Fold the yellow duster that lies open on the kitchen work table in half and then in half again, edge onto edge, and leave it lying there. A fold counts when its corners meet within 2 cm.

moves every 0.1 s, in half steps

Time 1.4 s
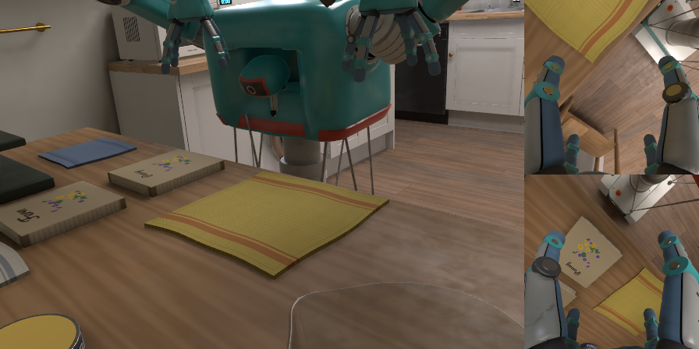C520 R465520486500600500571500430126t500427623i572500623m500572623r428500623e417477538 L543521433500600500428500570126t500573623i573500623m500427623r427500623e610469462

R501498502 L501498502
R501496502
R501492502e499504496
R502486499e498508492 Le501492498
R502482499e498504492 L502500499e501488496
R501478502e498498494 Le501484496
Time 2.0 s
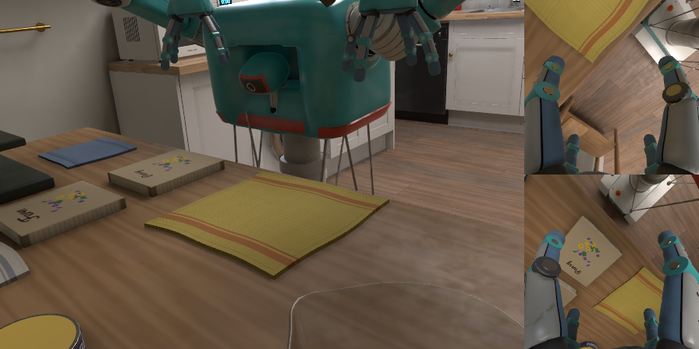C520 R465518485500600500571500430126t500427623i572500623m500572623r428500623e417478537 L543521433500600500428500569126t500573623i573500623m500427623r427500623e610468462

R501472502e499492496 Le503480495
R502468501e501486496 Le502478493
R502466501e501482498 Le502476491
R502462501e501478498 Le502474491
R500460500e501476498 L501498504e503474489
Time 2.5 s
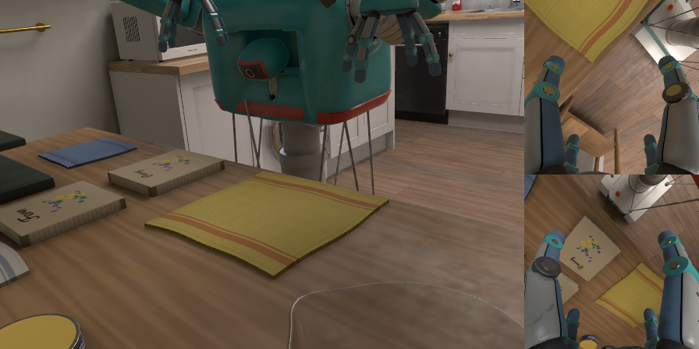C520 R465510486500600500571500430126t500427623i572500623m500572623r428500623e417474536 L543522433500600500428500570126t500573623i573500623m500427623r427500623e610461460

R500458500e501472498 Le503472487
R501456502e501470498 Le503472487
R501454502e501470498 Le501474487
R501454502e503470497 Le501476487
R502454499e503470497 Le503478487
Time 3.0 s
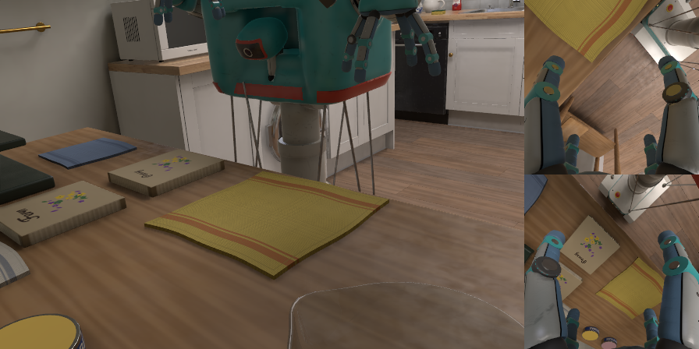C520 R465498486500600500571500430126t500427623i572500623m500572623r428500623e418465536 L543522433500600500428500569126t500573623i573500623m500427623r427500623e611454457

R502456499e503470497 Le502480485
R501458502e501470498 L502496501e502482485
R501460502e501470498 Le502484485
R501462502e501472498 Le502486485
R500464500e501476498 L501498502e502488485
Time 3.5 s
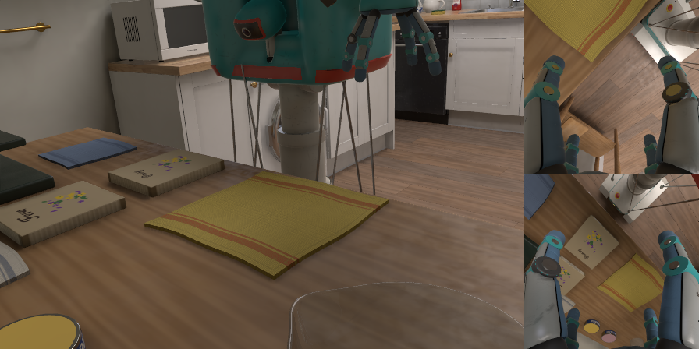C520 R465487486500600500571500430126t500427623i572500623m500572623r428500623e419457535 L543521433500600500428500569126t500573623i573500623m500427623r427500623e611450452

R500468500e499478498 L501498502501500502500e502488485
R502474501e499482498 L501496502e503490489
R502478501e501488498 Le502494491
R501482502
R501486502e501498498 Le499498496
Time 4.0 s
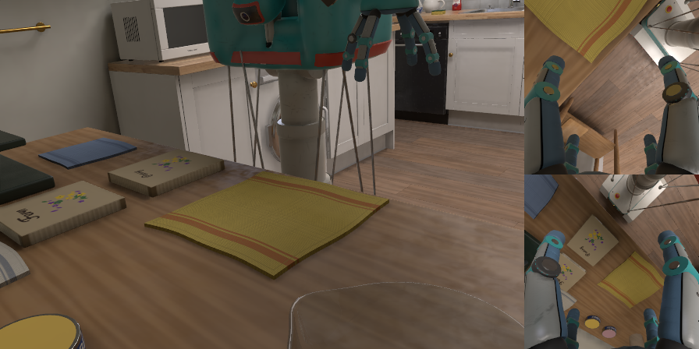C520 R465482485500600500571500430126t500427623i572500623m500572623r428500623e419453534 L543521433499600500428499569126t500573623i573500623m500427623r427500623e611448450

Re503502495
hold
hold
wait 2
Li502500499r498500499
Li509500496r491500496
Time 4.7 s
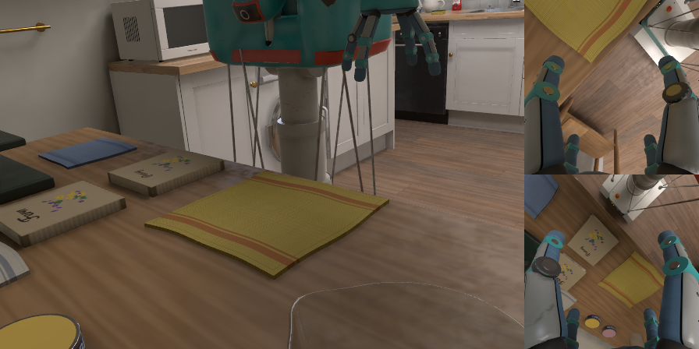C520 R465481486500600500571500430126t500427623i572500623m500572623r428500623e419453534 L543522433499600500428499569126t500573623i574500623m500427623r426500623e611447449

Li514500492r486500492
Li515500491r485500491
Li513500491r487500491
Li511500492r489500492
hold
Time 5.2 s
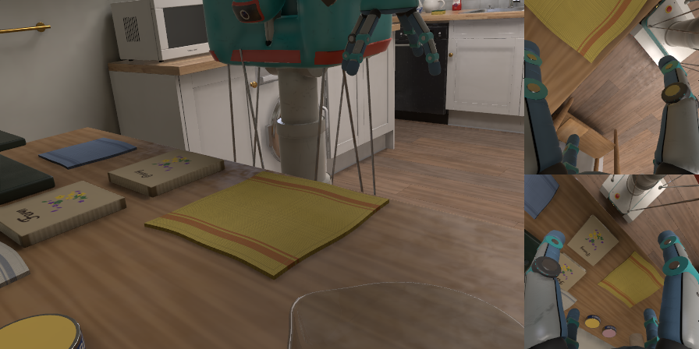C520 R465481486500600500571500430126t500427623i572500623m500572623r428500623e419453534 L543521433499600500428499569126t500573623i594500611m500427623r406500611e611447449

hold
L477510498500470500500
L452524493500440500500i501500499r499500499
L443530489500428500500
L443530491500428500500
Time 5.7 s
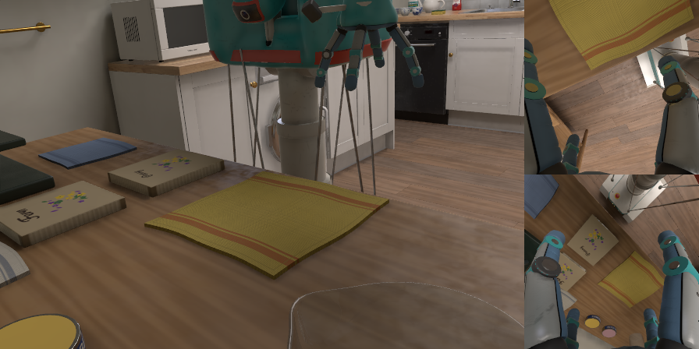C520 R465481485500600500571500430126t500427623i572500623m500572623r428500623e419453534 L533527432500600500406500534126t500573623i596500609m500427623r404500609e607467440

L445528495500428500500
L445528495500428500500
R502496499 L443530491500428500500
L443532491500426500500
L446532494500426500500
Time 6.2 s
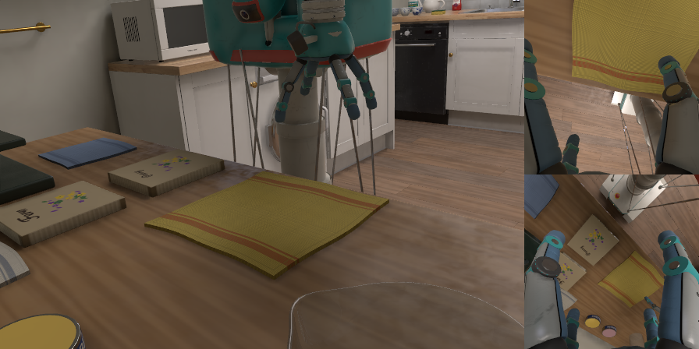C520 R465480485500600500571500430126t500427623i572500623m500572623r428500623e419453534 L518536429500600500405500468126t500573623i596500608m500427623r404500608e592486431

L449532496500428500500
L452534493500432500500
L454538492500442500500
L455546494500464500500
L455552496
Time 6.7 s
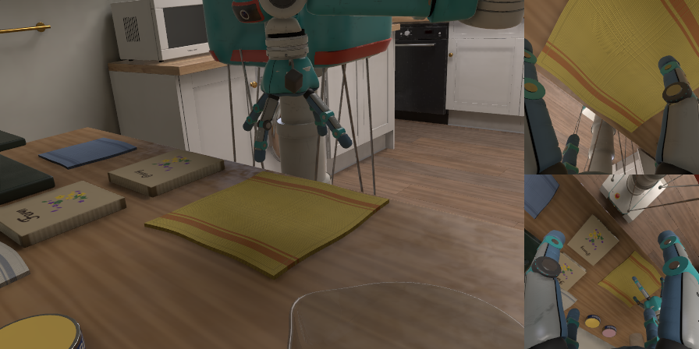C520 R465480485500600500571500430126t500427623i572500623m500572623r428500623e419453534 L504547428501600501431501427126t500573623i596500608m500427623r404500608e579498429

L459558495
L463562494
L465562495
L468558497
L481534499
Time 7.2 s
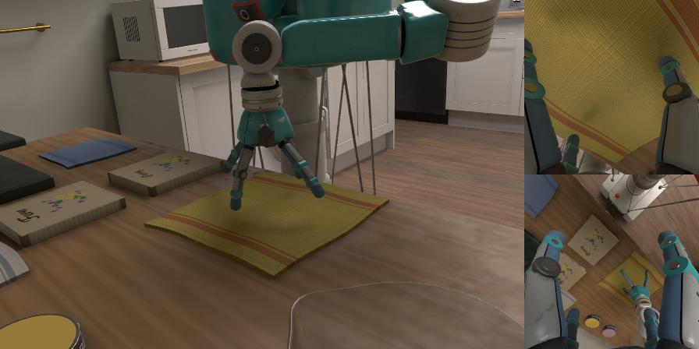C520 R465480485500600500571500430126t500427623i572500623m500572623r428500623e419453534 L495564426501600501431501427126t500573623i596500608m500427623r404500608e568507431

L494510502
hold
hold
hold
R501498502
L502494499
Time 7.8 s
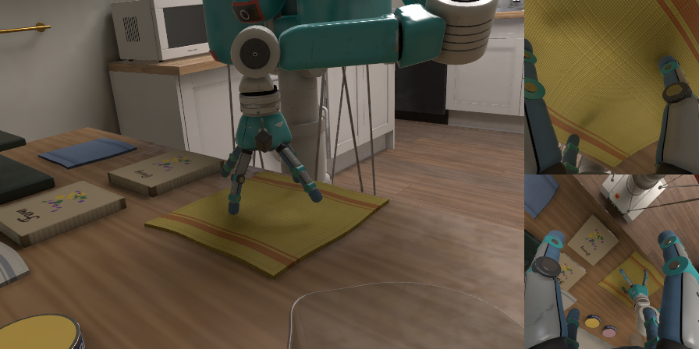C520 R465480485500600500571500430126t500427623i572500623m500572623r428500623e419453534 L494564426500600500431500427126t500573623i596500608m500427623r404500608e567508432

hold
L501494502
hold
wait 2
L502500501
L502504501
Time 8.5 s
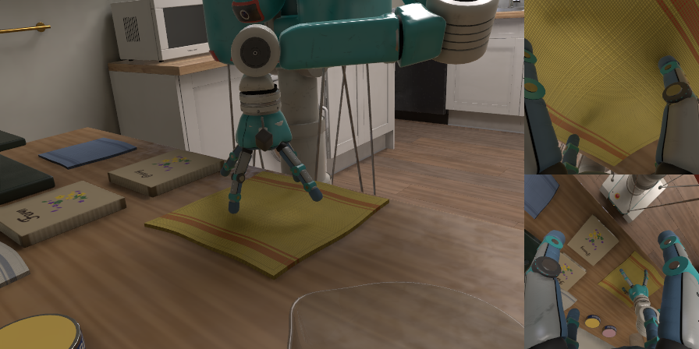C520 R465480485500600500571500430126t500427623i572500623m500572623r428500623e419453534 L494564426500600500431500427126t500573623i596500608m500427623r404500608e568508431

L502508501
L500510500
L500510500
L501508502
L501508502
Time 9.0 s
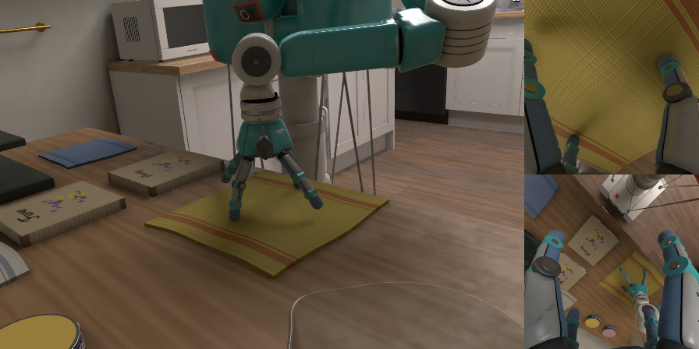C520 R465480485500600500571500430126t500427623i572500623m500572623r428500623e419453534 L494567426500600500431500427126t500573623i596500608m500427623r404500608e567509432

L502510501
L501498502
hold
hold
hold
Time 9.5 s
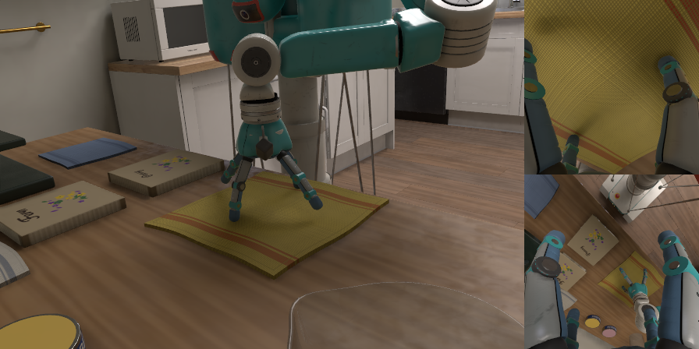C520 R465480485500600500571500430126t500427623i572500623m500572623r428500623e419453534 L494567426500600500431500427126t500573623i596500608m500427623r404500608e567509432

L502498501
hold
Lm500501500
L517500495
L542500486
L560500479
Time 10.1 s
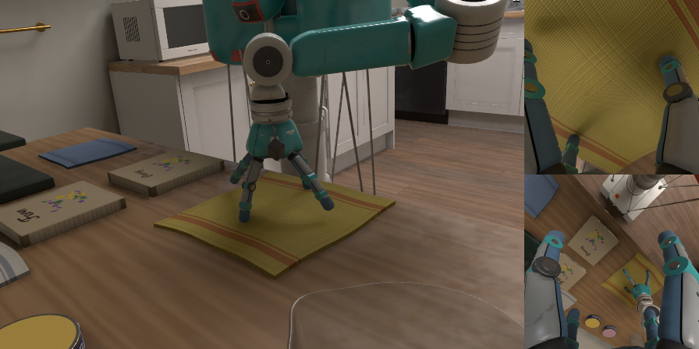C520 R465480485500600500571500430126t500427623i572500623m500572623r428500623e419453534 L500567424500600500431500428126t500573623i596500608m500428623r404500608e571508432

L564500476500502500500
L564500476m500500501
L564500476
L562502476498502501500
L558502477
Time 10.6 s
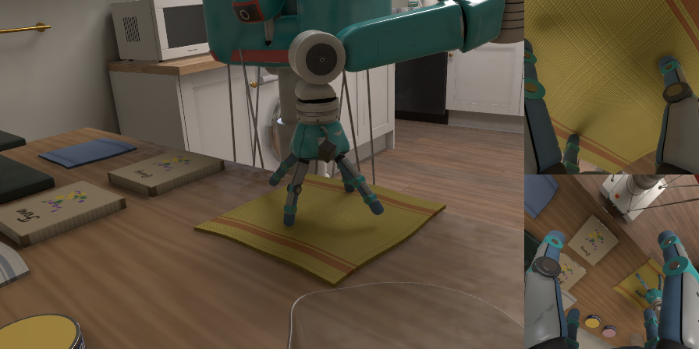C520 R465480486500600500571500430126t500427623i572500623m500572623r428500623e419453534 L514567418500600500430500428126t500573623i596500608m500427623r404500608e585503433

L549500482t500499500
L537502485
L524502491m500501500
hold
hold
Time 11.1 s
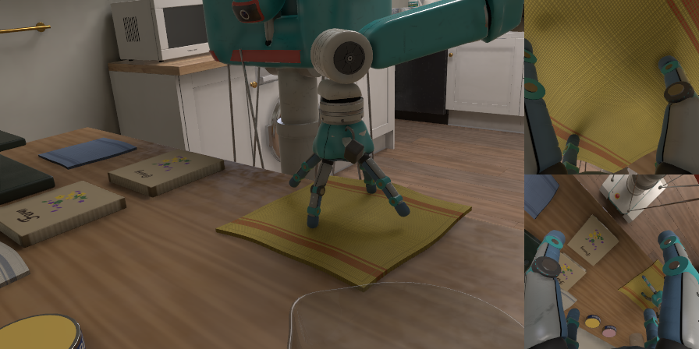C520 R465480486500600500571500430126t500427623i572500623m500572623r428500623e419453534 L522567415500600500430500429126t500573623i596500608m500427623r404500608e592499434

L503492503t500499501m500502500
L514462519498500501500t500490501m500510500
L527436538495500505500t500487500m500512500
L543450565489500512500m500511499
L554482587483500515500t500493499m500510499
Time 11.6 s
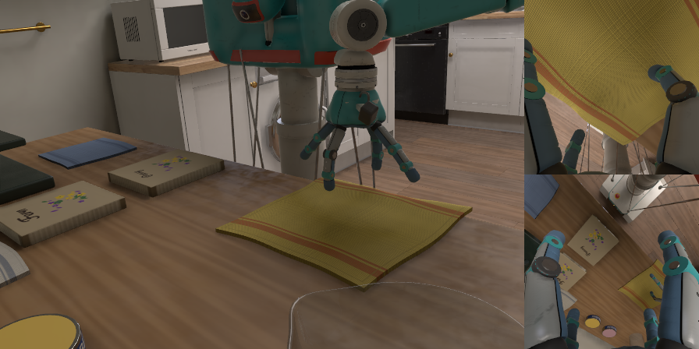C520 R465480485500600500571500430126t500427623i572500623m500572623r428500623e419453534 L529559425495600494430492429106t500560623i596500608m500441623r404500608e601491437

L559500598482500518500t500494500m500511500
L556506594481500520500t500495500m500512500
L538518568476500525500t500494500m500513500
L520530540471500531500t500493500m500512500
L507526519476502525500t500492500m500512500
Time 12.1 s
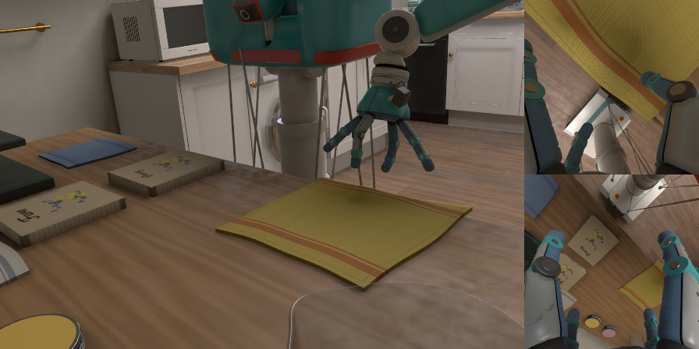C520 R465480486500600500571500430126t500427623i572500623m500572623r428500623e419453534 L539564442473592472436461434078t500550623i596500608m500458623r404500608e618482448

L500516506484502517500t500492500m500512500
L494512500487502514500t500492500m500512500e524542533
L495514497487500512500t500492500m500505500e537568556
L492514500487502514500t500488500m500505500e546604595
L496510499487500512500t500488500m500504500e543630636
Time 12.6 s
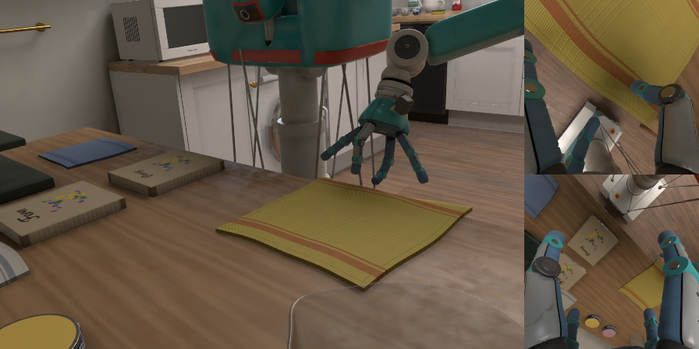C520 R465480485500600500571500430126t500427623i572500623m500572623r428500623e419453534 L537568442462585463440447440055t500538623i596500608m500470623r404500608e626497462

L510508493490496507500t500494500m500502500e529600625
Lt500489496i497500502m500520493r503500502e510544566
Lt500496500i500500501m500501500r499500500
L500498500t500492498i499500501m500510497r501500501
Lt500501502i502500499m500492503r498500499
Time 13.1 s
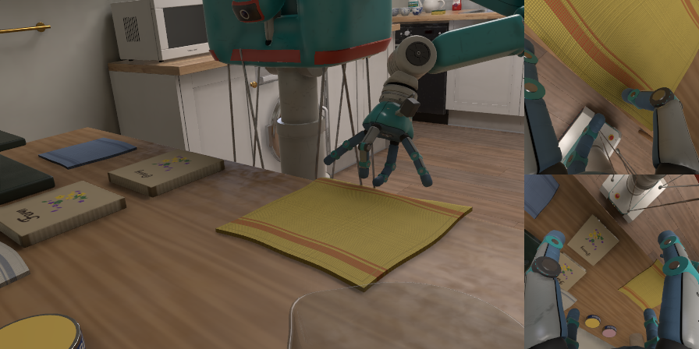C520 R465480485500600500571500430126t500427623i572500623m500572623r428500623e419453534 L538569441460582459443443441030t500524622i595500609m500481621r404500609e630510478

Lt500502501
Lm500493502
hold
L498500501
hold
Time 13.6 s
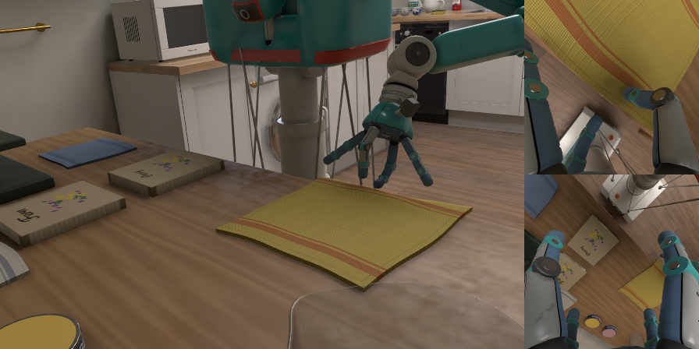C520 R465480486500600500571500430126t500427623i572500623m500572623r428500623e419453534 L538569441460582459443443441040t500527623i596500608m500474623r403500608e630510478

hold
L499496498
L496496487
L491498476498500499500
L486498473
L483496478
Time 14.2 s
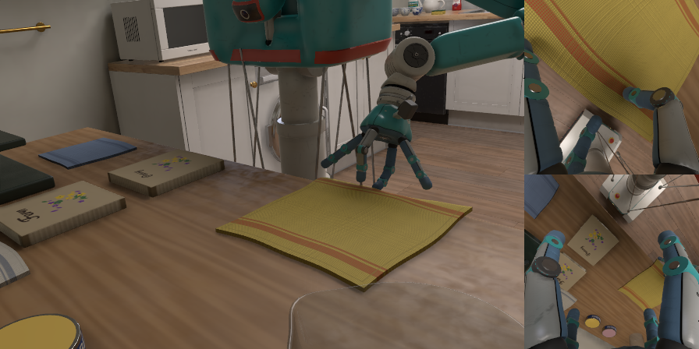C520 R465480485500600500571500430126t500427623i572500623m500572623r428500623e419453534 L536569437460582458443442442040t500527623i596500608m500474623r403500608e628511475

L487492485
L491486490
L495480495
L495476497
L495480495
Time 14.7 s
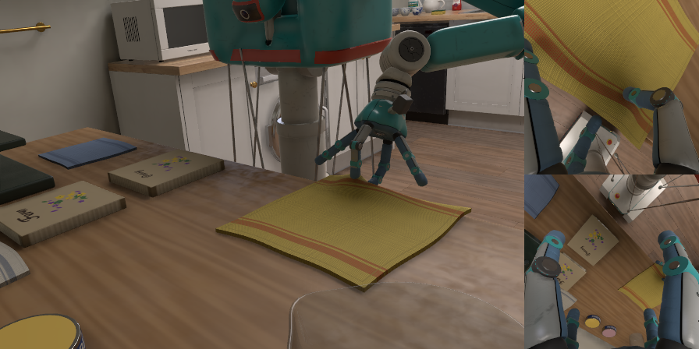C520 R465480485500600500571500430126t500427623i572500623m500572623r428500623e419453534 L534566434460582458443442442040t500527623i596500608m500473623r403500608e626511471

L492484492
L488488489
L488490487
L493494491
hold
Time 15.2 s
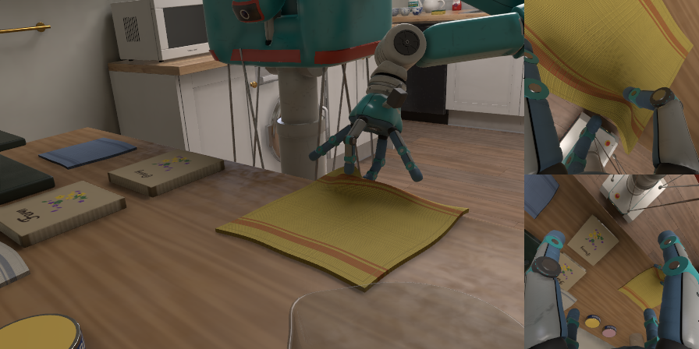C520 R465480485500600500571500430126t500427623i572500623m500572623r428500623e419453534 L531563431460582458443443442040t500527623i596500608m500473623r403500608e624511468

hold
Lt500496500m500504500
Lt500495500m500505500
Lt500495500m500505500
Lt500495500m500506500
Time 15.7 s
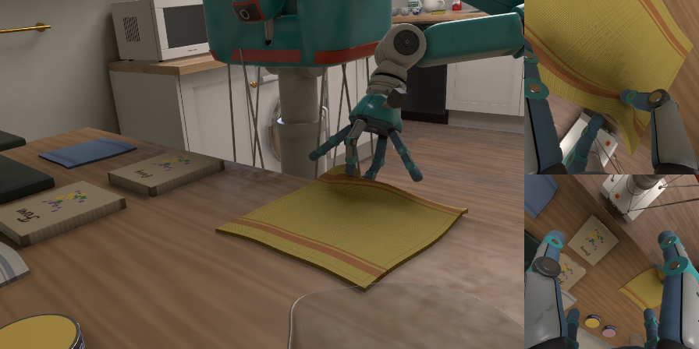C520 R465480485500600500571500430126t500427623i572500623m500572623r428500623e419453534 L531563431460582458443443442032t500522623i596500608m500477623r403500608e624511468

Lt500495500m500506500
Lt500495500m500506500
Lt500495500m500506500
Lt500495500m500506500
Lt500495500m500506499
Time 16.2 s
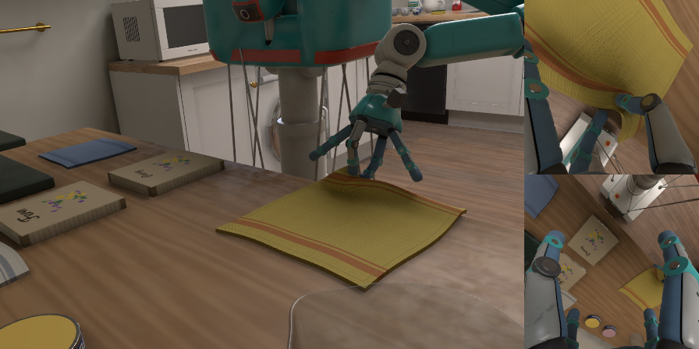C520 R465480485500600500571500430126t500427623i572500623m500572623r428500623e419453534 L531563431460582458443443442016t500514623i596500608m500485624r403500608e624511468

L500498500t500495500m500506499
Lt500495500m500506500
Lt500495500m500505500
Lt500495500m500506500
Lt500495500m500507500
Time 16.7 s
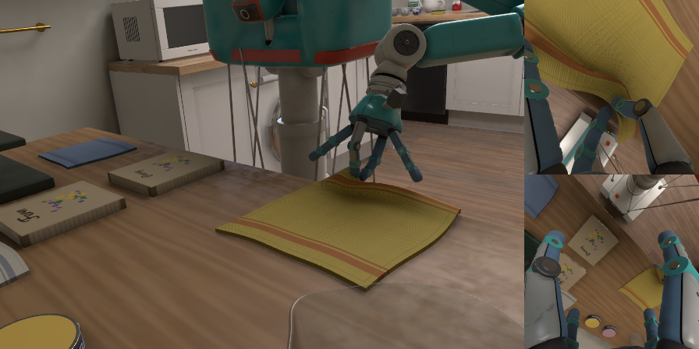C520 R465480485500600500571500430126t500427623i572500623m500572623r428500623e419453534 L531563431460582458443443442003t500508624i596500608m500492624r403500608e624512468

Lt500494499m500508501
Lt500493499m500510500
Lt500492499
Lt500494497m500513495r501500501
Lt500489493i497500503m500521489r503500503
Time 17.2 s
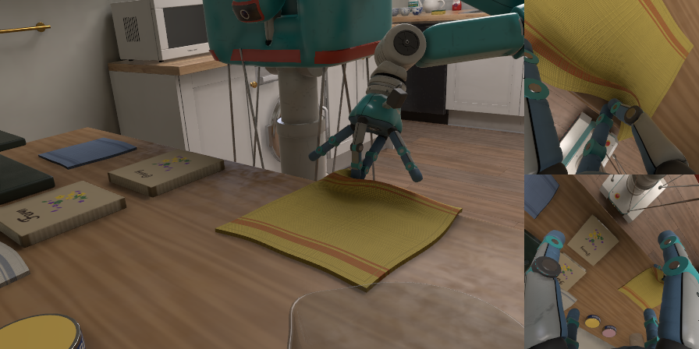C520 R465480485500600500571500430126t500427623i572500623m500572623r428500623e419453534 L531563431460582458443443442000t500504625i596500608m500495627r403500608e624512468

Lt500485490i494500505m500526485r506500505
Li494500505r506500505
Li495500504r506500504
Li495500504r505500504
Li495500504r506500504
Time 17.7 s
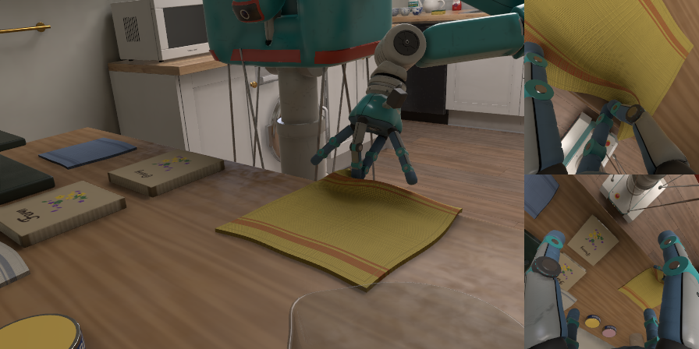C520 R465480485500600500571500430126t500427623i572500623m500572623r428500623e419453534 L531563431460582458443443442000t500503624i589500614m500496627r411500615e624512468

Li495500504r506500504
L503498503i497500502
L509502510499500502500r504500503
L516504518497500505500t500487492m500525486r503500502e520494526
L519506522496500507500t500497496i503500498m500513493r499500499e524494533
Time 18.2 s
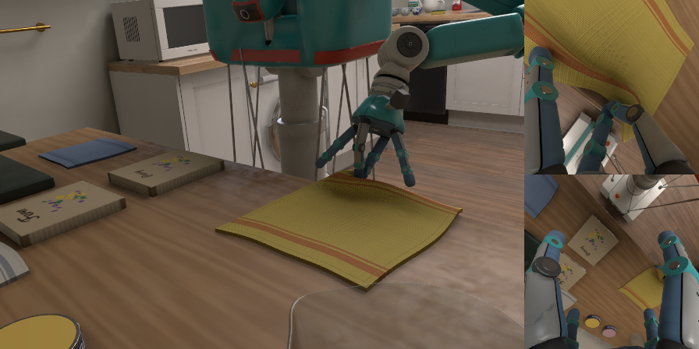C520 R465480485500600500571500430126t500427623i572500623m500572623r428500623e419453534 L533564433459581458444441442000t500503624i585500618m500496627r418500619e626511471

L519508522494500508500t500516500i507500495m500491498r492500494e523504545
L514510521492500508500t500529500m500472497r491500493e515544589
L517510516490500509500t500527500i505500496m500470498r488500491e501574635
L521512515488500510500t500516499i504500497m500475498r491500493e489570646
L520512513488498510500i503500497e483550625
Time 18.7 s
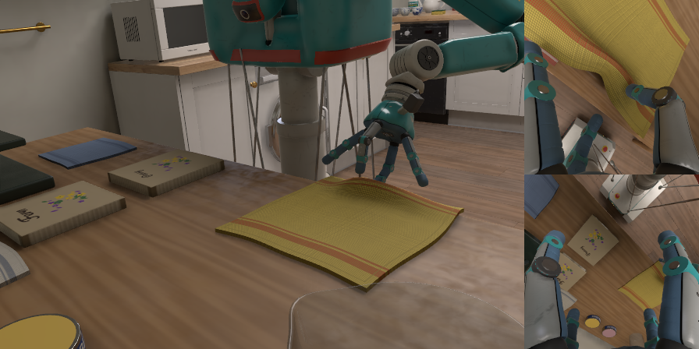C520 R465480486500600500571500430126t500427623i572500623m500572623r428500623e419453534 L537567438452574452449433447047t500532624i591500613m500472624r406500610e628522497

L512508507491498507500i503500497e487526572
Li504500496e495508526
hold
Li502500498
L500494500503500497500t500503500m500496500
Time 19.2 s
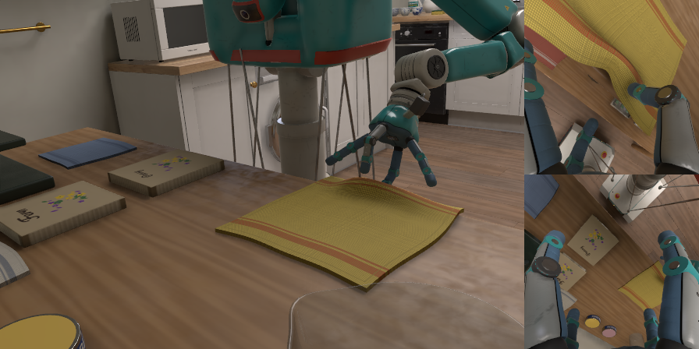C520 R465480485500600500571500430126t500427623i572500623m500572623r428500623e419453534 L539569439451571449451429449054t500534623i596500608m500467624r404500609e626525506

L498480494517500485500t500512500m500488500
L497464490529500471500t500518500m500482500
L494456487536500465500t500514500
L494458485537500462500
L490462474535500463500
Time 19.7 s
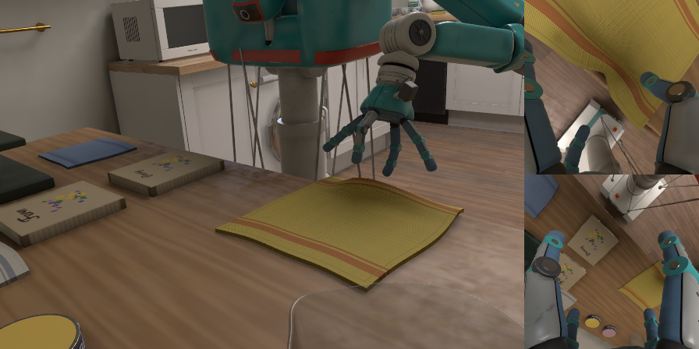C520 R465480485500600500571500430126t500427623i572500623m500572623r428500623e419453534 L538561437470591470437458435088t500551623i596500608m500449624r404500609e621524479

L482466459532500468500
L466474437528500473500
L452484420521500479500e414470387
L446492413518500482500e417454397
L448500413516498483500e416458416
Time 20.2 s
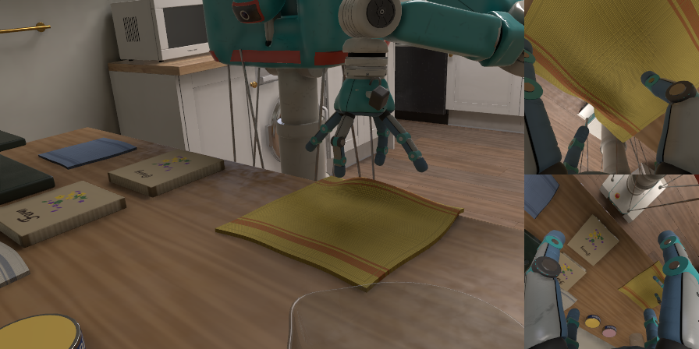C520 R465481485500600500571500430126t500427623i572500623m500572623r428500623e419453534 L529555420493600493431491429090t500552623i596500608m500448624r404500609e600517448

L457512427511500488500e427480448
L468526445505500495500
L475536455501500498500
L476536461502500499500
L485522477
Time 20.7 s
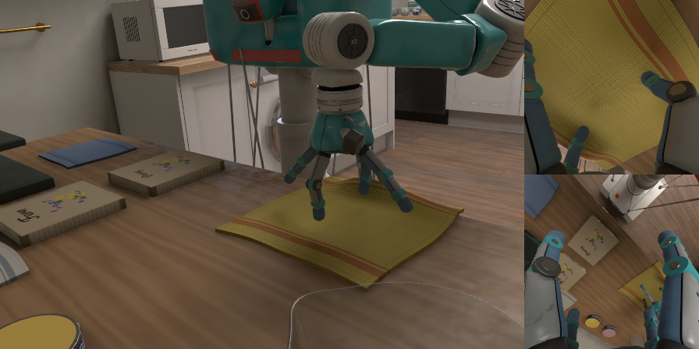C520 R465480485500600500571500430126t500427623i572500623m500572623r428500623e419453534 L519563405500600500430500428090t500552623i596500608m500448624r404500609e584516439

L496506493
hold
hold
hold
hold
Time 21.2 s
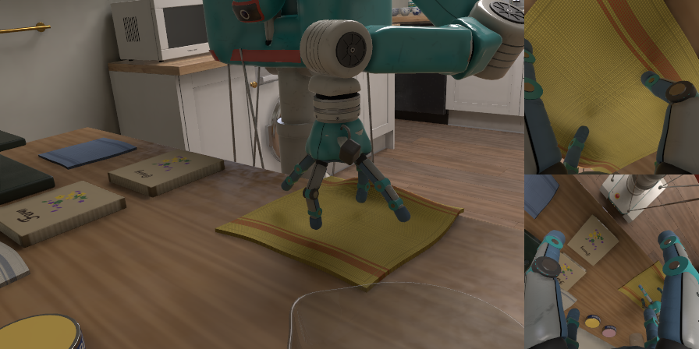C520 R465480485500600500571500430126t500427623i572500623m500572623r428500623e419453534 L519564404500600500430500428090t500552623i596500608m500448624r404500609e583516439

L500500500
L501504502
L501508502
L502508501
L502508499
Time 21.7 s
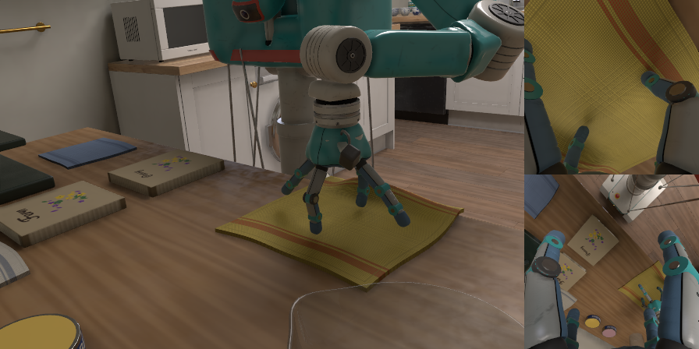C520 R465480485500600500571500430126t500427623i572500623m500572623r428500623e419453534 L519565404500600500430500428090t500552623i596500608m500448624r404500609e583517440

L500508500
L501510502
L501508502
L501510502
L501496502
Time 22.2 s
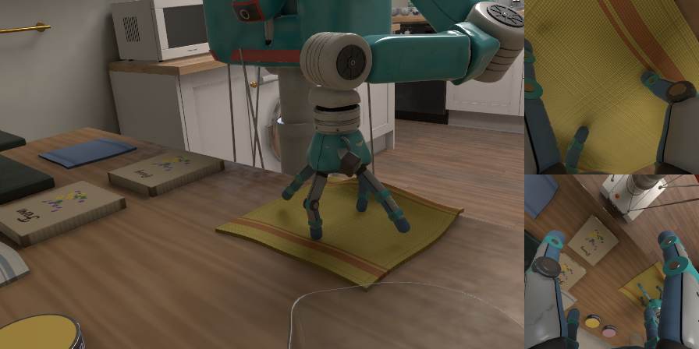C520 R465480486500600500571500430126t500427623i572500623m500572623r428500623e419453534 L519567404500600500430500428090t500551623i596500608m500448623r404500609e583517440

Lm500501500
hold
hold
hold
hold
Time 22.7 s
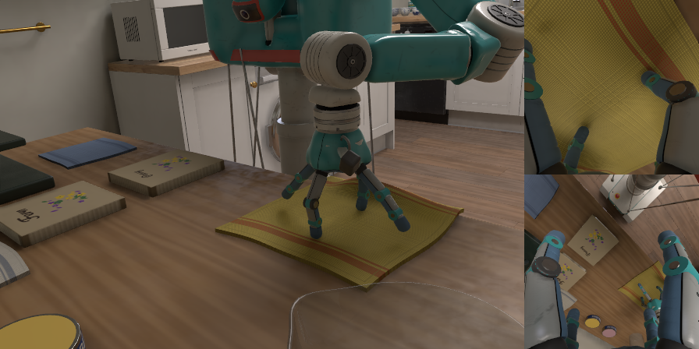C520 R465480486500600500571500430126t500427623i572500623m500572623r428500623e419453534 L519567404500600500430500428090t500552623i596500608m500448623r404500609e583517440

L494500493
L485500483
L476500475
L473502472m500502501
L473502472
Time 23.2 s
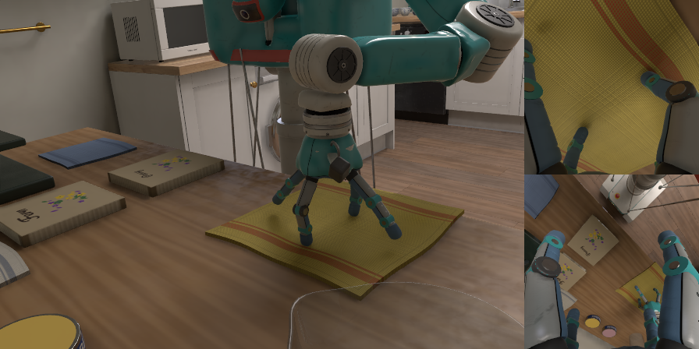C520 R465480486500600500571500430126t500427623i572500623m500572623r428500623e419453534 L514567399500600501430500428091t500551623i596500608m500446623r404500609e577516438

L473502472
L479502477
Lt500496500i499500501m500509501r501500501
Lt500492500i497500502m500515500r505500504
Lt500490499i495500504m500517499
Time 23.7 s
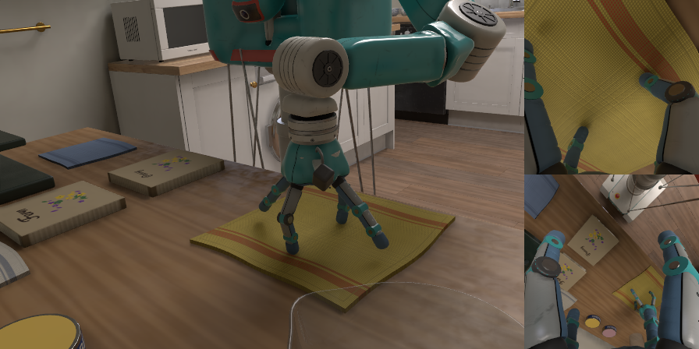C520 R465480486500600500571500430126t500427623i572500623m500572623r428500623e419453534 L510567395500600501430500428085t500548623i595500609m500449623r405500610e571515436

Li495500504r505500504
Lt500492499i495500504m500512499r505500504
L505502505t500493499i495500504m500509499r505500504
L518502518500498500500i495500503m500506500r506500504
L532500531t500496500i496500503
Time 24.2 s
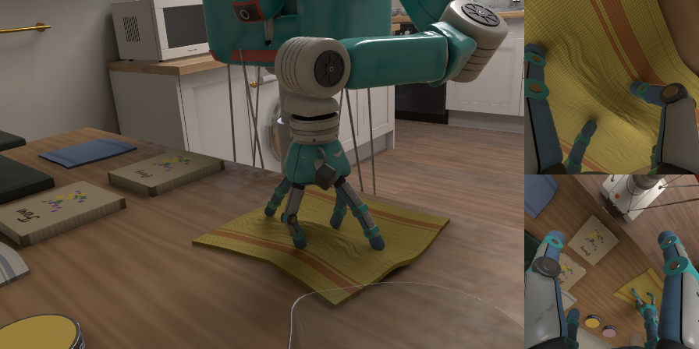C520 R465480485500600500571500430126t500427623i572500623m500572623r428500623e419453534 L511567396500600500431500428057t500536622i588500615m500466622r413500616e573516436

L536500538500498500500r501500501
L533502536t500498501i500500501r499500499
L529502529t500498501i503500499r497500498
L523502523i504500497r496500497
Li504500497r495500496
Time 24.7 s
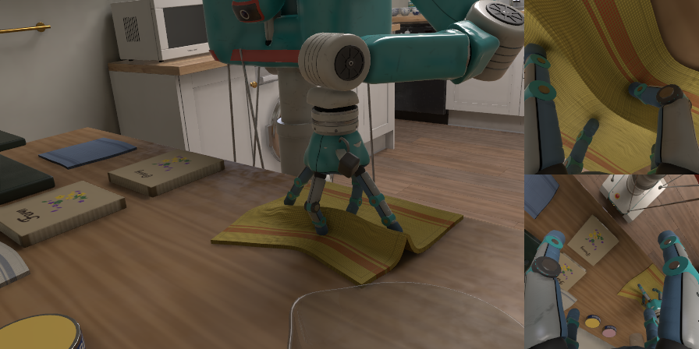C520 R465480486500600500571500430126t500427623i572500623m500572623r428500623e419453534 L518567403500600500431500427053t500535623i589500615m500469621r412500615e583517439

Li505500496r496500497
Lr496500497
Li505500496
Lt500499500m500497502
Lt500506501i502500498m500491502r498500499
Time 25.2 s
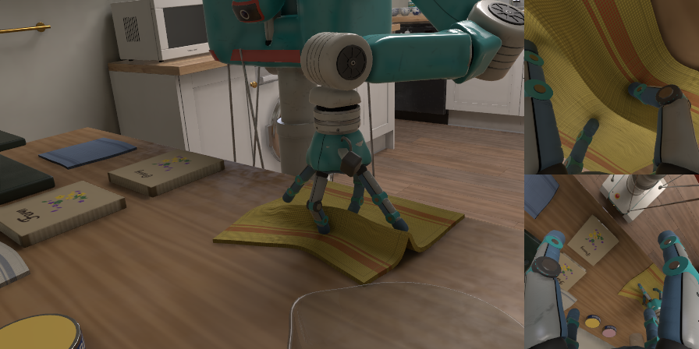C520 R465480486500600500571500430126t500427623i572500623m500572623r428500623e419453534 L519567404499600500431500427053t500535623i594500611m500468622r407500611e583516439

Lt500516501i502500498m500480502r497500498
Lt500523500i502500498m500474501
L503504503t500521499i503500497m500475500r498500498
Lt500515498m500479499
Lt500510498m500483498
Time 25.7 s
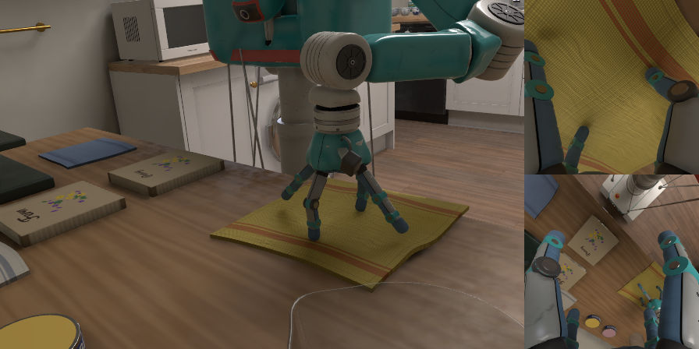C520 R465480485500600500571500430126t500427623i572500623m500572623r428500623e419453534 L519567404500600500431500427099t500559623i594500611m500446623r404500609e583516439

Lm500486498
Lt500503499m500489498
Lt500500499
Lt500499500m500495499
Lt500496501m500500501
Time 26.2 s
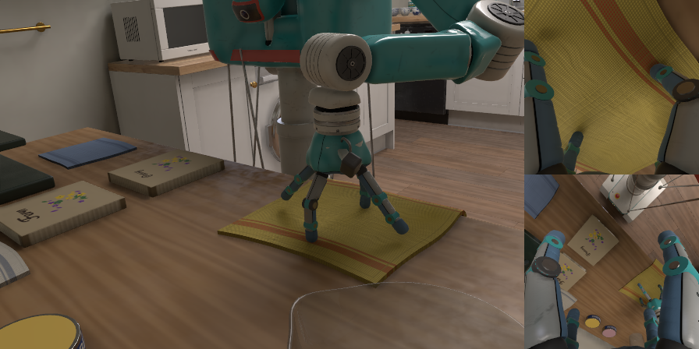C520 R465480485500600500571500430126t500427623i572500623m500572623r428500623e419453534 L519568404500600501431500427113t500562622i594500611m500436622r404500608e583517439

Lt500490502i501500499m500511502r502500502
Lt500484502i499500501m500522502r505500504
Lt500478500i497500502m500533500r505500504
Lt500480499i495500504m500532498r505500504
Lt500485498i495500504m500526497r505500504
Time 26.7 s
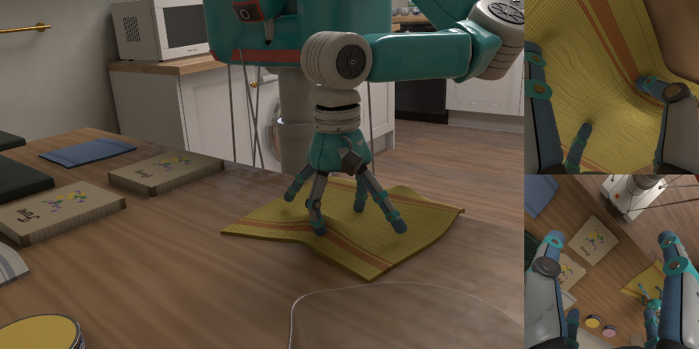C520 R465480486500600500571500430126t500427623i572500623m500572623r428500623e419453534 L519567404500600501431500427068t500541623i590500613m500460623r409500612e583516439

L497504497t500491498i494500504m500513497r505500504
L490502488498504501500t500496499i496500503m500503499r506500504
L485500483498506501500t500492499i497500502m500504499r506500504
L482500482500506500500t500496501i498500501m500502501r505500503
L488502487t500498501i501500499m500501501
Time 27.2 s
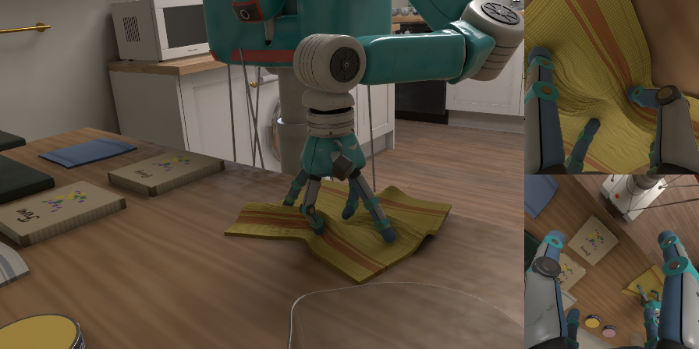C520 R465480486500600500571500430126t500427623i572500623m500572623r428500623e419453534 L516568401500600500429500430044t500528621i584500618m500471621r416500618e579516438

Lr500500499
Lt500501501r498500498
Li502500498m500500501r495500497
Li503500498r494500496
L500502500t500504501i504500497m500497501r495500497
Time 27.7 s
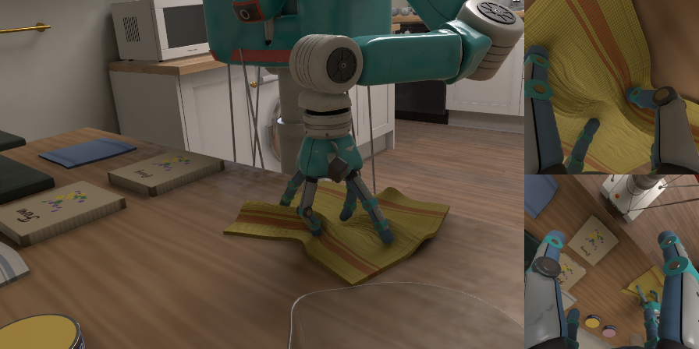C520 R465480486500600500571500430126t500427623i572500623m500572623r428500623e419453534 L515567400500600500429500430045t500528622i587500616m500469622r413500616e578516438

L499502498500502500500t500513502i506500496m500489501r494500495
L497502497t500520501i507500494m500482501r493500495
Lt500520501i506500495m500482501r493500495
L498502499500502500500t500516499m500482500
L499502498t500511499i503500497m500485499
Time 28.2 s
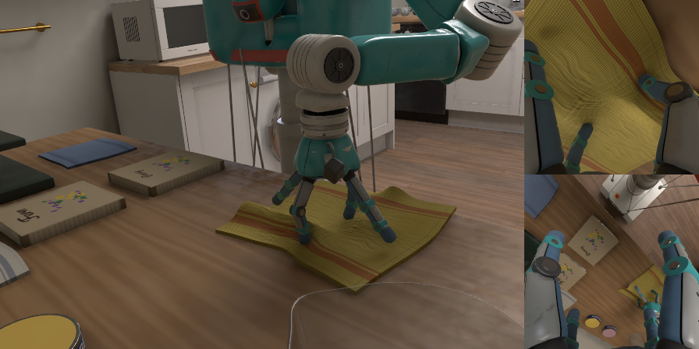C520 R465480486500600500571500430126t500427623i572500623m500572623r428500623e419453534 L514567399500600500428500431081t500549623i594500611m500455623r404500609e577515437

L499502498t500507499i503500497m500487499
L498502499i503500497
L498502499498502501500m500494500
L498502499t500503500m500494500
L499500498500502500500t500511499m500486499
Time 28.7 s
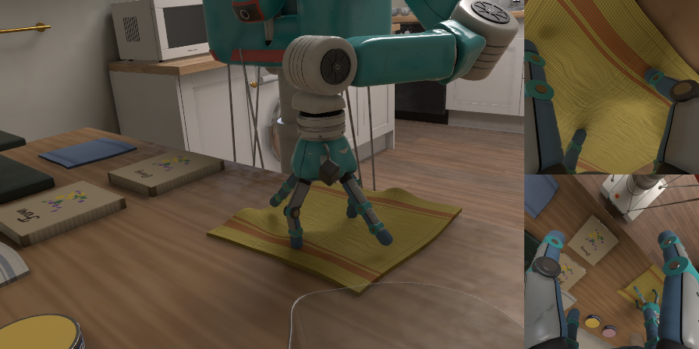C520 R465480486500600500571500430126t500427623i572500623m500572623r428500623e419453534 L513567398500600500427500432100t500556622i594500611m500443622r404500609e576515437

L502502499t500521498m500477497
Lt500520497m500476495
Lt500510499m500482495
Lt500501500m500492497
L501498502t500497502m500503502
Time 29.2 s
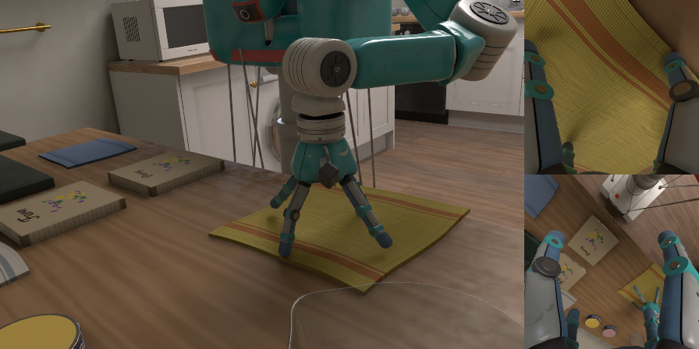C520 R465480485500600500571500430126t500427623i572500623m500572623r428500623e419453534 L513568398500600500426500432126t500577620i594500611m500415617r404500609e575515437

L501500502t500495502m500511505
L501502502t500494503m500511505
L502502501t500494503m500509504
Lt500494503m500509504
Lt500494503m500510504
Lm500510504
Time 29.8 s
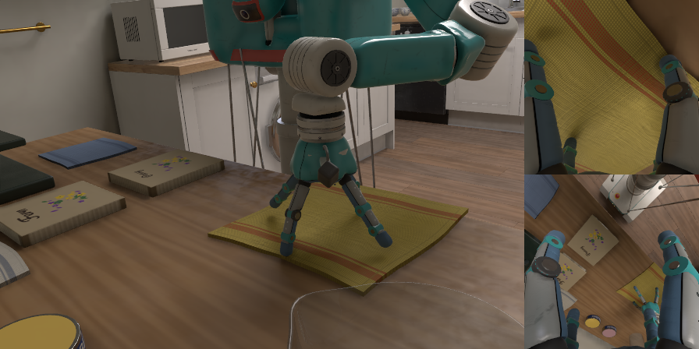C520 R465480486500600500571500430126t500427623i572500623m500572623r428500623e419453534 L513568398500600500426500432126t500574623i594500611m500423621r404500609e575515437

Lt500494502m500511504
hold
L506504507m500511504
L512504511
L515504517500502500500m500510504
L518504518t500498501m500507503
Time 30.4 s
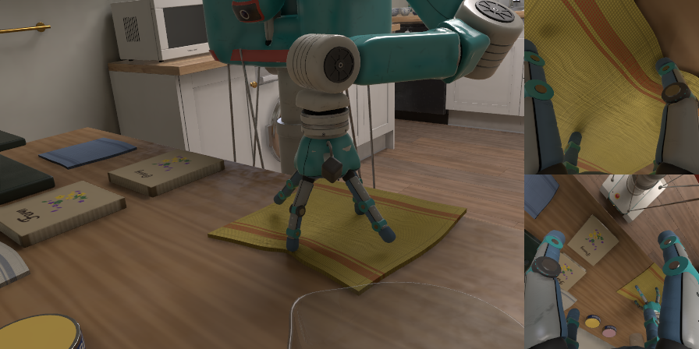C520 R465480486500600500571500430126t500427623i572500623m500572623r428500623e419453534 L514567399500600500426500433125t500570624i594500610m500432624r404500609e578515437

Lm500503502
L508508506m500499500
Li503500497m500497499
Lt500500499m500495499
L502496501500500500500m500494499
L505484503500502500500m500494498
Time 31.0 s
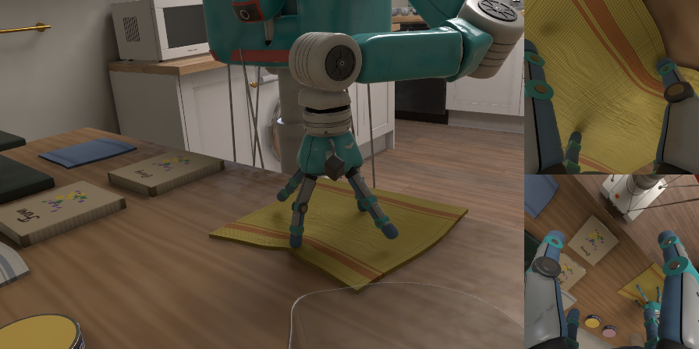C520 R465480485500600500571500430126t500427623i572500623m500572623r428500623e419453534 L516566401501600501426502433126t500570624i594500610m500430625r404500609e579515437

L508472506499504502500t500501500m500495498
L513472515499524502500t500502500m500497499
L519482522498550501500t500502500m500499499
L523492523498566501500
L525496524500568500500t500501500
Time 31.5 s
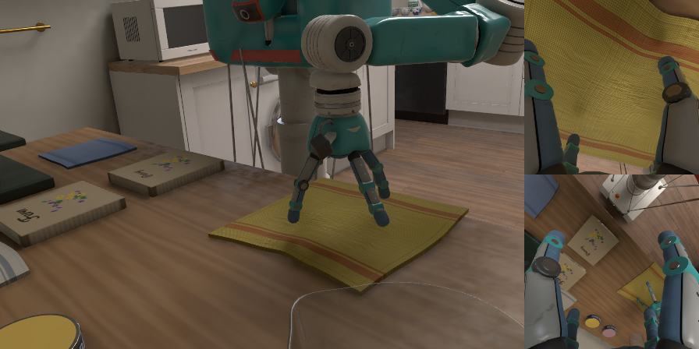C520 R465480485500600500571500430126t500427623i572500623m500572623r428500623e419453534 L520562405500600499406500466126t500572623i594500610m500428623r404500609e585511437

L526498526500568500500
L526498526500568500500e533486507
L527498528500566500500e531486508
L524496526500566500500e531482506
L526498526500568500500e531480506
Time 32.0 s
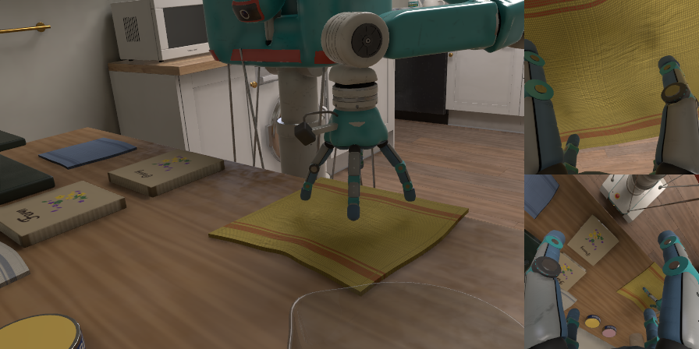C520 R465480485500600500571500430126t500427623i572500623m500572623r428500623e419453534 L527562412500600499404500528126t500573623i594500610m500428623r404500609e595506438

L526500526500568500500
L524508525500562500500
L521518523500556500500
L515514517500536500500
L506504507500514500500
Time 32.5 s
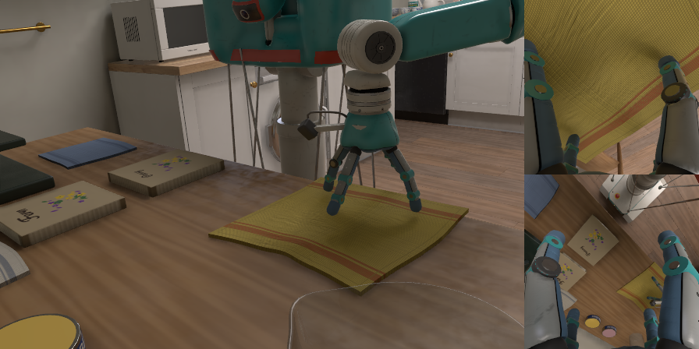C520 R465480485500600500571500430126t500427623i572500623m500572623r428500623e419453534 L532566417500600500427500568126t500573623i594500610m500428623r404500609e601502440

hold
L500498500
hold
L500502500
L500506500
L500508500
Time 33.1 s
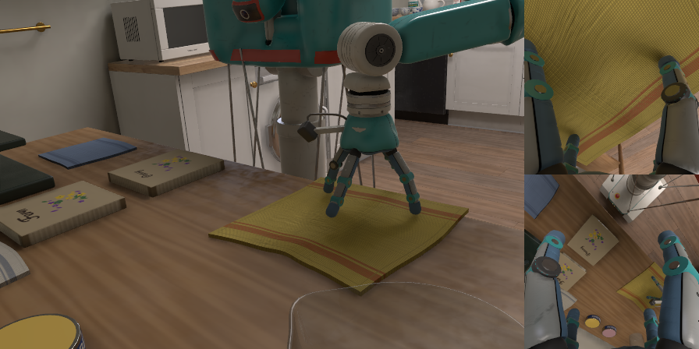C520 R465480485500600500571500430126t500427623i572500623m500572623r428500623e419453534 L532567417500600500427500568126t500573623i594500610m500428623r404500609e601503440

L501508502
L501508502
L500510500
L501496502
L502496501
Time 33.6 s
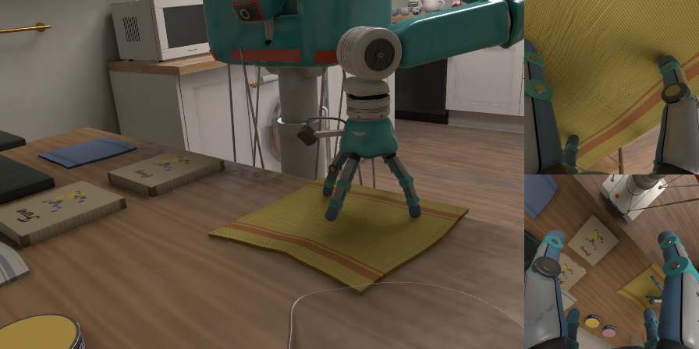C520 R465480486500600500571500430126t500427623i572500623m500572623r428500623e419453534 L532567417499600500427500568126t500573623i595500610m500427623r404500609e601503440

Lm500501501
hold
Lt500499500
hold
L502500501
L508500508500502500500t500499500
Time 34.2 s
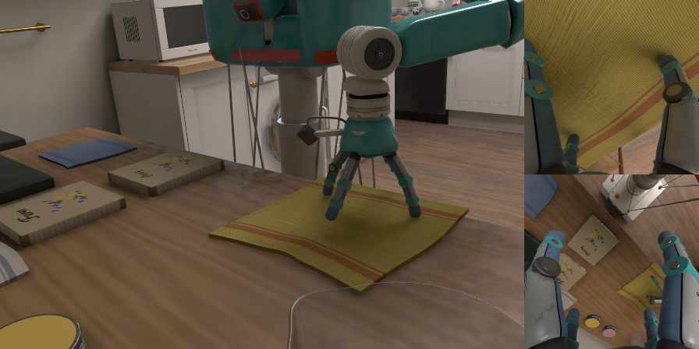C520 R465480485500600500571500430126t500427623i572500623m500572623r428500623e419453534 L532568417500600500427500568126t500573623i595500610m500427623r404500609e601503440

L514500513
L515500517500502500500t500499500
L515500515
L509500510
hold
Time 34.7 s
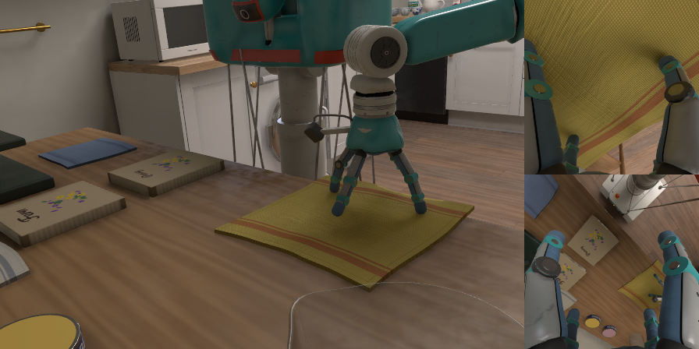C520 R465480486500600500571500430126t500427623i572500623m500572623r428500623e419453534 L534568419500600499428500569126t500573623i595500610m500426623r404500609e604501442

Lm500502500
hold
L502500501t500499501
L498502499m500502501
L495496495502496499500t500494501i501500499m500507501
L496472501502472499500t500487500m500514500
L498450509502448499500m500513500
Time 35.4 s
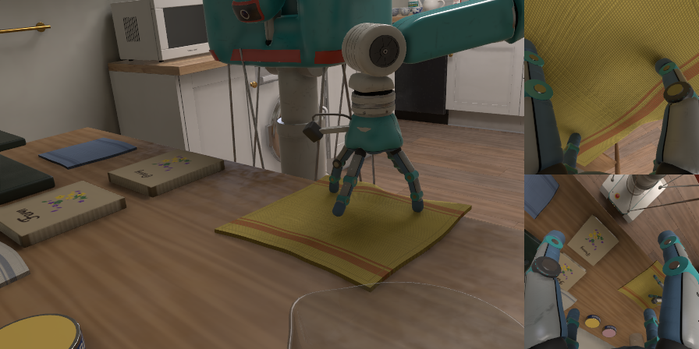C520 R465480485500600500571500430126t500427623i572500623m500572623r428500623e419453534 L534566419500600500422500563119t500566624i594500610m500434623r404500609e603501441

L506452521499438504500t500491499i502500498m500511499
L511468532496436509500t500494500m500512500
L515484539495438512500t500495500m500513500
L516494543496438514500t500495500m500513500
L517496545496438516500t500494500m500512500e542506538
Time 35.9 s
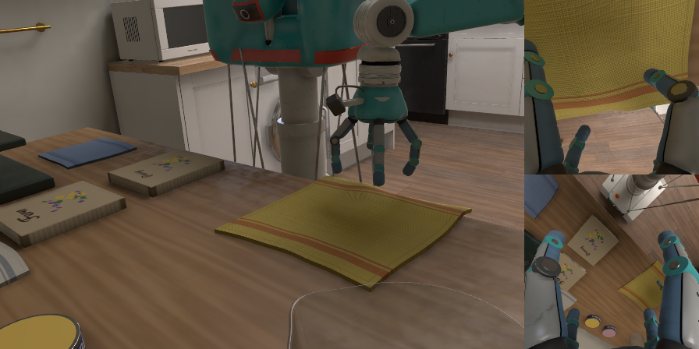C520 R465480485500600500571500430126t500427623i572500623m500572623r428500623e419453534 L536559426494600496401494515091t500555623i594500611m500451623r404500609e612498446

L517496545496438516500t500492500m500512500
L517498545499438517500t500491500m500512500
L516498543501438518500t500491500m500512500
L515502537502438520500t500492500m500510500
L511510530498444523500t500488500m500505500
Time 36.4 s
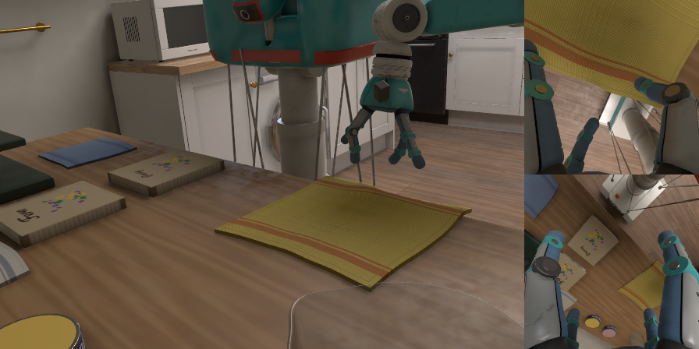C520 R465480485500600500571500430126t500427623i572500623m500572623r428500623e419453534 L541559438481597486414477454058t500542623i594500611m500470623r404500609e622501459

L507522523485458533500t500488500m500503500
L502530514470472540500t500491500m500501500
L502532506467482538500t500489496i501500499m500518493r501500501
L499534498469488536500t500496500i502500498m500501500r499500499
L499528496475490528500t500492498i501500499m500509497r501500500e497556623
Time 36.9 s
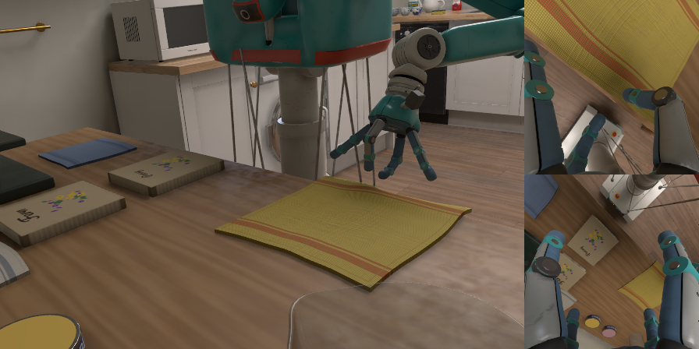C520 R465480486500600500571500430126t500427623i572500623m500572623r428500623e419453534 L540567441457580459442441444031t500525622i593500611m500481620r405500609e631515488

L499514498485494515500t500501502i503500497m500492503r499500499
Lt500502501r498500498
Lr498500498
Li502500498r497500497
L497498497
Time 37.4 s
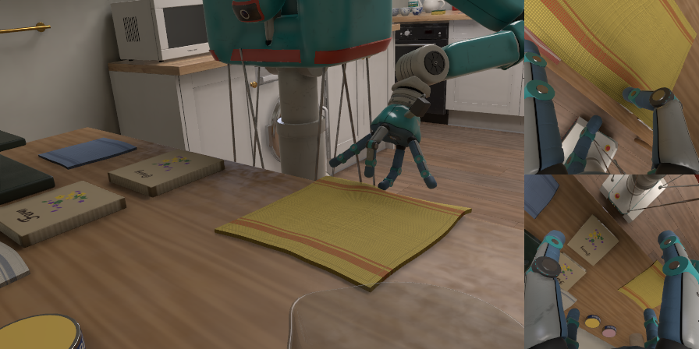C520 R465480485500600500571500430126t500427623i572500623m500572623r428500623e419453534 L540569440453575453448434446039t500526623i593500611m500474623r406500611e630519498

L488500487e482526503
L479502479498500501500i502500498e471540502
L476500475i502500498
L479496479i502500498
L483492484i502500498
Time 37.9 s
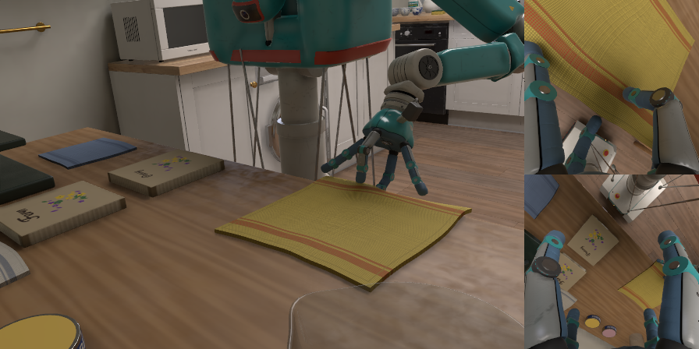C520 R465480485500600500571500430126t500427623i572500623m500572623r428500623e419453534 L535570435453574452448433447040t500527623i591500613m500473623r406500611e625526496

L488486489
L494478493
L498474499i504500497
L498474499
L494478493i504500496
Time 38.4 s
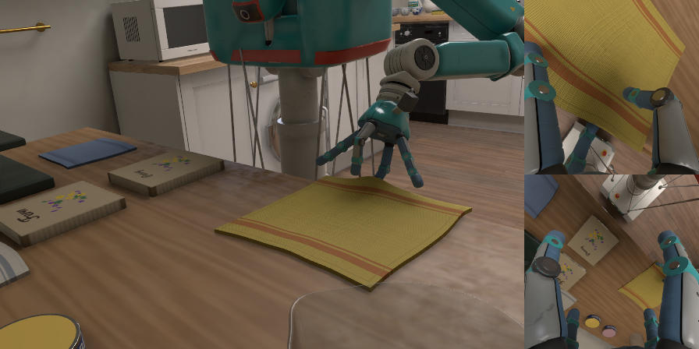C520 R465480486500600500571500430126t500427623i572500623m500572623r428500623e419453534 L533565433453574452448433447040t500527623i592500613m500473623r406500611e624526492

L488484487i503500497
L488490487i503500497
Li502500498
Li502500498
L501498502t500498500i505500496m500503500r497500498
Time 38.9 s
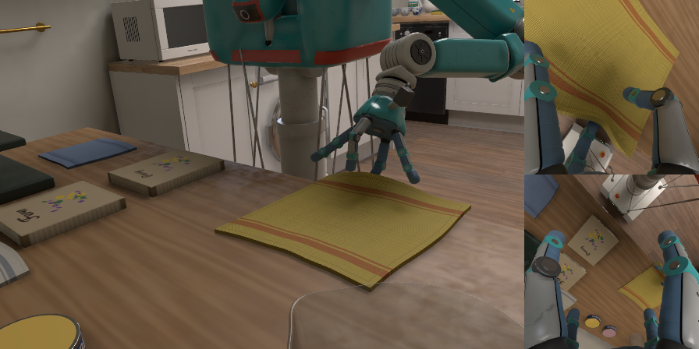C520 R465480485500600500571500430126t500427623i572500623m500572623r428500623e419453534 L531563431453574452448433447040t500527623i591500613m500473623r406500611e622527488

L500498500t500495500m500505500
Lm500505500
Lt500495500m500505500
Lt500495500m500505500
Lt500495500m500505500
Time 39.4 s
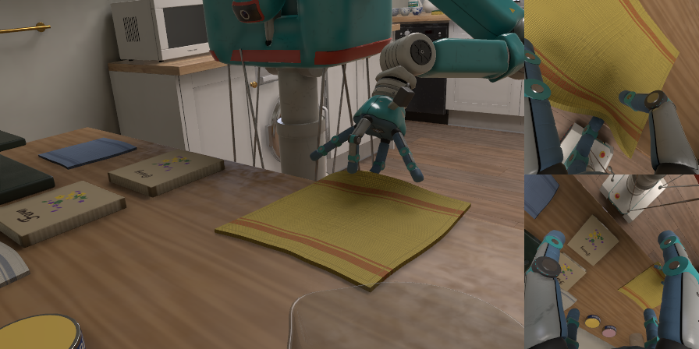C520 R465480486500600500571500430126t500427623i572500623m500572623r428500623e419453534 L531563431453574452448433447027t500520623i596500609m500479623r404500609e622527488

Lt500495500m500506500
Lt500495500m500506500
Lt500495500m500506500
Lt500495500m500506500
Lt500495500m500506499
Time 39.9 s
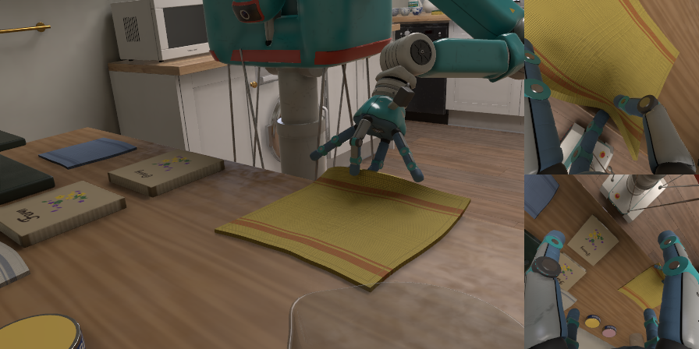C520 R465480485500600500571500430126t500427623i572500623m500572623r428500623e419453534 L531563431453574452448433447011t500512623i596500609m500487624r404500608e622527488

Lt500495500m500506499
Lt500495500m500506500
Lt500495500m500505500
Lt500494500m500507500
Lt500493499m500509501
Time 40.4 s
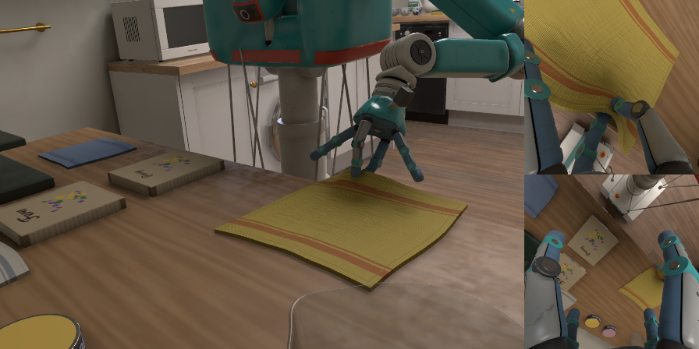C520 R465480485500600500571500430126t500427623i572500623m500572623r428500623e419453534 L531563431453574452448433447003t500508625i596500609m500492625r404500608e622527488

Lm500509499
Lt500489494i499500500m500516492r502500501
Lt500485491i497500503m500525487r505500504
Lt500482489i494500505m500528484r505500504
Li494500505m500528485r505500504
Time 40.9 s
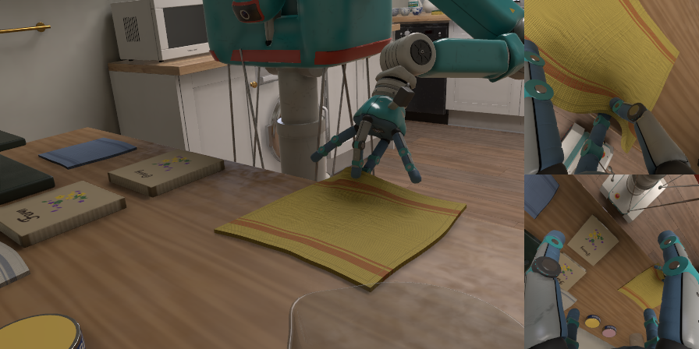C520 R465480485500600500571500430126t500427623i572500623m500572623r428500623e419453534 L531563431453574452448433447000t500506625i592500612m500492628r408500611e622527488

Li494500504r505500504
Li495500503r506500504
Li496500503r506500504
Li494500503r506500504
Li495500503r506500503
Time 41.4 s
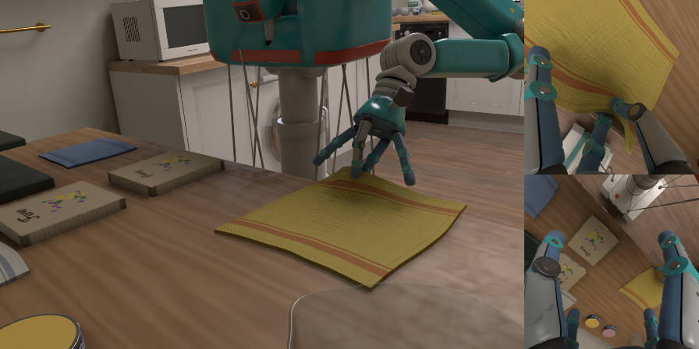C520 R465480485500600500571500430126t500427623i572500623m500572623r428500623e419453534 L531563431453574452448433447001t500507626i584500618m500493628r416500617e622527488

L500494500503498497500i497500502r506500503
L495484495511498488500i496500502r506500503
L491474490520500482500i497500501
L490470488525500476500i499500500r504500502
L492470488526500476500i498500501
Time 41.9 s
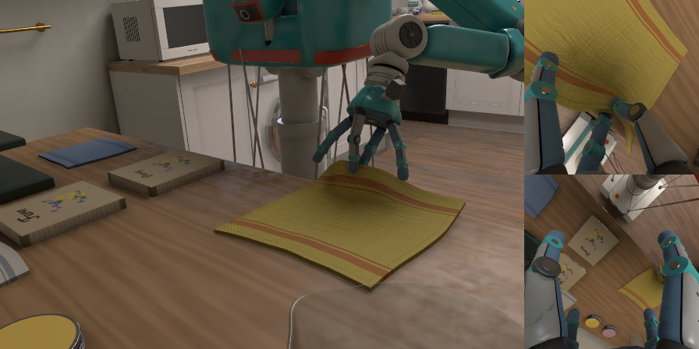C520 R465480485500600500571500430126t500427623i572500623m500572623r428500623e419453534 L530559430461583460442444440001t500507626i578500621m500493628r423500621e617526475

L492470488525500476500i497500501
L489470484525500476500
L487472483525498476500
L484474480525498476500
L481474476525500476500e442464427
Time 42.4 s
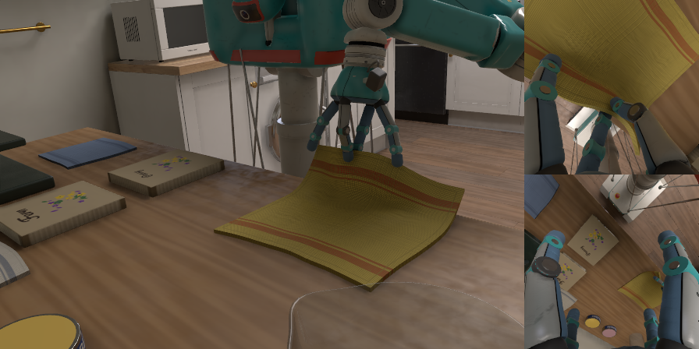C520 R465480485500600500571500430126t500427623i572500623m500572623r428500623e419453534 L527552426484597483433477430000t500507625i575500622m500493628r425500622e603521453

L479474471525500476500e441450425
L478476467525500476500e439450432
L476478467525500476500e436456441
L474478466523500477500e431456449
L477480471519500480500e439464461
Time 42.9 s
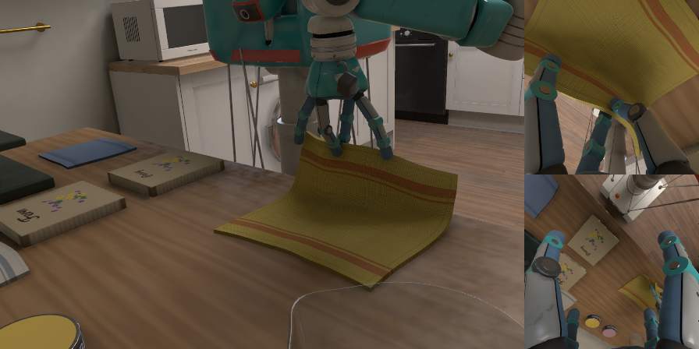C520 R465480485500600500571500430126t500427623i572500623m500572623r428500623e419453534 L521546417506600506431509428000t500506625i575500622m500493628r425500622e586508436

L487486485512500490500e465480479
L497494497
hold
hold
hold
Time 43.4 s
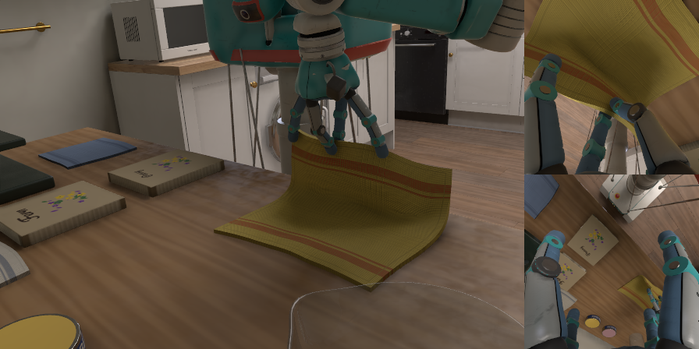C520 R465480485500600500571500430126t500427623i572500623m500572623r428500623e419453534 L519544415510599511431516429000t500506625i575500622m500493628r425500622e582506433

hold
hold
hold
hold
L479504479509500489500e458484483
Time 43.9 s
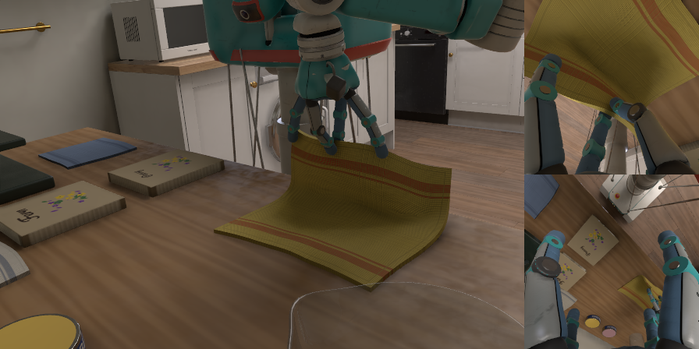C520 R465480485500600500571500430126t500427623i572500623m500572623r428500623e419453534 L519544415511599512432517429000t500506625i575500622m500493628r425500622e582506433

L458510454519500480500e412466469
L445510445523500477500e387458470
L448510448521500479500e382462479
L456510456518500482500e387464490
L462510463515500485500e391472504
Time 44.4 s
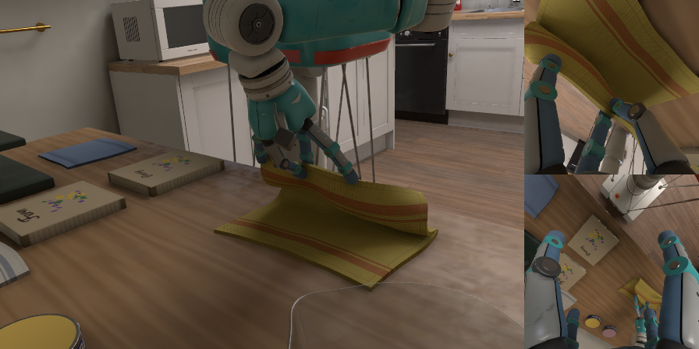C520 R465481485500600500571500430126t500427623i572500623m500572623r428500623e419453534 L506547402530590531437543435000t500506625i575500622m500493628r425500622e554496427

L464512467509500489500e394474513
L463518473499500498500e419482515
L466522476491500507500e446492515
L468528482488500510500
L471530485488500510500
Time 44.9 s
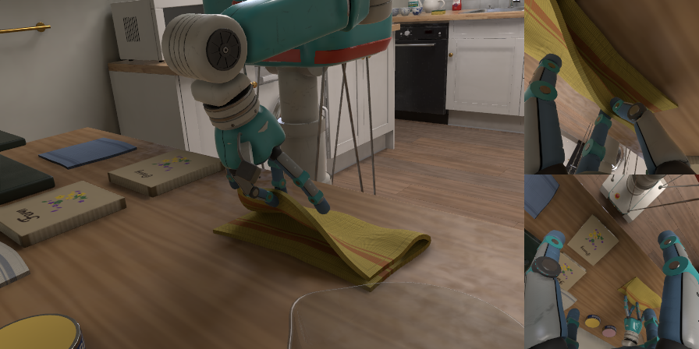C520 R465480485500600500571500430126t500427623i572500623m500572623r428500623e419453534 L496553396528592528436540434000t500506625i575500622m500493628r425500622e533492431

L474528491492500508500
L479524491493500506500
L484522494491500507500
L484522496491500507500
L486524496494500508500
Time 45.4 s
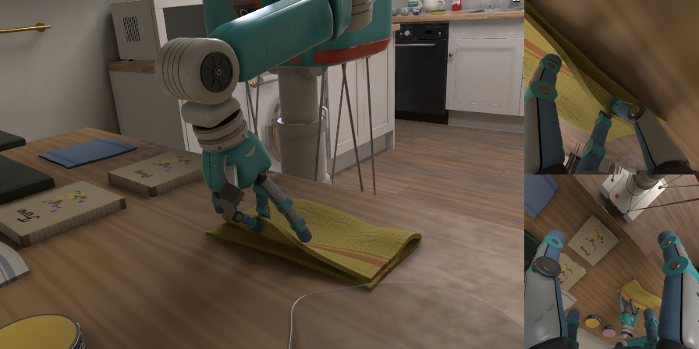C520 R465480485500600500571500430126t500427623i572500623m500572623r428500623e419453534 L491560393523595523434532432000t500506625i575500622m500493628r425500622e527494434

L487520497493500506500
L493510498
hold
L501500502
hold
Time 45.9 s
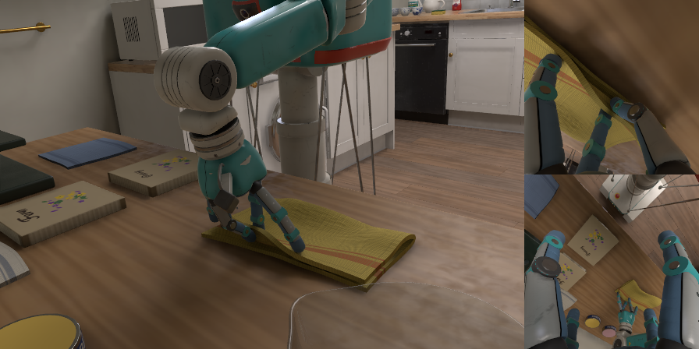C520 R465480486500600500571500430126t500427623i572500623m500572623r428500623e419453534 L489563393520596520433528431000t500506625i575500622m500493628r425500622e525495436

hold
L501498502
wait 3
L502498501
Lt500487492i504500498m500521488r496500498
Lt500499496i513500493m500506494r489500494
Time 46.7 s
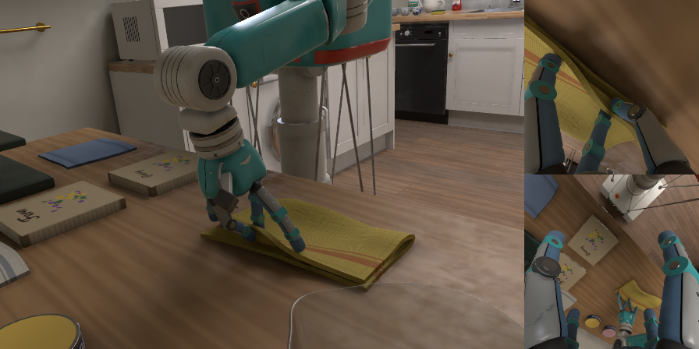C520 R465480485500600500571500430126t500427623i572500623m500572623r428500623e419453534 L489563393520596520434528431000t500506625i578500621m500492628r423500621e525495435

Lt500510498i519500488m500491497r484500491
Lt500512499i514500491m500489496r487500492
Lt500512500i509500493m500488495r489500492
Lt500505500i505500496m500493498r495500496
Lt500501500m500497500
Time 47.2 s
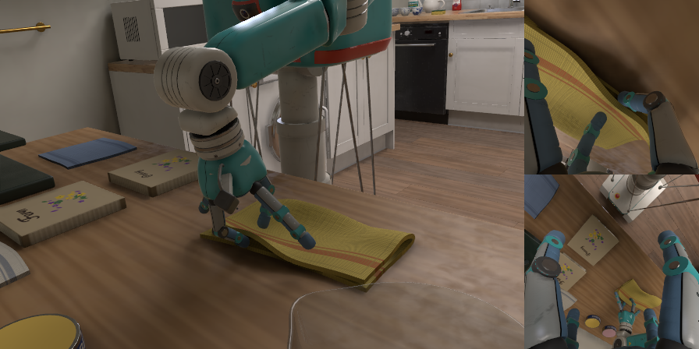C520 R465480485500600500571500430126t500427623i572500623m500572623r428500623e419453534 L489563393520596520434529431024t500519623i596500609m500482622r406500610e525495435

Lt500499500i501500499m500500501r498500498
L497496497494500508500
L492494492486500516500
L493492490481500522500t500505500m500495500r497500497
L491490490478500525500t500514500m500486500
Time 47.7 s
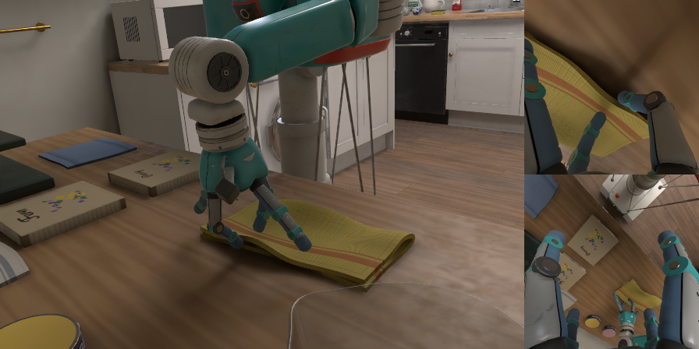C520 R465480485500600500571500430126t500427623i572500623m500572623r428500623e419453534 L487563391511599511431516429025t500519623i596500609m500481623r406500611e537496431

L489482491477500523500t500521500m500479500
L493458491485500515500t500525500m500474500
L500444494495502505500t500526500m500472500
L506456498499516502500t500524500m500472500
L511478503500530500500t500524500m500473499
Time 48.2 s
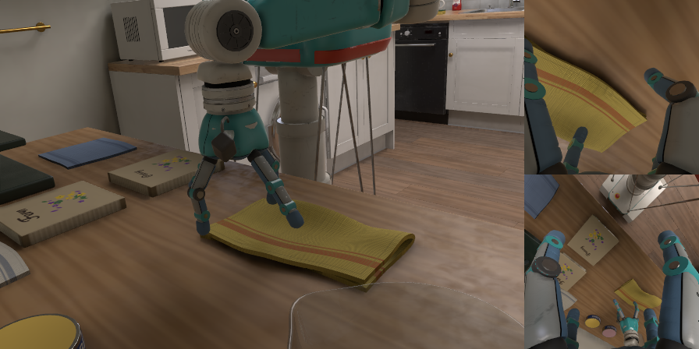C520 R465480485500600500571500430126t500427623i572500623m500572623r428500623e419453534 L486554388499600500425500434105t500560624i596500609m500441624r406500610e548493427

L516490504500536500500t500515500
L516494504500538500500
L516496504500540500500t500503499
L516496506500540500500
L520496505500538500500
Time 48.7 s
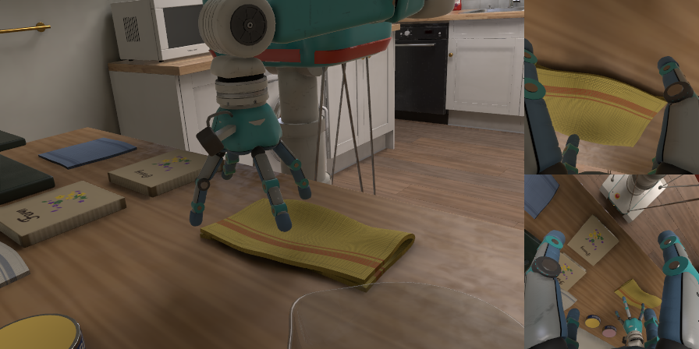C520 R465480485500600500571500430126t500427623i572500623m500572623r428500623e419453534 L490553389500600500406500465126t500572623i596500609m500427623r405500610e553492426

L521496507500538500500
L519496507500538500500
L519496507500538500500
L520498505500538500500
L520498505500538500500
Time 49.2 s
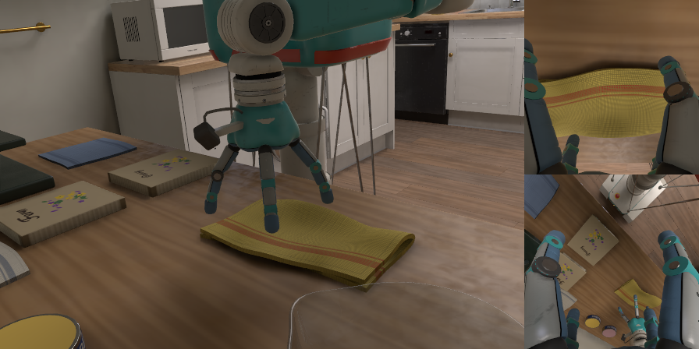C520 R465480485500600500571500430126t500427623i572500623m500572623r428500623e419453534 L496553390500600501400500501126t500572623i596500609m500427623r405500610e559491426

L519496507500538500500
L520496505498536501500
L520498505501536502500
L521498507500538500500
L519496507500538500500
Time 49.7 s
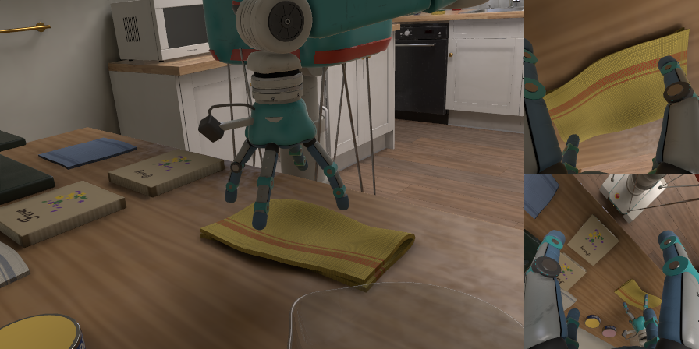C520 R465480485500600500571500430126t500427623i572500623m500572623r428500623e419453534 L500553392500600500407500536126t500572623i596500609m500427623r405500610e565490425

L518498505500538500500
L516500506500538500500
L516504506500536500500
L519512509500528500500
L520522513500518500500
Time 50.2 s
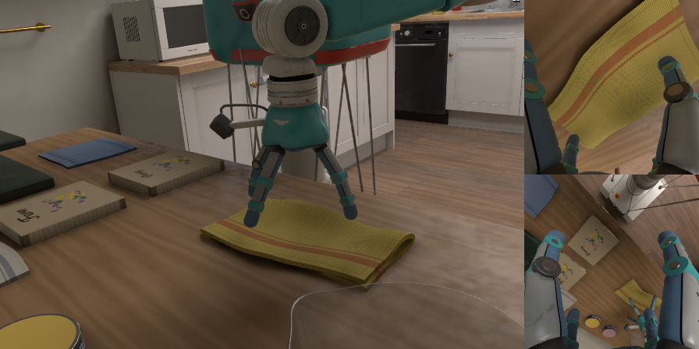C520 R465480485500600500571500430126t500427623i572500623m500572623r428500623e419453534 L505555393500600501422500563126t500572623i596500609m500427623r405500610e569490426

L519532515
L515534515
L508520508
hold
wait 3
L501498502
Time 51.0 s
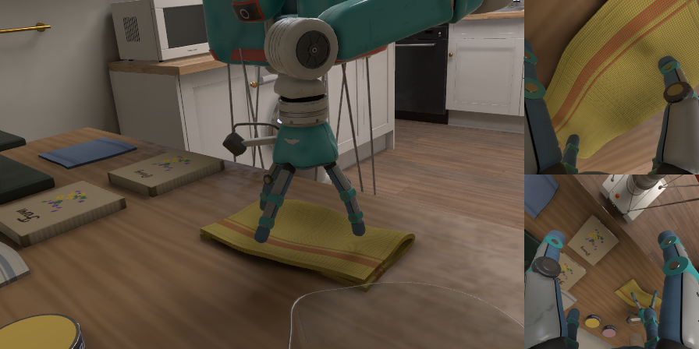C520 R465480485500600500571500430126t500427623i572500623m500572623r428500623e419453534 L507561395500600501423500564126t500572623i596500609m500427623r405500610e572492427

L501502502
L502508501
L502510499
L500508500
L501508502
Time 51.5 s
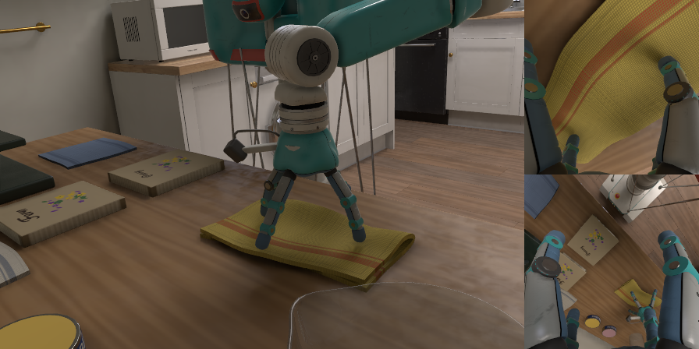C520 R465480485500600500571500430126t500427623i572500623m500572623r428500623e419453534 L507564395500600501423500564126t500572623i596500609m500427623r405500610e571493427

L501510504
L501510502
L501508502
L502508501
L502512501
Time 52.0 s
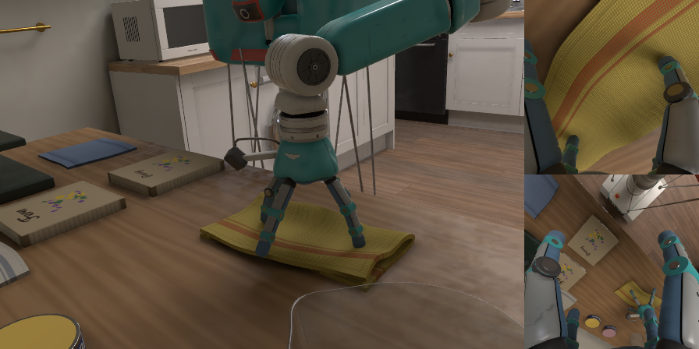C520 R465480486500600500571500430126t500427623i572500623m500572623r428500623e419453534 L507566395500600500423500564126t500572623i596500609m500427623r405500610e571494427

L500498500m500501501
L502496501
hold
Lm500502501
L502498501
hold
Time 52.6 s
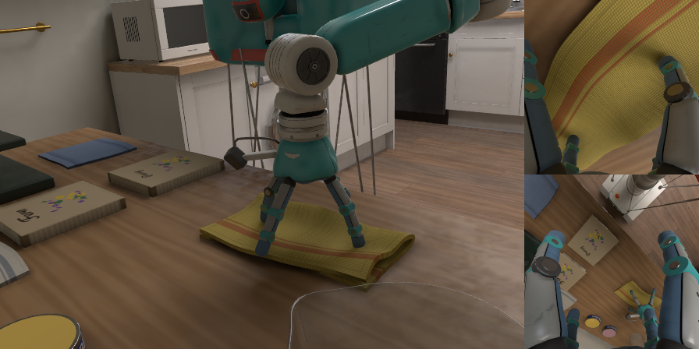C520 R465480485500600500571500430126t500427623i572500623m500572623r428500623e419453534 L507566395500600500423500564126t500573623i596500609m500427623r405500610e571494427

hold
L505500509500488500500
L507502519500472500500
L510502526501462502500m500502501
L510502528501460502500
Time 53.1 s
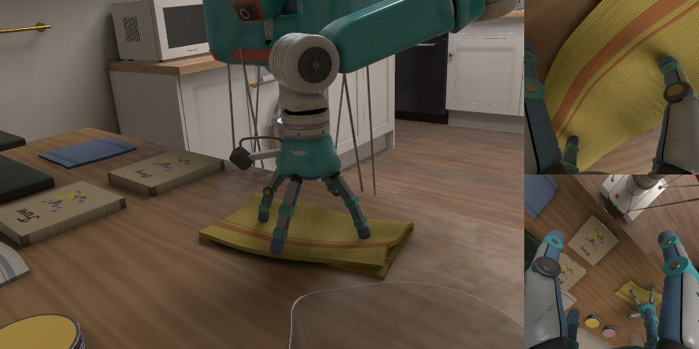C520 R465480485500600500571500430126t500427623i572500623m500572623r428500623e419453534 L508566399500600500412500547126t500573623i596500609m500426623r405500610e573494427

L510502528502458499500m500503501
L510502526502458499500
L508502527502460501500t500501501m500504501
L508502529502460501500
L510502528502458499500
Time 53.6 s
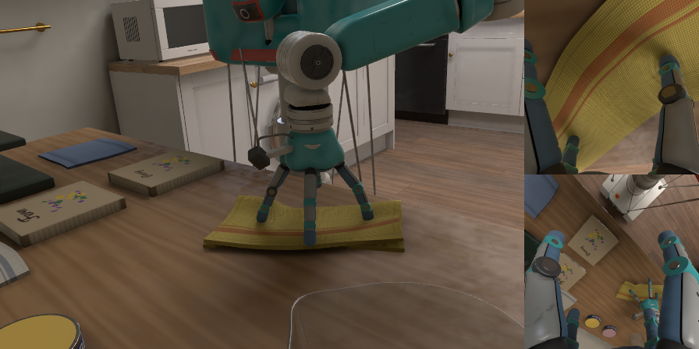C520 R465480485500600500571500430126t500427623i572500623m500572623r428500623e419453534 L510566405500600500401500515126t500574624i596500609m500427623r405500610e577494428

L510504528502458499500t500499500
L510504528500460500500
L510502528501460502500t500498500
L510502528502458501500t500497500
L510504528502458499500
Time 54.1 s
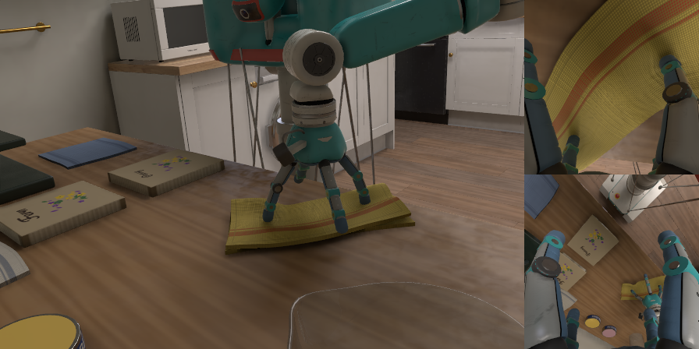C520 R465480486500600500571500430126t500427623i572500623m500572623r428500623e419453534 L512566412500600500403500475126t500574623i596500609m500428623r405500610e581495429

L510504528502460499500
L510502526501460502500
L510502528501458502500t500497501m500502501
L510502528501458502500
L508504529500460500500
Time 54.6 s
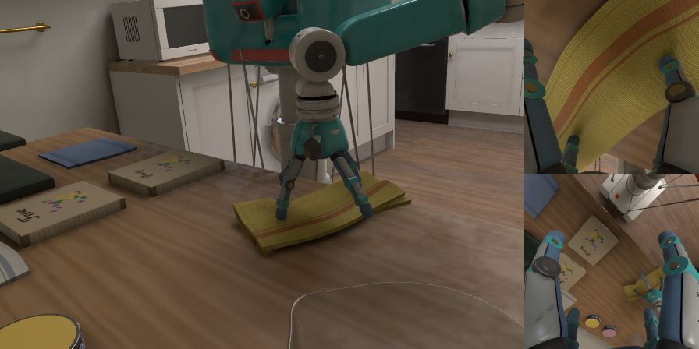C520 R465480486500600500571500430126t500427623i572500623m500572623r428500623e419453534 L514566419500600500419499442126t500573623i596500609m500428623r405500610e585495431

L510504526502460499500m500501501
L507502519502472501500t500498501
Lr498500498
L504502505498496501500
Lm500502501
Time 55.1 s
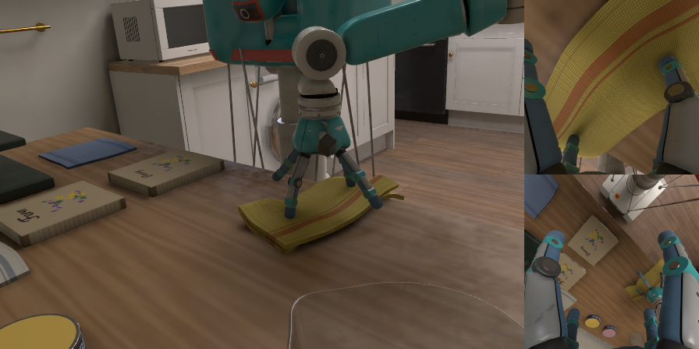C520 R465480485500600500571500430126t500427623i572500623m500572623r428500623e419453534 L515566422499600500429499430126t500573623i596500609m500427623r405500610e586496431

Lt500497501
L502504501
hold
Lt500498501
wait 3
L496502499
L488502495t500499501
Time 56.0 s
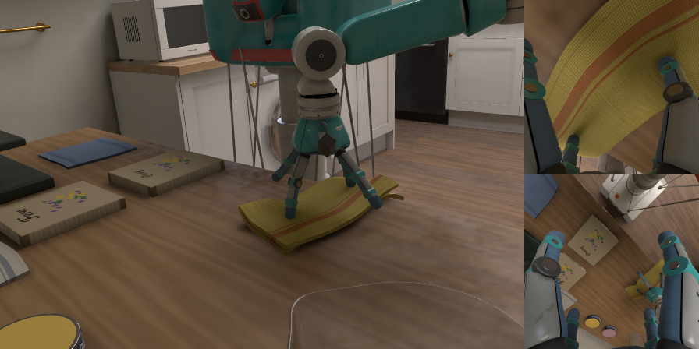C520 R465480486500600500571500430126t500427623i572500623m500572623r428500623e419453534 L515566421500600500429500430126t500571623i596500609m500426623r405500610e586496431

L481504491
L478502490m500505502
L483502492t500501500
Lm500507502
Lt500502499
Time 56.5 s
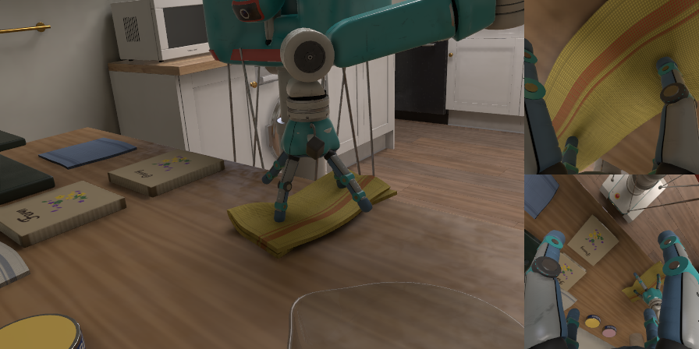C520 R465480486500600500571500430126t500427623i572500623m500572623r428500623e419453534 L511566420499600500429499430126t500571624i596500609m500426622r405500610e582498430

Lm500507502
L500498500m500507502r499500499
L508476506t500492500m500512501
L519444517t500488500m500514501
L541440536495498505500t500489500m500511500
L564464557489498512500t500492499m500510499
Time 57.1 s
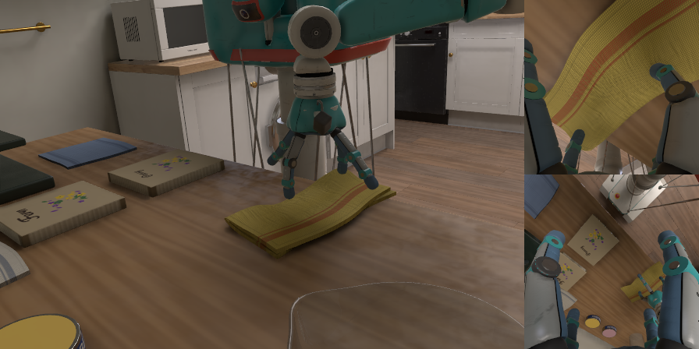C520 R465480485500600500571500430126t500427623i572500623m500572623r428500623e419453534 L515558423498600498430497429107t500561624i596500609m500441624r406500610e589492431

L577486567485500515500t500494499m500510499
L580494569485500515500t500495500m500511500
L577504566485498515500t500494500m500512500
L569512560482498518500t500493500m500512500
L547516543481500520500t500492500m500512500
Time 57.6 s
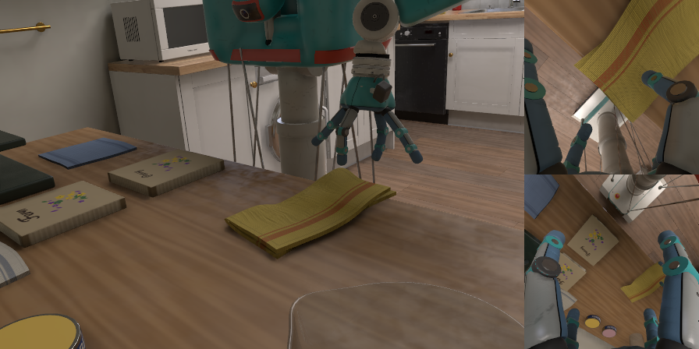C520 R465480485500600500571500430126t500427623i572500623m500572623r428500623e419453534 L535559440484597482433476430081t500551623i596500609m500457623r406500610e610477441

Re500500500 L521520523479502522500t500492500m500511500e535502529
L504522507477500523500t500492500m500505500e539540535
L499520502481500520500t500492500m500505500e538552537
L500516500484500517500t500488500e532550539
L490514503487502514500t500497500m500506499e538572552
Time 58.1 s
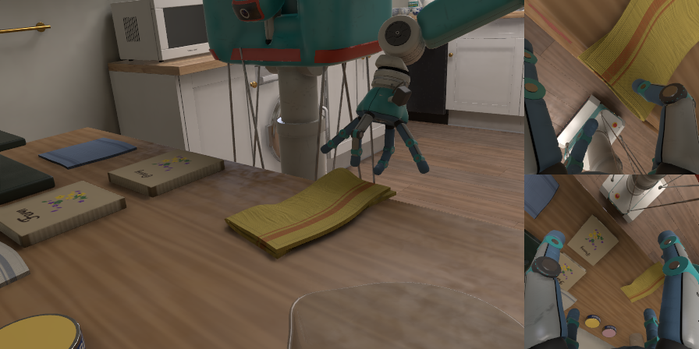C520 R465480485500600500571500430126t500427623i572500623m500572623r428500623e419453534 L537564442466587466439452437057t500538623i596500609m500467623r406500610e620484450

L487512504489504513500t500494499i496500503m500513497r501500500e550614596
L499510496487500512500t500498500i501500500m500501500r498500498e553638643
L508510492484496511500t500493499i499500501m500504499r498500498e533640669
L512510492486496508500t500498500i502500499m500494501e506616660
L509504495m500495501e496564597
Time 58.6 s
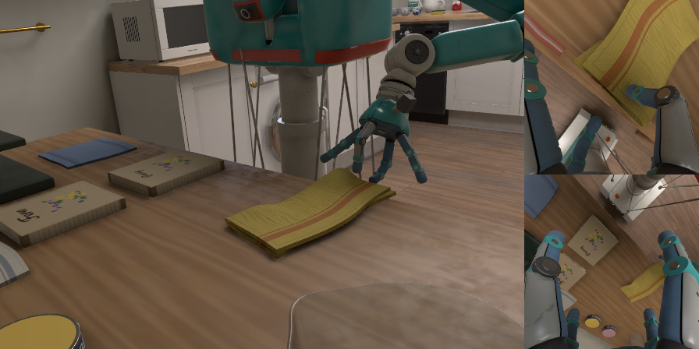C520 R465480486500600500571500430126t500427623i572500623m500572623r428500623e419453534 L537568442457580457445439443044t500531623i595500609m500473622r407500612e629516486

Le497520532
hold
hold
hold
L492500492
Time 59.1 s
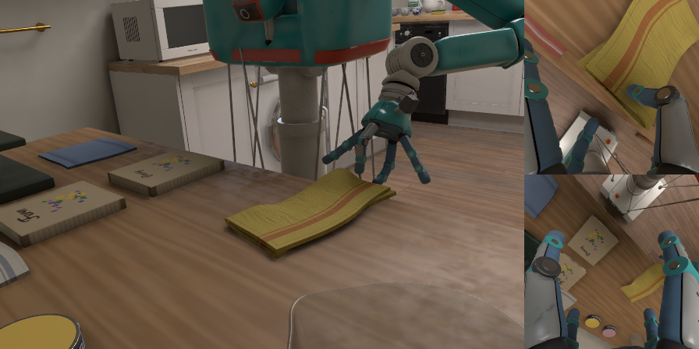C520 R465480486500600500571500430126t500427623i572500623m500572623r428500623e419453534 L537568441457579457445439443049t500531623i596500609m500469623r407500612e629519490

L484502480498498501500
L480500474
L481498476
L482498480
L482496482
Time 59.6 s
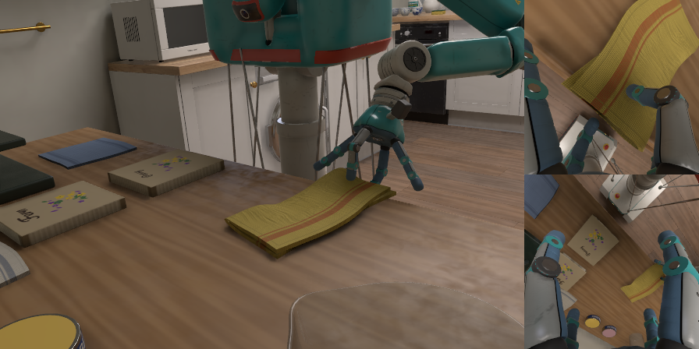C520 R465480486500600500571500430126t500427623i572500623m500572623r428500623e419453534 L533568436457579456446438443049t500531623i596500609m500469623r407500612e624523484

L488488489
L495480495499500498500
L498476501
L500478500
L494482493
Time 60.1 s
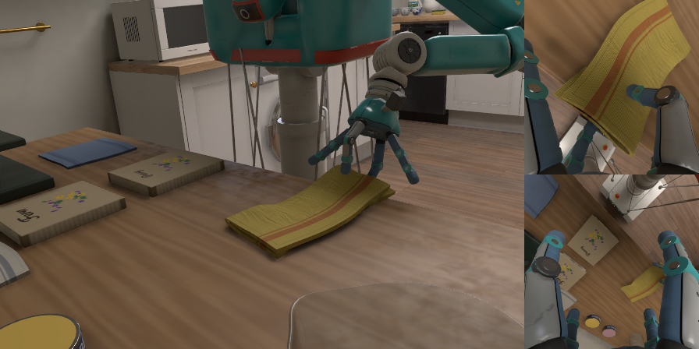C520 R465480486500600500571500430126t500427623i572500623m500572623r428500623e419453534 L530564434458579456445439443050t500531623i596500609m500469623r407500612e622523481

L490486488
L487490485e490500478
L486492487e488502480
L492496492e493502490
Le499500496
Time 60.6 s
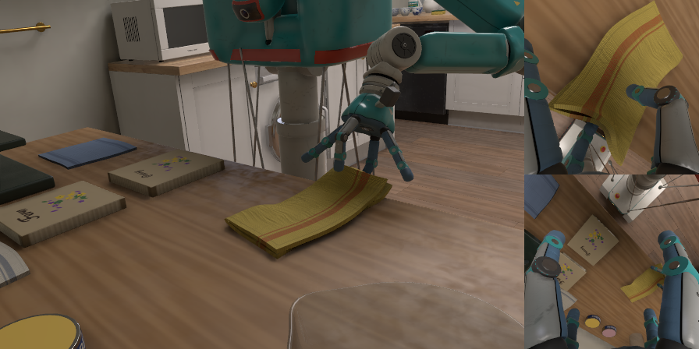C520 R465480485500600500571500430126t500427623i572500623m500572623r428500623e419453534 L527562430458579455445439443050t500531623i596500609m500469623r407500612e620523476

hold
Lt500497500m500504500
Lt500496500m500505500
Lt500496500m500505500
Lt500496500m500505500
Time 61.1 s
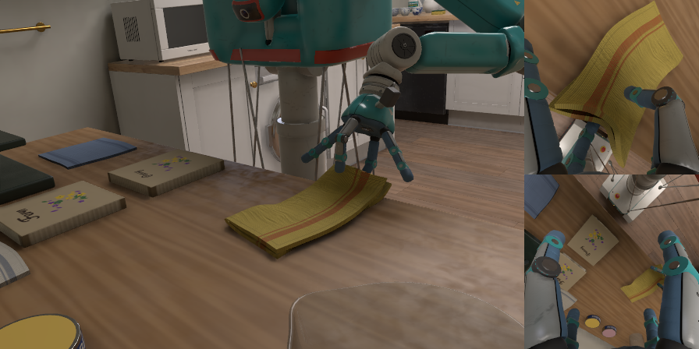C520 R465480485500600500571500430126t500427623i572500623m500572623r428500623e419453534 L527562430458579455445439443042t500528623i596500609m500472623r407500612e620523476

Lt500496500m500505500
Lt500496500m500505500
Lt500496500m500505500
Lt500496500m500505500r497500497
Lt500496500m500505500
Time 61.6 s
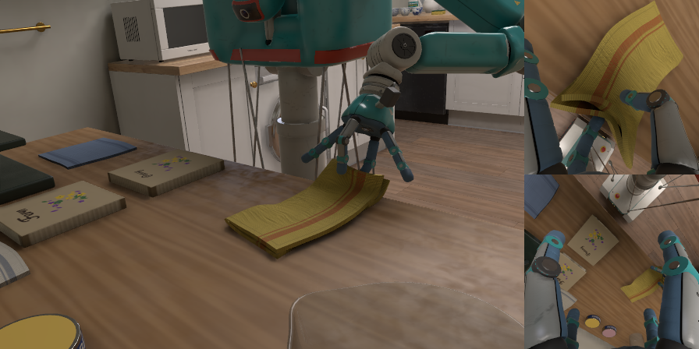C520 R465480485500600500571500430126t500427623i572500623m500572623r428500623e419453534 L527562430458579455445439443029t500522623i596500609m500479623r407500611e620523476

Lt500496500m500505500
Lt500496500m500505500
Lt500496501m500506500
Lt500496501m500506500
Lt500495500m500506500
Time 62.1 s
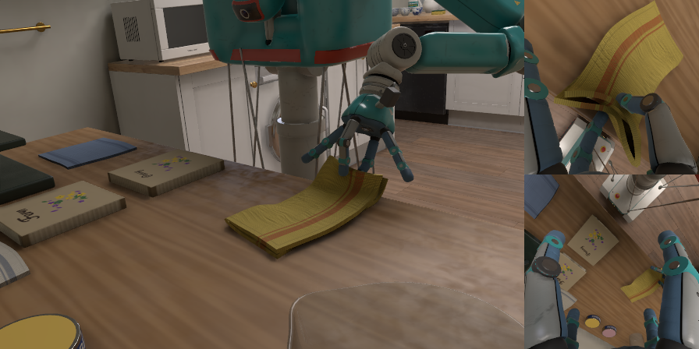C520 R465480485500600500571500430126t500427623i572500623m500572623r428500623e419453534 L527562430458579455445439443016t500515624i596500609m500486624r408500612e620523476

Lt500494499m500506499
Lt500497499m500503499
Lt500495498i499500501m500507496r497500497
Lt500493496i497500503m500512493r499500499
Lt500491495i495500505m500514492r502500502
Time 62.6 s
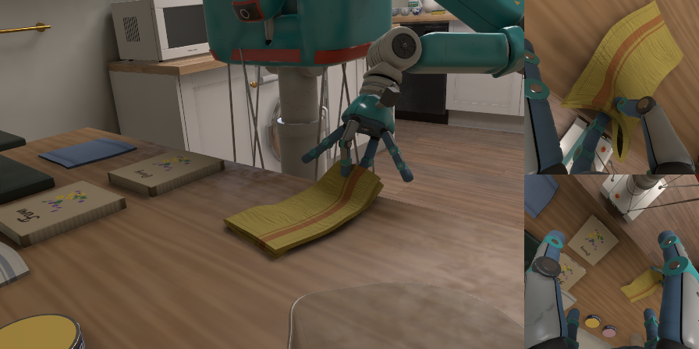C520 R465480485500600500571500430126t500427623i572500623m500572623r428500623e419453534 L527562430458579455445439443005t500510622i595500609m500491623r408500612e620523476

Li494500505m500513493r504500503
Lt500493496i493500505r504500503
Li495500504r504500503
Li497500502r504500503
L500494500502500499500i499500501r503500502
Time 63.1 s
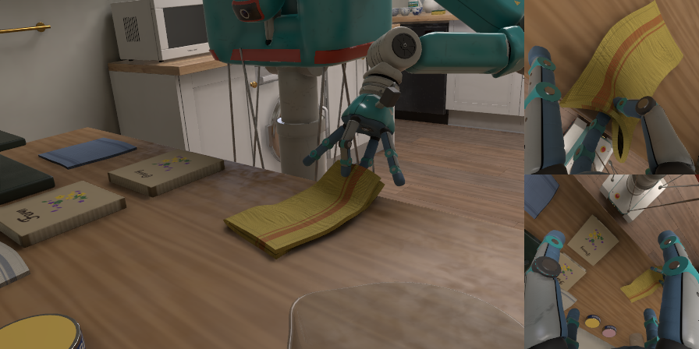C520 R465480485500600500571500430126t500427623i572500623m500572623r428500623e419453534 L527562430458579455445439443004t500509622i585500617m500492622r414500617e620523476

L498484499512500490500
L495470495521500479500
L493464491525500476500
L493464491526500476500
L491464490526500474500
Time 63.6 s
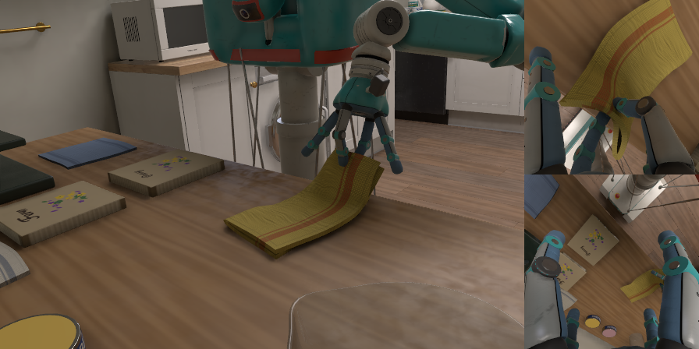C520 R465480485500600500571500430126t500427623i572500623m500572623r428500623e419453534 L526556429471591471437459434004t500509622i585500618m500491623r417500619e612519460

L487466485526500474500
L482470480526500474500
L477474477526500476500e430474435
L473474472526500476500e428464435
L472474468526500474500e424458438
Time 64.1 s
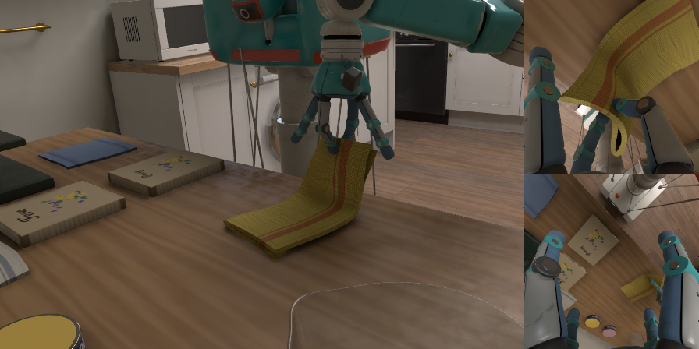C520 R465480485500600500571500430126t500427623i572500623m500572623r428500623e419453534 L522549425492599492431489429004t500508621i585500618m500491623r417500619e594512442

L470476467526500474500e422458445
L470478469525498476500e427462456
L481484483515500487500e454478476
L495492495
hold
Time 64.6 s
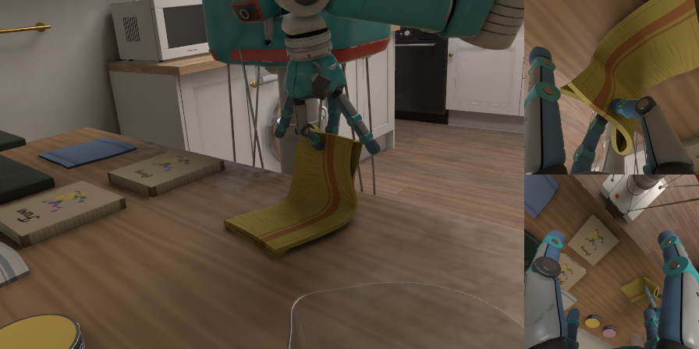C520 R465481485500600500571500430126t500427623i572500623m500572623r428500623e419453534 L516544419511599512431516429004t500508621i585500618m500490624r417500619e580505432

hold
hold
hold
hold
hold
hold
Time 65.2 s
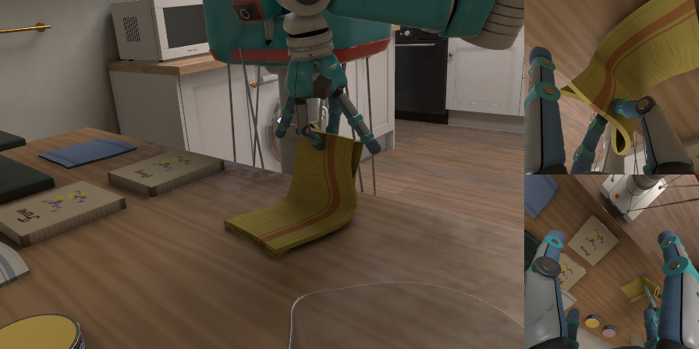C520 R465480485500600500571500430126t500427623i572500623m500572623r428500623e419453534 L516544419510599511431515429004t500508621i585500618m500490624r417500619e580505432

hold
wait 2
L481504485509502489500e460484484
L462508467519504478500e417468471
L451510460522506475500e397462473
L454512461523506477500t500495498e393464482
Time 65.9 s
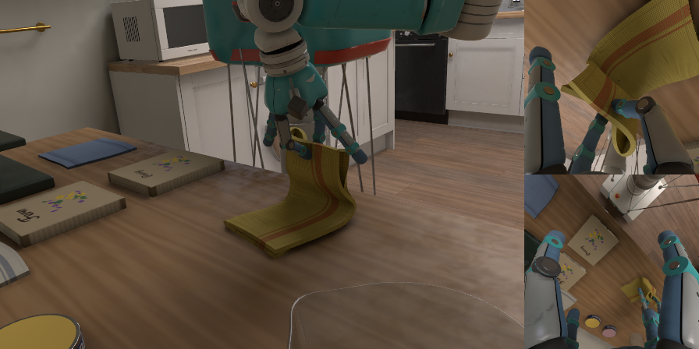C520 R465480485500600500571500430126t500427623i572500623m500572623r428500623e419453534 L509546413523595522432532434004t500507620i585500618m500490624r417500619e566499428

L459514464521506478500e388470494
L462516467517506481500m500515491e387476505
L464520469511506488500t500495498e399482512
L469522471503504495500e417490515
L474526474499502498500e421496522
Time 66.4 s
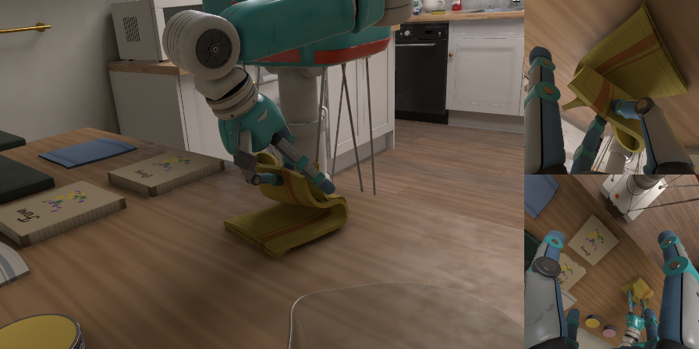C520 R465481485500600500571500430126t500427623i572500623m500572623r428500623e419453534 L499550405538587533435550443004t500506621i585500618m500489624r417500619e538493429

L476528475499504498500
L480524481498504501500
L484520486495502505500
L490518486492502508500
L490518486490502509500
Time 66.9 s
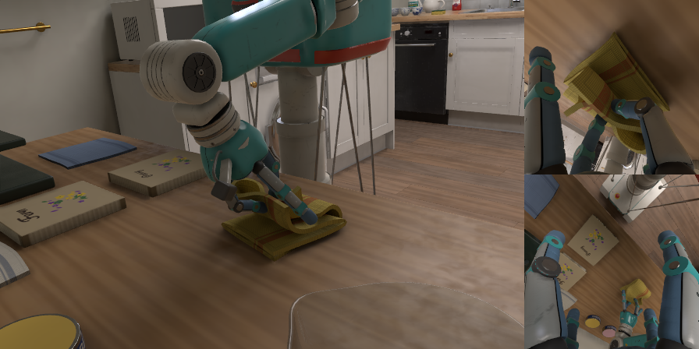C520 R465480485500600500571500430126t500427623i572500623m500572623r428500623e419453534 L493557399536589529432546443004t500507621i585500618m500490624r417500619e522493437

L488520489491502511500
L488518489493500510500
L494510493495500505500
L498502499497500503500
hold
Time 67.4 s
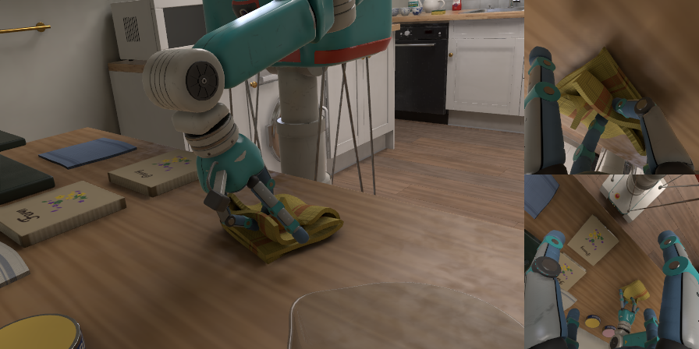C520 R465480485500600500571500430126t500427623i572500623m500572623r428500623e419453534 L491561397530592524429539442005t500508622i585500618m500490624r417500619e521495437

hold
hold
Lr497500498
Lt500498498i503500498m500509494r494500496
Lt500505500i505500497m500499498r494500496
Lt500509501i509500492m500493500r490500492
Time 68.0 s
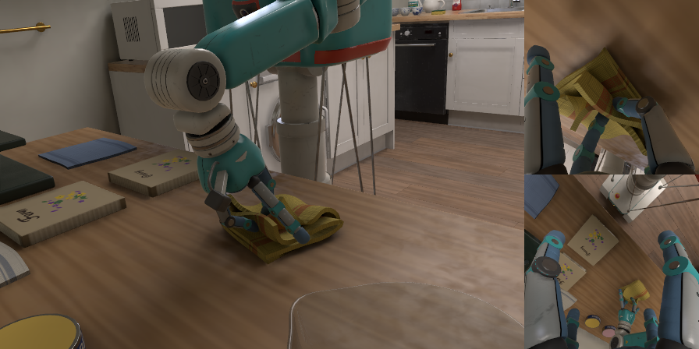C520 R465480485500600500571500430126t500427623i572500623m500572623r428500623e419453534 L491561397530592524429538441006t500509622i586500617m500490623r414500617e522495437

Lt500508501m500491500r493500495
Li507500494m500492501
Lm500496500
Lm500499500r496500496
L499496498499500502500i505500496
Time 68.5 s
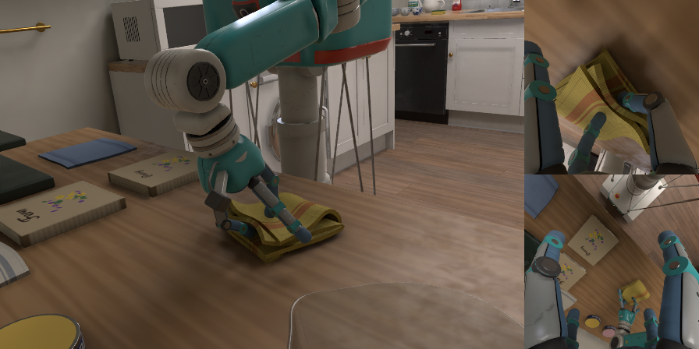C520 R465480485500600500571500430126t500427623i572500623m500572623r428500623e419453534 L491561397530592524429538441023t500518623i592500613m500482623r407500611e522495437

L492492492490496509500t500499500
L485490485482490518500
L484488482479488522500
L485486483482488524500i501500499
L484476486482490524500
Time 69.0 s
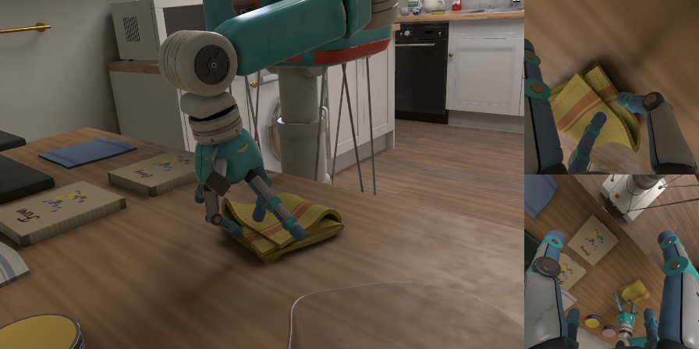C520 R465480485500600500571500430126t500427623i572500623m500572623r428500623e419453534 L487560392514598512429518432022t500517623i596500609m500482623r404500608e536494430

L485466490483492521500
L490456503486496516500i501500499
L494454523489498512500
L493468541494500508500i502500498
L492486554
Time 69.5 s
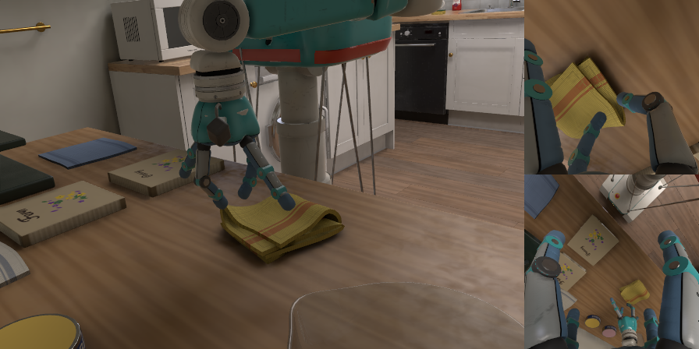C520 R465480485500600500571500430126t500427623i572500623m500572623r428500623e419453534 L484551394501600500431501428022t500517623i595500610m500482623r404500608e549491426

L494494558
L494494554
L497496534
hold
hold
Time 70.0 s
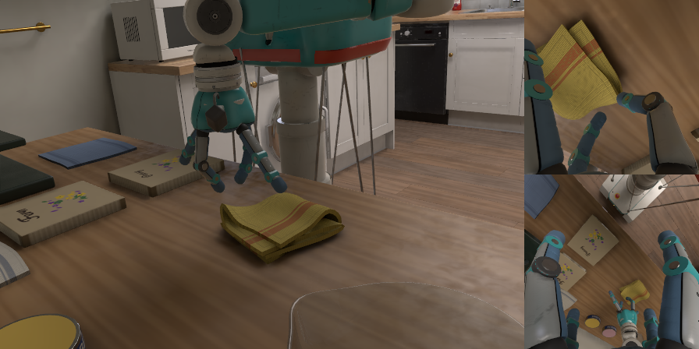C520 R465480485500600500571500430126t500427623i572500623m500572623r428500623e419453534 L482550405500600500430500428022t500517623i595500610m500482623r404500608e552492426

L501500502
L506516513500506500500
L510532522500512500500
L510536520498512501500
L506530515498508501500
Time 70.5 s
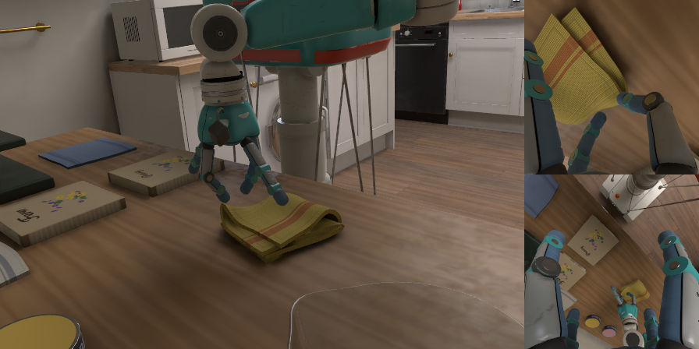C520 R465480485500600500571500430126t500427623i572500623m500572623r428500623e419453534 L483556408500600500426500433022t500517623i595500610m500482623r404500608e554495427

L499522513500506500500
L496518509
L498516507500500500500
L497514505
hold
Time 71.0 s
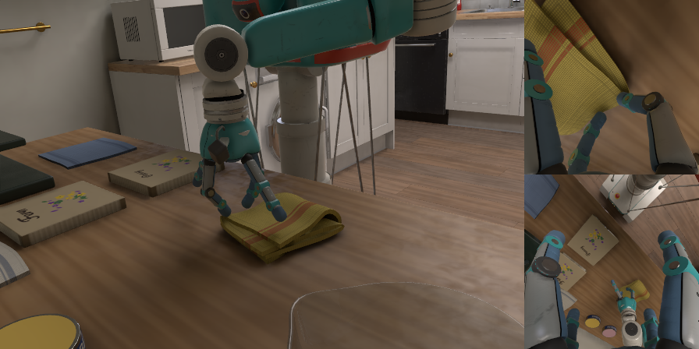C520 R465480485500600500571500430126t500427623i572500623m500572623r428500623e419453534 L483562410500600500424500435022t500517623i595500610m500482623r404500608e553498428

L499500502
hold
hold
L505476503
L513458503
L532456495498496507500
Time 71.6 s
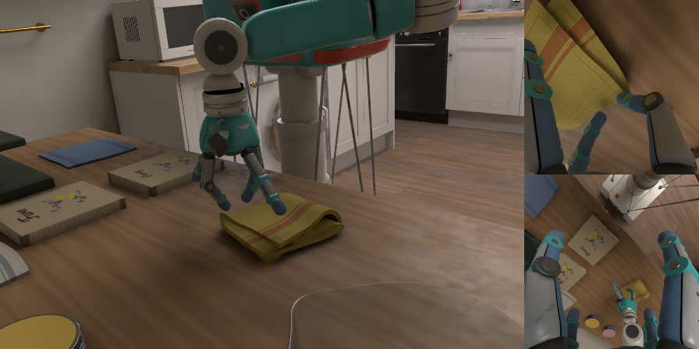C520 R465480485500600500571500430126t500427623i572500623m500572623r428500623e419453534 L483560411500600500424500435022t500517623i595500610m500482623r404500608e555496427

L553466487493494512500
L568476483492494517500
L576482481491492519500
L577486478491492521500
L575490477491492521500
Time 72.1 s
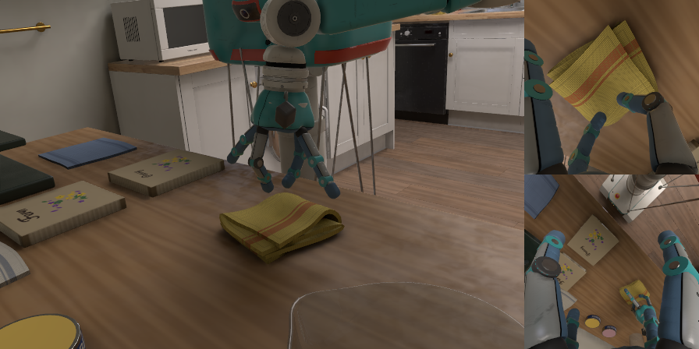C520 R465480485500600500571500430126t500427623i572500623m500572623r428500623e419453534 L500553405484598492430483430022t500517623i595500610m500482623r404500608e579490428

L560500479494494514500
L543510482496496507500
L524520483
L515524485
L505520488
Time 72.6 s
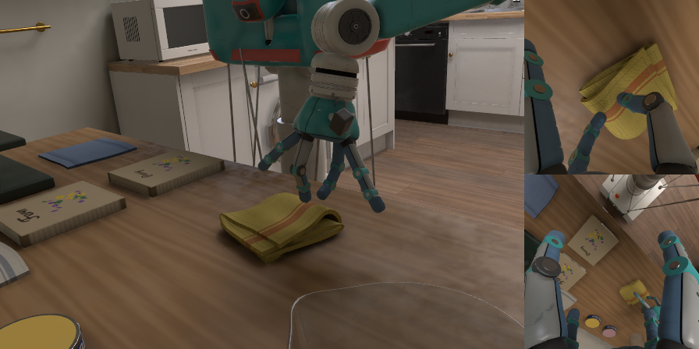C520 R465480485500600500571500430126t500427623i572500623m500572623r428500623e419453534 L510556400477597488434476429022t500517623i595500610m500482623r404500608e590488431

L497512490
L492508492
L490506493
L490504493
L492502492
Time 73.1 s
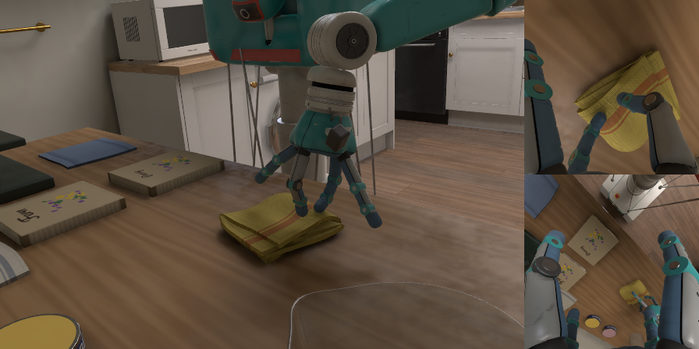C520 R465480485500600500571500430126t500427623i572500623m500572623r428500623e419453534 L509560397478597488434476429022t500517623i595500610m500482623r404500608e587491430

L495500495
hold
hold
hold
L497484497500504500500t500505500m500496500
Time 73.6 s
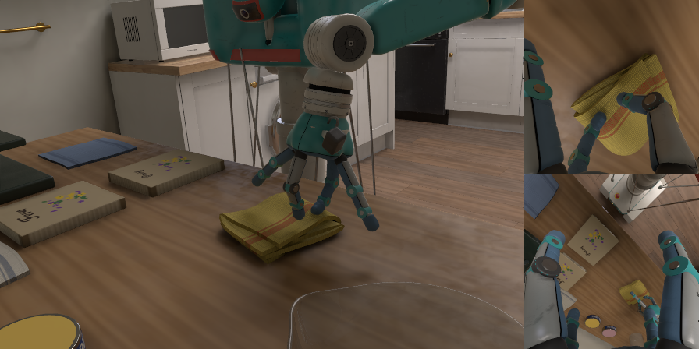C520 R465480485500600500571500430126t500427623i572500623m500572623r428500623e419453534 L508560397478597488434476429023t500518623i595500610m500482623r404500608e586491430

L493474491501508498500
L492478488503518495500
L490490488504528491500
L492498486505534488500
L489500482506536490500
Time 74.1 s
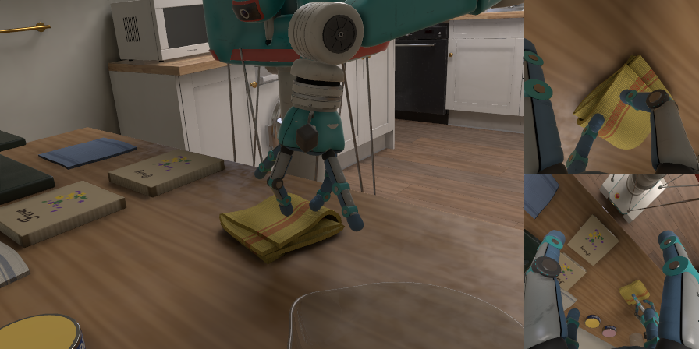C520 R465480485500600500571500430126t500427623i572500623m500572623r428500623e419453534 L505557393483598497418484445031t500522623i595500610m500478623r404500608e580491428

L489500482506536492500
L487498483506536492500
L487498483506536492500
L489500482506536492500
L489502484507536494500
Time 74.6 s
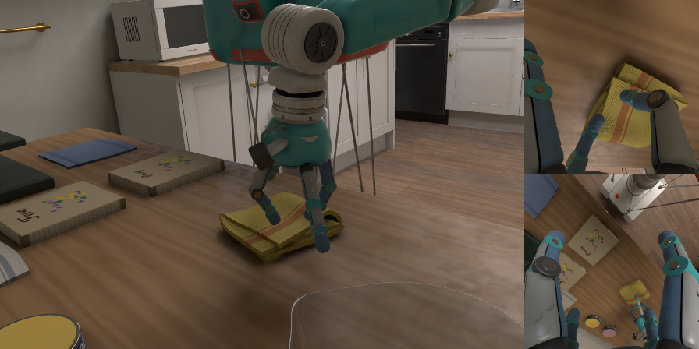C520 R465480485500600500571500430126t500427623i572500623m500572623r428500623e419453534 L502558389491599508403493475031t500522623i595500610m500478623r404500608e567492426

L490502486507534496500
L489504484507526496500
L487508483505518496500
L487514485
L488518487
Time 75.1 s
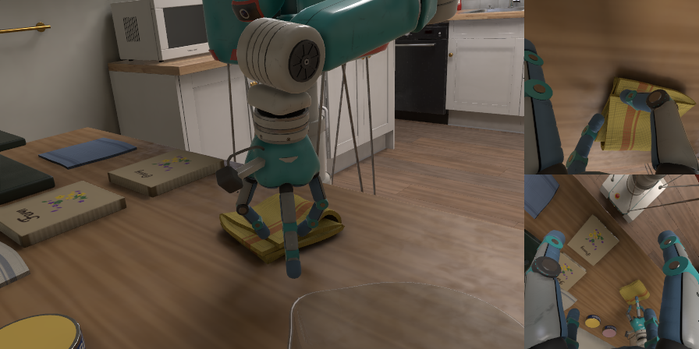C520 R465480485500600500571500430126t500427623i572500623m500572623r428500623e419453534 L498561384495599515400496492031t500522623i595500610m500478623r404500608e554494427

L493510491498500501500
hold
hold
hold
L501500504499500498500
L499504504
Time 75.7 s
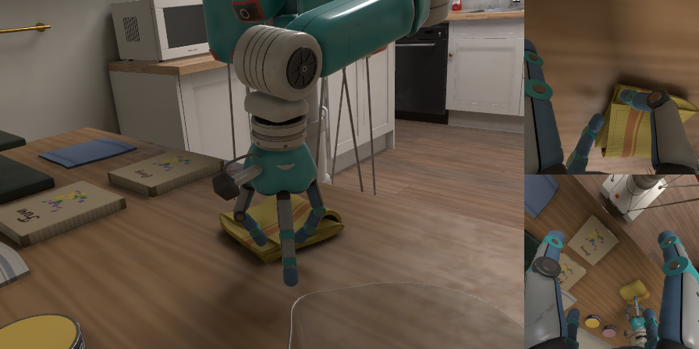C520 R465480485500600500571500430126t500427623i572500623m500572623r428500623e419453534 L498562384496599514400497493031t500522623i595500610m500478623r404500608e551495427

L499504504499502496500
L501502504
hold
L501498502
hold
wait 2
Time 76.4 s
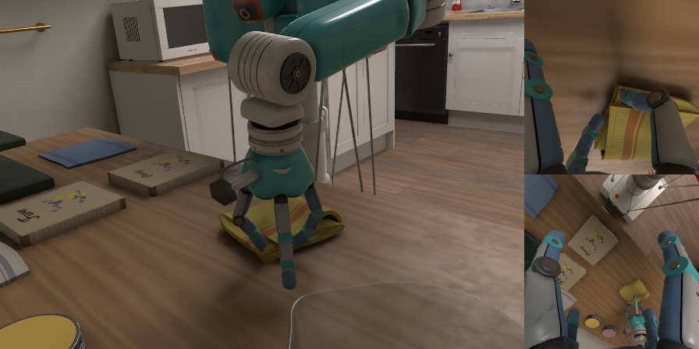C520 R465480485500600500571500430126t500427623i572500623m500572623r428500623e419453534 L497563384497599513400498494031t500522623i595500610m500478623r404500608e550495427

L501498502501500496500
L501500502502498493500
L498500501t500496499i501500499m500505499r501500501
L496498501t500497500m500503500r499500500
L496498501t500498499m500503499r500500501
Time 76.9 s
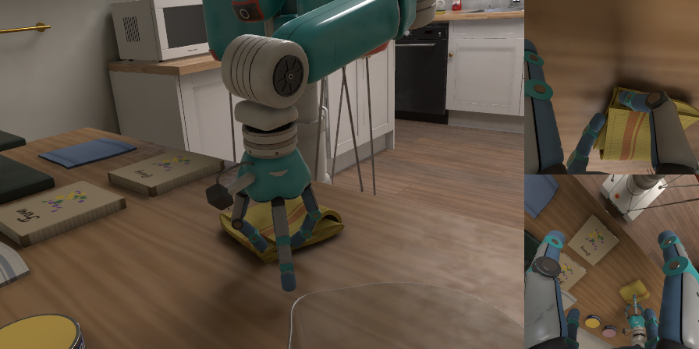C520 R465480485500600500571500430126t500427623i572500623m500572623r428500623e419453534 L497563384500599514400501493027t500520623i594500610m500480623r404500609e547495428

L496498501t500495498i499500500m500507497r503500503
L496498501t500500501i502500498m500499500r501500500
L496498501t500498500i502500498m500503499
L496496501t500496498i501500499m500507497r501500501
L496496501t500493497i497500502m500511496r503500503
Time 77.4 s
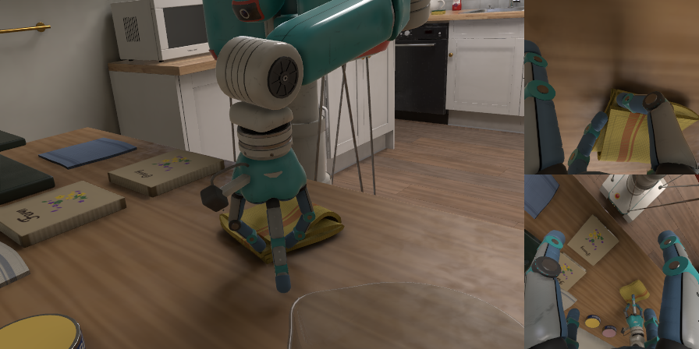C520 R465480485500600500571500430126t500427623i572500623m500572623r428500623e419453534 L495564384500599514400501493018t500516622i592500612m500485621r407500612e545495428

Li496500503r505500504
Lt500496499i496500503r505500504
Lt500497499i498500501m500503499r505500503
Lt500504504i510500492m500493506r493500494
Lt500505503m500494504
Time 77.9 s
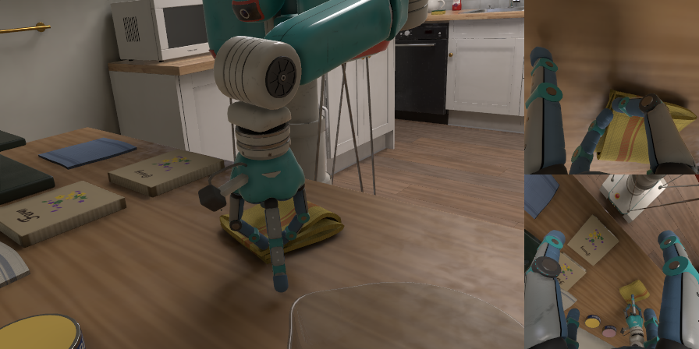C520 R465480485500600500571500430126t500427623i572500623m500572623r428500623e419453534 L495564384500599514400501493006t500511620i586500617m500492619r412500615e544495428

Lt500500501i509500493m500501500r495500496
Lt500493497i500500499m500510495r504500503
L502496501i495500504m500509496
Lt500496498i495500504m500505498r505500504
Lt500499500i495500504m500501500r506500504
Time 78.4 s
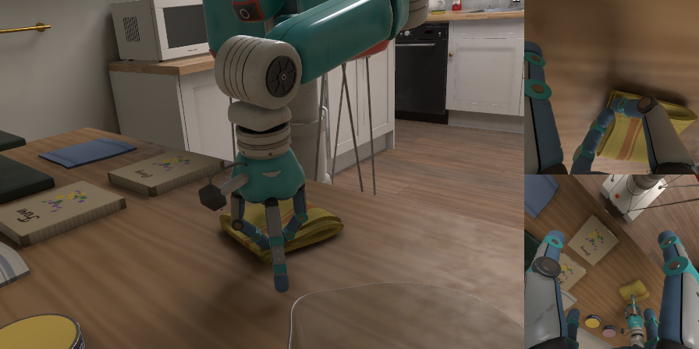C520 R465480485500600500571500430126t500427623i572500623m500572623r428500623e419453534 L495564384500599514400501493000t500509620i590500614m500495619r411500614e544495428

Lt500501501i495500504m500499502r506500504
Li498500501m500497502r504500502
Lt500501501i501500499
Lt500504502i509500493m500492503r489500492
Lt500504502i511500491r489500492
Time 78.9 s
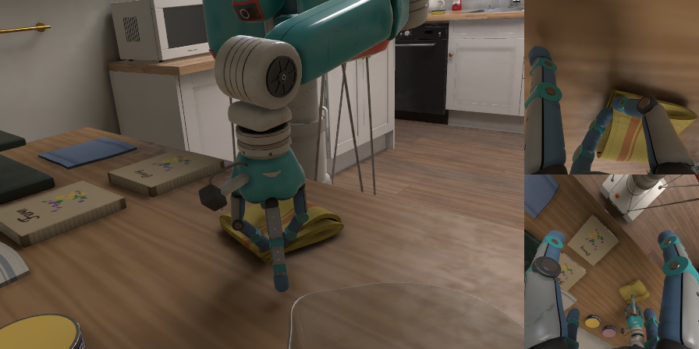C520 R465480485500600500571500430126t500427623i572500623m500572623r428500623e419453534 L495564384500599514400501493006t500511622i587500616m500491621r414500616e544495428

L500496500r491500493
L497496497i506500495r495500496
L495496497i503500497
Li503500497
hold
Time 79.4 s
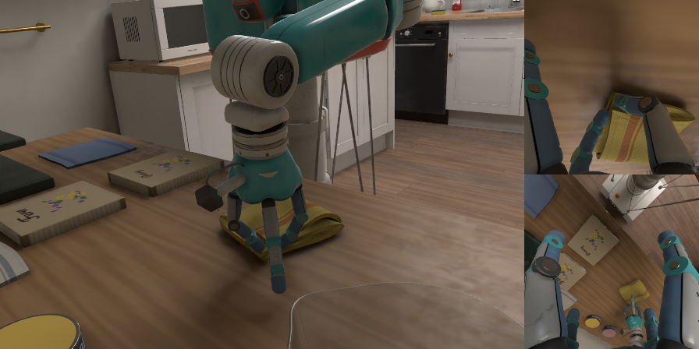C520 R465480485500600500571500430126t500427623i572500623m500572623r428500623e419453534 L494563384500599514400501493014t500513623i595500609m500486623r403500608e542495429

hold
L502488501
L502474499t500501500
L502454501t500509500m500491500
L504436505t500517500m500483500
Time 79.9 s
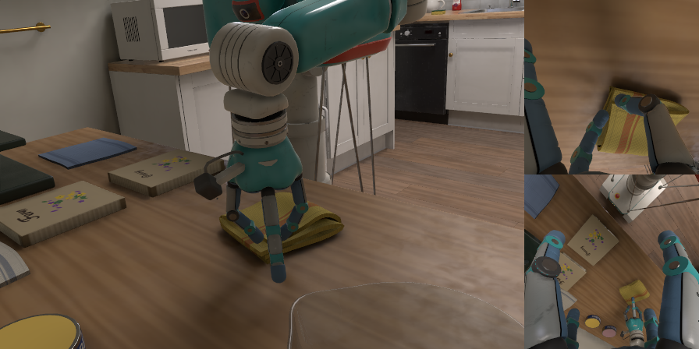C520 R465480485500600500571500430126t500427623i572500623m500572623r428500623e419453534 L494560383500599514400501493015t500514623i596500608m500486623r404500608e545493428

L503428512498496501500t500524500m500476500
L500428521495490504500t500526500m500473500
L499430532491480505500t500526500m500472500
L501432539489472505500t500526500m500471500
L500432546488470508500t500524500m500473500
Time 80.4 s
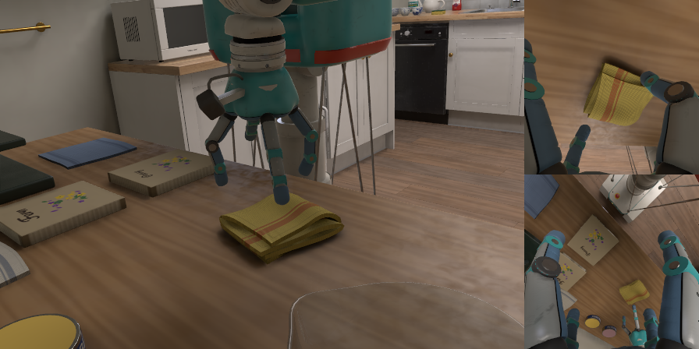C520 R465480485500600500571500430126t500427623i572500623m500572623r428500623e419453534 L495540389496600507402498479096t500555624i596500608m500446624r404500608e559484424

L499432548488468510500t500515500m500481499
L499434548488468510500t500507500
L501434548488468510500t500504499
L502450535492476508500
L501476518
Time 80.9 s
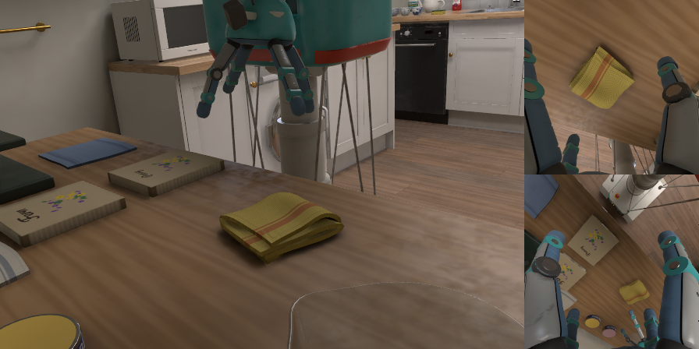C520 R465480486500600500571500430126t500427623i572500623m500572623r428500623e419453534 L494524400488599493412486454126t500572623i596500608m500427623r404500608e571477424

hold
hold
L500498500
hold
hold
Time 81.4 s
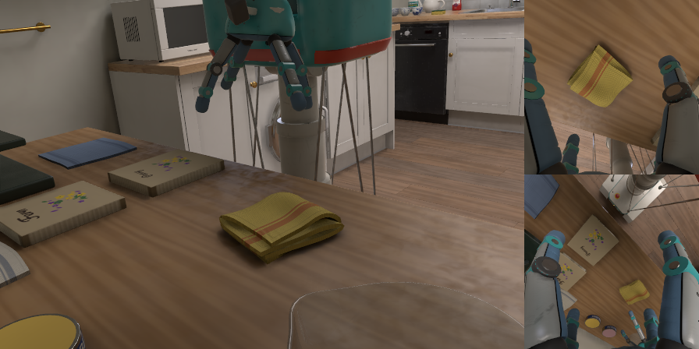C520 R465480485500600500571500430126t500427623i572500623m500572623r428500623e419453534 L494524401487599494413486454126t500573623i596500608m500427623r404500608e571477424

hold
hold
hold
hold
hold
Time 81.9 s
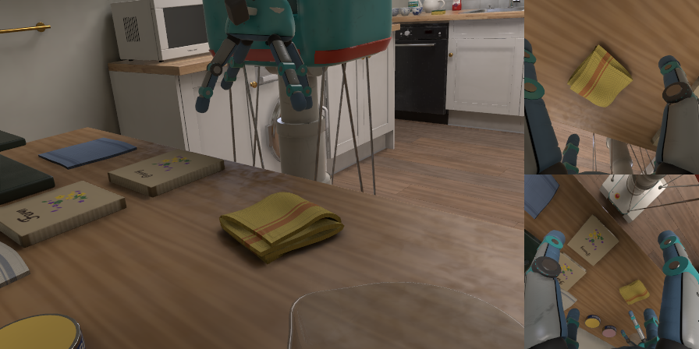C520 R465480485500600500571500430126t500427623i572500623m500572623r428500623e419453534 L494524401487599494413486454126t500573623i596500608m500427623r404500608e571477424

hold
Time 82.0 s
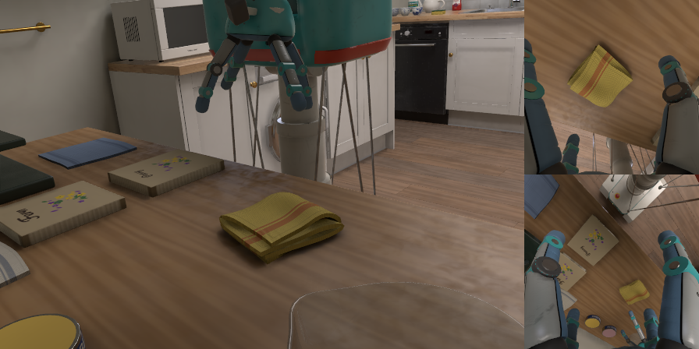C520 R465480485500600500571500430126t500427623i572500623m500572623r428500623e419453534 L494524401487599494413486454126t500573623i596500608m500427623r404500608e571477424

hold
hold
hold
hold
hold
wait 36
done
